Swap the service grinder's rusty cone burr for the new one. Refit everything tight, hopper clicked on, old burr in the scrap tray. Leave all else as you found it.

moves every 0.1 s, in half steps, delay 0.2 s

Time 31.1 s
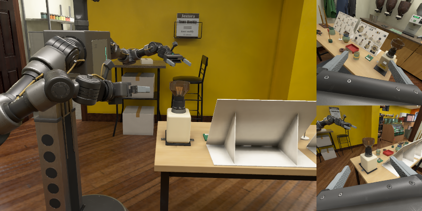C517 R482553471559518579580477445110e384568407 L539547622548527417414498449110e449545704

hold
R500494500 L500496500
R500482500e500482500 L500482500e500482500
R500468500e498466501 L500466500e500464500
R500454500e500454500 L500452500e500454500
R500446500e502452496 L497446500e503452500
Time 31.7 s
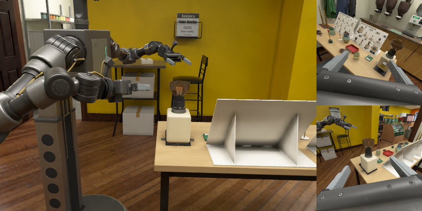C517 R482550471559519579580477445110e385566407 L539544622548527417414498450110e449544704

R500446500e502452496 L500446500e501452502
R500456500e500458500 L500458500e500458500
R500458500e498458501 L500460500e500458500
R500456500e500458500 L500456500e500456500
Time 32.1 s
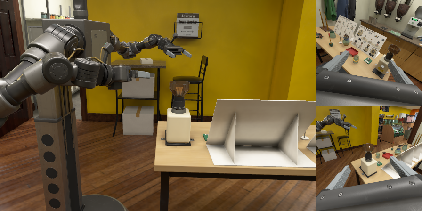C517 R482540471559519579580477445110e385556406 L539533622548527417414498450110e449533704

R500460500e498460501 L500458500e500458500
R500470500e496464505 L500470500e497464500
Re495478506 L500486500e497478502
Le497496500
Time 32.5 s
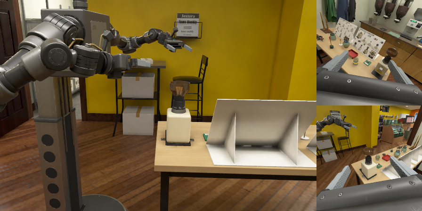C517 R482530471559518579580477445110e385545407 L539524622548527417414498450110e449522704

R500500500
hold
hold
hold
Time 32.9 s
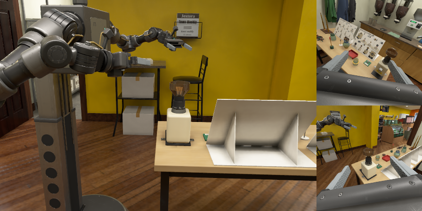C517 R482530471559519579580477445110e384544407 L539524622548527417414498449110e449522704

B499500498
B498500494
B497500488
B496500483
B495500479
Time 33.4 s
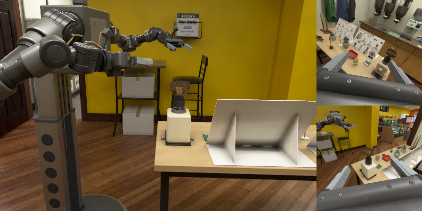C517 R481530471560519578580477444110e381544407 L539524621547527416413498451110e451522703

R499500498 B494500474
B492500469
R497500500 L500500497 B490500464
B490500461
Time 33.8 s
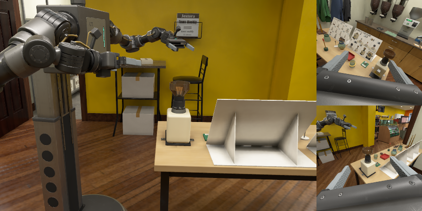C517 R473530465565519574576477439110e367544410 L542524611541527413410498457110e460522699

R497498500 B489500456
B487501452
B486501447
B486501445
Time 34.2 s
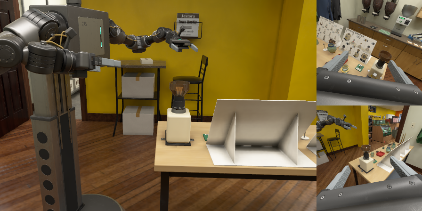C517 R456530458574519565567477430110e344544416 L543524594530527409405498468110e474522691

B485501441
B484501438
B483501434
R498500501 B482501431
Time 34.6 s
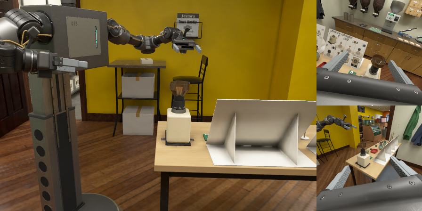C517 R433530451584518551554477419110e314544430 L542524569514527405401498485110e491522677

B481501427
L497498500 B480501426
B480502423
L500500500 B480502421
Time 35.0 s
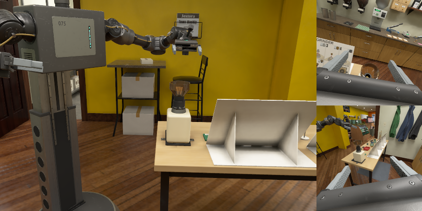C517 R402530448593518532536477409110e281544454 L534524541493527404400498507110e508522656

R500500500 B479502420
B478502419
B478502417
B478502416
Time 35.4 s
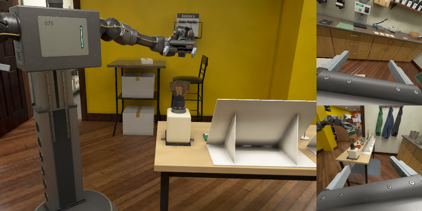C517 R368530453598519508513478403110e252544489 L519524510470527409405498531110e521522629

B478502414
B478502415
R500500500 B478502414
B477502414
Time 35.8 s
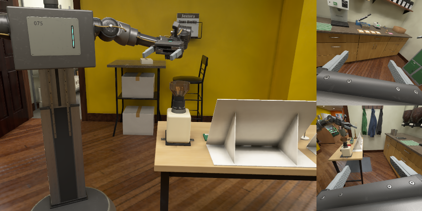C517 R338530465597518486490477403110e235544520 L498524487450527418414498551110e527522605

B477502415
B478502415
B479502415
B479502418
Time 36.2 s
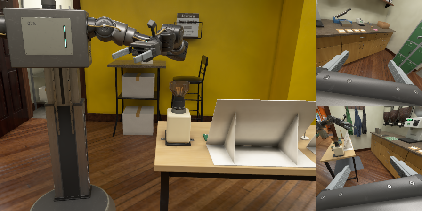C517 R308530487590518461465478409110e223544567 L468524466430527434431498572110e527522573

B479502419
B479502420
R501498502 B480502423
B480502425
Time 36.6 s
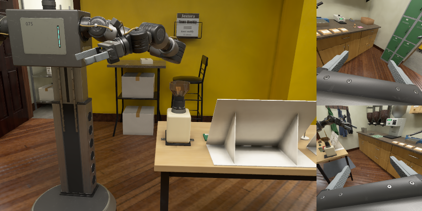C517 R285530514577519440443478421110e223544614 L434524454416527453451498587110e518522543

B481502427
B482502430
B483502434
B484502437
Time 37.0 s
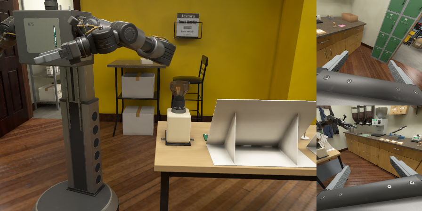C517 R271530545561518423427477436110e234544656 L402524451407527474473498596110e504522517

B484502440
B485502443
R502500499 L503500500 B486502447
B488502452
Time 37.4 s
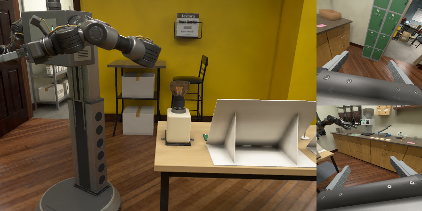C517 R264530575543518412414477454110e255544695 L372524455404527495495498600110e484522496

B489501456
L500500497 B490501459
B491501462
B492501466
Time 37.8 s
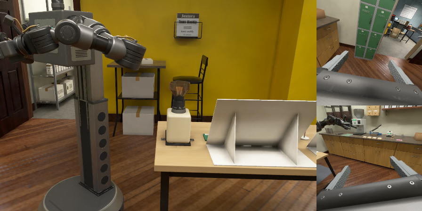C517 R264530594531518407409477465110e267544710 L355524461404527508508498600110e474522488

B493501471
B494501476
R500500497 L502500499 B495501481
B497501486
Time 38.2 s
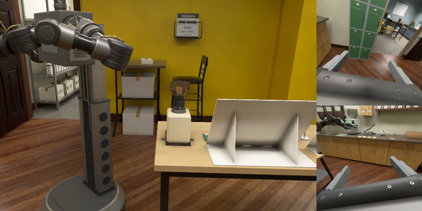C517 R265530609521518404406477476110e282544726 L341524467406527518519498598110e461522480

L502500499 B498501490
R499500498
B498501498
B494501499
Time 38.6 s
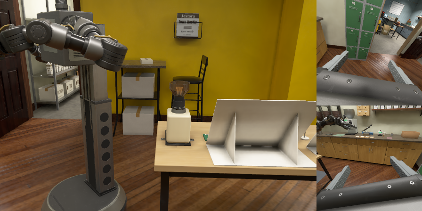C517 R266530614517518403405477479110e286544729 L337524469406527522522498597110e459522479

B488501500
B483501503
B478501506
B473501508
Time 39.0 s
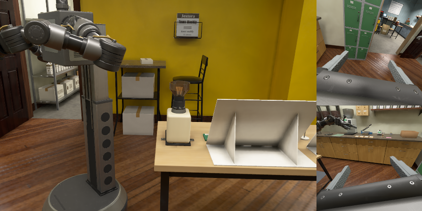C517 R268530617516519403405478480110e291544734 L337524472407527523524498597110e460522481

B467500510
B463500512
B458500511
B453499510
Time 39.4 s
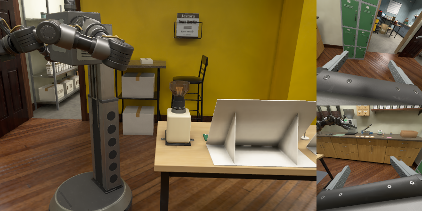C517 R276530625515519403404478481110e299544741 L345524479407527524524498597110e467522487

B449499511
B446498509
B443498507
B438498506
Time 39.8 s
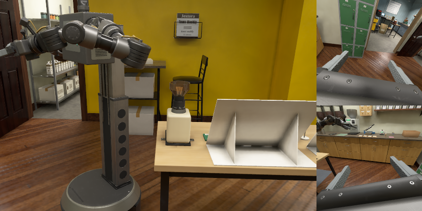C517 R294530640516518403405477480110e318544756 L363524494407527523524498597110e488522504

B436498504
B433498503
B431498501
B429498500
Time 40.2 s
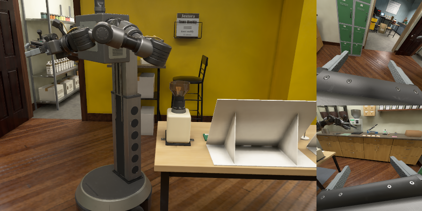C517 R315530656517519403405478479110e339544774 L386524511406527522523498597110e510522523

B429498498
B427499497
B427499496
B426499497
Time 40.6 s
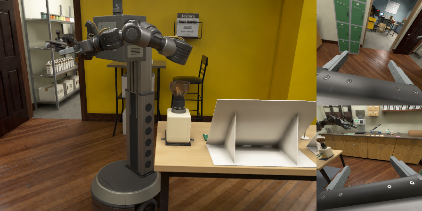C517 R339530676517519403405477479110e362544794 L410524531406527522522498598110e534522543

B426499498
B426499497
B428499497
B429499497
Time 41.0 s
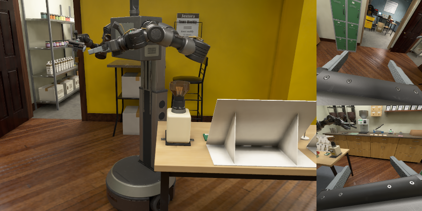C517 R364530697517518403405477479110e387544815 L434524553406527522522498597110e559522564

B430499498
B432500498
B436500497
B438500498
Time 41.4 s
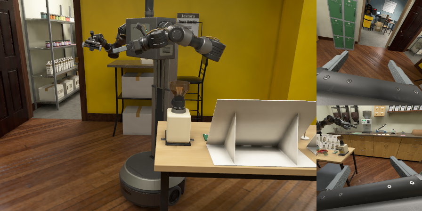C517 R387530718517518403405477479110e410544835 L458524573406527522522498597110e582522584

B440500499
B444500499
B449500499
B452500499
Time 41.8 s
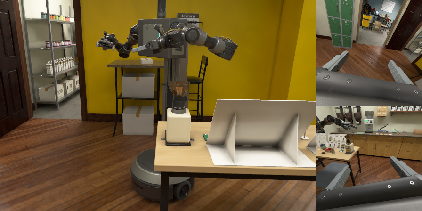C517 R407530736516518403405477480110e430544853 L478524590406527522523498597110e601522601

B456500499
B461500499
R499500498 B466500499
B470500499
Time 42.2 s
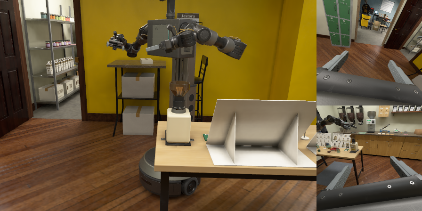C517 R421530748516518403405477480110e442544863 L492523602406527522523498597110e613522611

B475500500
B480500500
B486500500
B492500500
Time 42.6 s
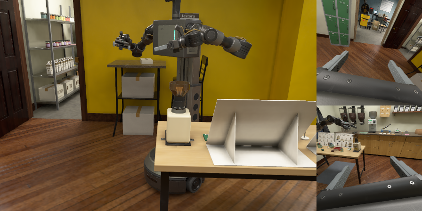C517 R433530757516518403405477480110e454544873 L502523612406527523523498597110e624522621

hold
B502500506
B506500515
B511500524
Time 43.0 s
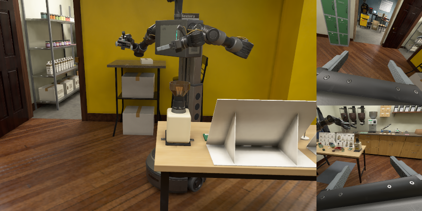C517 R435530759516518403405477480110e455544874 L504523614406527523523498597110e626522622

R500500497 L503500498 B516500533
B520501541
B524501549
R499500496 L500502497 B528501554
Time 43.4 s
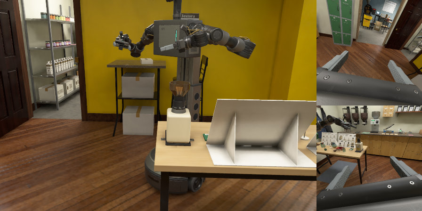C517 R431530747523518404406477473110e441544861 L512523608405527516516498599110e634522625

B532502561
B534502568
B536502572
B539503576
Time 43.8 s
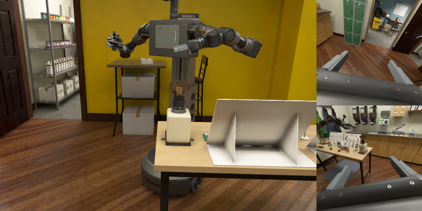C517 R427530722537518409411477460110e422544839 L527524596404527502502498600110e643522631

B541503580
B542503582
L503502498 B542504582
R502500499 B542504583
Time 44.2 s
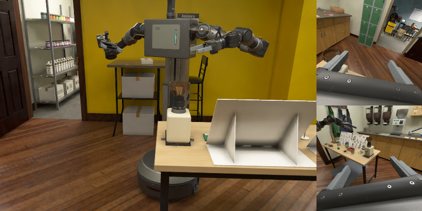C517 R428530678559518421424477438110e391544784 L557523582406527477476498597110e663521647

B542504580
B541503577
B540503575
B538503573
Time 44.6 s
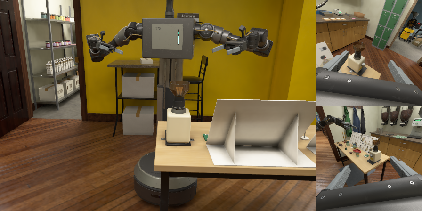C517 R440530637576518438442477422110e378544731 L589524576415527455453498588110e675521665

L500500500 B535503568
B533503561
B529502553
R500498503 L498498501 B525502546
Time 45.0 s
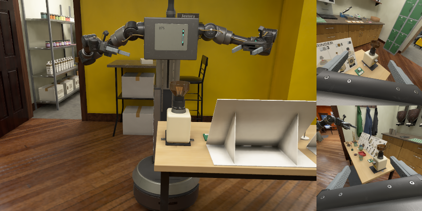C517 R458530604588519456461478411110e377544684 L617524577427527437435498576110e682521683

B521502540
B517501533
R498500504 B513501524
B509501516
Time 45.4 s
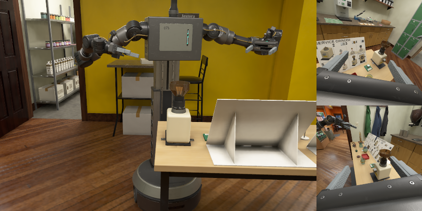C517 R474530586593519469473478406110e382544656 L635524580436527428425498566110e684521693

R497500502 L496498501 B504501508
hold
hold
hold
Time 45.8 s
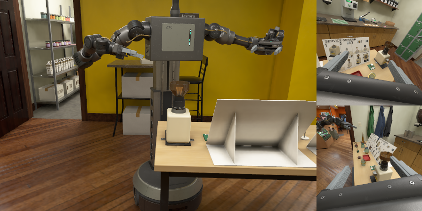C517 R478530581594519473477478405110e383544650 L639524581439527426422498563110e684522695

L502502499
hold
hold
hold
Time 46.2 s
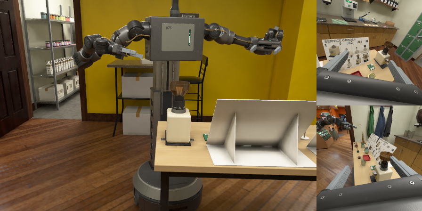C517 R478530581594518473477477405110e383544650 L639524582439527425422498563110e684522695

hold
R513500463507510502500 L459510488503498498500 B500500500
R529502424514522505500 L418520473506494495500
R535504405516526505500 L398524463506492495500
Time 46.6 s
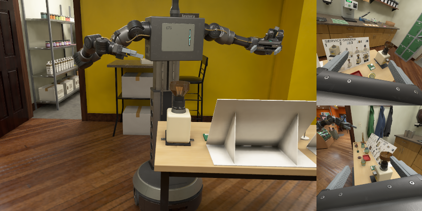C517 R479530581594519472476478405110e383543647 L639524582439527425422498562110e684523693

R532504405518526504500 L400524465508492494500
R529502414515526504500 L404520471506494495500
R527500425514524505500 L415516476506494495500
R524500431514524505500e512458419 L420516479506494495500
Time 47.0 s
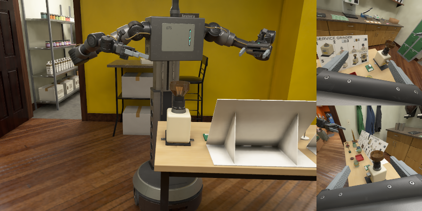C517 R485531564588526460462487408110e382535632 L620529575444533424419498559110e682531680

R520502433512522503500e530498423 L427516479505494496500
R520504436512520503500e548530423 L431518476505496496500
R525504429514520505500e559532412 L422520475506496495500
R528502420514524505500 L408520473506494495500
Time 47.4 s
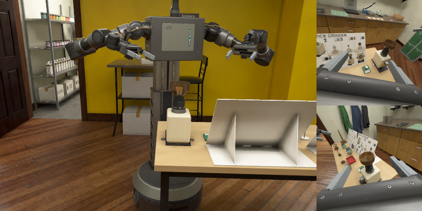C517 R491531549579533449448494415110e385529615 L603532570448538423417498555110e676537661

R522500439511518505500 L401522471508492494500
R510500473 L400522469508492494500e431480382
L399520470508492494500e438454389
L398520473508494494500e434444397
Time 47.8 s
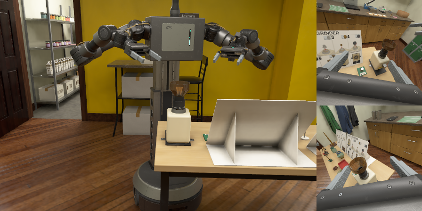C517 R496532534571540442436500423110e398533597 L585537564453543423414498551110e665539639

L400522472508494494500e422440401
L401524471508492494500e415436404
L403524469506492495500e404434417
L400522469508494494500e400436425
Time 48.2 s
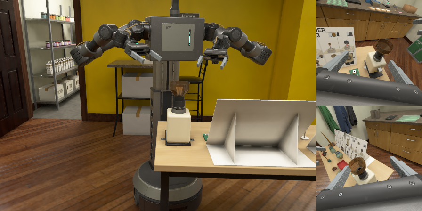C517 R496532534570540441436500423110e399533596 L563541557459549423412499547110e650529616

L400522472508494494500e391444436
L401520473508492494500e390448444
L429516480e416464467
hold
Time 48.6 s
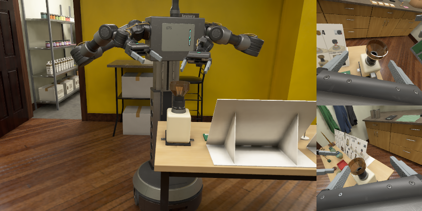C517 R496532534570541441436500423110e399533596 L542547550465555424409500542110e629516599

L500502500
L506496501501500502500
hold
hold
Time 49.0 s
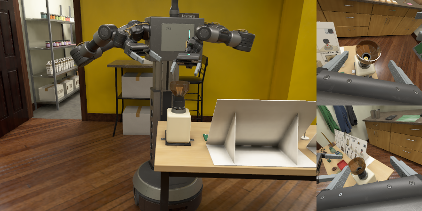C517 R496532534570540441436500423110e399533596 L533549547468557425408501540110e618511595

hold
hold
L492522479
L485542459
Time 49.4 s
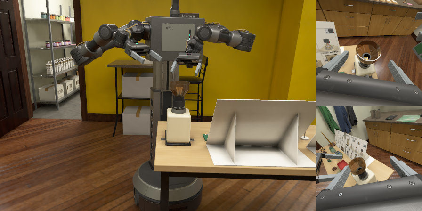C517 R496532534570540441436500423110e399533596 L533548547468557425408500540110e618511595

L479548451
L478542454
L480538455
L482532461
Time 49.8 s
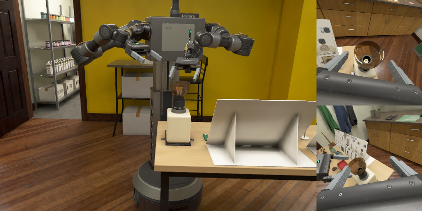C517 R496532534570541441436500423110e399533596 L529556539468558425408500539110e616519596

L486522471
L492516479
L496508488
hold
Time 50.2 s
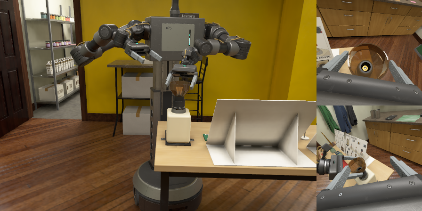C517 R496532534570541441436500423110e399533596 L526562531468558425408500539110e613521596

hold
hold
hold
hold
R500500500500502500466 L500502500500500500460
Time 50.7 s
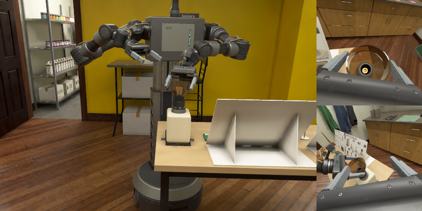C517 R496532534570541441436500423110e399533596 L525563530468557425408500540110e613521596

L500500500500500500460
R501498502500500500500 L501500502500500500460
L500498503500500500460
L498500501500500500490
L498498501500500500490
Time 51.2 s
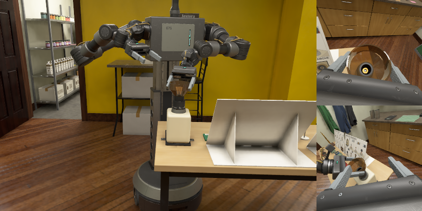C517 R496532534570540441435500424086e399533596 L526563530468557425408500539095e613521596

R504508499518508494500 L500484503500500500490
R517522500548524484500 L500460503
R527530500569536479500 L520454507501498502500
R530530500573544478500e539444434 L559466516501494502500
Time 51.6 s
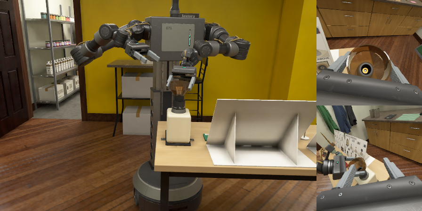C517 R497533534569542441434505425076e399533595 L526562530468557424408501539095e613521595

R530530500573550481500e529420439 L591486525500490500500
R528530501571554482500e535414442 L605498532500488500500
R527530503570558484500e544420445 L609506534500488500500
R524532502567560486500e546422451 L608510532500488500500
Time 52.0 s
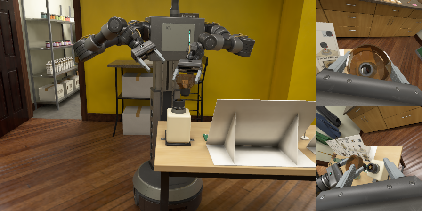C517 R503540533559564450419550469076e410518579 L539555534471557423406500535095e625518598

R524532502565564487500e551420455 L608510532500488500500
R524530502560566491500e558418457 L608510532502488499500
R526528501557570493500e563420464 L610508531502488499500
R527530503554574495500e572420467 L611508533500488500500
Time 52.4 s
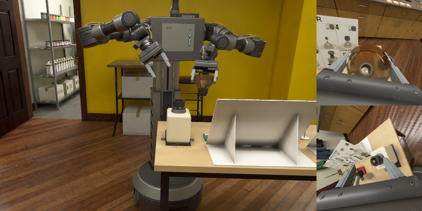C517 R508546534547578460424559525076e418505572 L559557541477557421404500528095e639519605

R525530504552576499500e576422472 L609510534500488500500
R524528505547576503500e582426477 L609510534500486500500
R524526502544578505500e589428482 L608506532500486500500
R522528503540580508500e594442486 L606508534500488500500
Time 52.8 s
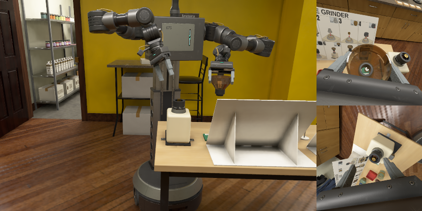C517 R514553534530592475460536585076e437485564 L585559549485557419402500518095e660519622

R522526503535582511500e601456488 L606508534500488500500
R524526502531584515500e603468491 L606508534500488500500
R524526502526584515500e598490492 L606508534500488500500
R523528501521584515500e586500496 L609508534500488500500
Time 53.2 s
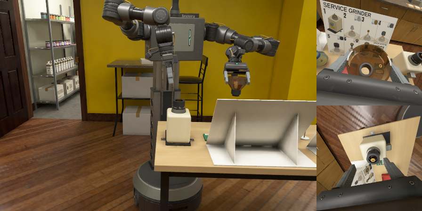C517 R518558535514598488508511599076e452476562 L605560555492557419400500510095e671519636

R521532502514584509500e566512496 L606508534500488500500
R522532499505584504500 L606510534499488498500
R519532499501584502500 L604520533499488498500
R519532499500584500500 L597534531500488500500
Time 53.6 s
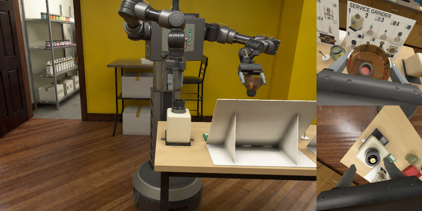C517 R524564535500600500565500576076e471476561 L628562563499558418400500501095e681518658

R516526498500566500500 L589554527498486501500
R509514498499532498500 L577572523498486501500
L561588519499486498500
L545598517499486498500
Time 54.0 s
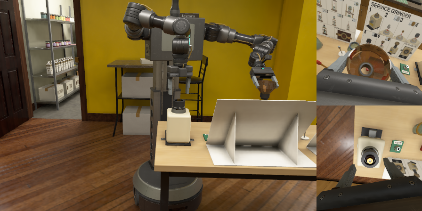C517 R528571534500600500597500526076e475484559 L651572570508557419400499490095e685519679

L532604514500488500500
L530608510500488500500
L525602507500490500500e484548485
L514590505500494500500
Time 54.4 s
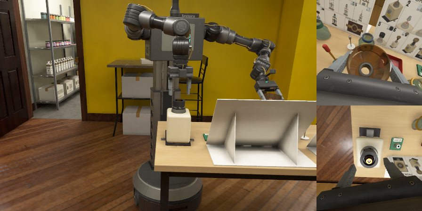C517 R528571534501600500597499525076e475484559 L661593573516557420402500481095e683528680

L504566502500496500500
L498544504
L498522501
L498510501
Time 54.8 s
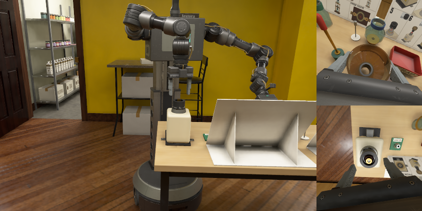C517 R528571534500600500597500525076e475484559 L664610574519557420403500477095e679536677

hold
hold
R499530498 L498502501500500500515
R499558498e512534496
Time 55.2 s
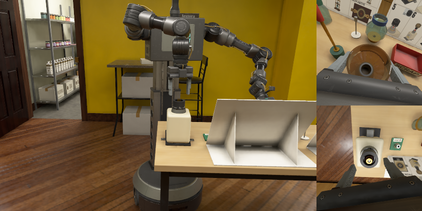C517 R528571534501600500597500525076e475484559 L664612574519557420403500476095e679537677

R499564498501500502500e510532497
R500546497e509524498
R500526500e502516499
Re499508498
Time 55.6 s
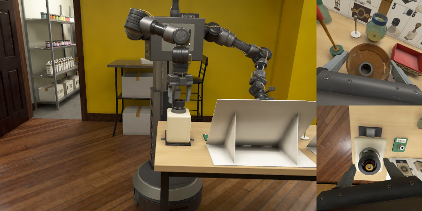C517 R528583534500600501597500525076e477491559 L664612574519557420403500476110e679537677

R498500501
hold
L499502498
hold
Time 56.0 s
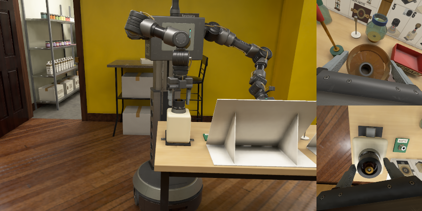C517 R528584534500600500597500525076e477492558 L664612574519557420403500476110e679537677

R501498502500500500460
R501498502500500500460
R500500500500500500460
R497500500500500500460
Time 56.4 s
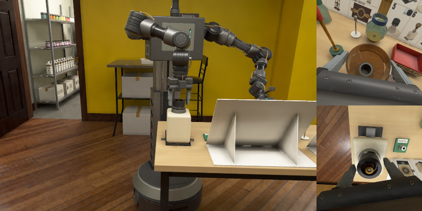C517 R528584534500600500597500525069e477492558 L664612574519557420403500476110e679537677

R498500501500500500460
R498500501500500500490
R498500501500476500490 L496484515
R500500500500434500490 L491460539
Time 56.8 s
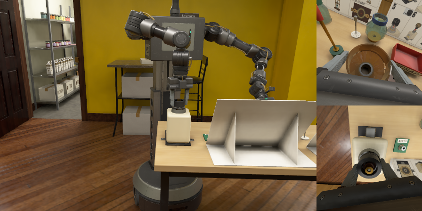C517 R528584534500600500597500525057e477492558 L664612574519557420403500476110e679537677

R498498501500404500500e505474504 L474444546500504500500
R498498501500394500500 L450442534500508500500
R498498501500394500500 L428446510500514500500
R498496501500394500500 L411452486500518500500
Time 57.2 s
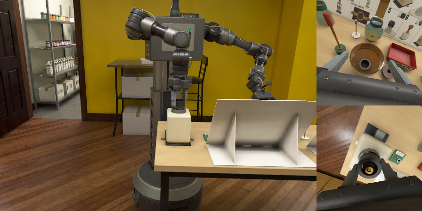C517 R528584534500600500566500575057e478488559 L658602582517557420402500479110e682531683

R498496501500396500500e512468506 L401458473503520500500
R497496500500396500500 L398460473503520500500
R497494500500396500500e504488502 L399458475500520500500
R497494500500394500500e497500500 L397460474500520500500
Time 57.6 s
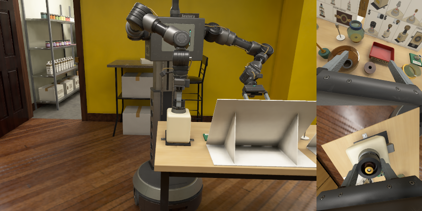C517 R528584534500600500504500600057e480484560 L641593578508558419400500491110e682531680

R497494500500394500500 L397460474500520500500
R499492498500394500500e500496500 L397460474500520500500e484502427
R499492498500396500500e497500500 L399460475500520500500
R499492498500396500500e500498500 L399458475501520502500
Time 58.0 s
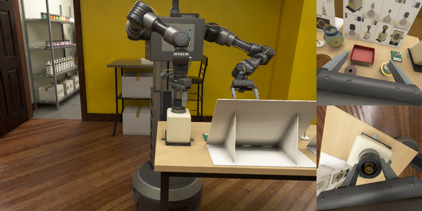C517 R528584534500600500425500566057e480483560 L617584572494558419400500507110e678534665

R499492498500394500500e503498500 L398460476503522500500
R499492498500394500500e501492502 L399460475502520499500
R499492498500396500500e501492502 L399460475500520500500
R499492498500396500500e500498500 L401460476501520502500
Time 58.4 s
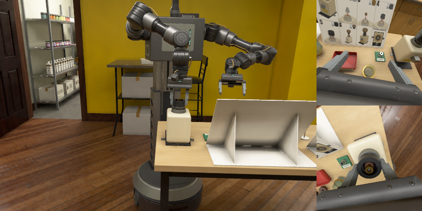C517 R528584534500600500400500505057e480483560 L598576567484558420402500520110e674532650

R499492498500396500500e500498500 L401460476503520500500
R499492498500394500500e500498500 L399460477502520499500
R499492498500394500500e501494502 L421468484502516499500
R499492498500394500500e501494502 L460484492
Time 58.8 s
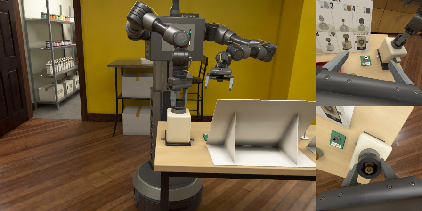C517 R528584534500600500432500427057e480483560 L574567560471558424407500536110e660524624

R500492500500396500500e498494501 L492496499500502500500
R500492500500394500500e500498500
R500492500500394500500e497500500
R500492500500396500500e501494502
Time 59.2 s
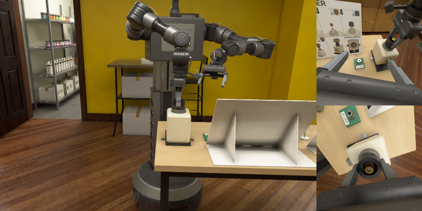C517 R528583534500600500503500400057e480483560 L569565559468559426408500539110e656522619

R500492500500396500500e501492502
R500492500500396500500e504488502
R500492500500418500500
R500492500500458500500
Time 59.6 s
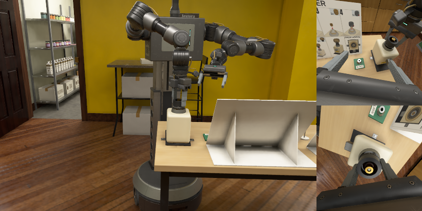C517 R528583534500600500572500431057e481482560 L569565559468559426408500539110e657522619

hold
hold
hold
hold
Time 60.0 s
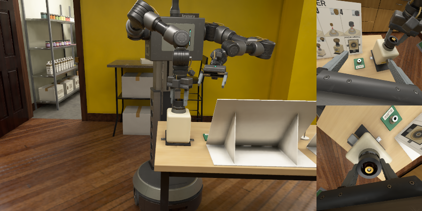C517 R528583534500600500584500445057e481481560 L569565559468559426408500539110e657522619

L500498503
hold
L500498503
hold
hold
R500492500500500500511
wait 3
R500502503500508500500
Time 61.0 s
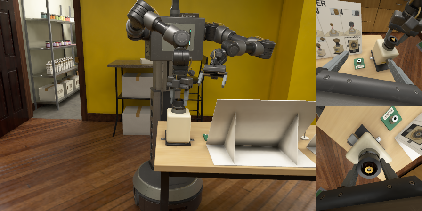C517 R528582534500600500584500445068e481480561 L569565559468559426408500539110e657521619

R498504501500546500500
R498502501500588500500
R498500501500610500500
R498500501500614500500
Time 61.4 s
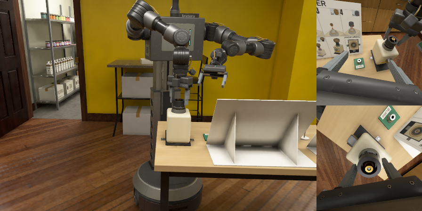C517 R528582534500600500575500434068e481481560 L569565559468559426408500539110e657521619

R500502500500614500500
R500502500500612500500
R500500500500612500500
R500500500500614500500e497510500
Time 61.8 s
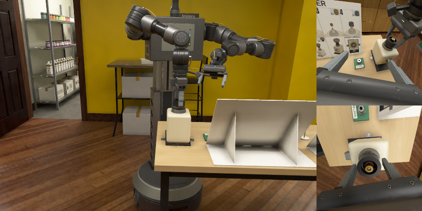C517 R528583534500600500493500400068e477489559 L569565559468559426408500539110e657521619

R498502501500614500500
R501500502500612500500e500498500
R500500500500614500500
R500498500500612500500e503498500
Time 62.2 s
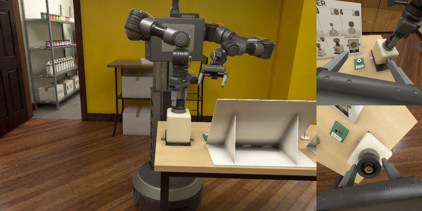C517 R528583534500600500421500439068e477491559 L569565559468559426408500539110e657521619

R498502501500614500500e500500500
R500500500500612500500e503498500
R500500500500612500500e500502500
R501500502500612500500e503500500
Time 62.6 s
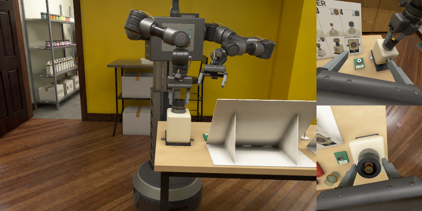C517 R528583534500600500402500518068e477491558 L569565559468559426408500539110e657521619

R501500502500614500500e503500500
R500500500500614500500e500500500
R498500501500614500500e500500500
R500500500500612500500e500502500
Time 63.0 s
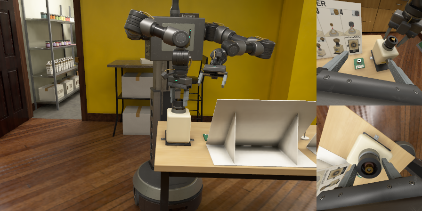C517 R528583534500600500439500579068e477491558 L569565559468559426408500539110e657521619

R500500500500614500500e503502500
R500500500500614500500e500502500
R500500500500612500500e500500500
R498500501500612500500e500496500
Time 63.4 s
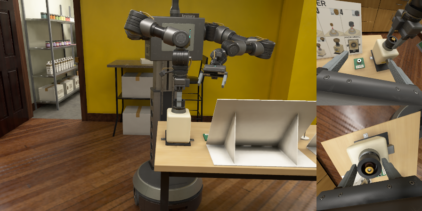C517 R528583534500600500528500596068e477491558 L569565559468559426408500539110e657521619

R498500501500612500500e497500500
R501500502500604500500
R500502500500568500500
R499500498500526500500
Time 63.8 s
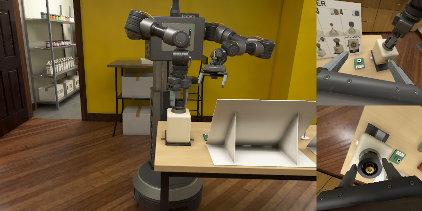C517 R528583534500600500589500545068e476493558 L569565559468559426408500539110e657522619

hold
hold
R498500501500498500460
R500500500500500500460
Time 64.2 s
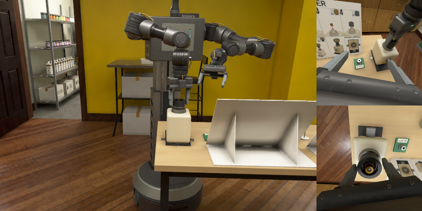C517 R528583534500600500597500526068e476493558 L569565559468559426408500539110e657521619

R500500500500500500460
hold
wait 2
R500500500500500500460
R498500501500500500490
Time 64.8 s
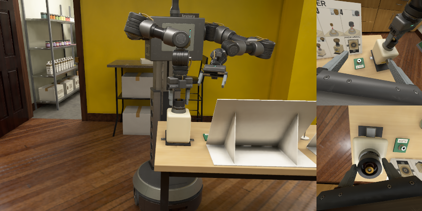C517 R528584534500600500597500526058e476494558 L569565559468559426408500539110e657521619

R498500501500492500490
R498498501500456500490e504482502
R498498501500418500500
R498498501500400500500
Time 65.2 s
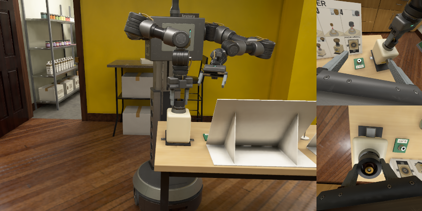C517 R528584534500600500596500528057e476493558 L569565559468559426408500539110e657521619

R498496501500394500500
R498496501500394500500e511468505
R498494501500394500500
R498494501500394500500
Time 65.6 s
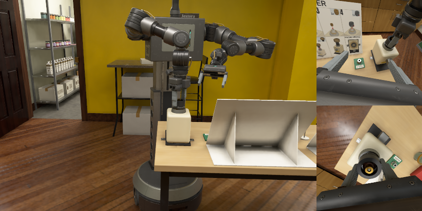C517 R528584534500600500550500587057e478487559 L569565559468559426408500539110e656521619

R498494501500394500500
R498492501500394500500e510486503
R498492501500394500500e504488502
R498492501500396500500e501492502
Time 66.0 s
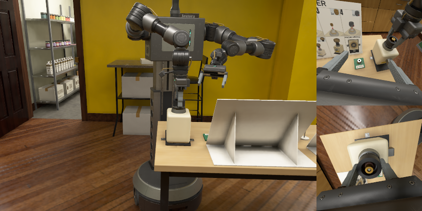C517 R528583534500600500475500597057e480483560 L569565559468559426408500539110e657521619

R498492501500394500500e498494501
R498490501500394500500e501492502
R498490501500396500500e500498500
R498490501500396500500e500498500
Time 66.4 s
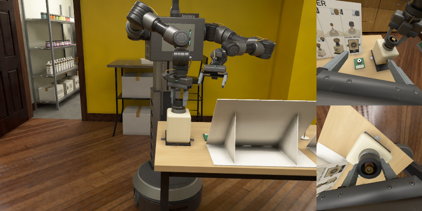C517 R528583534500600500419500559057e480483560 L569565559468559426408500539110e657521619

R498490501500394500500e500498500
R498490501500396500500e500498500
R498492501500396500500e501492502
R498492501500394500500e501492502
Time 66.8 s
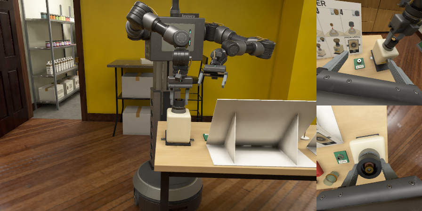C517 R528583534500600500401500485057e480483560 L569565559468559426408500539110e657521619

R498492501500394500500e501494502
R498490501500396500500e500498500
R498490501500394500500e501492502
R498490501500394500500e501492502
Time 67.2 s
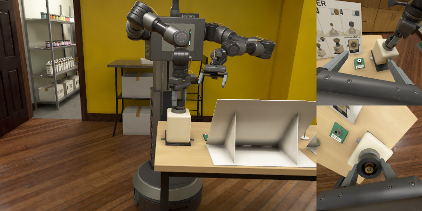C517 R528583534500600500447500415057e480483560 L569565559468559426408500539110e657521619

R498490501500396500500e500498500
R498490501500394500500e503496500
R498490501500394500500e501492502
R498492501500396500500e502486503
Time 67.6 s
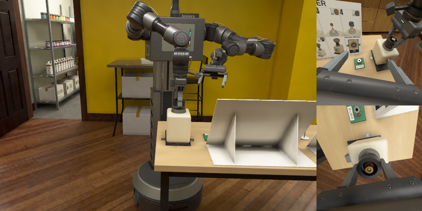C517 R528583534500600500522500403057e480482560 L569565559468559426408500539110e657521619

R498492501500402500500e508482504
R498492501500438500500
R498492501500476500500
hold
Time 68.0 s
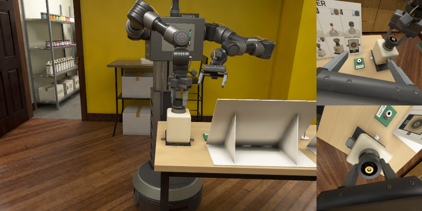C517 R528583534500600500581500441057e481480561 L569565559468559426408500539110e657521619

hold
R498492501500500500511
hold
hold
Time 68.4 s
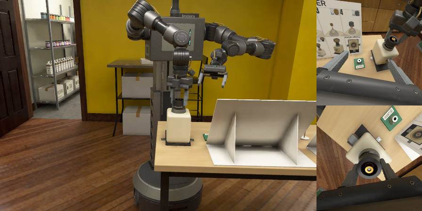C517 R528583534500600500584500445057e481480561 L569565559468559426408500539110e657522619

R500496503
R500502500500508500500
R500502500500548500500
R500502500500590500500
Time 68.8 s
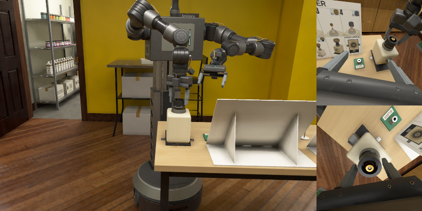C517 R528582534500600500584500445068e481479561 L569565559468559426408500539110e657522619

R500500500500610500500
R498500501500612500500
R498500501500612500500
R500500500500612500500
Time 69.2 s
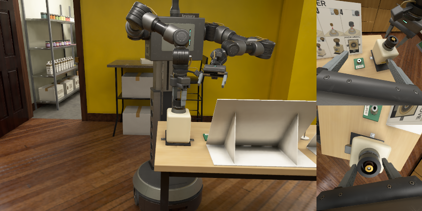C517 R528582534500600500534500406068e479483560 L569565559468559426408500539110e657522619

R500500500500612500500
R501502502500612500500
R501502502500614500500e500506500
R500500500500614500500
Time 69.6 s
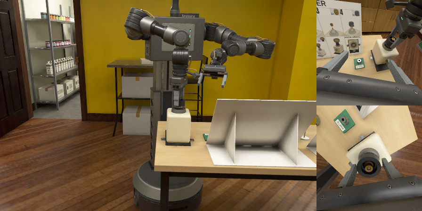C517 R528582534500600500444500417068e476491558 L569565559468559426408500539110e657522619

R500498500500614500500e503500500
R498500501500614500500e503496500
R500500500500612500500e503496500
R500502500500612500500e503500500
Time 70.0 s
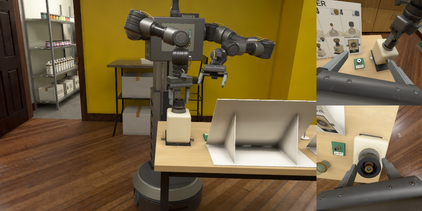C517 R528582534500600500401500487068e476490559 L569565559468559426408500539110e657521619

R500502500500612500500
R500500500500614500500e500500500
R498500501500614500500
R500498503500612500500e503498500
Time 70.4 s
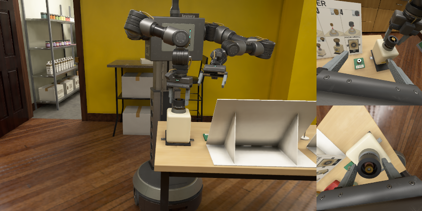C517 R528583534500600500424500565068e476491558 L569565559468559426408500539110e657522619

R500500503500614500500e503500500
R500500500500612500500e503498500
R500502500500614500500e503498500
R500500500500614500500e503500500
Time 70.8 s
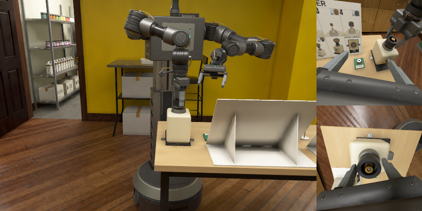C517 R528583534500600500496500600068e476491558 L569565559468559426408500539110e657522620

R500500500500612500500e500502500
R500500500500612500500e500504500
R500500500500614500500e497506500
R500500500500606500500e500500500
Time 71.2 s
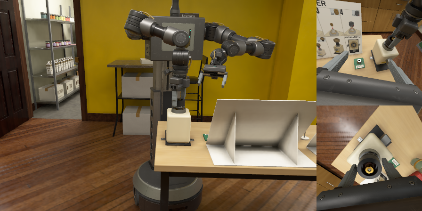C517 R527583534500600500564500577068e477491558 L569565559468559426408500539110e657522620

R498500501500566500500
hold
hold
R500500500500500500500
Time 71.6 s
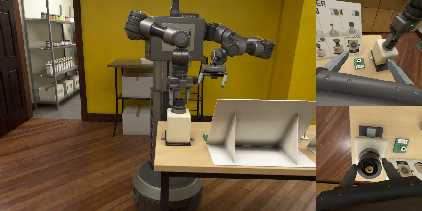C517 R528583534500600500597500526068e476492558 L569565559468559426408500539110e657522619

hold
R500500500500500500460
R500500500500500500460
R500500500500500500460
R497500500500500500490
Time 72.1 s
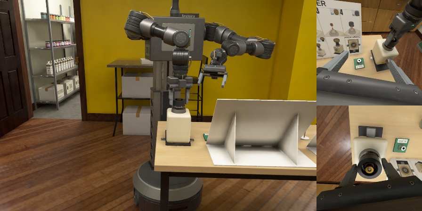C517 R528583534500600500597500526058e477492558 L569565559468559426408500539110e657522619

R498500501500492500490
R498498501500454500490
R498498501500412500500e507478502
R498498501500390500500
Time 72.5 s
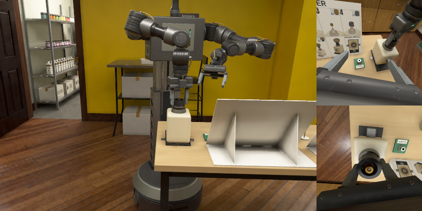C517 R528583534500600500592500539057e477491558 L569565559468559426408500539110e657522619

R498496501500386500500
R498496501500386500500e512466506
R498494501500386500500
R498494501500386500500
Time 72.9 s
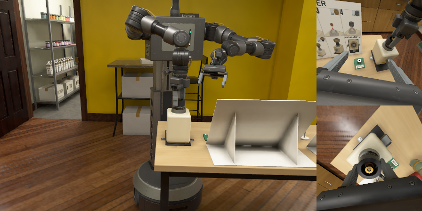C517 R528583534500600500544500590057e478487559 L569565559468559426408500539110e657522619

R498494501500386500500e507488502
R498492501500386500500e501492502
R498492501500388500500e504492502
R498492501500388500500e500498500
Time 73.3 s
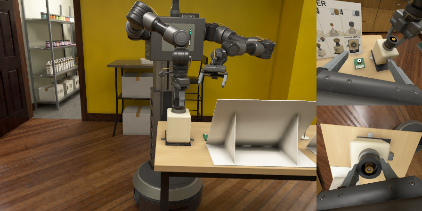C517 R528583534500600500463500593057e480482560 L569565559468559426408500539110e657521619

R498492501500386500500e497500500
R498492501500386500500e501492502
R498492501500386500500e503498500
R498492501500388500500e500498500
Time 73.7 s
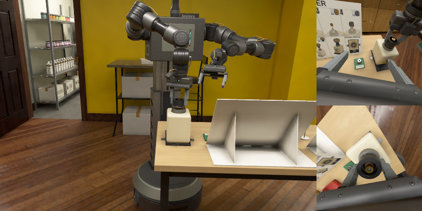C517 R528583534500600500406500534057e480482560 L569565559468559426408500539110e657521619

R498492501500388500500e501492502
R498492501500386500500e501492502
R498492501500386500500e498494501
R498492501500386500500e497500500
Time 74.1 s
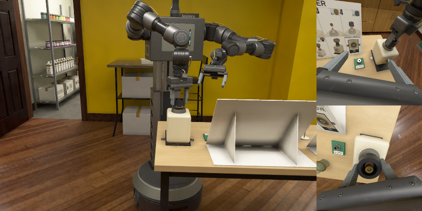C517 R528583534500600500411500454057e480482560 L569565559468559426408500539110e657521619

R498492501500388500500e497500500
R498492501500388500500e501492502
R498492501500386500500e498494501
R498492501500386500500e498494501
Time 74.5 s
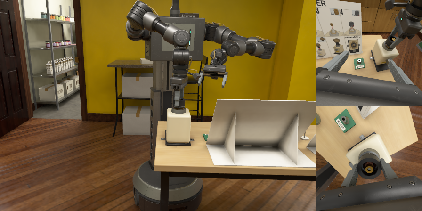C517 R528583534500600500485500401057e480482560 L569565559468559426408500539110e657522619

R498492501500386500500e498494501
R498492501500388500500
R497492500500394500500
R497492500500434500500
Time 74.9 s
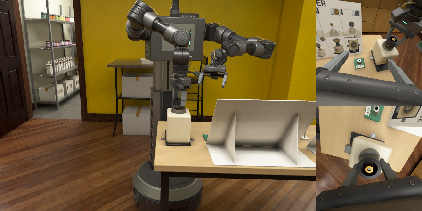C517 R528583534500600500564500423057e481481560 L569565559468559426408500539110e657522619

R497492500500474500500
hold
hold
R497492500500502500511
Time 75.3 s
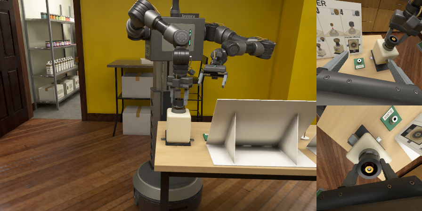C517 R528583534500600500584500446057e482479561 L569565559468559426408500539110e657522619

hold
hold
hold
R500500503500508500500
R501502502500546500500
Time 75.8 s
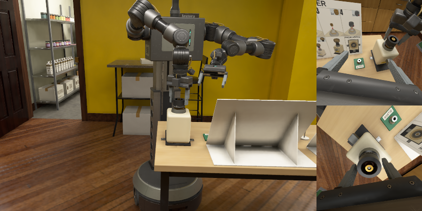C517 R527582534500600500584500445068e482478561 L569565559468559426408500539110e656522619

R502502499500588500500
R500502500500610500500
R498502501500614500500
R498500501500614500500
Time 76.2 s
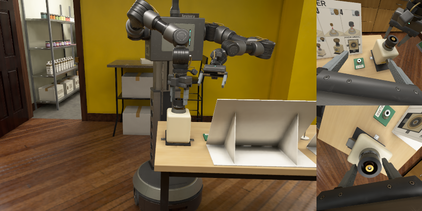C517 R528582534500600500561500421068e480481560 L569565559468559426408500539110e657522619

R500500500500612500500
R500502500500612500500
R500502500500612500500
R500502500500612500500e496518498
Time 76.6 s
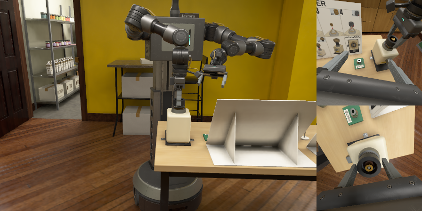C517 R527582534500600500472500404068e477488559 L569565559468559426408500539110e657522619

R500500500500614500500e500502500
R501500502500612500500e503498500
R501500502500614500500e503500500
R500502500500614500500e503500500
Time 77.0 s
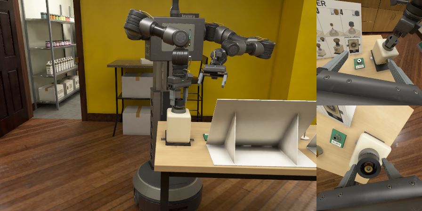C517 R527582534500600500410500456068e476490559 L569565559468559426408500539110e657522619

R499502498500606500500
R500500500500566500500
hold
hold
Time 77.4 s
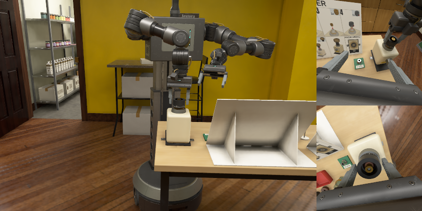C517 R528583534500600500403500526068e476491558 L569565559468559426408500539110e657522619

hold
R498500501501500502460
R498500501500500500460
R500500500500500500460
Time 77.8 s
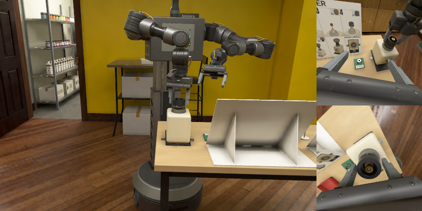C517 R528583534500600500407500536068e476492558 L569565559468559426408500539110e657522619

hold
R498498501500500500460
R498498501500500500490
R498498501500492500490
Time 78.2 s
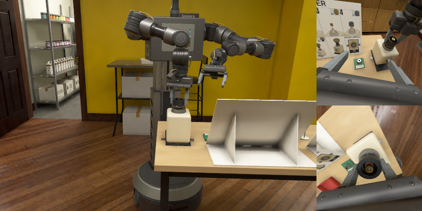C517 R528583534500600500407500536057e476492558 L569565559468559426408500539110e657522619

R498498501500454500490
R498498501500412500500e510474503
R498496501500390500500
R498496501500386500500
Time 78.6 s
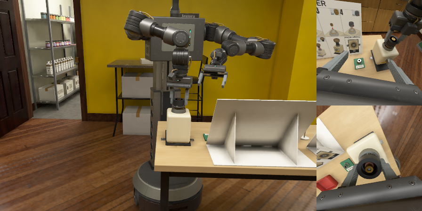C517 R528583534500600500403500523057e476491558 L569565559468559426408500539110e657522619

R498496501500386500500
R498494501500386500500
R498494501500386500500
R498494501500386500500e506478505
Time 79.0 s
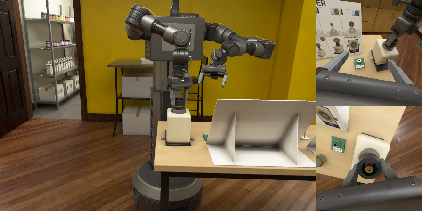C517 R528583534500600500423500436057e479484560 L569565559468559426408500539110e657522619

R497492500500386500500e502488503
R497492500500388500500e501492502
R497492500500386500500e498494501
R497490500500386500500e497498500
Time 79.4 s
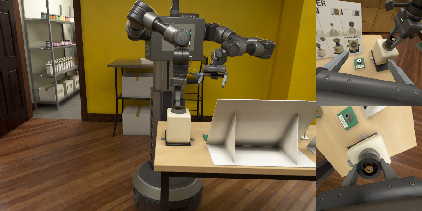C517 R528583534500600500495500400057e480482560 L569565559468559426408500539110e657521619

R497490500500388500500e498494501
R497490500500396500500e505484504
R498494501500432500500
hold
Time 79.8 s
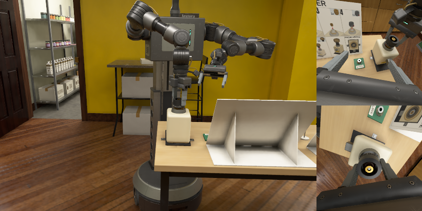C517 R528582534500600500563500423057e480482560 L569565559468559426408500539110e657521619

R500500500500496500500
R502500499
R500494500 L500500500500500500460
R501472502 L498498501500500500460
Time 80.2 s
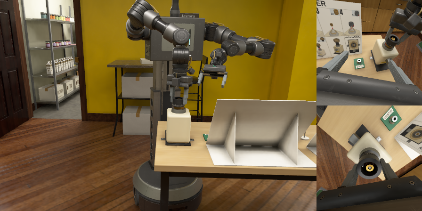C517 R527581534500600500584500445057e481480561 L569565559468559426408500539110e656522619

R501448504500506500500 L500498503500500500460
R497432517500538500500 L500500503500500500460
R490432537500572500500 L500500500
R487438564500588500500
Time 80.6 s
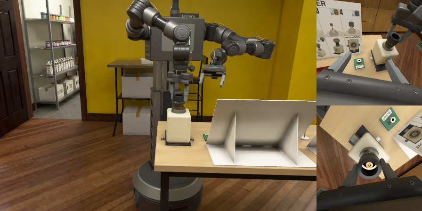C517 R528576534500600500583500444057e480476561 L569565559468559426408500539087e656521619

R482450587500590500500
R477470601501592502500
R478490608503594500500e463498500
R480518604503592500500e478514497 L501500502
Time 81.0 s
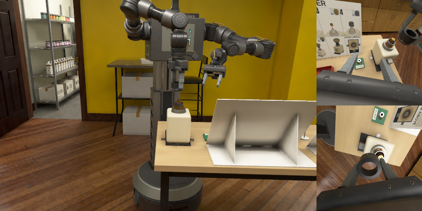C517 R524562549500600499530499404057e468469562 L569565559468559426408500539062e656521619

R483544595500592500500e493534490
R486574569500592500500e505560484
R490594547502592499500e511576482
R494604532502592499500
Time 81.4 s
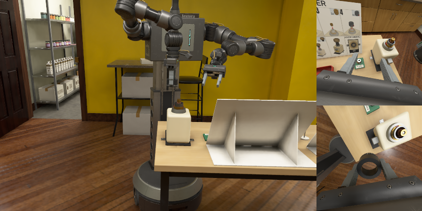C517 R520568570500600499463499407057e466476561 L569565559468559426408500539062e657521619

R496608528500592500500 L494502495500502500500
R496608525500592500500 L461508481500508500500
R493608525500592500500 L427516464500514500500
R493608525500592500500 L408520453500516500500
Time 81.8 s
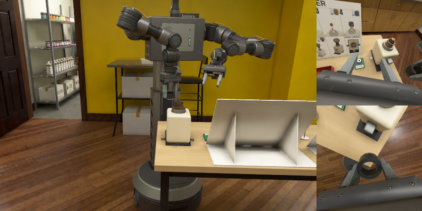C517 R519590577500600500413500451057e469496558 L568565558467559426409500540062e654523618

R494606522500584500500e506592508 L407520451500516500500
R495596516499554498500e504580512 L408518453500516500500
R497582512497520500500e504566512 L412518455498516501500
R500562507 L415522456498516501500
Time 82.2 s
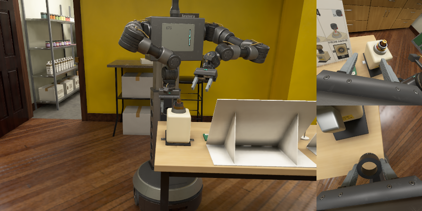C517 R518611581500600501400500507057e470512559 L551569550460559430413500550062e644527611

R501542502 L420526455500514500500
R499520498 L438536459500510500500
R498506501 L457542465
L475538473
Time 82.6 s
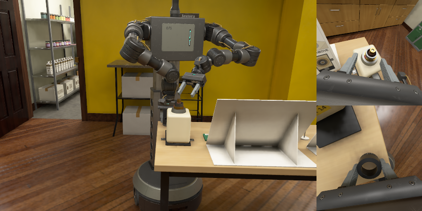C517 R517626583500600500401500516057e471524561 L531575539452559435420500560062e626532603

L487526482
L495514489
hold
L500500500
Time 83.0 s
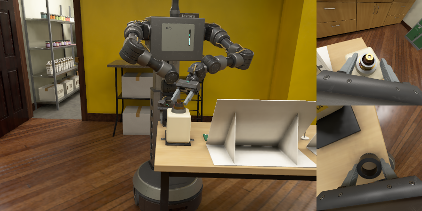C517 R517626583500600500401500516057e470524561 L526582534451559436421500561062e621535602

hold
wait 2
R500500500500500500511 L500500500500500500460
L500500500500500500460
L500500500500500500460
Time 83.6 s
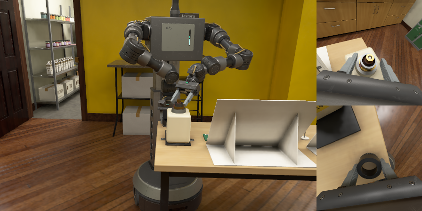C517 R517626583500600500401500516057e470524561 L526582533451559436420500561062e620535602

L500498500500500500460
L498500501500500500460
hold
L498486501
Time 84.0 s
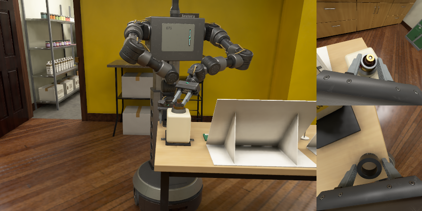C517 R517626583500600500401500516068e470524561 L526582533451559436420500560041e620535602

L498462501
L500440503
L502436503
R501484502 L517440517500498500500
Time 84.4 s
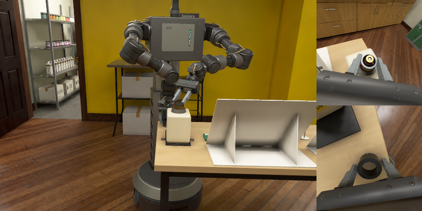C517 R517626583500600500401500516068e470524561 L526577533451559436420500560041e621531601

R500454500 L544454540500494500500
R502430496500520500500 L565464559500490500500
R502418493500556500500 L575472569500488500500e569480524
R503414490501582502500 L578478572500488500500
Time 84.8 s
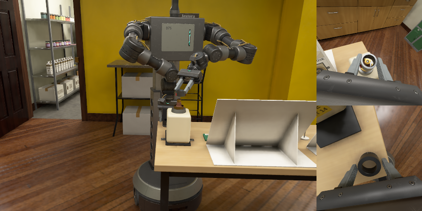C517 R517622583500600500401500516068e470521560 L530567537453559435419500559041e626527601

R502414486501592502500e497436492 L578488572500486500500
R503418478500592500500e501412492 L575510569500484500500
R508420467500592500500e499414496 L571538562500484500500
R510428453501592502500 L557566550500484500500
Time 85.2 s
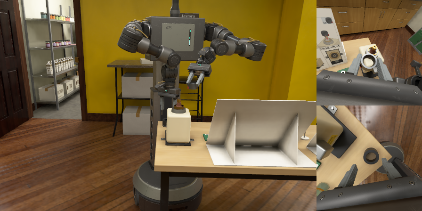C517 R518604581500600500422500563068e468509558 L546562552459558430414500551041e640523607

R512438439501592502500 L536588533500484500500
R512452429500592500500e494448502 L519602519500486500500
R513458423500592500500e502454503 L512606509500486500500
R515462422500592500500e508468504 L511606505500486500500
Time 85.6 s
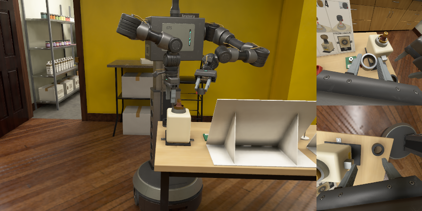C517 R520587569500600500488500599068e467491558 L558577563468559426408500540041e649541622

R515464422500592500500e514466505 L511606505498488501500
R516462421500592500500e518468504 L509606506497488500500
R516462421500590500500e520480503 L509604506497488500500
R515468422498590501500 L507598502499490498500
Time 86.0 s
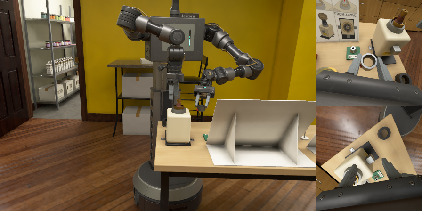C517 R523580555500600500546500589068e468486559 L560597564474559424405499532041e647554631

R513474423498592501500 L503586500500494500500
R511496445497570500500 L500562500
R506528471499534498500 L500540503
R502542493500508500500 L500520503
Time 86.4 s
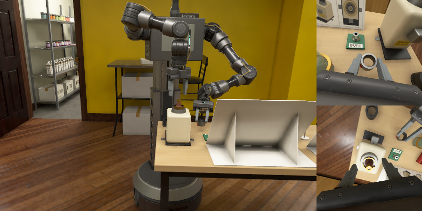C517 R527573538500600501591500540068e474484559 L562618565480559422403500525041e641564635

R498534501 L500508500
R498520501
hold
hold
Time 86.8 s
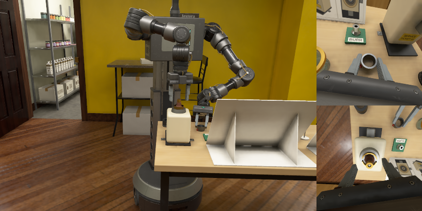C517 R528579534500600501597500525068e476490559 L562623565480559422403500525041e639566636

hold
hold
R500500500500500500460 L500502500500500500521
R500500500500500500460
R500500500500500500460
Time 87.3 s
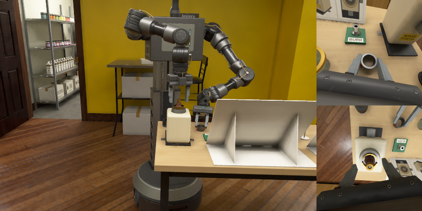C517 R527580534500600500597500526068e476490559 L562623565480559422403500525041e639566636

R500500500500500500460
R500498500500500500460
R501498502500500500469
hold
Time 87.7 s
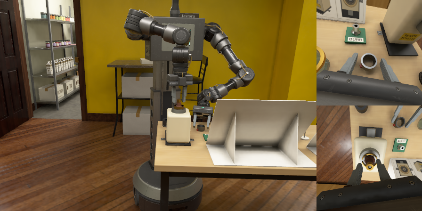C517 R527580534500600500597500526028e476490559 L562624565480559422403500525062e639566636

hold
R497500500500474500500 L502482506
R497500500500430500500e504480502 L504452519
R498498501500398500500 L508428521500504500500
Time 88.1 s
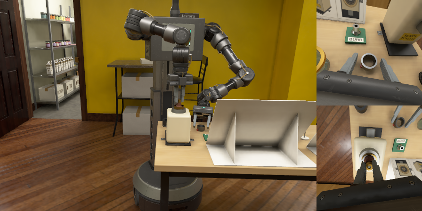C517 R528580534500600500596500528017e476490559 L562624565480559422403500525062e639565637

R498498501500388500500 L509416513500510500500
R498496501500386500500e509470506 L510410497500514500500
R498496501500384500500 L509404486500520500500
R498496501500386500500 L510402480500522500500
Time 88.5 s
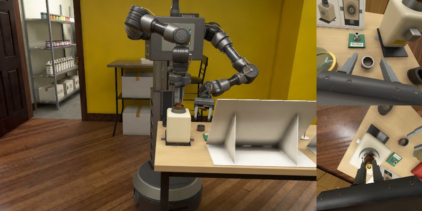C517 R528580534500600500554500584017e478485559 L564608568476559423404500529062e648557636

R498494501500388500500 L512402479500524500500
R498494501500386500500 L510404480500524500500
R498494501500386500500e500488503 L510404480502524499500
R498492501500388500500e498496501 L511404482502524499500
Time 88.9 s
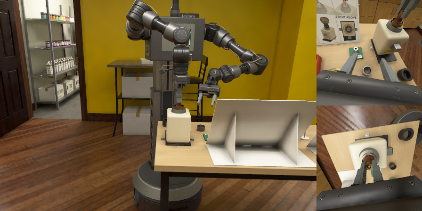C517 R528580534500600500473500596017e480480561 L566587564464558427410500544062e658538629

R498492501500386500500e497500500 L512402479503524500500
R498492501500388500500e494500499 L509424486503518500500
R498492501500386500500e500498500 L504460495
R498492501500388500500e498496501
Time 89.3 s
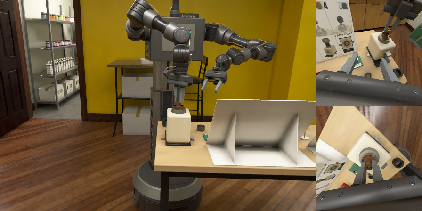C517 R528580534500600500410500544017e480480560 L569567559452558434419500559062e663519625

R498492501500388500500e498494501
R498492501500386500500e498492501
R498492501500386500500e498494501
R498492501500388500500e501494502
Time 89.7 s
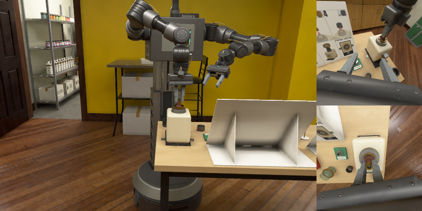C517 R528580534500600500407500463017e480480561 L569565559451559436420500560062e663518625

R498492501500386500500e498494501
R498492501500386500500e497500500
R498492501500388500500e500498500
R498492501500388500500e500498500
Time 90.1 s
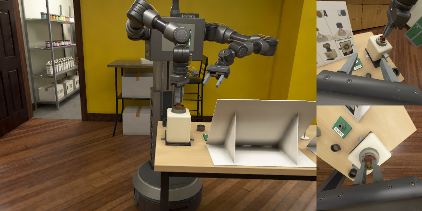C517 R528580534500600500456500410017e480480561 L569565559451559436420500560062e663518625

R498492501500388500500e501492502
R498492501500386500500e501492502
R498492501500386500500e505486504
R498492501500412500500
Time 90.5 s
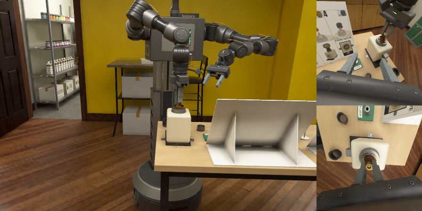C517 R528580534500600500537500407017e480480561 L569565559451559436420500560062e663518625

R498492501500456500500
hold
hold
R498492501500500500512
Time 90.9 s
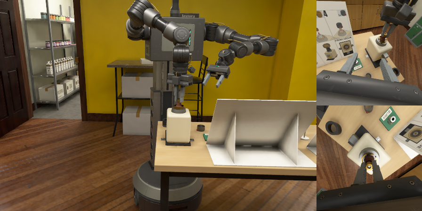C517 R528580534500600500583500445017e481478561 L569565559451559436420500560062e663518625

hold
hold
hold
R498502501501508502500 L500500500
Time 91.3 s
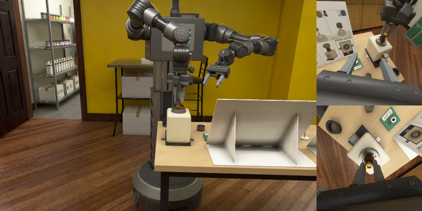C517 R528579534500600500584500445029e481477561 L569565559451559435420500560062e663518625

R500504500501546502500
R500502500500588500500
R500500500500608500500
R498500501500614500500
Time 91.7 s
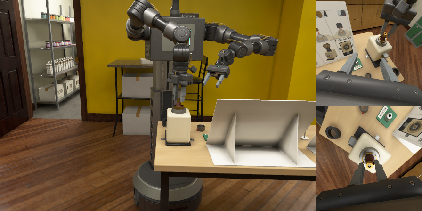C517 R528579534500600500561500421029e480479561 L569565559451559436420500560062e663518625

R500500503500614500500
R500500500500612500500
R500500500500612500500
R501502502498612501500
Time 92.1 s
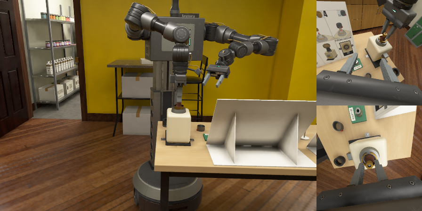C517 R528579534500600500492500400029e478484559 L569565559451559435420500560062e663518625

R500502500498614501500e502510499
R500500500500614500500e500502500
R500498500500612500500e503498500
R500500500500614500500e500502500
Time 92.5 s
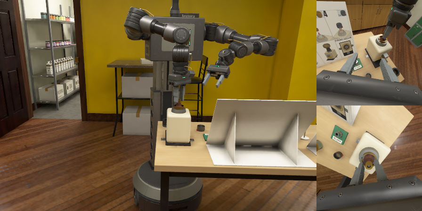C517 R528579534500600500415500447029e476488559 L569565559451559435420500560062e663518625

R500500500500614500500e500498500
R498502501500612500500e500500500
R500500500500614500500e503498500
R500500500500612500500e500502500
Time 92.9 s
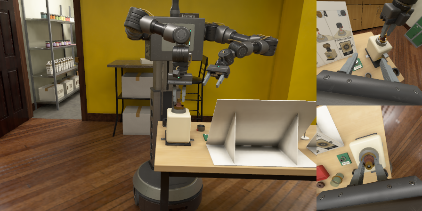C517 R528579534500600500404500528029e476488559 L569565559451559435420500560062e663518625

R500498500500614500500e500500500
R500500500500614500500e503498500
R500500500500614500500e503498500
R501500502500612500500e500502500
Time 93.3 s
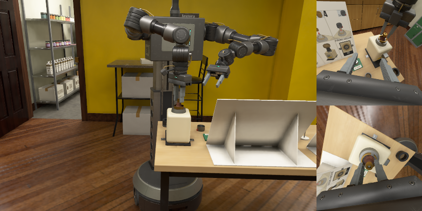C517 R528580534500600500457500590029e476488559 L569565559451559435420500560062e663518625

R501502502500612500500e500504500
R500502500500612500500e503498500
R500500500500614500500e500498500
R498498501500614500500e500498500
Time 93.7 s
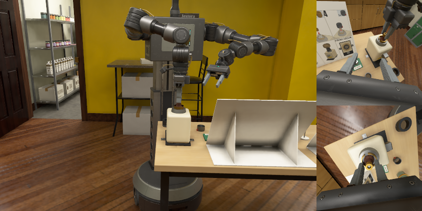C517 R528580534500600500537500593029e477488559 L569565559451559435420500560062e663518625

R498500501500612500500
R500500500500604500500
R500502500500566500500
R500502500500526500500
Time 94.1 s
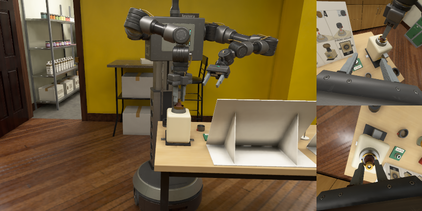C517 R528580534500600500593500536029e476491558 L569565559451559435420500560062e663518625

R500500500
hold
R498498501500498500471
hold
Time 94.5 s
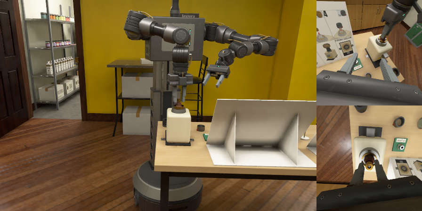C517 R528580534500600500597500525029e476492558 L569565559451559435420500560062e663518625

R500500500
hold
hold
hold
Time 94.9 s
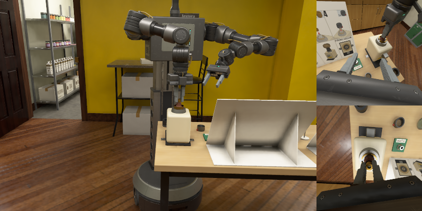C517 R528580534500600500597500526017e476491558 L569565559451559435420500560062e663518625

R500500500500494500500
R500500500500458500500e504482502
R500498500500418500500
R500498500500398500500
R500498500500396500500
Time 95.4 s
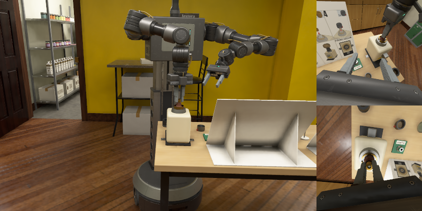C517 R528580534500600500589500546017e476489559 L569565559451559435420500560062e663518625

R500496500500394500500
R500496500500394500500e512468506
R500496500500396500500
R500494500500396500500
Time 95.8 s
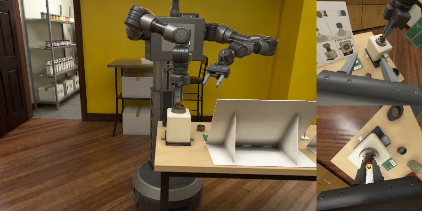C517 R528580534500600500531500595017e478484560 L569565559451559435420500560062e663518625

R500494500500394500500
R500494500500396500500e505486504
R500492500500396500500e498494501
R500492500500396500500e501492502
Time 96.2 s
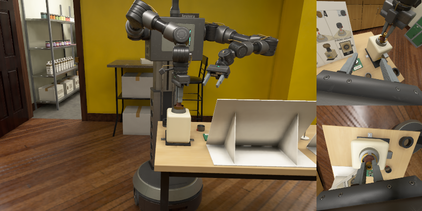C517 R528580534500600500456500590017e480480561 L569565559451559436420500560062e663518625

R500492500500396500500e501494502
R500492500500394500500e501494502
R498492501500394500500e500498500
R498492501500394500500e498494501
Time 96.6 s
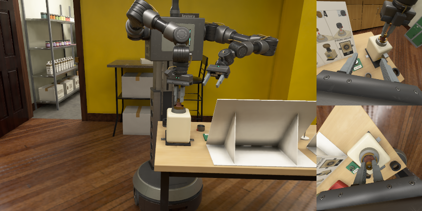C517 R528580534500600500406500534017e480480561 L569565559451559436420500560062e663518625

R498492501500396500500e498494501
R498492501500396500500e497498500
R498492501500394500500e500498500
R498492501500394500500e498496501
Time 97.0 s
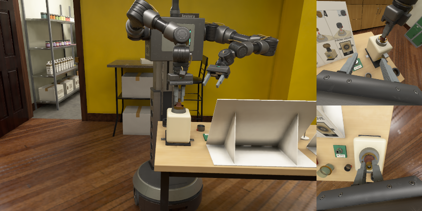C517 R528580534500600500409500458017e480480561 L569565559451559436420500560062e663518625

R498492501500396500500e498494501
R498492501500394500500e500498500
R498492501500394500500e501492502
R498492501500394500500e501492502
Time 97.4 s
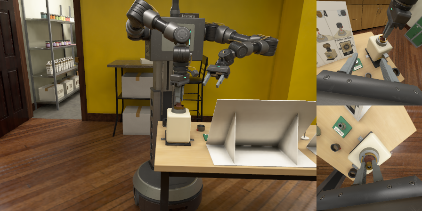C517 R528580534500600500456500410017e480480561 L569565559451559436420500560062e663518625

R498492501500396500500e500498500
R498492501500396500500e501494502
R498492501500396500500
R498492501500402500500
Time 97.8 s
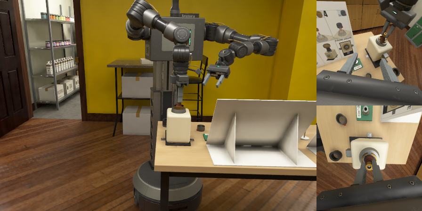C517 R528580534500600500532500405017e480480561 L569565559451559436420500560062e663518625

R497492500500438500500
R497492500500476500500
hold
hold
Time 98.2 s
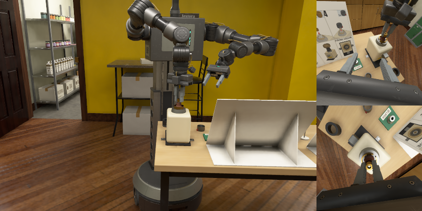C517 R528580534500600500584500445017e481477562 L569565559451559436420500560062e663518625

R499492498500502500512
hold
hold
hold
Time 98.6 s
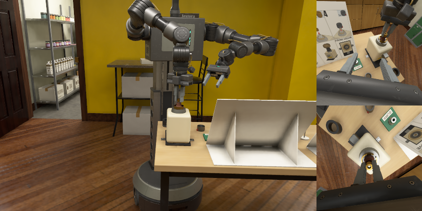C517 R528579534500600500584500445026e482476562 L569565559451559436420500560062e663518625

R500502503501508502500
R500502503501546502500
R501502502500588500500
R500500500499610498500
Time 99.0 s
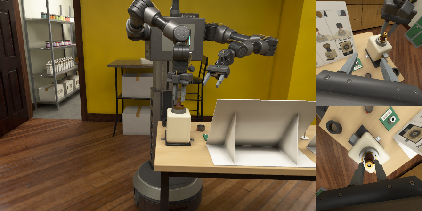C517 R528579534499600500580501440029e481477561 L569565559451559435420500560062e663518625

R497500500500614500500
R498502501500612500500
R501502502500614500500
R500500500500612500500
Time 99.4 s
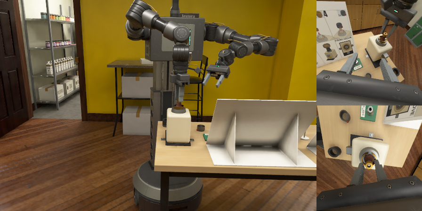C517 R528579534500600500524500403029e479481560 L569565559451559435420500560062e663518625

R500500500500612500500
R500500500500612500500e496514498
R500500500500614500500e500502500
R500500500500612500500
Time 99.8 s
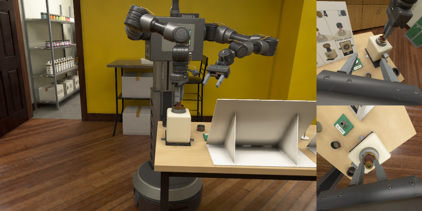C517 R528579534500600500436500423029e476488559 L569565559451559435420500560062e663518625

R500500503501612502500e502506499
R498500501501614502500e506494501
R500500500498614501500e506496501
R500500500498614501500e500502500
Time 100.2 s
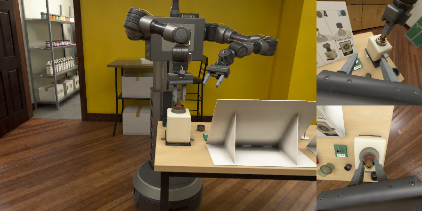C517 R528579534500600501401500485029e476489559 L569565559451559435420500560062e663518625

R500500500500614500500e497502500
R500500500500612500500e500498500
R500500500500612500500e500502500
R500500500500614500500e500500500
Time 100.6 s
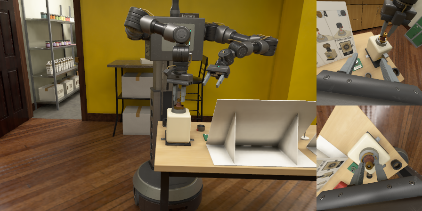C517 R528579534500600500430500572029e476488559 L569565559451559435420500560062e663518625

R498502501500614500500e500500500
R500500500500612500500e500498500
R500500500500612500500e500502500
R500500500500612500500e500500500
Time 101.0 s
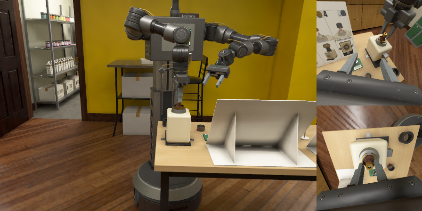C517 R528579534500600500507500600029e476488559 L569565559451559435420500560062e663518625

R498500501500612500500e500500500
R500500503500614500500e500500500
R500500500500608500500
R500500500500568500500
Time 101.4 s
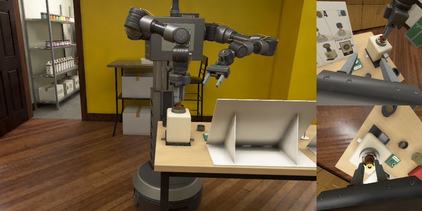C517 R528580534500600500571500570029e476488559 L569565559451559435420500560062e663518625

hold
hold
hold
R500500500500500500471
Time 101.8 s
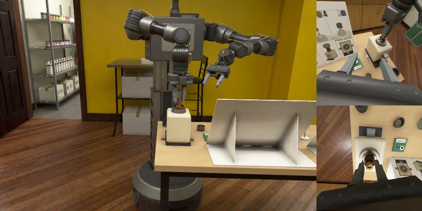C517 R528580534500600500597500526029e476490559 L569565559451559435420500560062e663518625

hold
hold
hold
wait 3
R498498501
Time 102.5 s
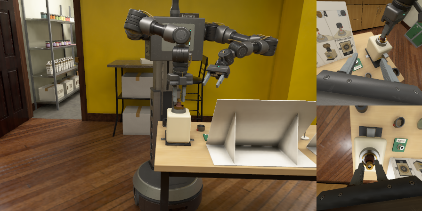C517 R528580534500600500597500526026e476490559 L569565559451559435420500560062e663518625

R498498501500474500500
R498498501500430500500
R498496501500400500500e508472504
R498496501500388500500
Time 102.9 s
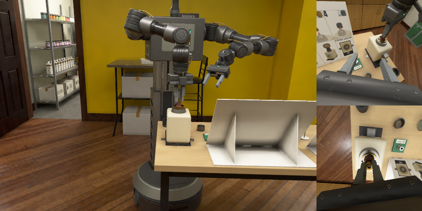C517 R528580534500600500592500539017e476489559 L569565559451559436420500560062e663518625

R498496501500386500500
R498494501500386500500e512468506
R498494501500386500500
R498494501500386500500
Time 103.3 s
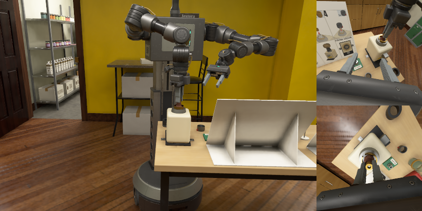C517 R528580534500600500544500590017e478485559 L569565559451559435420500560062e663518625

R498492501500388500500
R498492501500386500500e505486504
R498492501500386500500e498494501
R498490501500386500500e494500499
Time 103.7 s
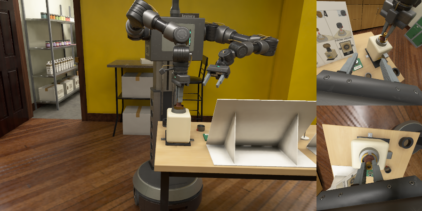C517 R528580534500600500463500593017e480480561 L569565559451559436420500560062e663518625

R498490501500386500500e500498500
R498490501500386500500e498496501
R498490501500388500500e501494502
R498490501500388500500e501492502
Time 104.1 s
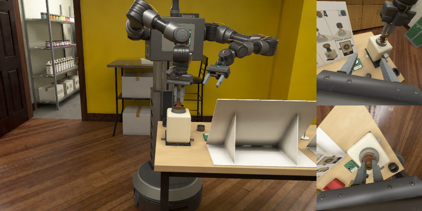C517 R528580534500600500403500524017e480480561 L569565559451559436420500560062e663518625

R498490501500386500500e498494501
R498490501500386500500e501492502
R498490501500388500500e498494501
R498490501500388500500e497498500
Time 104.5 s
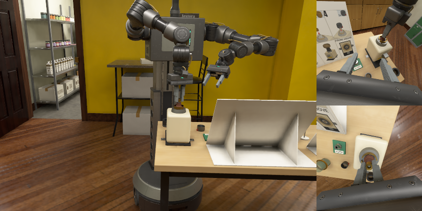C517 R528580534500600500417500444017e480479561 L569565559451559436420500560062e663518625

R498490501500386500500e498494501
R498490501500386500500e498494501
R498490501500386500500e498494501
R498490501500388500500e501492502
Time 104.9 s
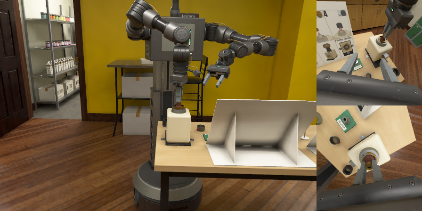C517 R528579534500600500486500401017e480479561 L569565559451559436420500560062e663518625

R498490501500386500500e501492502
R498490501500386500500e501492502
R498490501500412500500
R498490501500456500500
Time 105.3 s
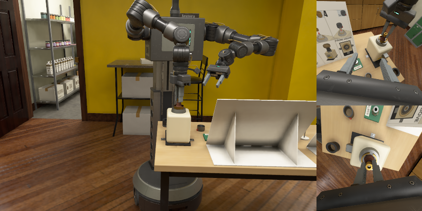C517 R528579534500600500564500423017e480479561 L569565559451559436420500560062e663518625

hold
hold
R498490501500502500512
hold
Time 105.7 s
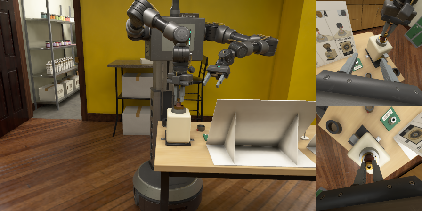C517 R528579534500600500584500446017e480478561 L569565559451559436420500560062e663518625

hold
hold
R500504503501508502500
R500504500501546502500
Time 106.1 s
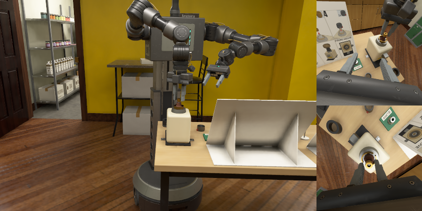C517 R528578534500600500584500445029e480477561 L569565559451559435420500560062e663518625

R502502499500588500500
R500500500499608498500
R498500501500612500500
R498500501500612500500
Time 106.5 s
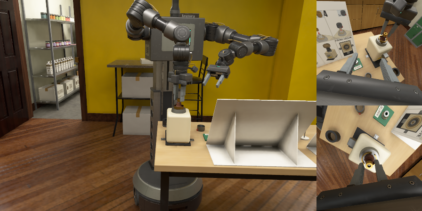C517 R528578534499600500561500421029e480480561 L569565559451559436420500560062e663518625

R500502500500614500500
R500502500500614500500
R501500502500612500500e496514498
R500500500500612500500e500502500
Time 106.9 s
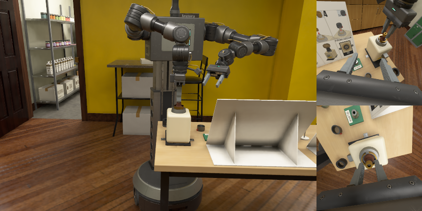C517 R528578534500600500482500402029e477486559 L569565559451559435420500560062e663518625

R500500500500614500500e503498500
R500500500500614500500e500500500
R500500500500614500500e500500500
R498500501500614500500e500502500
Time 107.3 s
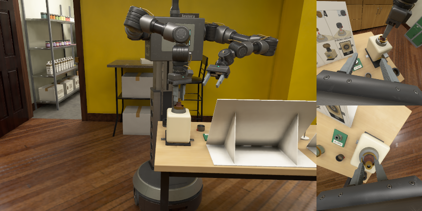C517 R528579534500600500410500456029e476487559 L569565559451559435420500560062e663518625

R498500501500614500500e503496500
R500500500500612500500
R501500502500612500500e504504499
R498502501501614502500e503500500
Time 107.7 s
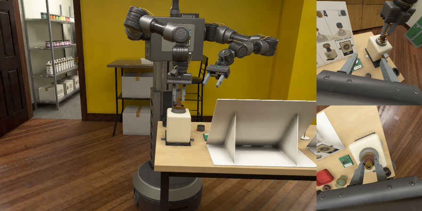C517 R528579534500600500407500537029e476488559 L569565559451559435420500560062e663518625

R500500500500614500500e503498500
R500500500500614500500e500502500
R500500500500614500500e500500500
R500500500500614500500e503498500
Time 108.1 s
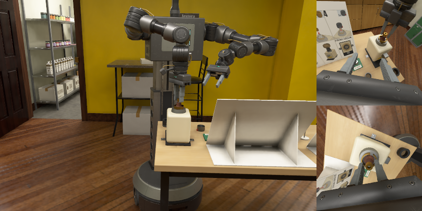C517 R528579534500600500456500590029e476488559 L569565559451559436420500560062e663518625

R500500500500612500500e500500500
R501500502500612500500e500502500
R498500501500614500500e497504500
R500500500500612500500e500502500
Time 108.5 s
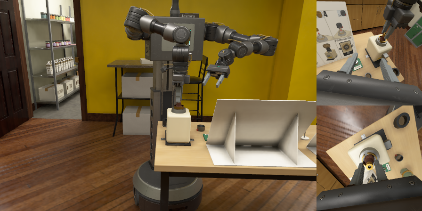C517 R528579534500600500537500593029e476488559 L569565559451559435420500560062e663518625

R498500501500606500500e500500500
R500500500500568500500
hold
hold
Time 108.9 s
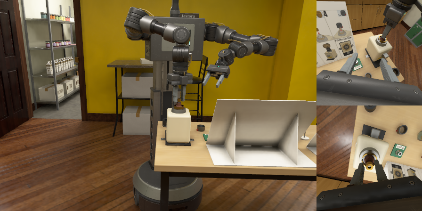C517 R528579534500600500595500530029e476489559 L569565559451559435420500560062e663518625

hold
R498500501500500500471
hold
hold
hold
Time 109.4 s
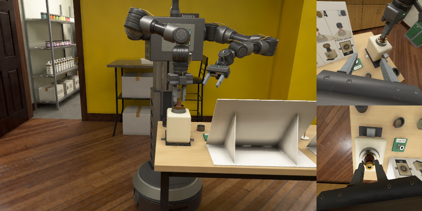C517 R528579534500600500597500526029e476489559 L569565559451559435420500560062e663518625

hold
hold
R499498498500474500500
R499498498500430500500
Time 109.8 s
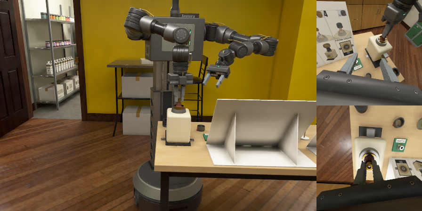C517 R528579534500600500597500526017e476489559 L569565559451559435420500560062e663518625

R500498500500400500500
R500496500500388500500e509466506
R500496500500384500500
R500496500500386500500
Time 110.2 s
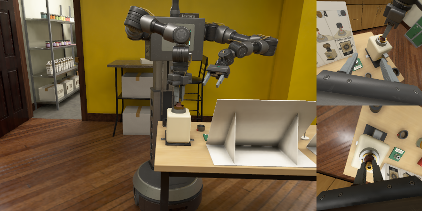C517 R528579534500600500570500571017e477485559 L569565559451559435420500560062e663518625

R500494500500388500500
R500494500500388500500
R500494500500388500500e505484504
R500492500500386500500e501494502
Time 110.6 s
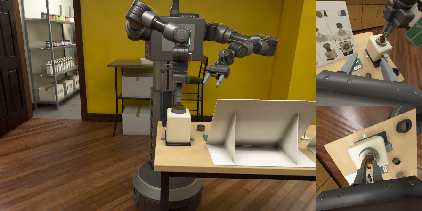C517 R528579534500600500504500600017e479481560 L569565559451559436420500560062e663518625

R498492501500386500500e496496501
R498492501500386500500e501494502
R500490503500388500500e501492502
R500490503500388500500e501492502
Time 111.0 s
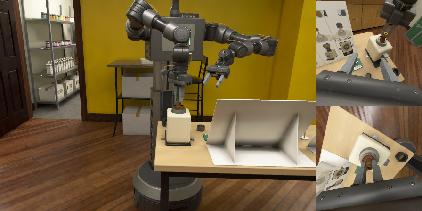C517 R528579534500600500421500562017e480479561 L569565559451559436420500560062e663518625

R500490503500386500500e500498500
R500490503500386500500e498494501
R498490501500386500500e498494501
R498492501500386500500e497500500
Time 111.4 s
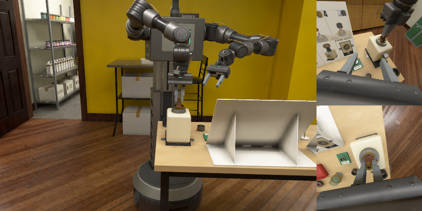C517 R528579534500600500400500494017e480479561 L569565559451559436420500560062e663518625

R498492501500388500500e496496501
R498492501500388500500e498494501
R497492502500386500500e498494501
R497490502500386500500e498492501
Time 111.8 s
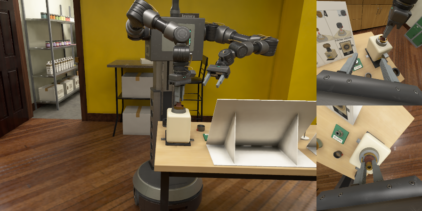C517 R528579534500600500438500422017e480480561 L569565559451559436420500560062e663518625

R497490502500388500500e498494501
R498490501500388500500e501494502
R497490500500386500500e501494502
R497490500500386500500
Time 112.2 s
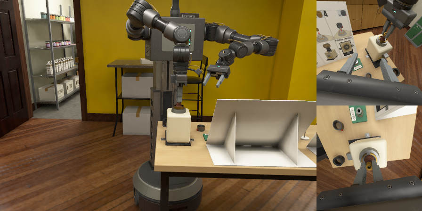C517 R528579534500600500516500401017e480479561 L569565559451559436420500560062e663518625

R497490500500412500500
R497492500500456500500
hold
hold
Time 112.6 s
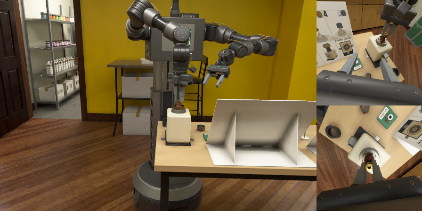C517 R528579534500600500581500441017e481477561 L569565559451559436420500560062e663518625

R497492500500502500512
hold
hold
hold
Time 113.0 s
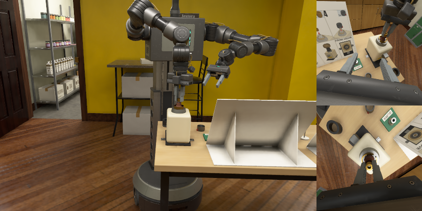C517 R528579534500600500584500446017e481477561 L569565559451559436420500560062e663518625

R501500502500508500500
R500502500500546500500
R500502500500588500500
R498502501500610500500
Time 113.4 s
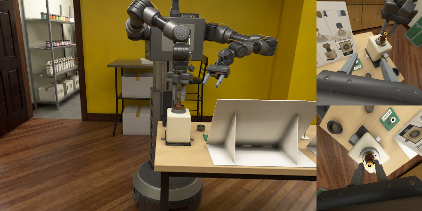C517 R528578534500600500580500441029e480477561 L569565559451559435420500560062e663518625

R498500501500614500500
R500500500500614500500
R500500500501612502500
R501502502501612502500
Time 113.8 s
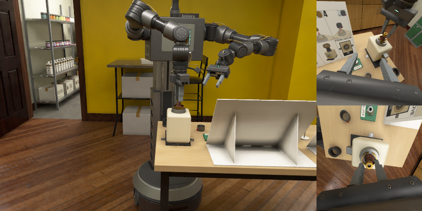C517 R528578534500600500524500403029e478482560 L569565559451559435420500560062e663518625

R501502502500614500500
R500500500498614501500e496512498
R499500498498612501500e500500500
R500500500500612500500e503496500
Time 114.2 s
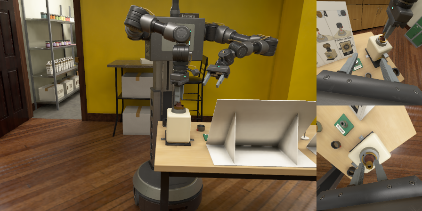C517 R528579534500600500436500424029e476488559 L569565559451559435420500560062e663518625

R501500502500614500500
R500500500500614500500e500500500
R498502501500612500500e498494501
R498500501500614500500e503496500
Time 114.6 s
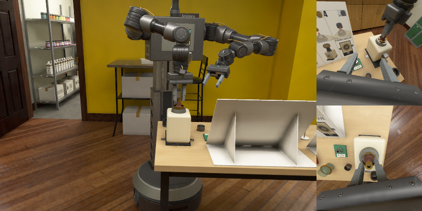C517 R528579534500600500400500496029e476488559 L569565559451559435420500560062e663518625

R500500500500614500500e500500500
R500500500500614500500e500500500
R500502500500612500500e503500500
R500500500500614500500e500500500
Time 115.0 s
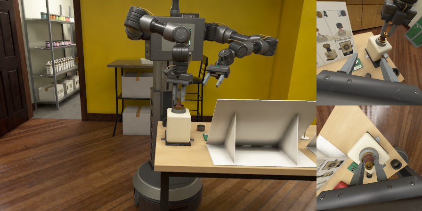C517 R528579534500600500430500572029e476488559 L569565559451559435420500560062e663518625

R500500500500612500500e500500500
R498500501500614500500e497504500
R500500500500606500500e503498500
R500500500500568500500
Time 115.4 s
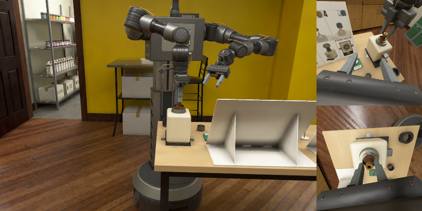C517 R528579534500600500496500600029e476488559 L569565559451559435420500560062e663518625

hold
hold
hold
R498500501500500500471
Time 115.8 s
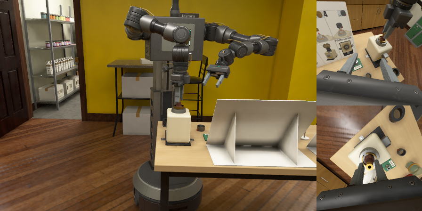C517 R528579534500600500545500589029e476488559 L569565559451559435420500560062e663518625

hold
hold
hold
R500500500
hold
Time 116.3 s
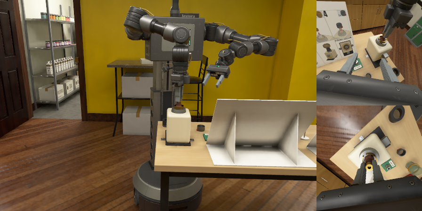C517 R528579534500600500545500589017e476488559 L569565559451559435420500560062e663518625

R500500500500492500500
R500498500500454500500e507484502
R500498500500412500500
R500498500500392500500
R500496500500388500500
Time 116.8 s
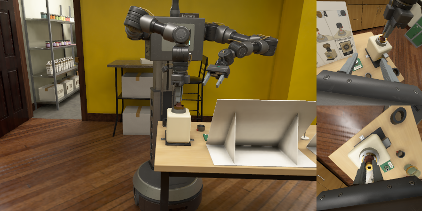C517 R528579534500600500524500597017e477485559 L569565559451559435420500560062e663518625

R501496502500386500500e516466508
R501496502500386500500
R501494502500386500500e508486504
R500494503500388500500e500498500
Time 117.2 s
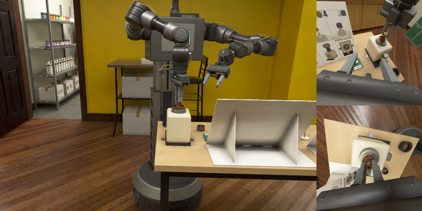C517 R528579534500600500444500583017e480479561 L569565559451559436420500560062e663518625

R500494503500388500500e500498500
R500492503500388500500e500498500
R500492503500388500500e501494502
R500492503500388500500e498494501
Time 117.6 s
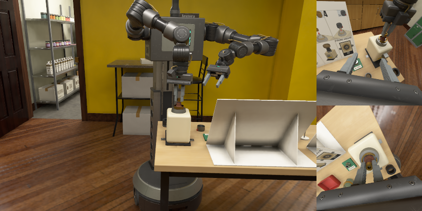C517 R528579534500600500401500514017e480479561 L569565559451559436420500560062e663518625

R498492504500386500500e498494501
R497492502500386500500e498492501
R497492502500386500500e498494501
R498492501500388500500e494500499
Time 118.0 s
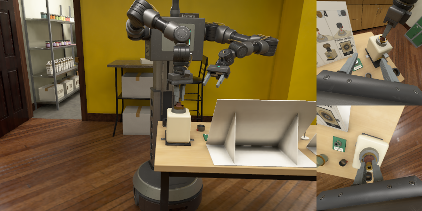C517 R528579534500600500424500436017e480479561 L569565559451559436420500560062e663518625

R498492501500388500500e496496501
R498492501502388499500e497498500
R498494501500386500500e500500500
R498500501500388500500e500500500
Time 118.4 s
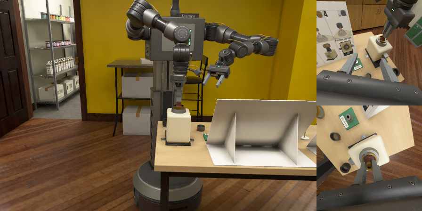C517 R528578534500600500496500400017e480478561 L569565559451559436420500560062e663518625

R498502501500388500500
R497500500501394502500
R498498501501432502500
hold
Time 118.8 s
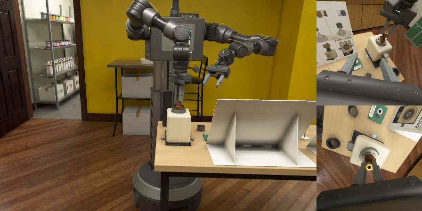C517 R528578534500600500571500430017e481476561 L569565559451559436420500560062e663518625

R500498500500496500500
R499500498
hold
R498496501 L493500498500500500482
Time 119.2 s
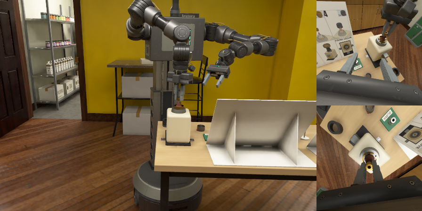C517 R528578534500600500584501446017e482476562 L569565559451559435420500560062e663518625

R498482501 L463508480e467500465
R494466499 L427516462502502499500
R463462497 L408520453
R429466495 L407518451500500497500
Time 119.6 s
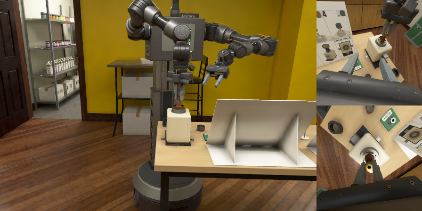C517 R528576534500600500584501445017e481475562 L566565558451559436420500560050e661518622

R406474494 L408518453500498497500
R396478494 L408518453502500499500
R394480494e400496506 L414522454502500499500
R395480493 L421526456502500499500
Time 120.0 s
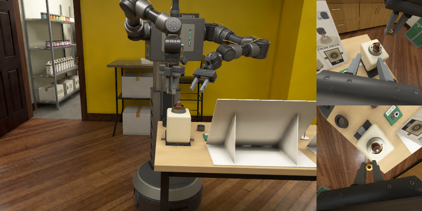C517 R512569533500600500584500445017e464467563 L544570546452560437421500561044e638522605

R395482493 L439536461
R401482493 L458542464
R440488499e448502513 L477538472
R480494500 L487528482
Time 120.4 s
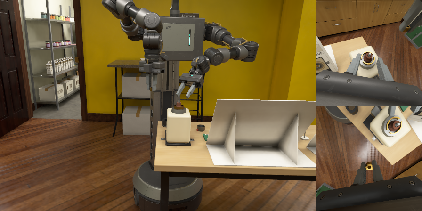C517 R490565531500600500584500445017e445466566 L529577536452561438421500561044e622526600

L497516490
hold
R503500500
hold
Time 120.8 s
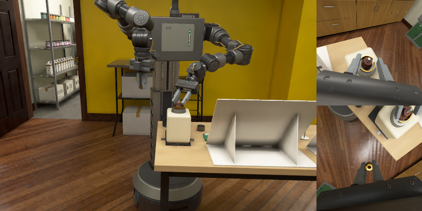C517 R485564531500600500584500446017e442467567 L526582533452561437421500561044e619529599

hold
hold
L502500499500500500460
L502500499500500500460
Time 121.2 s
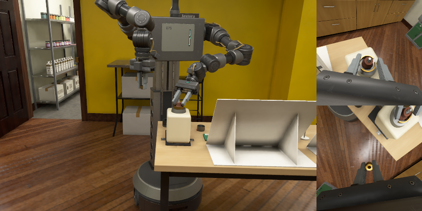C517 R485564531500600500584500445017e442467567 L526582533452561437421500561044e619529599

L500500500500500500460
L500498503500500500470
hold
hold
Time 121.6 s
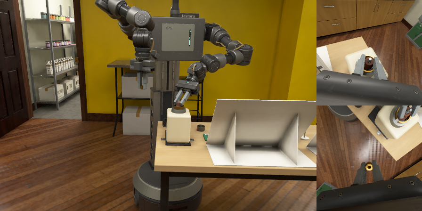C517 R485564531500600500584501445017e442467567 L526582533452561437421500561021e619529599

L500484500
L500460500
L504440502
L510432503500498500500
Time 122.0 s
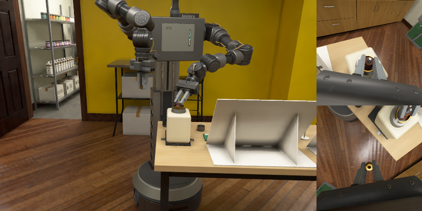C517 R485564531500600501584501445017e442467567 L526580532452561437421500561021e620526599

L538442507502494499500e532456499
L578464512500490497500e565466514
L608480515500488500500e587482531
L618488515500488500500e591490540
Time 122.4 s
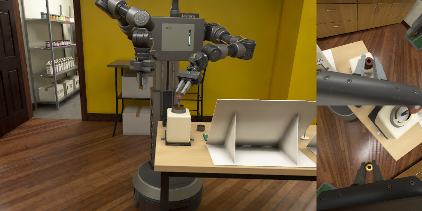C517 R485564531500600501584500445017e442467567 L529568533453562437420500559021e623520598

L618486515500486500500e589486544
L616486516500486500500
L612488517500486500500
L612488517500486500500
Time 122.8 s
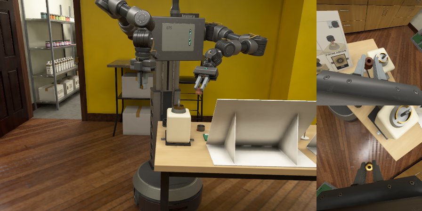C517 R485564531500600500584501445017e442467567 L556564537460562432414500550021e646516609

L615488518500486500500
L616488516500486500500
L615488515500486500500
L613490516500486500500e561482569
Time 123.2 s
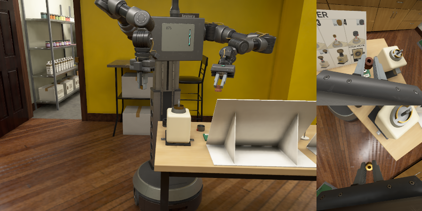C517 R485564531500600501584500445017e442467567 L581562541468562428409500541021e662513622

L612500517500486500500
L609518517500484500500
L598546515500482500500
L583572511500482500500
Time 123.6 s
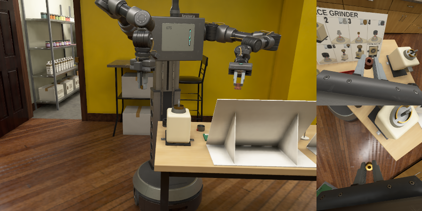C517 R485564531500600500584500445017e442467567 L605561545475562425405500532021e673512638

L563592508500482500500
L542602506499484498500e497556522
L528610504499486498500e489558513
L521612502500486500500e482562506
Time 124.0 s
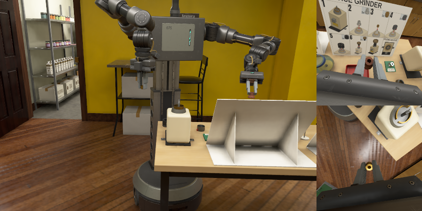C517 R485564531500600500584500445017e442467567 L620574547484562423402500520021e676519645

L518608504500486500500e478564504
L515602504497488500500e477560502
L508576504
L503536500500498500500
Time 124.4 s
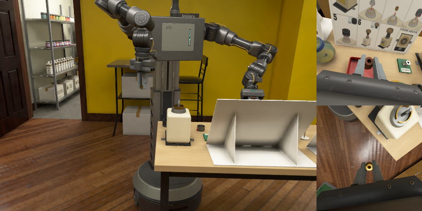C517 R485564531500600500584500445017e442467567 L625598548492562422401500510021e673532647

hold
hold
L498498501
hold
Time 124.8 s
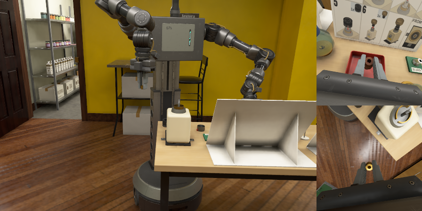C517 R485564531500600500584501445017e442467567 L627608548494562422400500507021e670537647

L500504500
L496526498
L493550498
L494560499
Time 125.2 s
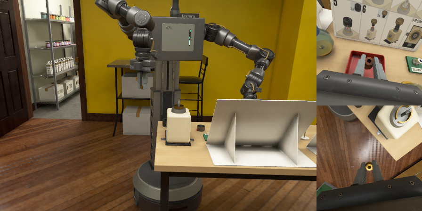C517 R485564531500600500584501445017e442467567 L627609548494562422400500507021e670537647

L497554500
L500540500
L500524500
L498510501
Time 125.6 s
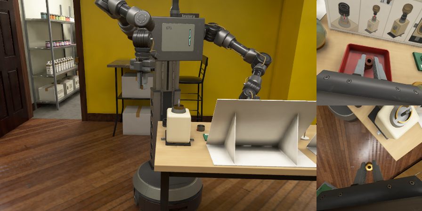C517 R485564531500600500584501445017e442467567 L626622547494562422400500507021e665545645

L500506503
hold
hold
L500506503500500500523
hold
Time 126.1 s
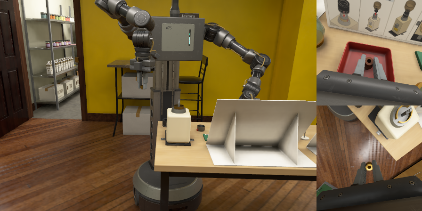C517 R485564531500600500584500445017e442467567 L626622547495561421400500507021e664546645

hold
hold
hold
hold
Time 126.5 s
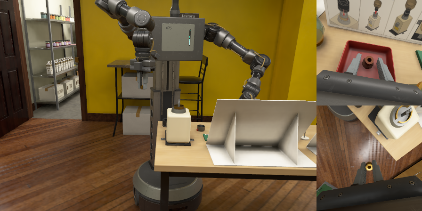C517 R485564531500600501584501445017e442467567 L626623547495561421400500507044e664546645

L497480500
L493448500502500499500
L472438496504504499500
L438456493507508500500
L410476489509512498500
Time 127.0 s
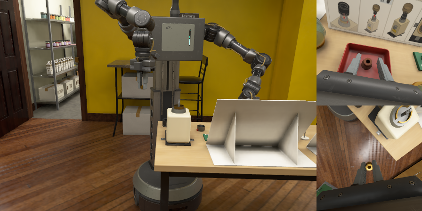C517 R485564531500600500584501445017e442467567 L625616547495562422400501507044e667542645

L397486489510514497500
L397490489512514496500e457494438
L397492491513514498500e453494436
L398490490512514499500e447496437
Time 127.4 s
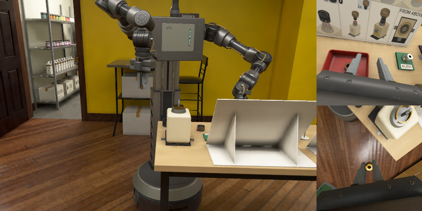C517 R485564531500600500584501445017e442467567 L606611545489567427401501516044e660541634

L398492490510514497500
L398490490510514497500
L398490490512514496500
L422492492510510497500
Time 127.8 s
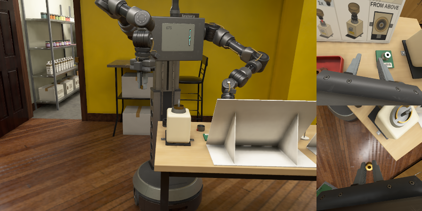C517 R485564531500600500584501445017e442467567 L587610543483572433403501525044e651541624

L460496497
hold
hold
hold
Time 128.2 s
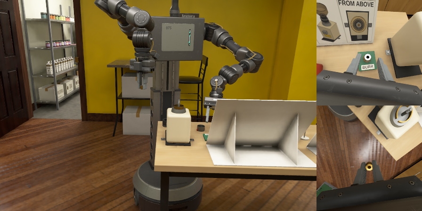C517 R484564531500600501584500445017e442467567 L571608541480577439405501532044e640540615

hold
hold
L499502498
hold
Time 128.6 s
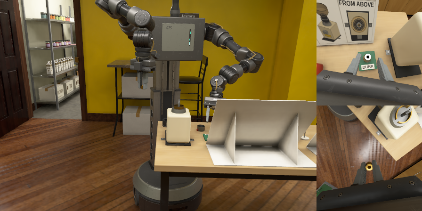C517 R485564531500600500584501445017e442467567 L571608541480577439405500532044e640540615

hold
hold
hold
L496530488
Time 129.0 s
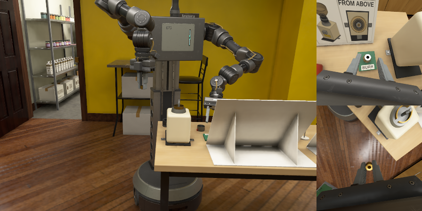C517 R485564531500600500584501445017e442467567 L571609541480577439405500532044e640540615

L493560478
L493562478
L496548481
L496524488498500501500
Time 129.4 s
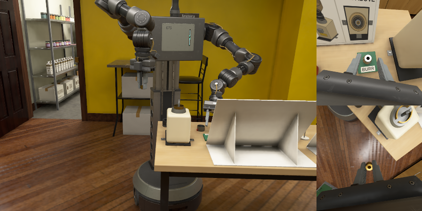C517 R485564531500600500584500445017e442467567 L570616538480577439405500532044e635545614

L498508497
L501500502
hold
hold
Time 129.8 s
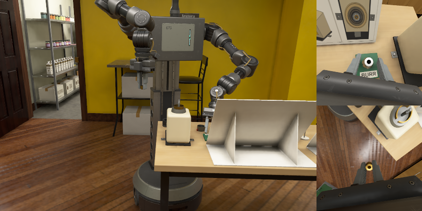C517 R485564531500600500584500445017e442467567 L570621536479576439405500532044e634546614

hold
L500500500500500500460
L498500501500500500460
L498500501500500500460
L500500500500500500460
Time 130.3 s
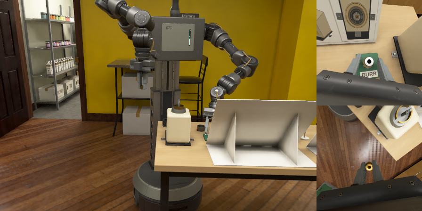C517 R485564531500600500584501445017e442467567 L570621536480576439405500532044e634546614

L500498500500500500473
hold
L500482500500502500500
L500450500
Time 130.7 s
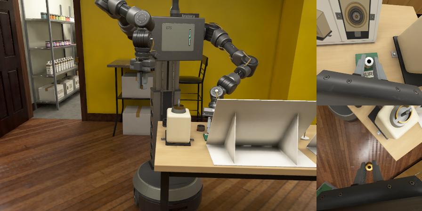C517 R485564531500600500584500445017e442467567 L570621536480576439405500532021e634546614

L497420500500504500500
L493400500500508500500
L490390500500512500500
L490388500500512500500
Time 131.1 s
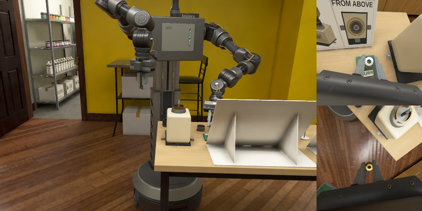C517 R485564531500600500584501445017e442467567 L569606536477576439406500535021e638539612

L487388499502512499500
L483390500502512499500
L469396498500514500500
L446408497500516500500e472434466
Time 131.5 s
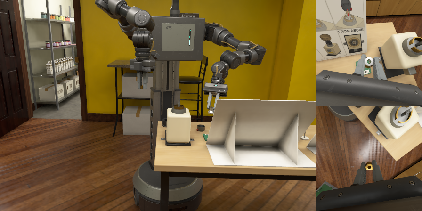C517 R485564531500600500584501445017e442467567 L566583536472576442410500543021e640525608

L422426495501516502500
L404454494502514499500
L392476492500512500500
L388490493500512500500
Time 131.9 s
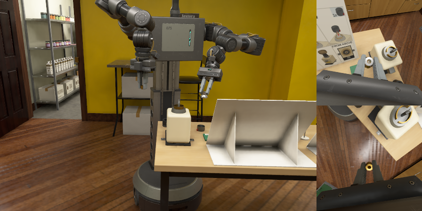C517 R485564531500600500584501445017e442467567 L554568535466576445415500552021e635516602

L399504495500510500500
L415516496500508500500
L443518497498506501500
L474508499
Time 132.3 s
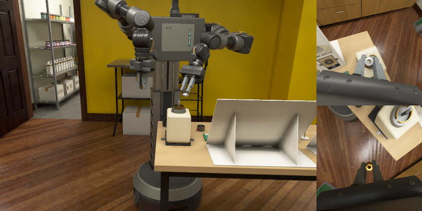C517 R485564531500600500584500445017e442467567 L529568533462577449420500559021e612514594

hold
hold
hold
L501500502
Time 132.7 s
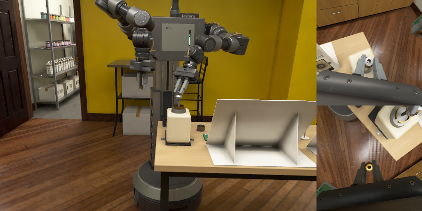C517 R485564531500600500584501445017e442467567 L526570533461576449420500560021e610515594

hold
L501500502
hold
hold
L503508500
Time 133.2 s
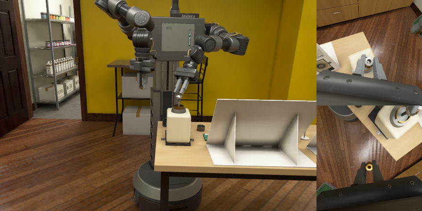C517 R485564531500600500584500445017e442467567 L526570533461576449420500560021e610515594

L503518500
L501526502
L500528500
L500534500
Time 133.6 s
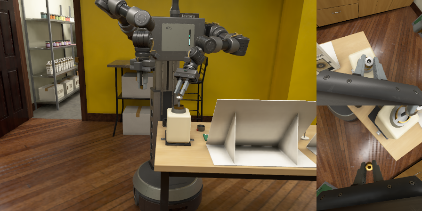C517 R485564531500600500584500445017e442467567 L526572533461577449420500560021e610517594

L501540502
L501538502
L501526502
L500512503
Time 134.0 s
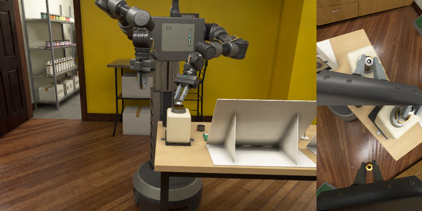C517 R485564531500600500584500445017e442467567 L526580533461576448420500560021e610523595

hold
hold
hold
L501504502502502499540
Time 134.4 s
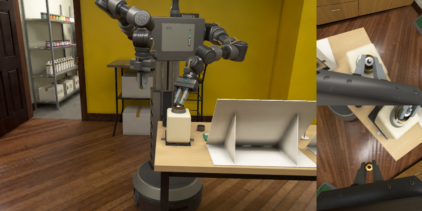C517 R485564531500600500584500445017e442467567 L526582533461576448420500560021e610523596

L501504502502502499540
L501504502500500500540
L501504502500500500540
L500500500500500500526
hold
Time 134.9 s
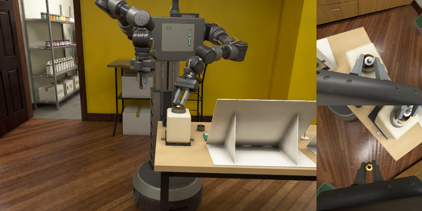C517 R485564531500600500584500445017e442467567 L527583533461576449420500561043e610524596

hold
hold
L505480506
L511450515
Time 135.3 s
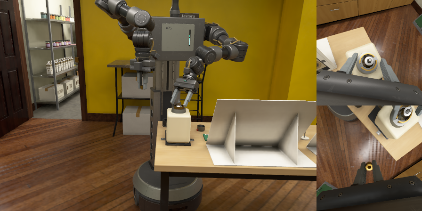C517 R485564531500600500584500445017e442467567 L526583533461576449421500561062e610524596

L525448527498496501500
L539482543494490502500
R525504504 L551522552492486503500
R571510505 L556552556491484504500
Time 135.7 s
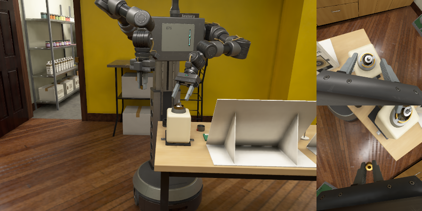C517 R485564531500600501584500445017e442467567 L529576536461576448420500560062e614520596

R604516506 L557564555492482506500
R616520506 L559568553490482507500
R615520508499500498500 L557568555489482505500
R609518510 L554568557489482505500
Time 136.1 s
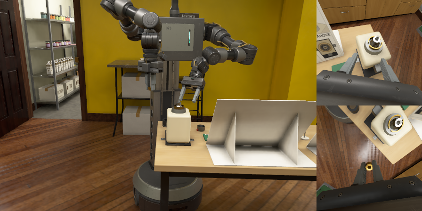C517 R500566532499600501584501445017e457470563 L541586549466571438413501549062e631534606

R596520509 L550564555491482504500
R578522508 L549560551491482504500
R558520505 L549560551489484505500e535560571
R528512501 L551560549489484505500e525574581
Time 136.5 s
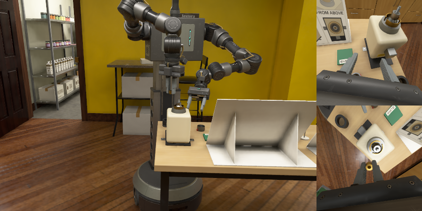C517 R522571534500600500584500445017e475474561 L553600560473565429407501536062e641546619

R507502500 L549554546491484504500e510560565
R498500501 L530532528493490500500e499532533
hold
hold
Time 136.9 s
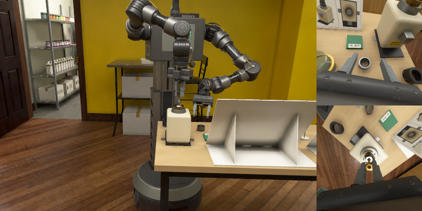C517 R528573534500600500584500445017e479476561 L563612571479560423403499525062e645557632

R499500498
hold
hold
hold
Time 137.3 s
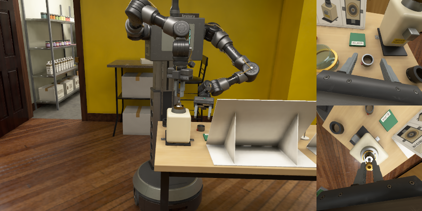C517 R528573534500600500584500445017e479476561 L563612571480559422403500525062e644558632

R498498501 L499498498
hold
R500498500
hold
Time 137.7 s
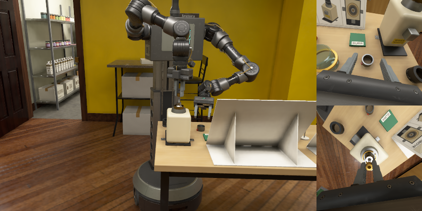C517 R528573534500600500584500445017e478476561 L563612570480559422403500525062e644557632

hold
R501510502
R501526502
R501532502
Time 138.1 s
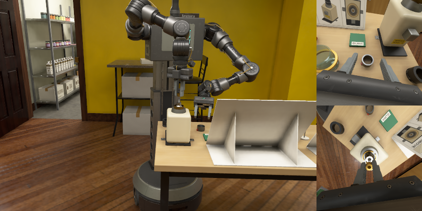C517 R528573534500600500584500445017e478476561 L563612570480559422403500525062e644557632

R501530502500502500500
R501520502500530500500
R501508502500574500500
R500506503500602500500
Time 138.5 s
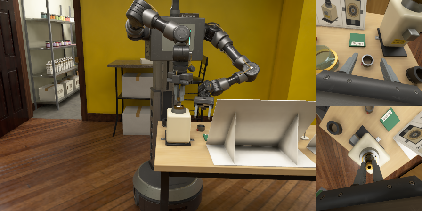C517 R528579534500600500579500438017e479480560 L563612570480559422403500525062e644557632

R500506503500612500500
R500506503500614500500
R500504503502616499500
R500504503502614499500e490518497
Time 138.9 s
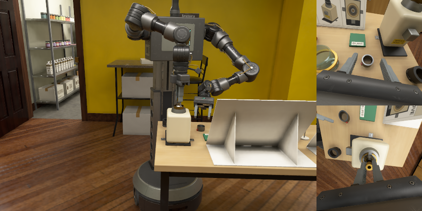C517 R528579534500600499522499403017e478484559 L563612570480559422403500525062e644557632

R500504503500614500500e497504500
R498504504500614500500
R499506506500614500500e497504500
R499504506500614500500e500498500
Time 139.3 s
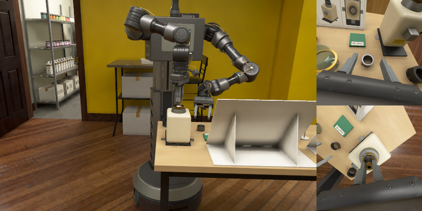C517 R528579534500600500434500424017e476488559 L563612570480559422403500525062e644558632

R499506506502616499500e500500500
R501506504502614499500e500502500
R501506504502614499500
R501504504502614499500e502506499
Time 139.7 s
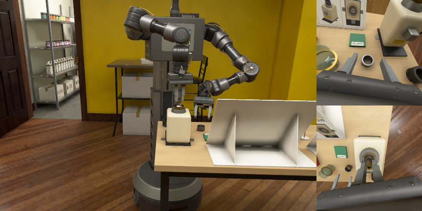C517 R528579534500600499401500488017e476488559 L563612570480559422403500525062e644557632

R501504504502614499500e500500500
R501504504502614499500e503498500
R501504504502614499500e500502500 L501500502
R501504504502614499500e500500500
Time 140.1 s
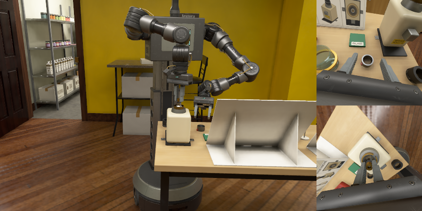C517 R528579534500600499432500573017e476488559 L563612571480559422403500525062e644558632

R501504504502616499500
R502504503502614499500e502506499
R502504503502614499500e500498500
R502504503499614498500e500502500
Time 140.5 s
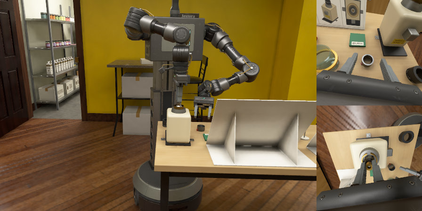C517 R528579534499600500509500600017e476488559 L563612570480559422403500525062e644557632

R502504503500616500500e497504500
R502504503502614499500e497502500
R502504503500614497500
R501500502499584498500
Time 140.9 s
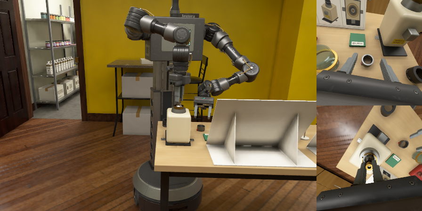C517 R528579534500600500580501560017e477488559 L563612570480559422403500525062e644558632

R501492502502540499500e500496500
R501488502e501484502
R501488502500502500500
hold
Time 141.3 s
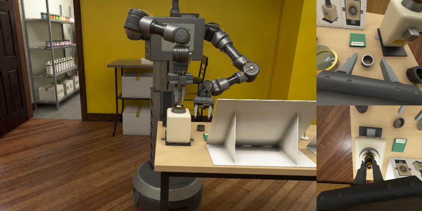C517 R528579534500600500597500526017e476489559 L563612570480559422403500525062e644557632

hold
R501488502499500498512
hold
hold
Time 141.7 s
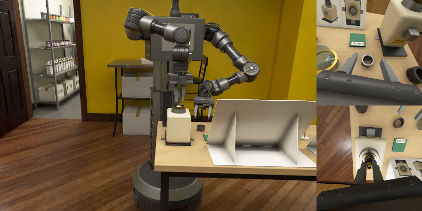C517 R528579534500600500597500526017e476489559 L563612570480559422403500525062e644558632

hold
hold
R500504500501472502500
R500504500501426502500
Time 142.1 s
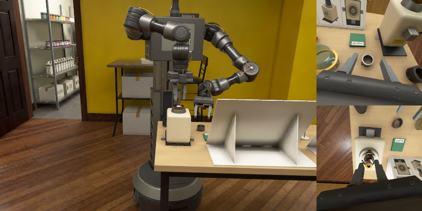C517 R528577535500600500597500526029e476488559 L563612571480559422403500525062e644557632

R498500501500396500500
R500500503500388500500e506472505
R498500501500388500500
R500500500500386500500
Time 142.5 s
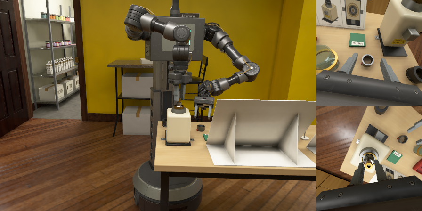C517 R528578535500600500561500580029e477484559 L563612571480559422403500525062e644558632

R500500500500386500500e512474506
R500502500500386500500
R500500500500386500500e505486504
R500500500500388500500e500500500
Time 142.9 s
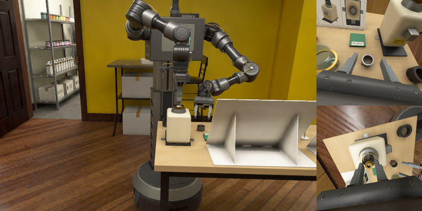C517 R528578534500600500481500598029e480479561 L563612570480559422403500525062e644558632

R497500500500388500500e497500500
R497502500500386500500e497502500
R500502500500386500500e497502500
R501500502500386500500
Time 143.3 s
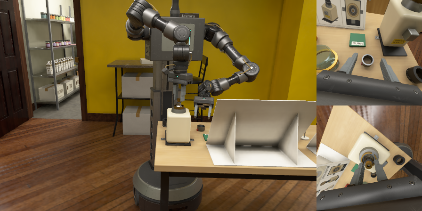C517 R528578534500600500414500552029e480479561 L563612570480559422403500525062e644558632

R500500500500388500500e500500500
R500500500499388498500
R500500500499388498500e497500500
R500500500500386500500e499504498
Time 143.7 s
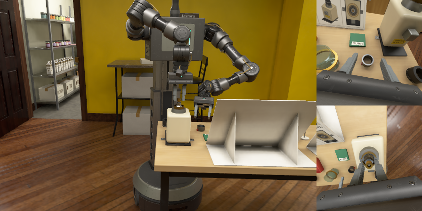C517 R528579535500600500402500481029e480479561 L563612571480559422403500525062e644558632

R500502500500388500500e499506498
R502500499500388500500e499506498
R500500500500386500500e500502500
R498500501500386500500e501494502
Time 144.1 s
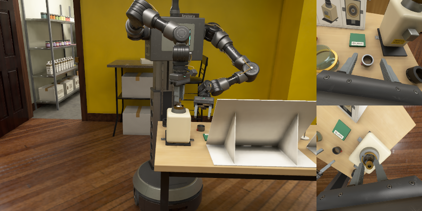C517 R528579534500600500457500410029e480479561 L563612571480559422403500525062e644558632

R498502501500386500500e500500500
R500500500500388500500e500500500
R500500500500388500500e500500500
R500500500500386500500
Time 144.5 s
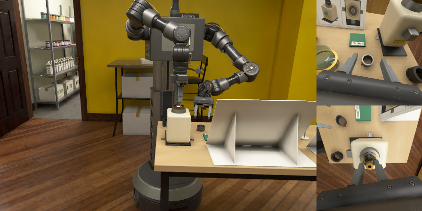C517 R528579534500600500538500408029e480479561 L563612571480559422403500525062e644558632

R500500500500416500500
R500500500500460500500
hold
hold
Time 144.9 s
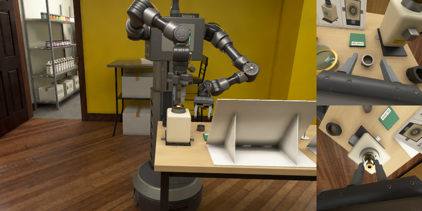C517 R528579534500600500583500444029e481477561 L563612570480559422403500525062e644558632

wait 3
R500500500
hold
hold
R500500500500500500471
hold
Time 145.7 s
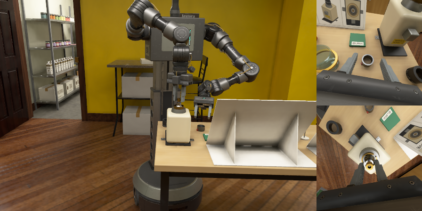C517 R528579534500600500583500445029e481477561 L563612570480559422403500525062e644558632

hold
hold
hold
hold
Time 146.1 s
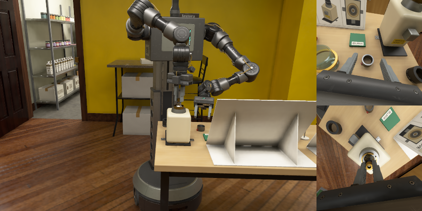C517 R528579534500600500583500445017e481477561 L563612570480559422403500525062e644558632

R498500501500510500500
R498500501500550500500
R498500501500592500500
R498500501500610500500
R498500501500612500500
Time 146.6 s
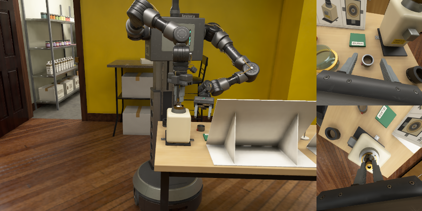C517 R528579534500600500567500426017e480478561 L563612570480559422403500525062e644558632

R498500501500612500500
R498500501500612500500
R498500501500614500500
R498500501500614500500
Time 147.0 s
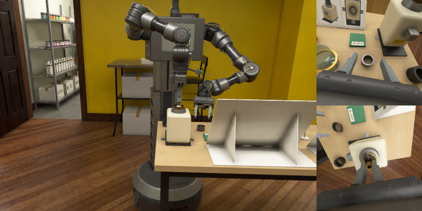C517 R528579534500600500491500400017e478484559 L563612570480559422403500525062e644558632

R498500501500612500500e499510498
R498500501500612500500e503498500
R498500501500614500500e503498500
R498500501500614500500e500500500
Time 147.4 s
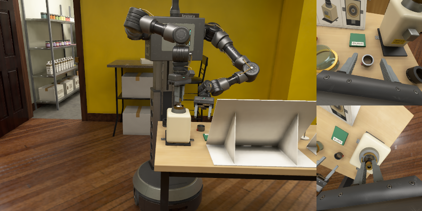C517 R528579534500600500414500449017e476488559 L563612570480559422403500525062e644557632

R498500501500612500500e500500500
R498500501500612500500e503498500
R498500501500614500500e500502500
R498500501500614500500e500500500
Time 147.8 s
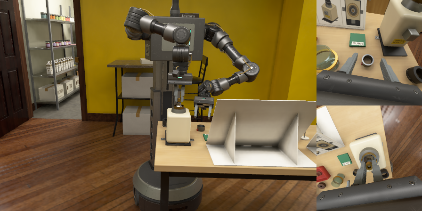C517 R528579534500600500405500530017e476488559 L563612570480559422403500525062e644557632

R498500501500614500500e500502500
R498500501500612500500e503498500
R498500501500614500500e500500500
R498500501500614500500e500498500
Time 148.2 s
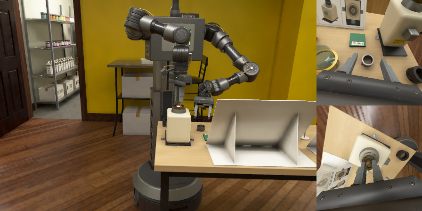C517 R528579534500600500449500586017e476488559 L563612570480559422403500525062e644558632

R498500501500612500500e500500500
R498500501500614500500e500500500
R498500501500614500500e500502500
R498500501500612500500e500502500
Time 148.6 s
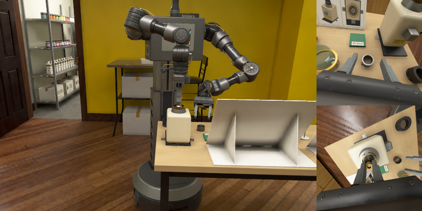C517 R528579534500600500540500592017e476488559 L563612570480559422403500525062e644557632

R498500501500614500500
R498500501500602500500e500500500
R498500501500562500500
hold
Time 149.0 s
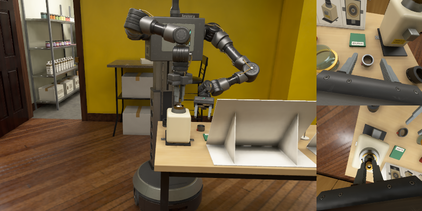C517 R528580534500600500594500535017e476489559 L563612570480559422403500525062e644558632

hold
R498500501500500500512
hold
hold
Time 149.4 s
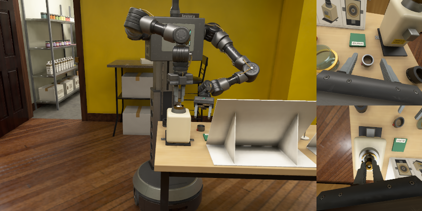C517 R528580534500600500597500526017e476489559 L563612570480559422403500525062e644558632

R500500500
hold
R500500500500470500500
R500500500500426500500e507482502
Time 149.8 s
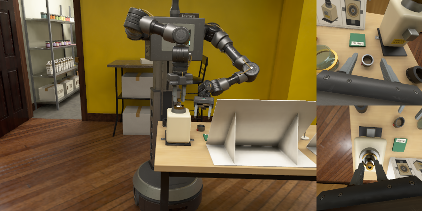C517 R528580534500600500597500525029e476489559 L563612571480559422403500525062e644558632

R501498502500396500500
R501498502500388500500
R501500502500386500500e512472506
R500500500500386500500
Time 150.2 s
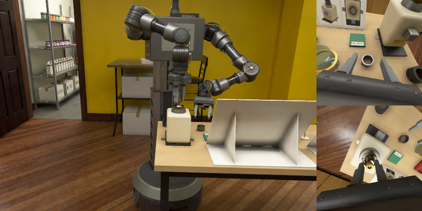C517 R528580534500600500568500573029e477486559 L563612570480559422403500525062e644557632

R500500500500386500500
R500500500500388500500e505486504
R500498500500388500500e501494502
R498500501500386500500
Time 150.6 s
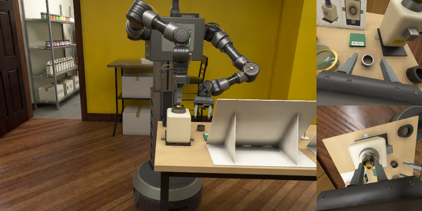C517 R528580534500600500481500598029e480480560 L563612570480559422403500525062e644558632

R500500500500386500500e497500500
R500500500500386500500
R499500498500388500500e497502500
R500500500500386500500e496508498
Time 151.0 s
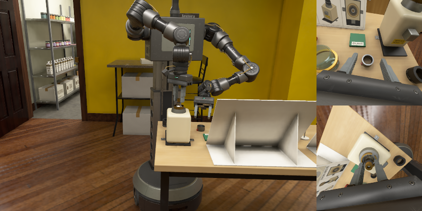C517 R528580534500600500414500552029e480479561 L563612570480559422403500525062e644557632

R500500500500388500500
R500500500500388500500e500498500
R501498502500386500500e497502500
R500500500500386500500
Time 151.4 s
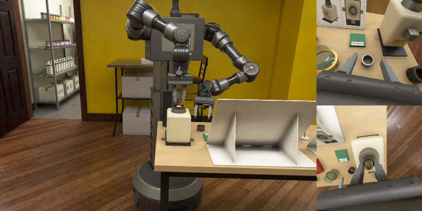C517 R528580534500600500402500481029e480480561 L563612570480559422403500525062e644558632

R497500500500388500500e500500500
R500500500500388500500
R500500500500386500500e497502500
R501498502500386500500e493508498
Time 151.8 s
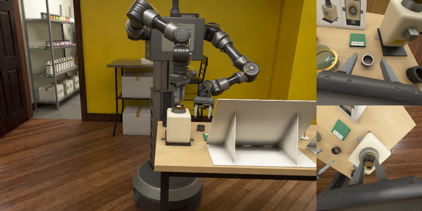C517 R528580534500600500448500415029e480479561 L563612570480559422403500525062e644558632

R498500501500386500500
R499500498500386500500e500498500
R500500500500388500500e497502500
R500500500500388500500e500500500
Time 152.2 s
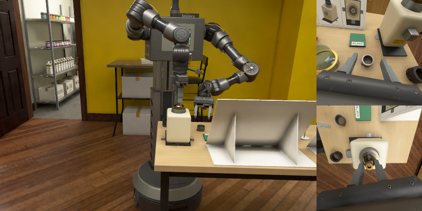C517 R527580534500600500529500404029e480479561 L563612570480559422403500525062e644557632

R500500500500416500500
R501500502500462500500
hold
hold
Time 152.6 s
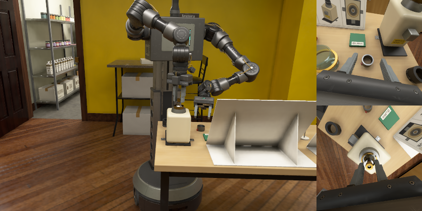C517 R528580534500600500583500444029e480479561 L563612570480559422403500525062e644557632

R499498498500500500471
hold
hold
hold
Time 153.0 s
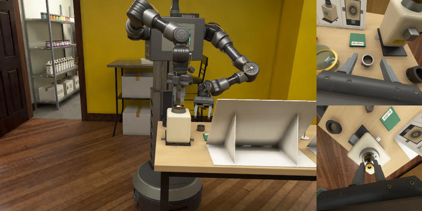C517 R528580534500600500584500445017e480479561 L563612570480559422403500525062e644557632

hold
R498500501500530500500
R498500501500574500500
R498500501500604500500
R498500501500612500500
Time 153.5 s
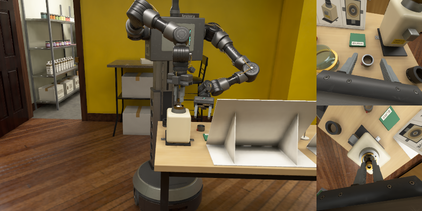C517 R528580534500600500579500439017e480479561 L563612570480559422403500525062e644557632

R500500500500614500500
R500500500500612500500
R500500500500614500500
R500500500500614500500e490518497
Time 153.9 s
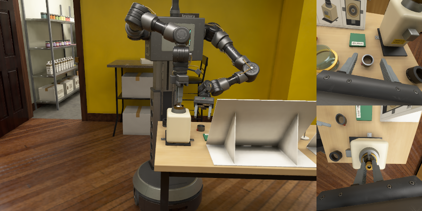C517 R528580534500600500512500401017e478485559 L563612570480559422403500525062e644557632

R500500500499612498500e494504499
R500500500500614500500e500500500
R500500500500614500500e497500500
R500500500500612500500e497500500
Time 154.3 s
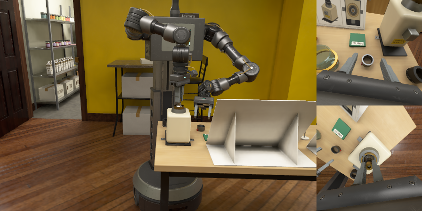C517 R528580534500600500426500432017e477489559 L563612571480559422403500525062e644558632

R500500500500612500500e497502500
R499500498500614500500e498494501
R497500500500614500500
R497500500500614500500e500498500
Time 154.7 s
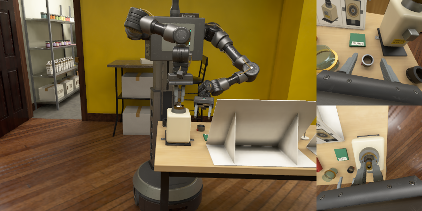C517 R528580534500600500400500509017e477488559 L563612571480559422403500525062e644558632

R497500500500614500500
R497500500500612500500e500498500
R497500500500614500500e503496500
R497500500500614500500e500498500
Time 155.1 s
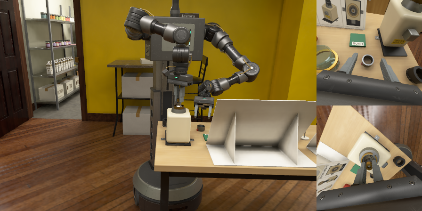C517 R528580534500600500440500580017e476489559 L563612571480559422403500525062e644558632

R497500500500612500500e500500500
R497500500500612500500e500502500
R498500501500614500500e503498500
R498500501500614500500e500500500
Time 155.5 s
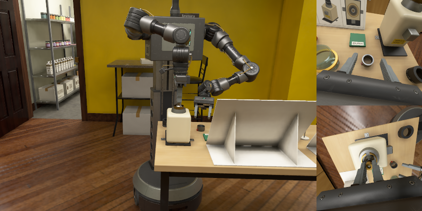C517 R528580534500600500519500598017e476489559 L563612571480559422403500525062e644557632

R498500501500614500500e500500500
R498500501500612500500e500502500
R498500501500584500500
R498500501500538500500
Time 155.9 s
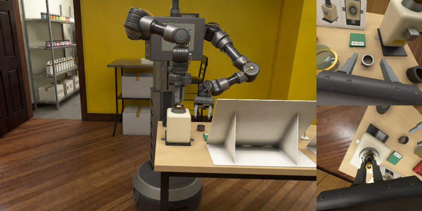C517 R528580534500600500586500551017e476489559 L563612570480559422403500525062e644558632

R498500501500510500500
hold
R498500501500500500512
hold
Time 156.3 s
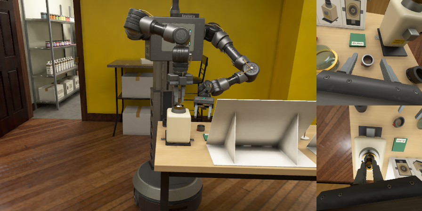C517 R528580534500600500597500526017e476490559 L563612570480559422403500525062e644558632

hold
hold
hold
R500500500500470500500
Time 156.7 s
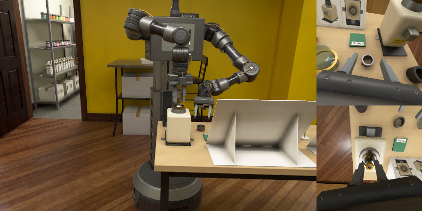C517 R528580534500600500597500526029e476490559 L563612570480559422403500525062e644558632

R500500500500426500500
R500498500500398500500
R500498500500388500500e511472505
R501498502500386500500
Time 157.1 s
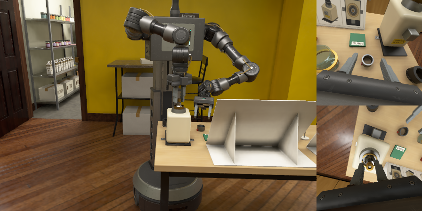C517 R528580534500600500576500565029e476488559 L563612570480559422403500525062e644558632

R501498502500388500500
R500500500500386500500e512472506
R499500498500386500500
R500500500500386500500e508486504
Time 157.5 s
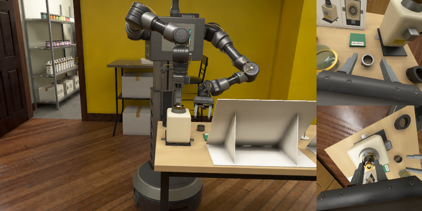C517 R528580534500600500513500599029e478483560 L563612571480559422403500525062e644558632

R500498500498388501500e501496502
R500500500500388500500e497502500
R500500500500386500500e494502499
R498500501500386500500e494502499
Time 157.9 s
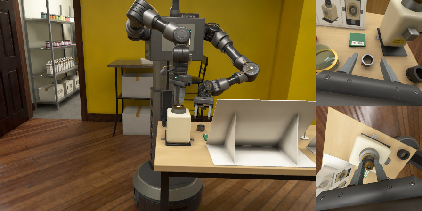C517 R528580534500600500427500568029e480480561 L563612571480559422403500525062e644558632

R498500501500386500500
R500500500500388500500e500500500
R503498500500388500500
R500500500500388500500e497500500
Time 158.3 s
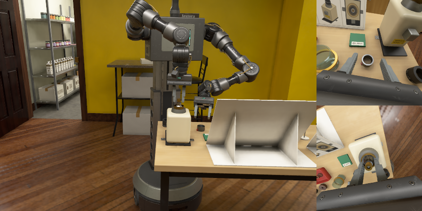C517 R527580534500600500400500501029e480480561 L563612570480559422403500525062e644558632

R500500500500386500500e492504499
R498500501500388500500e497502500
R500500500500388500500e500500500
R500498500500386500500e500500500
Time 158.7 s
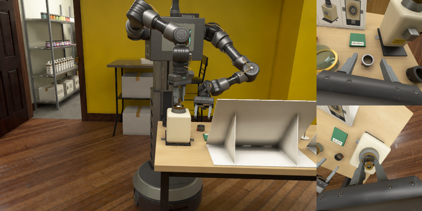C517 R528580534500600500439500421029e480480561 L563612571480559422403500525062e644558632

R500500500500386500500e500500500
R500500500500386500500e500500500
R500500500500388500500e501494502
R500500500500388500500e500500500
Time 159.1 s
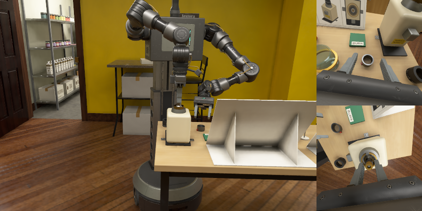C517 R528580534500600500509500400029e480480561 L563612571480559422403500525062e644558632

R500498500500386500500
R500500500500414500500
R500500500500460500500
R500498500
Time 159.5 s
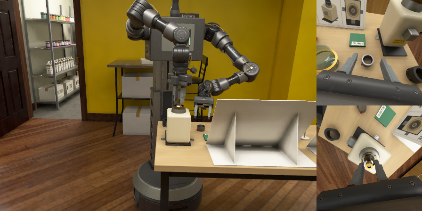C517 R528580534500600500581500442029e481478561 L563612570480559422403500525062e644558632

hold
R498500501500502500471
hold
R500500500
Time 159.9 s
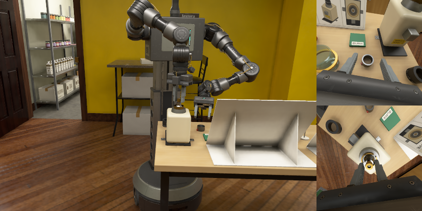C517 R528580534500600500584500445029e481478561 L563612570480559422403500525062e644558632

hold
hold
R498500501500528500500
R498500501500574500500
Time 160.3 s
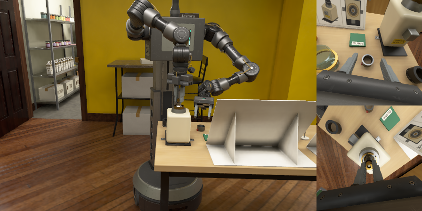C517 R528580534500600500583500445017e481478561 L563612570480559422403500525062e644558632

R500500500500604500500
R500500500500612500500
R500500500500614500500
R500500500500612500500
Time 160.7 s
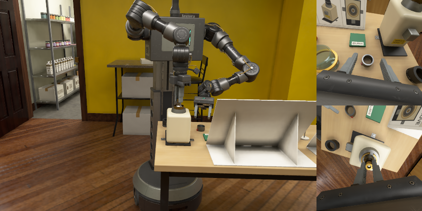C517 R528580534500600500542500409017e479481560 L563612570480559422403500525062e644558632

R500500500500614500500
R500500500500612500500
R500500500499612498500e493514498
R499500498499612498500e497502500
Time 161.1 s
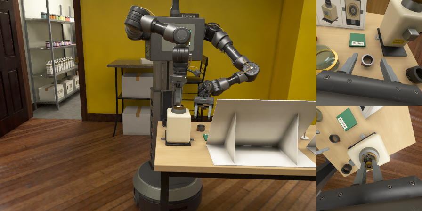C517 R528580534500600500451500413017e477488559 L563612571480559422403500525062e644558632

R499500498500614500500e500498500
R499500498500614500500e497502500
R499500498500612500500e503498500
R499500498500612500500e500500500
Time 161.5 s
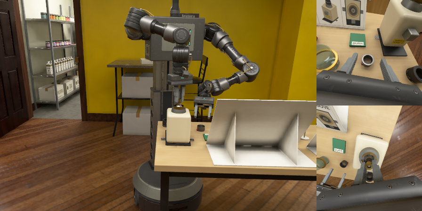C517 R528580534500600500402500478017e476489559 L563612571480559422403500525062e644557632

R499500498500614500500e503498500
R499500498500614500500
R498500497500614500500e500502500
R496500498500614500500e501490502
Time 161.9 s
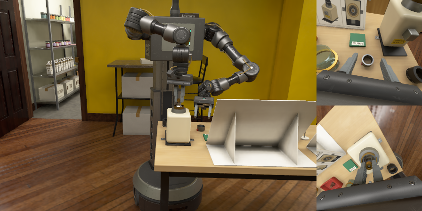C517 R528580534500600500418500558017e476489559 L563612571480559422403500525062e644558632

R496500498500614500500
R497500500500612500500e500498500
R497500500500612500500e500496500
R497500500500612500500e503496500
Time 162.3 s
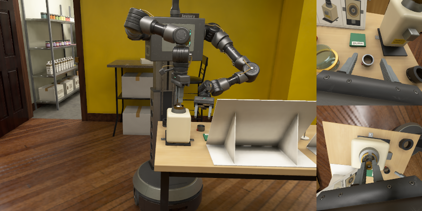C517 R528580534500600500488500599017e476489559 L564612570480559422403500525062e644558632

R497500500500614500500e500500500
R497500500500614500500e500500500
R497500500500612500500
R497500500500612500500e500502500
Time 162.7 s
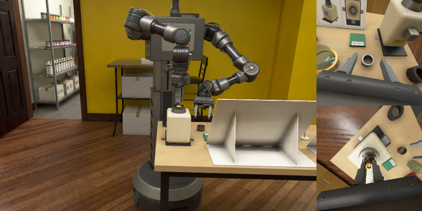C517 R528580534500600500566500575017e476489559 L563612571480559422403500525062e644557632

R497500500500584500500
R498500501500540500500
hold
hold
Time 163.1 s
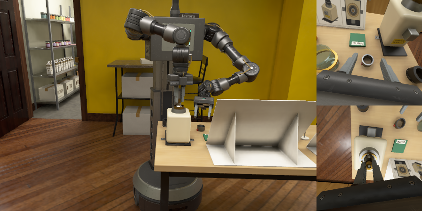C517 R528580534500600500597500526017e476490559 L563612571480559422403500525062e644558632

R498500501500500500512
hold
hold
hold
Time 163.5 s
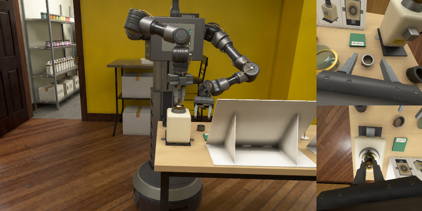C517 R528580534500600500597500525029e476490559 L563612570480559422403500525062e644558632

R500500500500498500500
R500500500500470500500e504484502 L497516492
R500498500500426500500 L493544478
R500498500500398500500 L491556472
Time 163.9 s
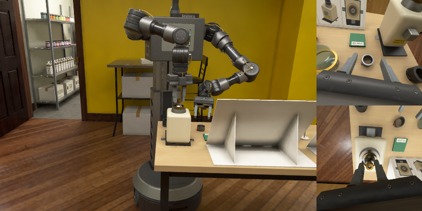C517 R528580534500600500594500533029e476489559 L563613570480559422403500525062e644558632

R500500500500388500500 L493550478
R500500500500386500500e512470506 L495532486
R501498502500388500500
R500498503500390500500 L500500500
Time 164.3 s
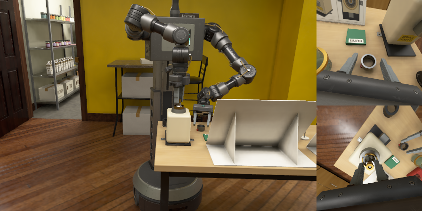C517 R527580534500600500552500586029e477485559 L562623565480559422403500525062e640561631

R501500502500388500500e507490502
R500500500500386500500e503498500
R499500498498388501500e500498500
R499500498500388500500e497500500
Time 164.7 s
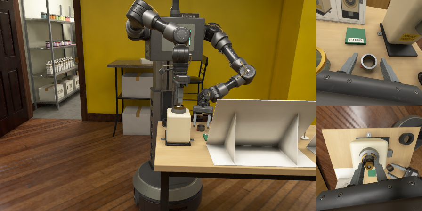C517 R528580534500600500462500593029e480480560 L562623565480559422403500525062e639561631

R500498500500388500500
R500500503500388500500e500500500
R501498502500388500500e497504500
R500500500500388500500
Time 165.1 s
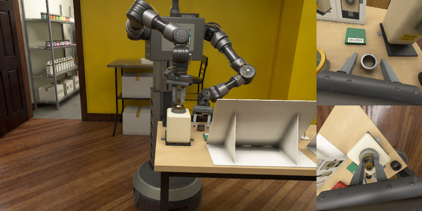C517 R528580534500600500406500534029e480480561 L562623565480559422403500525062e639561631

R499500498500388500500e500500500
R500500500500388500500
R498500501500388500500e497500500
R501498502500388500500e494504499
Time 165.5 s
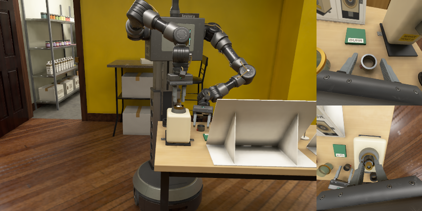C517 R527580534500600500411500454029e480480561 L562623565480559422403500525062e639561631

R500500500500388500500e497502500
R500500500500386500500e497500500
R500500500500388500500e497500500
R500500500500388500500e500500500
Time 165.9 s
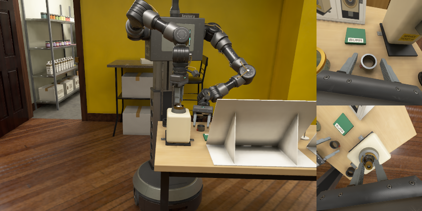C517 R528580534500600500474500403029e480480561 L562623565480559422403500525062e639561631

R500500500500388500500e500500500
R501500502500388500500
R500500500500390500500
R500498500500416500500
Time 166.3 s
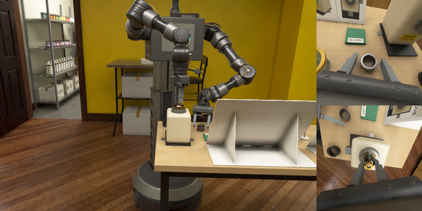C517 R528580534500600500545500411029e480480560 L562623565480559422403500525062e639561631

R500498500500460500500
hold
L500500500
R498500501500502500471 L500500500500500500460
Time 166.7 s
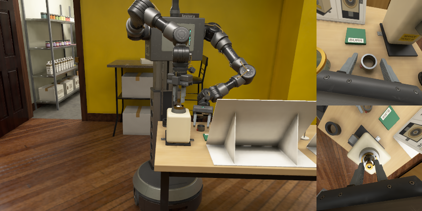C517 R528580534500600500582500442029e482477561 L562623565480559422403500525062e639561631

L500500500500500500460
L500500500500500500460
hold
R498500501 L500500500500500500460
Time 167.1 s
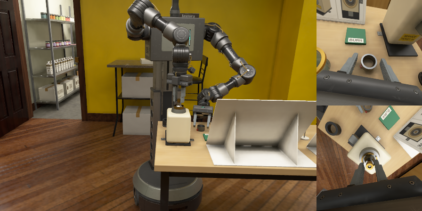C517 R528580534500600500581500442018e482477561 L562623565480559422403500525047e639561631

L498500501500500500490
L498498501500500500490
R498500501500528500500 L498478501500502500490
R498500501500574500500 L500448500500504500500
R498500501500602500500 L500418500500510500500
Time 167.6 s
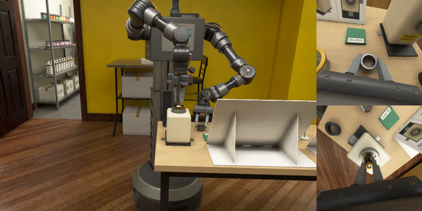C517 R528580534500600500580500440017e481477561 L562623565480559422403500525041e640561631

R498500501500612500500 L498400501500516500500
R498500501500614500500 L499390498498520501500e553424478
R500500500500612500500 L500392497500522503500
R500500500499612498500 L505390494501522502500
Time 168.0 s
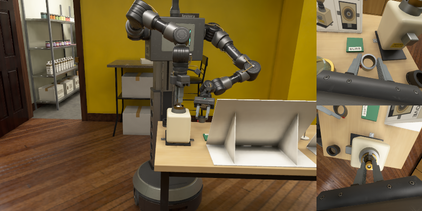C517 R528580534500600500528500404017e479481560 L562608565475559423405500532041e646553629

R500500500499614498500 L511392492502522499500
R500500500500612500500 L518394487502522499500
R499500498500612500500e496510498 L523396483502522499500e537386486
R499500498500612500500e497502500 L527412483502520499500e533400498
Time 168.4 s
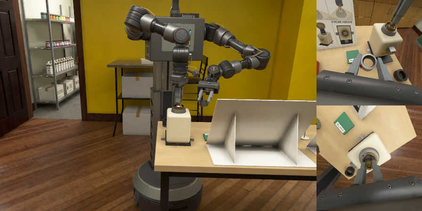C517 R528580534500600500448500414017e477487559 L563585564463558428411500546041e656534624

R499500498500612500500e498496501 L525436484500518500500e526426508
R499500498500614500500 L515460487500512500500e519460509
R499500498500614500500e497500500 L507482492500506500500e506486505
R499500498500614500500e498492501
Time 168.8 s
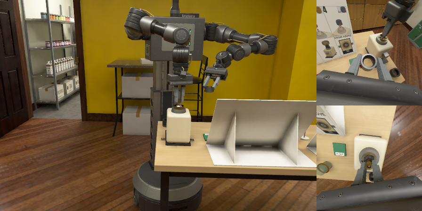C517 R528580534500600500402500480017e476489559 L568567560452559434419500559041e662514623

R497500500498612501500e500498500
R497500500498610501500e497500500
R497500500500612500500e500500500
R497500500500614500500e503498500
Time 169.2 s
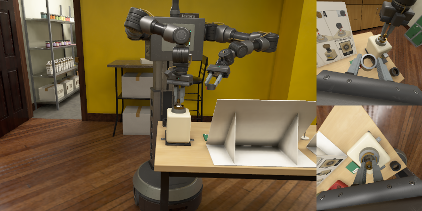C517 R528580534500600500419500559017e476489559 L569564560451559436421500561041e663512624

R497500500500614500500e497502500 L498498501
R497500500500614500500e500500500
R498500501500614500500e500500500
R500500500500614500500e503498500
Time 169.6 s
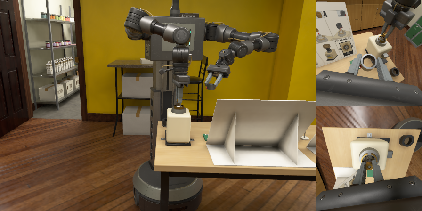C517 R528580534500600500499500600018e476489559 L569565560451559436421500561041e663512624

R502500499500614500500e500502500
R502500499500614500500e500500500
R499500498500614500500
R497500500500586500500
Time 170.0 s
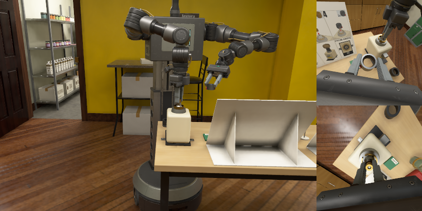C517 R528580534500600500573500568018e476489559 L569565560451559436421500561041e663512624

R497500500500540500500
hold
hold
hold
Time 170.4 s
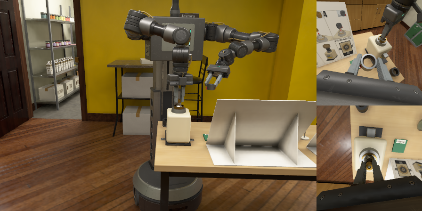C517 R528580534500600500596500527017e476491558 L569565560451559436421500561041e664512624

hold
L497500500
hold
L499500498
L499500498
hold
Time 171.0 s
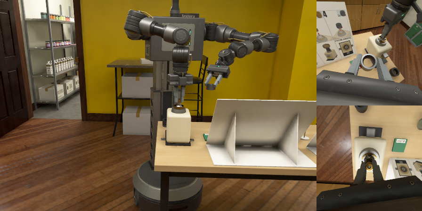C517 R528580534500600500597500526017e476491558 L569565560451559436421500561041e663512624

R497500500500502500540
R497500500500502500540
R500500500500500500540
R501500502500498500539
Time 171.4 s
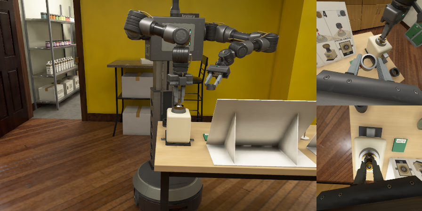C517 R528580534500600500597500526023e476491558 L569565559451559436421500561041e663513624

hold
hold
hold
R500484500e498484501
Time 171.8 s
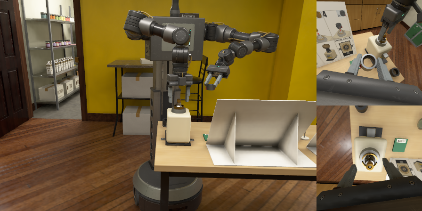C517 R527580534500600500597500526076e476491558 L569565559451559436421500561041e663513624

R500462503e498462504
R497464522500478500500e489450505
R489490553500440500500e478464504
R486514572500416500500e474480502
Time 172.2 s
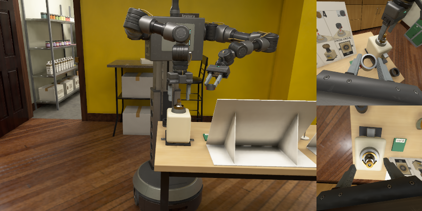C517 R527576535500600500596500527076e475485559 L568565559451559436421500561041e663513624

R484526579500410500500
R484528579500408500500
R484530579500408500500
R485528578500410500500 L478500487
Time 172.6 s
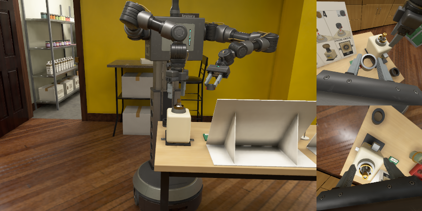C517 R525578548500600500570500571076e471482559 L568565559451559436421500561041e663513624

R486528579501408502500 L442500465
R485532578503408500500 L416502450
R482538573503410500500 L410504445
R484548566502410499500 L410504445e411500436
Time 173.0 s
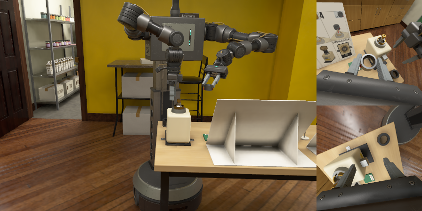C517 R522584565500600499509501600076e469484559 L563565556450558436421500561041e658513619

R489558555500410500500 L412502448e410496442
R494570542500408500500 L416502450
R497578530500408500500 L417504452
R497578517500408500500 L425510456
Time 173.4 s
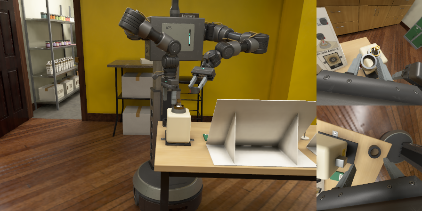C517 R518594578500600500445500583076e472491558 L544566544451559436421500561041e640513605

R497572510500408500500 L437518462
R498550507500432500500 L459516475
R501522504500470500500
hold
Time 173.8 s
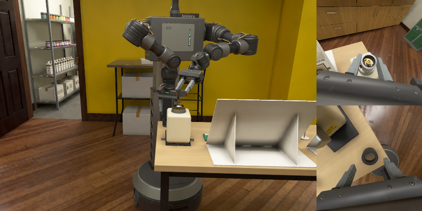C517 R517612583500600501403500524076e476506558 L527569533451559436421500561041e621516597

hold
R500498500499500498500
hold
R497506500 L497504500
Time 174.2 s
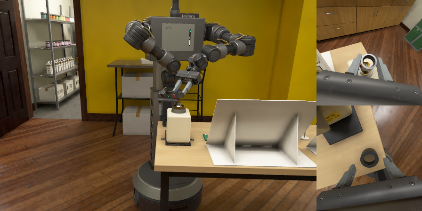C517 R518613583500600500401499517076e476506558 L526569533451559436421500561041e621517597

R498532501e492536503 L500516500
R501556502e486568508 L501530502
R500558500 L500542500
R497546500 L499542498
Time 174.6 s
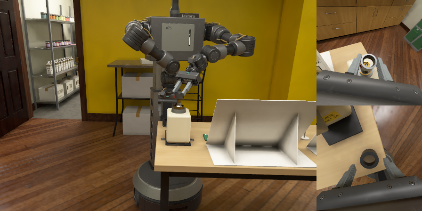C517 R517616583500600500401500517076e475509559 L526570533451559436421500561041e621517597

R499524498 L500534500
R501506502 L501524502
L502520503
L500524503
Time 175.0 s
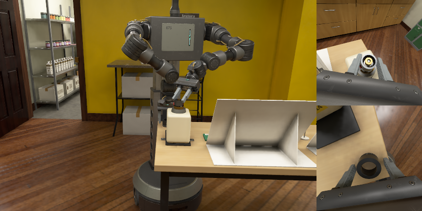C517 R517626583500600500401500517076e474519560 L526579532451558435421500561041e620523598

L497514500
hold
hold
R500500500500500500460 L498506501502500499540
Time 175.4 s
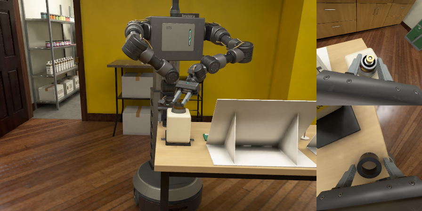C517 R517626583500600500401500517076e474519560 L526582533451558435420500561041e620525599

R500500500500500500460 L498506501502500499540
R499500498500500500460 L498506501502500499540
R499500498500500500460 L498504501502500499540
R500500500500500500490 L500500497500500500540
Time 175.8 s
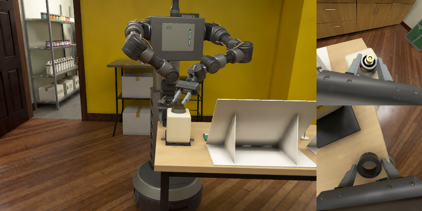C517 R517626583500600500401500517061e474519560 L526582533451558435420500561044e619525599

R500500500500500500490 L502498499501500502537
R500500500500500500490
L501500502500500500500
L502492503
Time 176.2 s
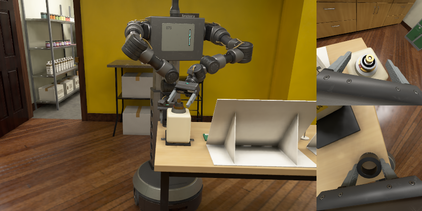C517 R517626583500600500401500517057e474519560 L526583533451559436420500561102e619525599

L511464515
L526440525500498500500
L556452533500492500500
R501492502 L584482537500486500500e573484526
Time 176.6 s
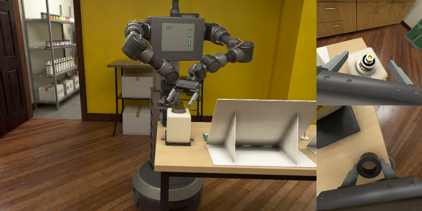C517 R517626583500600500401500517057e474519560 L528578535451559436420500561110e624521599

R502462499 L598508539500482500500e578498535
R502430496500492500500 L603520539500480500500
R501406494501458502500 L606524539500480500500
R501398494501426502500 L604522537500480500500
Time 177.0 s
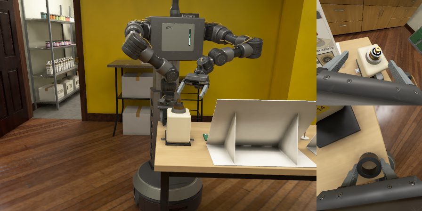C517 R517620583500600500401501516057e473513559 L545575543458559431414500552110e640521606

R502396493500412500500 L603522539500480500500
R501394492500408500500e494400502 L603524539500480500500
R502394489500408500500e490396507 L603524539500480500500
R503398483501408502500e489402513 L603522539499480498500
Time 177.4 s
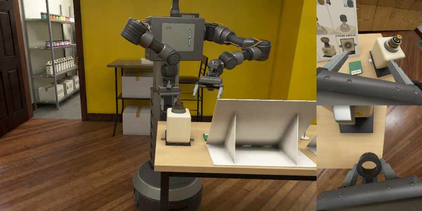C517 R518602582500600500404500472057e473498558 L565579550468559426408500540110e652524616

R505406466501408502500e485412516 L603522539499480498500
R511414447500408500500 L603522539498480501500
R516434427500410500500 L603522539498480501500e552508584
R517454411500410500500 L603522539500480500500
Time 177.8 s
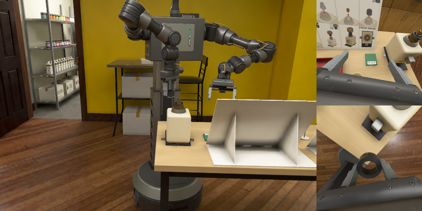C517 R518580577500600500444500417057e470477560 L587584559479559422403500526110e666527632

R518474400500408500500 L603524536500480500500
R520490396500406500500e525490504 L604524537499480498500
R522498395499406498500e541490505 L606522539499480498500
R521502400497408500500e544500502 L604522540498480501500
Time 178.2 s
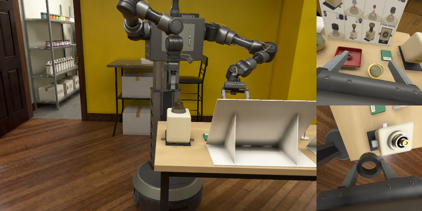C517 R523569557500600501516501401057e470469563 L612590568492558419400500510110e677528654

R516512414497406500500e539522496 L604522540498480501500
R511520435497416500500 L603522539500480500500
R506516464499450498500 L603522539499478498500
R502506489500482500500 L601522540499478498500
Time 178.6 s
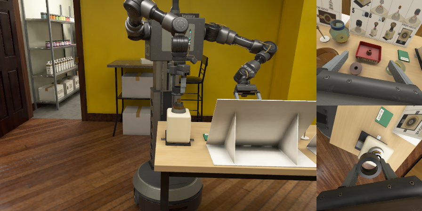C517 R527570537500600501574500433057e479471563 L634594577504558419400500495110e682526670

R498500501 L601520543500480500500
L593518539500482500500
R498500501 L558512522
L519504506500496500500
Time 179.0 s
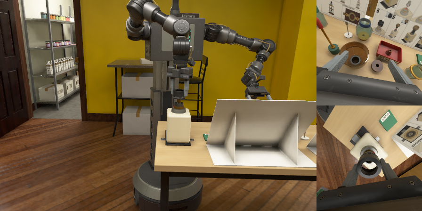C517 R528572534500600500583500445057e480472563 L656599586516558420402500480110e684523681

hold
hold
hold
hold
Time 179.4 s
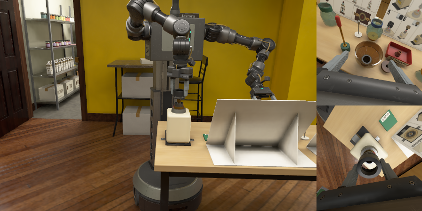C517 R527572534500600500583500445057e480472563 L661600587519558421403500477110e685522682

L500500503
R501500502
hold
hold
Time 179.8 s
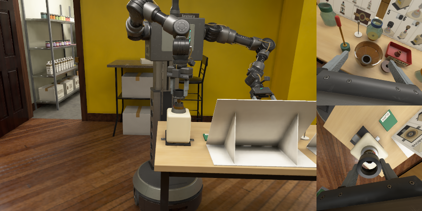C517 R528572534500600500583500445057e480472563 L660600588519558421403500477110e685522682

R498502501
R498520501
R499540498
R499544498
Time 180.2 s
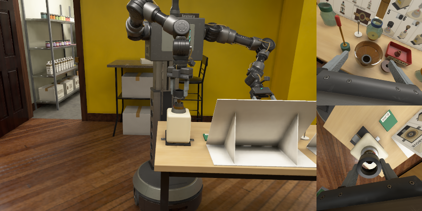C517 R528572534500600500583500445057e480472563 L660600588519558421403500477110e685522682

R499536498
R500528500
R501522502497508500500
R498512501498546501500
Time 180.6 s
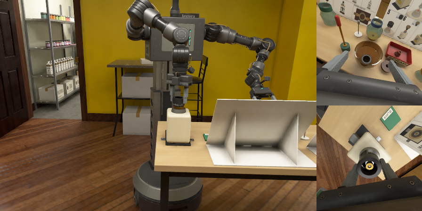C517 R527582534500600500583500445057e481479561 L660600588519558421403500477110e685522682

R498508501500588500500
R498508501502610499500
R498508501502614499500
R498508501500616500500
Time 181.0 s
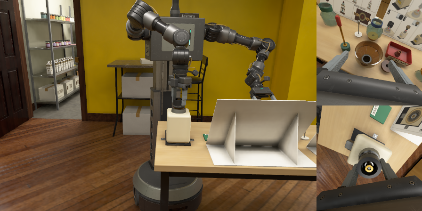C517 R528582534500600499553500415057e480481560 L660600588519558421403500477110e685522682

R500508500500616500500
R500508500500614500500
R499508498500616500500
R499508498500614500500e490520497
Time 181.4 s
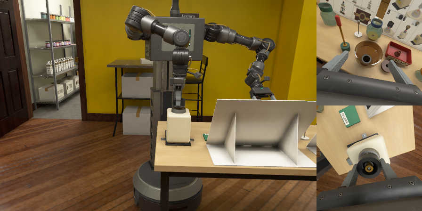C517 R528582534500600500473500404057e478487559 L660600588519558421403500477110e685522682

R499508498499614498500e494510499 Le501496494
R499508498499614498500e497502500
R498508497500616500500e497502500
R498508497502616499500e500500500
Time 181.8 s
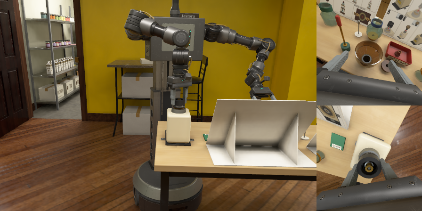C517 R528583534500600500410500456057e476491559 L660600588519558420403500477110e685522682

R498508497502614499500e497506500
R496508498500614500500e497504500
R496508498500614500500e497508500
R496508498500616500500e493504498
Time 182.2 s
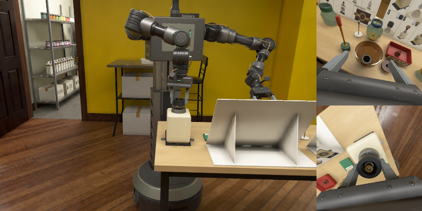C517 R528583534500600500411500546057e477491559 L660600588519558421403500477110e685522682

R496508498500616500500e497500500
R496508498500616500500e497502500
R494506499500614500500e494506499
R494508499500614500500e494506499
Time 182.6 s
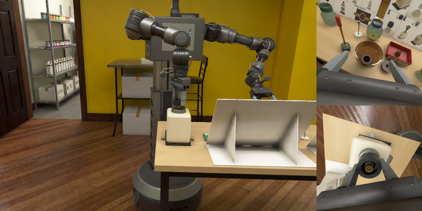C517 R528583534500600500476500597057e477491559 L660600588519558421403500477110e685522682

R494508499500614500500e497500500
R494508499500616500500e493508498
R496508501500616500500e497504500
R496506501500614500500e500510500
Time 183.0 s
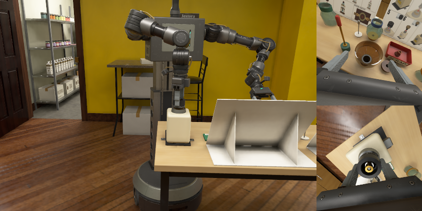C517 R528583534500600500556500583057e476491558 L661600588519558420403500477110e685521682

R496506501500606500500
R496498501500570500500
R496492501
R497490502
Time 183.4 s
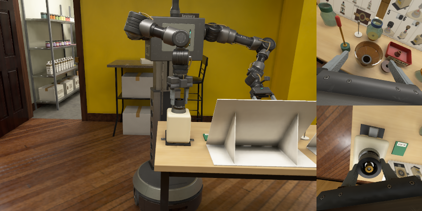C517 R528583534500600499596500528057e476493558 L661600588519558421403500477110e685522682

hold
hold
R497490502501502502511 L500498503
hold
R497490502500500500500
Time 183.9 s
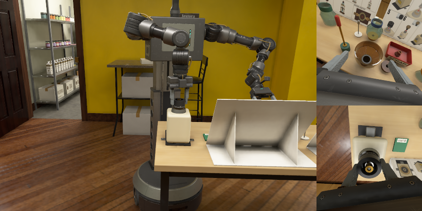C517 R528583534500600499597500526057e476494558 L661600588519558421403500477110e685522682

hold
hold
hold
R499502498500476500500
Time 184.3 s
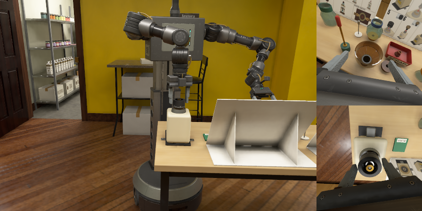C517 R527581534500600499597500526068e475493558 L660600588519558421403500477110e685522682

R500502500500430500500e507480502
R500500503500398500500
R498498501500388500500
R500500500500386500500
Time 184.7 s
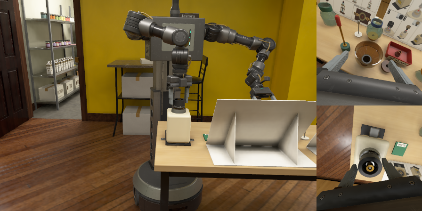C517 R527582534500600500583500556068e476490559 L660600588519558421403500477110e685522682

R502500499500386500500e515476504
R500502500500386500500
R500500500500388500500
R498500501498388501500
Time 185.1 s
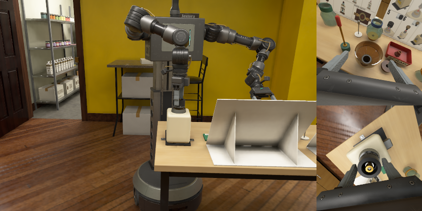C517 R527582534500600500525500597068e477486559 L661600588519558421403500477110e685522682

R498500501498388501500
R500500500500386500500e501494502
R500500500500386500500
R499500498500386500500e497502500
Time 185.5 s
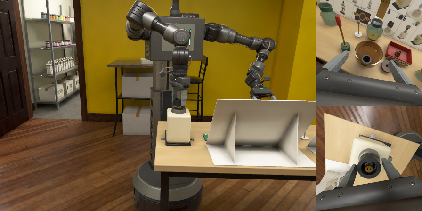C517 R527582534500600500436500577068e480482560 L661600588519558421403500477110e685522682

R500500500500388500500e499506498
R500502500500388500500
R498502501500388500500e500500500
R501500502500388500500e496508498
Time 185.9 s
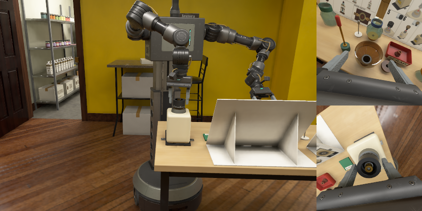C517 R528582534500600500400500504068e480481560 L661600588519558421403500477110e685522682

R500500500500386500500
R498500501500386500500e500500500
R498500501500386500500
R500500500500386500500e497502500
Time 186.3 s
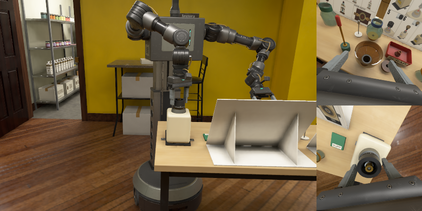C517 R528582534500600500423500437068e480482560 L661600588519558421403500477110e685522682

R500500500500386500500e500500500
R500502500500386500500e500500500
R500500500500388500500e499506498
R500500500500388500500
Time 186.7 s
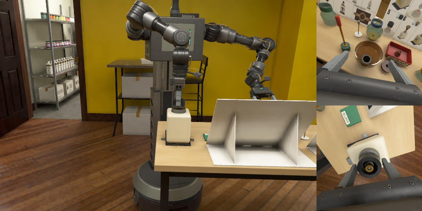C517 R527583534500600500506500400068e480482560 L661600588519558421403500477110e685522682

R500502500500386500500
R501500502500410500500
R500498500500458500500
R500500500500488500500
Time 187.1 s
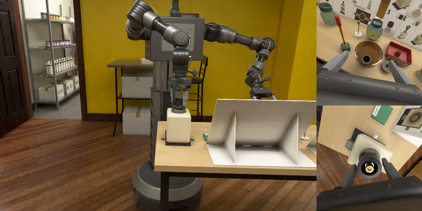C517 R528583534500600500577500436068e482479561 L660600588519558421403500477110e685522682

hold
hold
R498500501500502500460
R498500501500502500460
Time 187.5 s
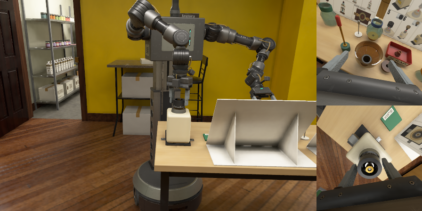C517 R528583534500600500584500445068e482479561 L661600588519558421403500477110e685522682

R500498500500500500460
R498500501500500500490
R498500501500524500490
R498500501500570500490
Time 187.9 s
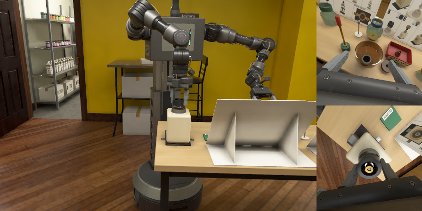C517 R528583534500600500583500445057e482479561 L661600588519558421403500477110e685522682

R498500501500602500500
R498500501502612499500
R498500501502612499500
R498500501500614500500
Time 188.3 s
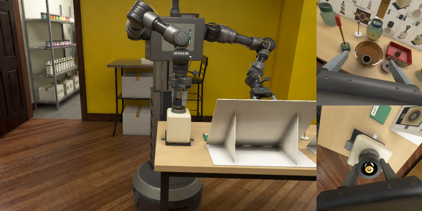C517 R528583534500600499543500410057e479484560 L661600588519558421403500477110e685522682

R498500501500614500500
R498500501502614499500
R498500501502614499500
R498500501502614499500e494506499
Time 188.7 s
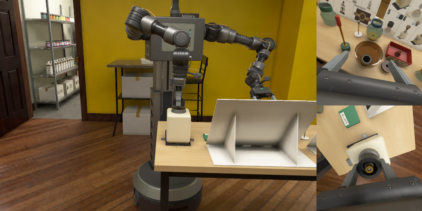C517 R528583534500600500462500407057e477490559 L661600588519558421403500477110e685522682

R498500501500612500500
R498500501500612500500e497498500
R498500501499612498500e497500500
R498500501499614498500e497498500
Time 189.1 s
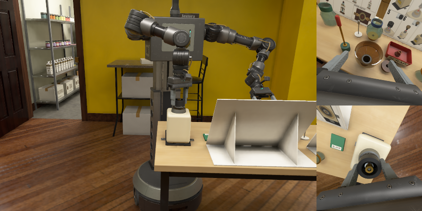C517 R528583534500600500410499457057e477491559 L661600588519558421403500477110e685522682

R498500501499614498500e497500500
R498500501499614498500e497500500
R498500501499612498500e494502499
R498500501499614498500e494502499
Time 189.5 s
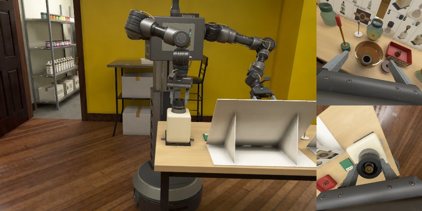C517 R528583534499600500412500547057e477491558 L661600588519558421403500477110e685521682

R498500501499612498500e496494501
R498500501499614498500e496498501
R498500501499614498500e496496501
R498500501499614498500
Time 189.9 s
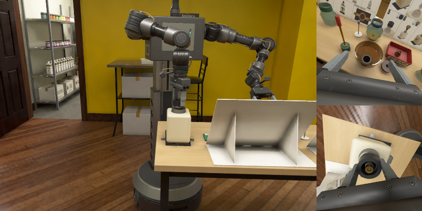C517 R528583534500600500466500594057e477491559 L661600588519558421403500477110e685522682

R498500501500612500500e497498500
R498500501500612500500e500496500
R498500501500614500500e500498500
R498500501500614500500
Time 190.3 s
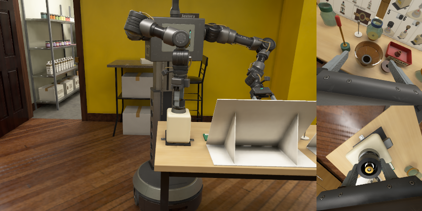C517 R528583534500600500556500583057e476491559 L661600588519558421403500477110e685522682

R497500502500588500500
R497500502500544500500
hold
hold
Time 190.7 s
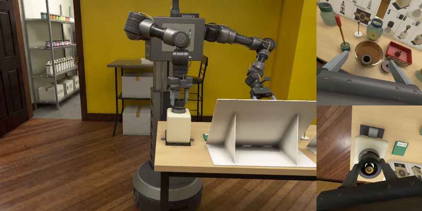C517 R528583534500600500596500527057e475494558 L661600588519558421403500477110e685522682

hold
R498500501500498500511
hold
hold
hold
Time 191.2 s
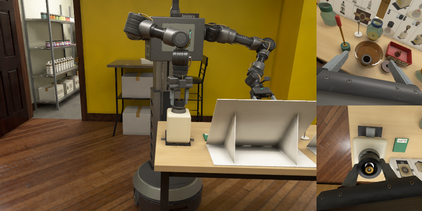C517 R528583534500600500597500525057e476494558 L661600588519558421403500477110e685522682

hold
R500498500
R500498500500474500500
R500500500500430500500e507478502
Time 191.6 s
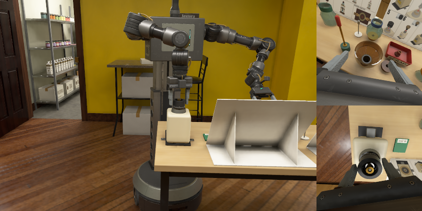C517 R527583534500600500597500526068e475494558 L660600588519558421403500477110e685522682

R500500500500400500500
R498498501498388501500
R500500500500386500500
R500500500500386500500e512476503
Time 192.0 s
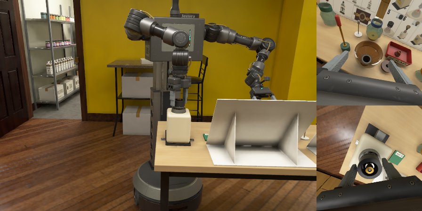C517 R527583534500600500570500571068e476490559 L660600588519558421403500477110e685522682

R500500500500388500500
R498500501500388500500e512468506
R498500501500386500500e508482504
R500498500500386500500
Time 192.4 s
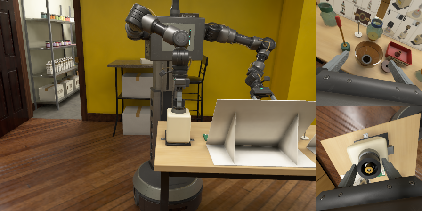C517 R527583534500600500483500599068e479484560 L661600588519558421403500477110e685522682

R500500500500388500500e500500500
R500500500500388500500e497502500
R500500500500388500500e497502500
R500500500500386500500e497502500
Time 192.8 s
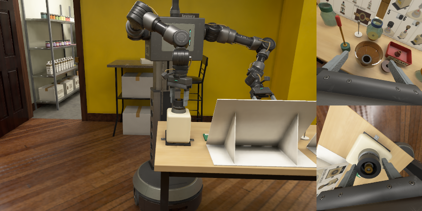C517 R528583534500600500422500562068e480482560 L661600588519558421403500477110e685522682

R500500500500388500500e497500500
R498500501500388500500e500498500
R500500500500388500500e500500500
R500500500500386500500
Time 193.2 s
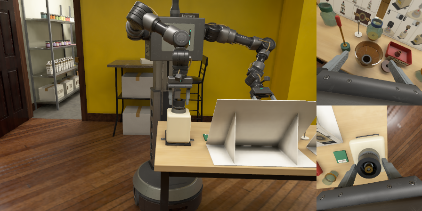C517 R528583534500600500401500483068e480483560 L661600588519558421403500477110e685522682

R500500500499386498500e497500500
R500498500499386498500e493508498
R497500500500388500500
R499500498500386500500e503498500
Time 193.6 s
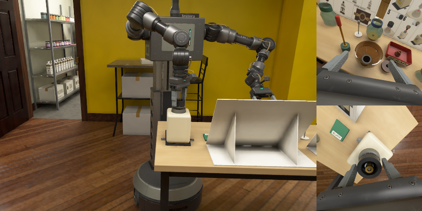C517 R528583534500600500446500416068e480482560 L661600588519558421403500477110e685522682

R500500500500388500500e500500500
R501500502500388500500e500500500
R500500500500386500500e500500500
R500500500500386500500
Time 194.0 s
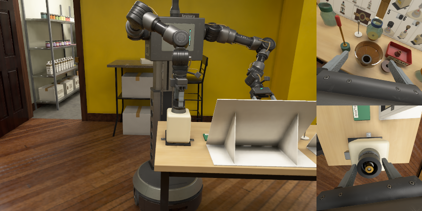C517 R528583534500600500536500407068e480482560 L661600588519558421403500477110e685522682

R498500501500412500500
R498498501500456500500
R500498500
R500500500500500500500
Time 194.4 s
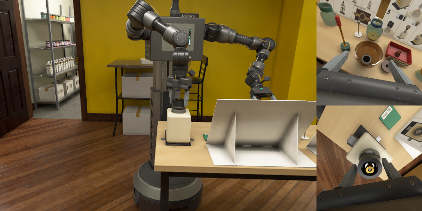C517 R527583534500600500583500445068e481480561 L661600588519558421403500477110e685522682

hold
R500500500500500500460
R500500500500500500460
R500500500500500500460
R500500500500500500460
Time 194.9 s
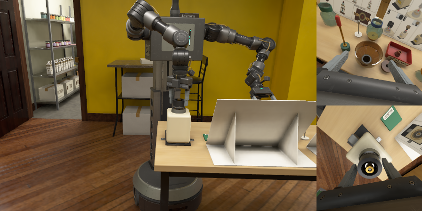C517 R528583534500600500584500445066e481480561 L661600588519558421403500477110e685522682

R498500501500500500490
R498500501500500500490
R498500501500526500490
R498500501500570500500
R498500501500602500500
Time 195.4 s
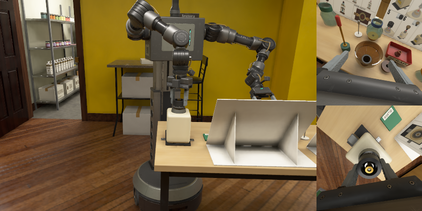C517 R528583534500600500583500444057e481481560 L661600588519558421403500477110e685522682

R498500501500612500500
R498500501500612500500
R498500501500614500500
R498500501500614500500
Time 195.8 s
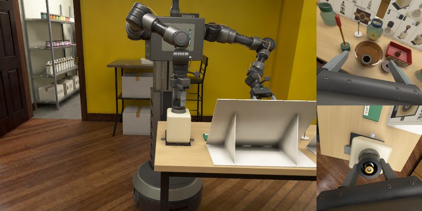C517 R528583534500600500524500403057e478486559 L661600588519558421403500477110e685522682

R498500501500614500500
R498500501500614500500e493518498
R498500501500612500500e497504500
R498500501500612500500e500498500
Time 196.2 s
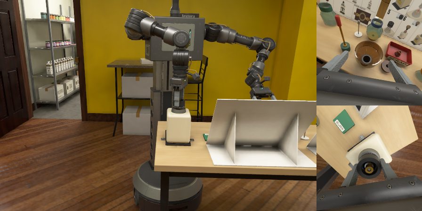C517 R528583534500600500443500418057e477491558 L661600588519558421403500477110e685522682

R498500501500612500500e500502500
R498500501500614500500e497498500
R498500501499614498500e494498499
R498500501499612498500e494500499
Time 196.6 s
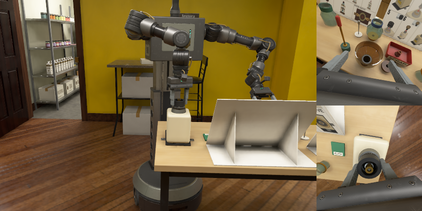C517 R528583534500600500401500486057e477492558 L661600588519558421403500477110e685522682

R498500501499614498500e494498499
R498500501499612498500e494502499
R498500501499614498500e496498501
R498500501499612498500e494504499
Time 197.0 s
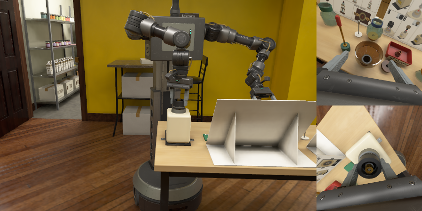C517 R528583534500600500417500556057e477491558 L661600588519558421403500477110e685521681

R498500501499614498500e497500500
R498500501499612498500e494496499
R498500501499614498500e496498501
R498500501500612500500e494502499
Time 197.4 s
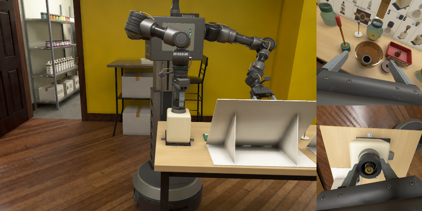C517 R528584534500600500497500600057e477491558 L661600588519558421403500477110e685521681

R498500501500612500500e497502500
R498500501500612500500e497500500
R497500502500614500500e494502499
R497500502500590500500
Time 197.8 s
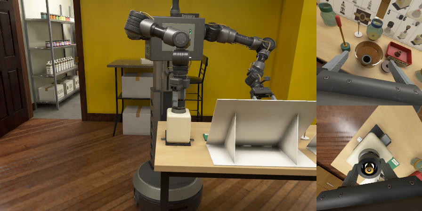C517 R528584534500600500572500570057e476492558 L661600588519558421403500477110e685522682

R497500502500544500500
hold
hold
R498500501500500500511
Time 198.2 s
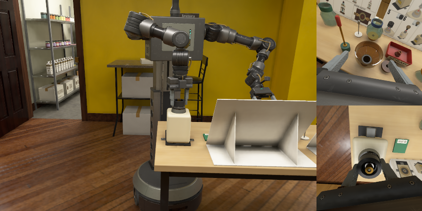C517 R528584534500600500597500526057e476493558 L661600588519558421403500477110e685521682

hold
hold
hold
R500500500500492500500 L500504497
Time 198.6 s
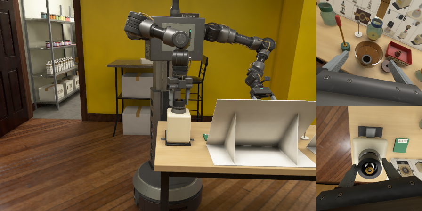C517 R527584534500600500597500525068e476493558 L660600588519558421403500477110e685522682

R500500500500454500500 L505522479
R500500500500412500500e507476502 L510540460
R499500498498392501500 L513544451
R500500500498390501500 L511538455
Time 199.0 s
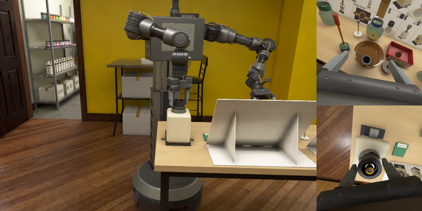C517 R527584534500600500583500555068e476491559 L662604584519558420403500477110e684525677

R501500502500390500500 L507528462
R500498500500390500500e514472505 L505518474
R498498501500390500500 L503508488
R498498501500388500500
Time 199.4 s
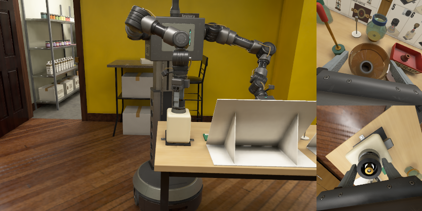C517 R528584534500600500517500599068e479486559 L664611575519558421403500477110e681529670

R500500500500390500500e504494502
R500500500500390500500e500502500
R500500500500390500500e497502500
R499500498500390500500e500498500
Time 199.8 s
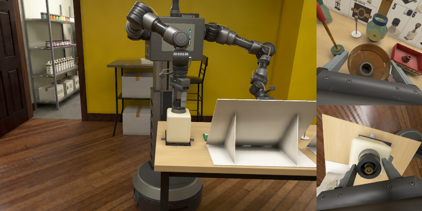C517 R528584534500600500439500580068e480483560 L664611575519558421403500477110e681529670

R500500500500388500500e500500500
R501500502500388500500e500500500
R500500500500388500500e500500500
R499500498500398500500
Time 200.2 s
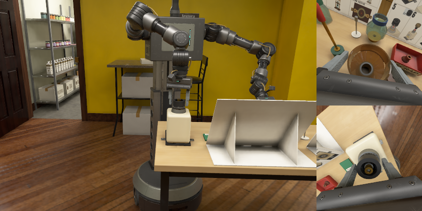C517 R528584534500600500400500510068e480483560 L664611575519558421403500477110e681529670

R500500500500434500500e500500500
hold
hold
hold
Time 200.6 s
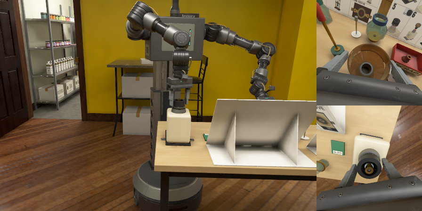C517 R528584534500600500408500461068e481483560 L664611575519558421403500477110e681529670

hold
hold
R499500498
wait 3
R500500500500500500460 L500500500499500498460
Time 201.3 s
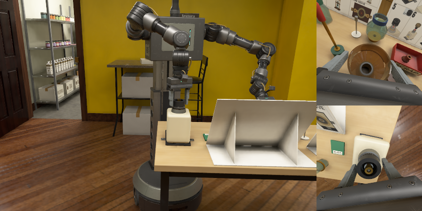C517 R528584534500600500408500462068e480483560 L664611575519558421403500477110e681529670

R500500500500500500460 L500500500499500498460
R498500501500500500460 L498500501500500500460
R497500500500500500460 L500500500500500500460
R497500500500500500490 L500500500500500500490
R497500500498500501490 L498500501500500500490
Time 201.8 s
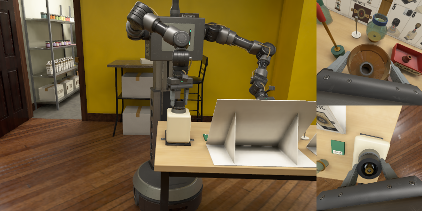C517 R528584534500600500408500462057e480483560 L664611575519557420403500477096e681529670

R497500500500524500490 L497482500500502500490
R497500500500568500500 L492450499500504500500
R497500500500600500500 L485418496500510500500
R497500500500610500500 L475400496500518500500
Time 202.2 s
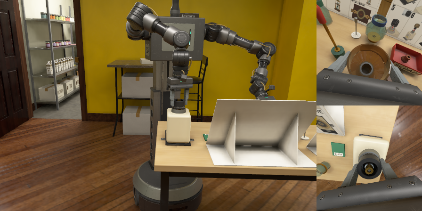C517 R528584534500600500403500474057e480484560 L664609575519557420403500477095e681529671

R497500500500610500500 L466394495500522500500
R497500500500610500500e493520498 L458396494501524502500
R497500500500612500500 L443402490501526502500
R497500500500612500500e500510500 L425414486500528500500
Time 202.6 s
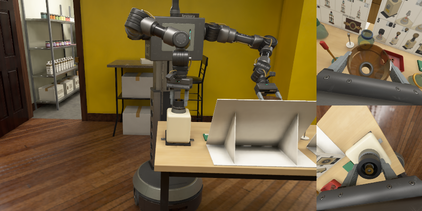C517 R528584534500600500420500560057e477490559 L657586574507557418400500492095e686515678

R499500498500610500500 L408434483500526500500e501474472
R499500498500610500500e500500500 L397450481500526500500
R499500498500610500500e500498500 L392460478500524500500
R499500498500610500500e500498500 L390468479500524500500
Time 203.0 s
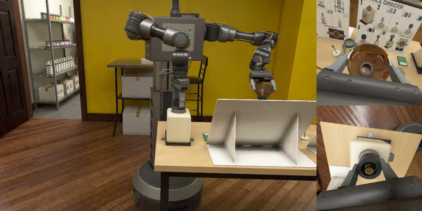C517 R528584534500600500479500598057e476492558 L641572571493557418400500509095e686511676

R499500498500612500500e500502500 L389468480500524500500
R499500498500612500500e500498500 L390468482500524500500
R499500498500612500500 L390468482500524500500
R499500498500614500500e500502500 L390468482500524500500
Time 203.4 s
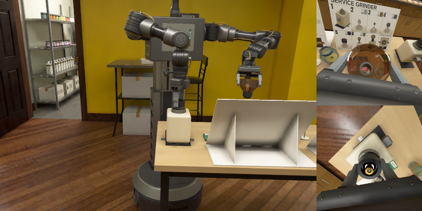C517 R528584534500600500564500577057e476492558 L615564566477557421404500529095e683509658

R499500498500592500500 L388468483500524500500
R499500498500548500500 L390466482500524500500
L388468483500524500500
L390468482500522500500e444470414
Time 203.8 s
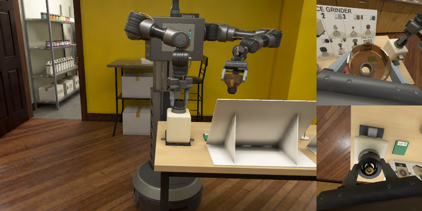C517 R528584534500600500596500528057e476493558 L592557562463557427411500545095e675506640

R497500500 L397476484500522500500e444476424
L412490488500520500500
L440500492501512502500
L473502497
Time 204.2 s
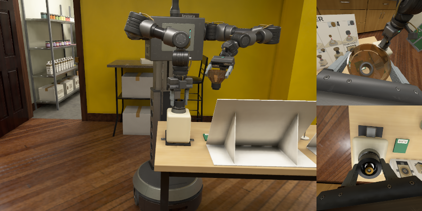C517 R528584534500600500596500527057e476493558 L570552558452557433419501559095e664502623

L496500501500502500500
L501500502
hold
R497500500500504500528
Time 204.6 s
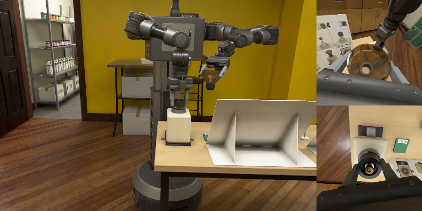C517 R528584534500600500596500527057e476493558 L567553558450557435420500561095e662502621

hold
hold
hold
hold
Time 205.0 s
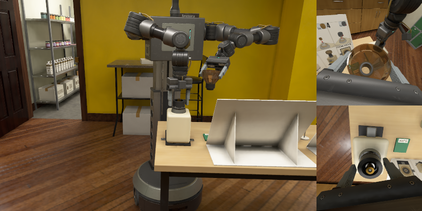C517 R527584534500600500597500526085e476493558 L567553558450557435420500561095e662503621

hold
R501488502500482500500
R500468500500448500500e502464503
R497452500500426500500e499446506
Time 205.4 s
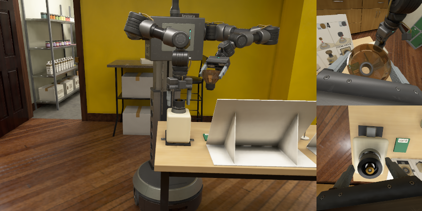C517 R527583534500600500595500530085e476493558 L567553558450557435420500561095e662503621

R494446502500418500500e493442508
R481450501497418500500
R462460498492418499500
R448468493483418497500 L479500488
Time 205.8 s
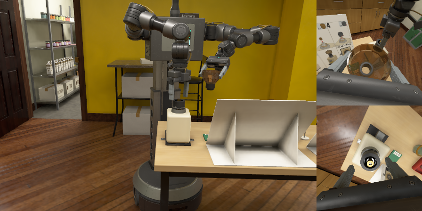C517 R526573534500600499564501577085e474481560 L567553558450557435420500561095e662503621

R442472493478418497500 L442500465
R442472493473420497500e416460517 L416500450
R442472493470420500500 L410502445
R444470494466420505500 L410502445
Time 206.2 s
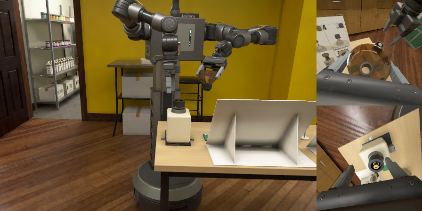C517 R515567532507599485509514599085e457473562 L557553552450558435421500561095e653503613

R446470495464422509500 L412500448e410496445
R448470493464424512500 L416500450
R445470493462424516500e406508531 L419502450
R445470493460426520500 L424510454
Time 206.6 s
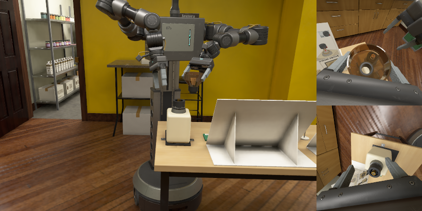C517 R504561531515594469459535584085e443469566 L541554541450558435421500561095e639503603

R442470493457428522500 L436516460
R445468493455430526500 L458514474
R448468496454432532500 L483508490
R448468496453436534500e409542555
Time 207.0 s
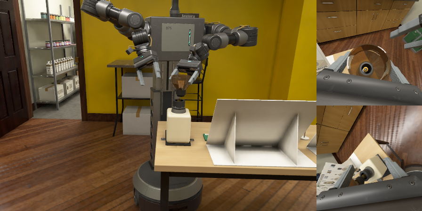C517 R492555529524584452419545537085e423470573 L526556532450558435421500561095e622505596

R446468495452438536500
R444468494450440539500
R444468494448442541500
R455474496459456532500
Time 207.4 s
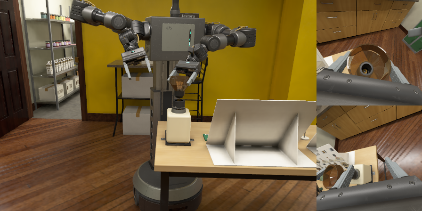C517 R481548528531571437405525481085e404478585 L525557531450557435420500561095e620506595

R479488498480480517500
R500496500494494505500
hold
hold
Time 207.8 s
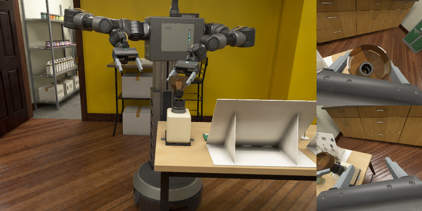C517 R473544527536562430411500455085e391487597 L525557531451558435420500561095e620506595

hold
hold
L498498501
R501500502 L500498500
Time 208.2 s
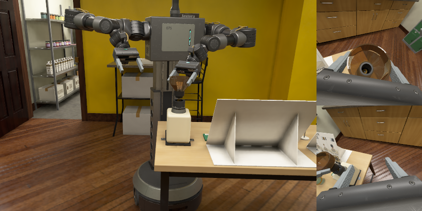C517 R474544527536561430411500455085e391487597 L525557531450558435420500561095e620506595

hold
hold
hold
L498510501
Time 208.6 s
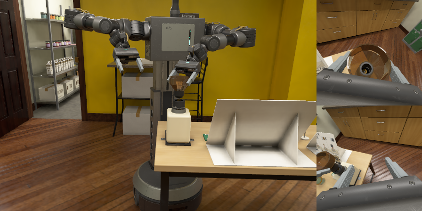C517 R474544527536561430411500455085e391487597 L525557531450557435420500561095e620506595

L500520500
L503522500
L503520500
L501520502
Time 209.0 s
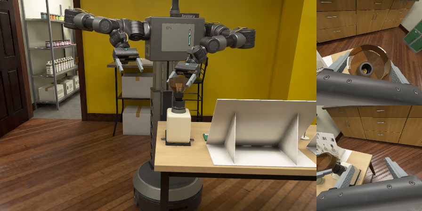C517 R474544527536561430411500455085e391487597 L525560531450557435420500561095e619508595

L500520503
L498518501
hold
hold
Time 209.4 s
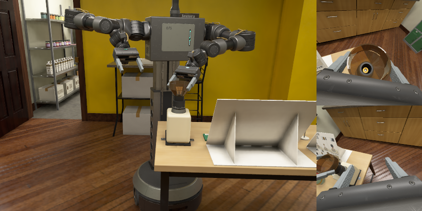C517 R474544527536561430411500455085e391487597 L525563531451557434420501560095e620510595

L498514501
L498520501
R499500498 L498526501
L498532501
hold
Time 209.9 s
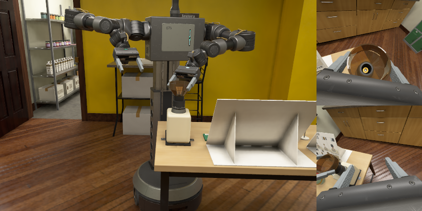C517 R474543528536561430411500455085e391487597 L525563531451557434420501560095e620511595

L498532501
hold
L498530501
L498520501
L498510501
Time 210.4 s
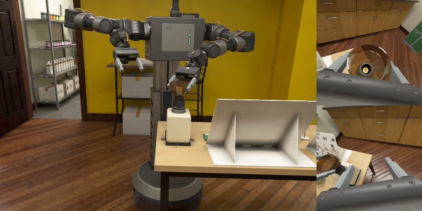C517 R474543528536561429411500455085e391487597 L525563531450556433420501560095e620511596

L498502501
L497494502
hold
hold
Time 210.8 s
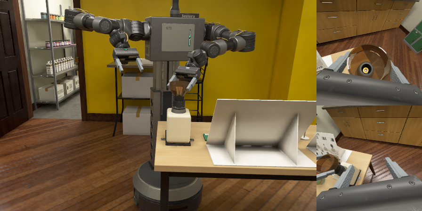C517 R474544527536561430411500455085e391487597 L525563531451557434420501560095e620511595

L497496502501502502515
L497500502
hold
L500502500502500499500
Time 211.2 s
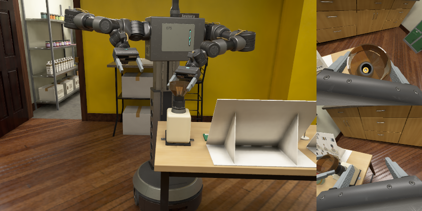C517 R474543527536561430411500455085e391487597 L525563531450557434421500561109e620511595

hold
L505496504
L519480523
L535460544
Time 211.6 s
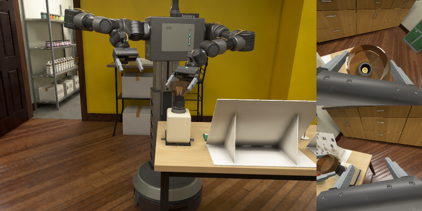C517 R473544527536561430411500455085e391487597 L525563531450557435421500561110e619510595

L543446555e551452515
L545440558
L544434557
L541436552
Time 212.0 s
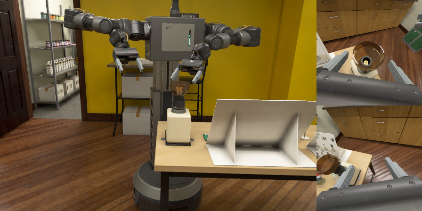C517 R474543527536561430411500455085e391487597 L533552542450557435421500561110e630502598

L524460532
L509484513
hold
hold
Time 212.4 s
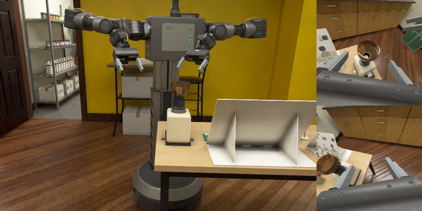C517 R474543528536561430411500455085e391487597 L538544549450557435421500561110e636494601

hold
hold
hold
L503500500
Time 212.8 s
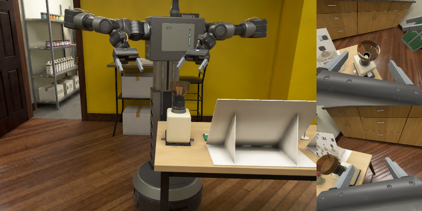C517 R473544527536561430411500455085e391487597 L538544549450557435421500561110e636494601

hold
hold
hold
hold
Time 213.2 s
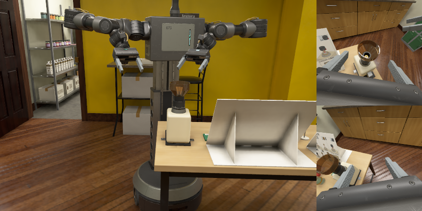C517 R474544527536561430411500455085e391487597 L539544549450557435421500561110e636494601

hold
hold
hold
hold
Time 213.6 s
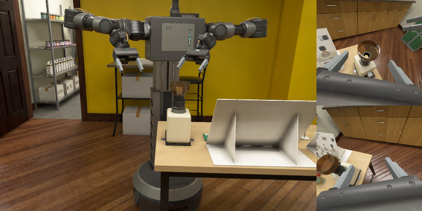C517 R474544527536561430411500455085e391487597 L539544549450557435421500561110e636494601

hold
L500500500
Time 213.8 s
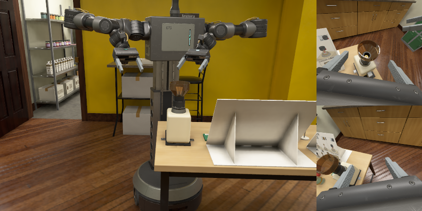C517 R474544527536561430411500455085e391487597 L539544549450557435421500561110e636494601

done
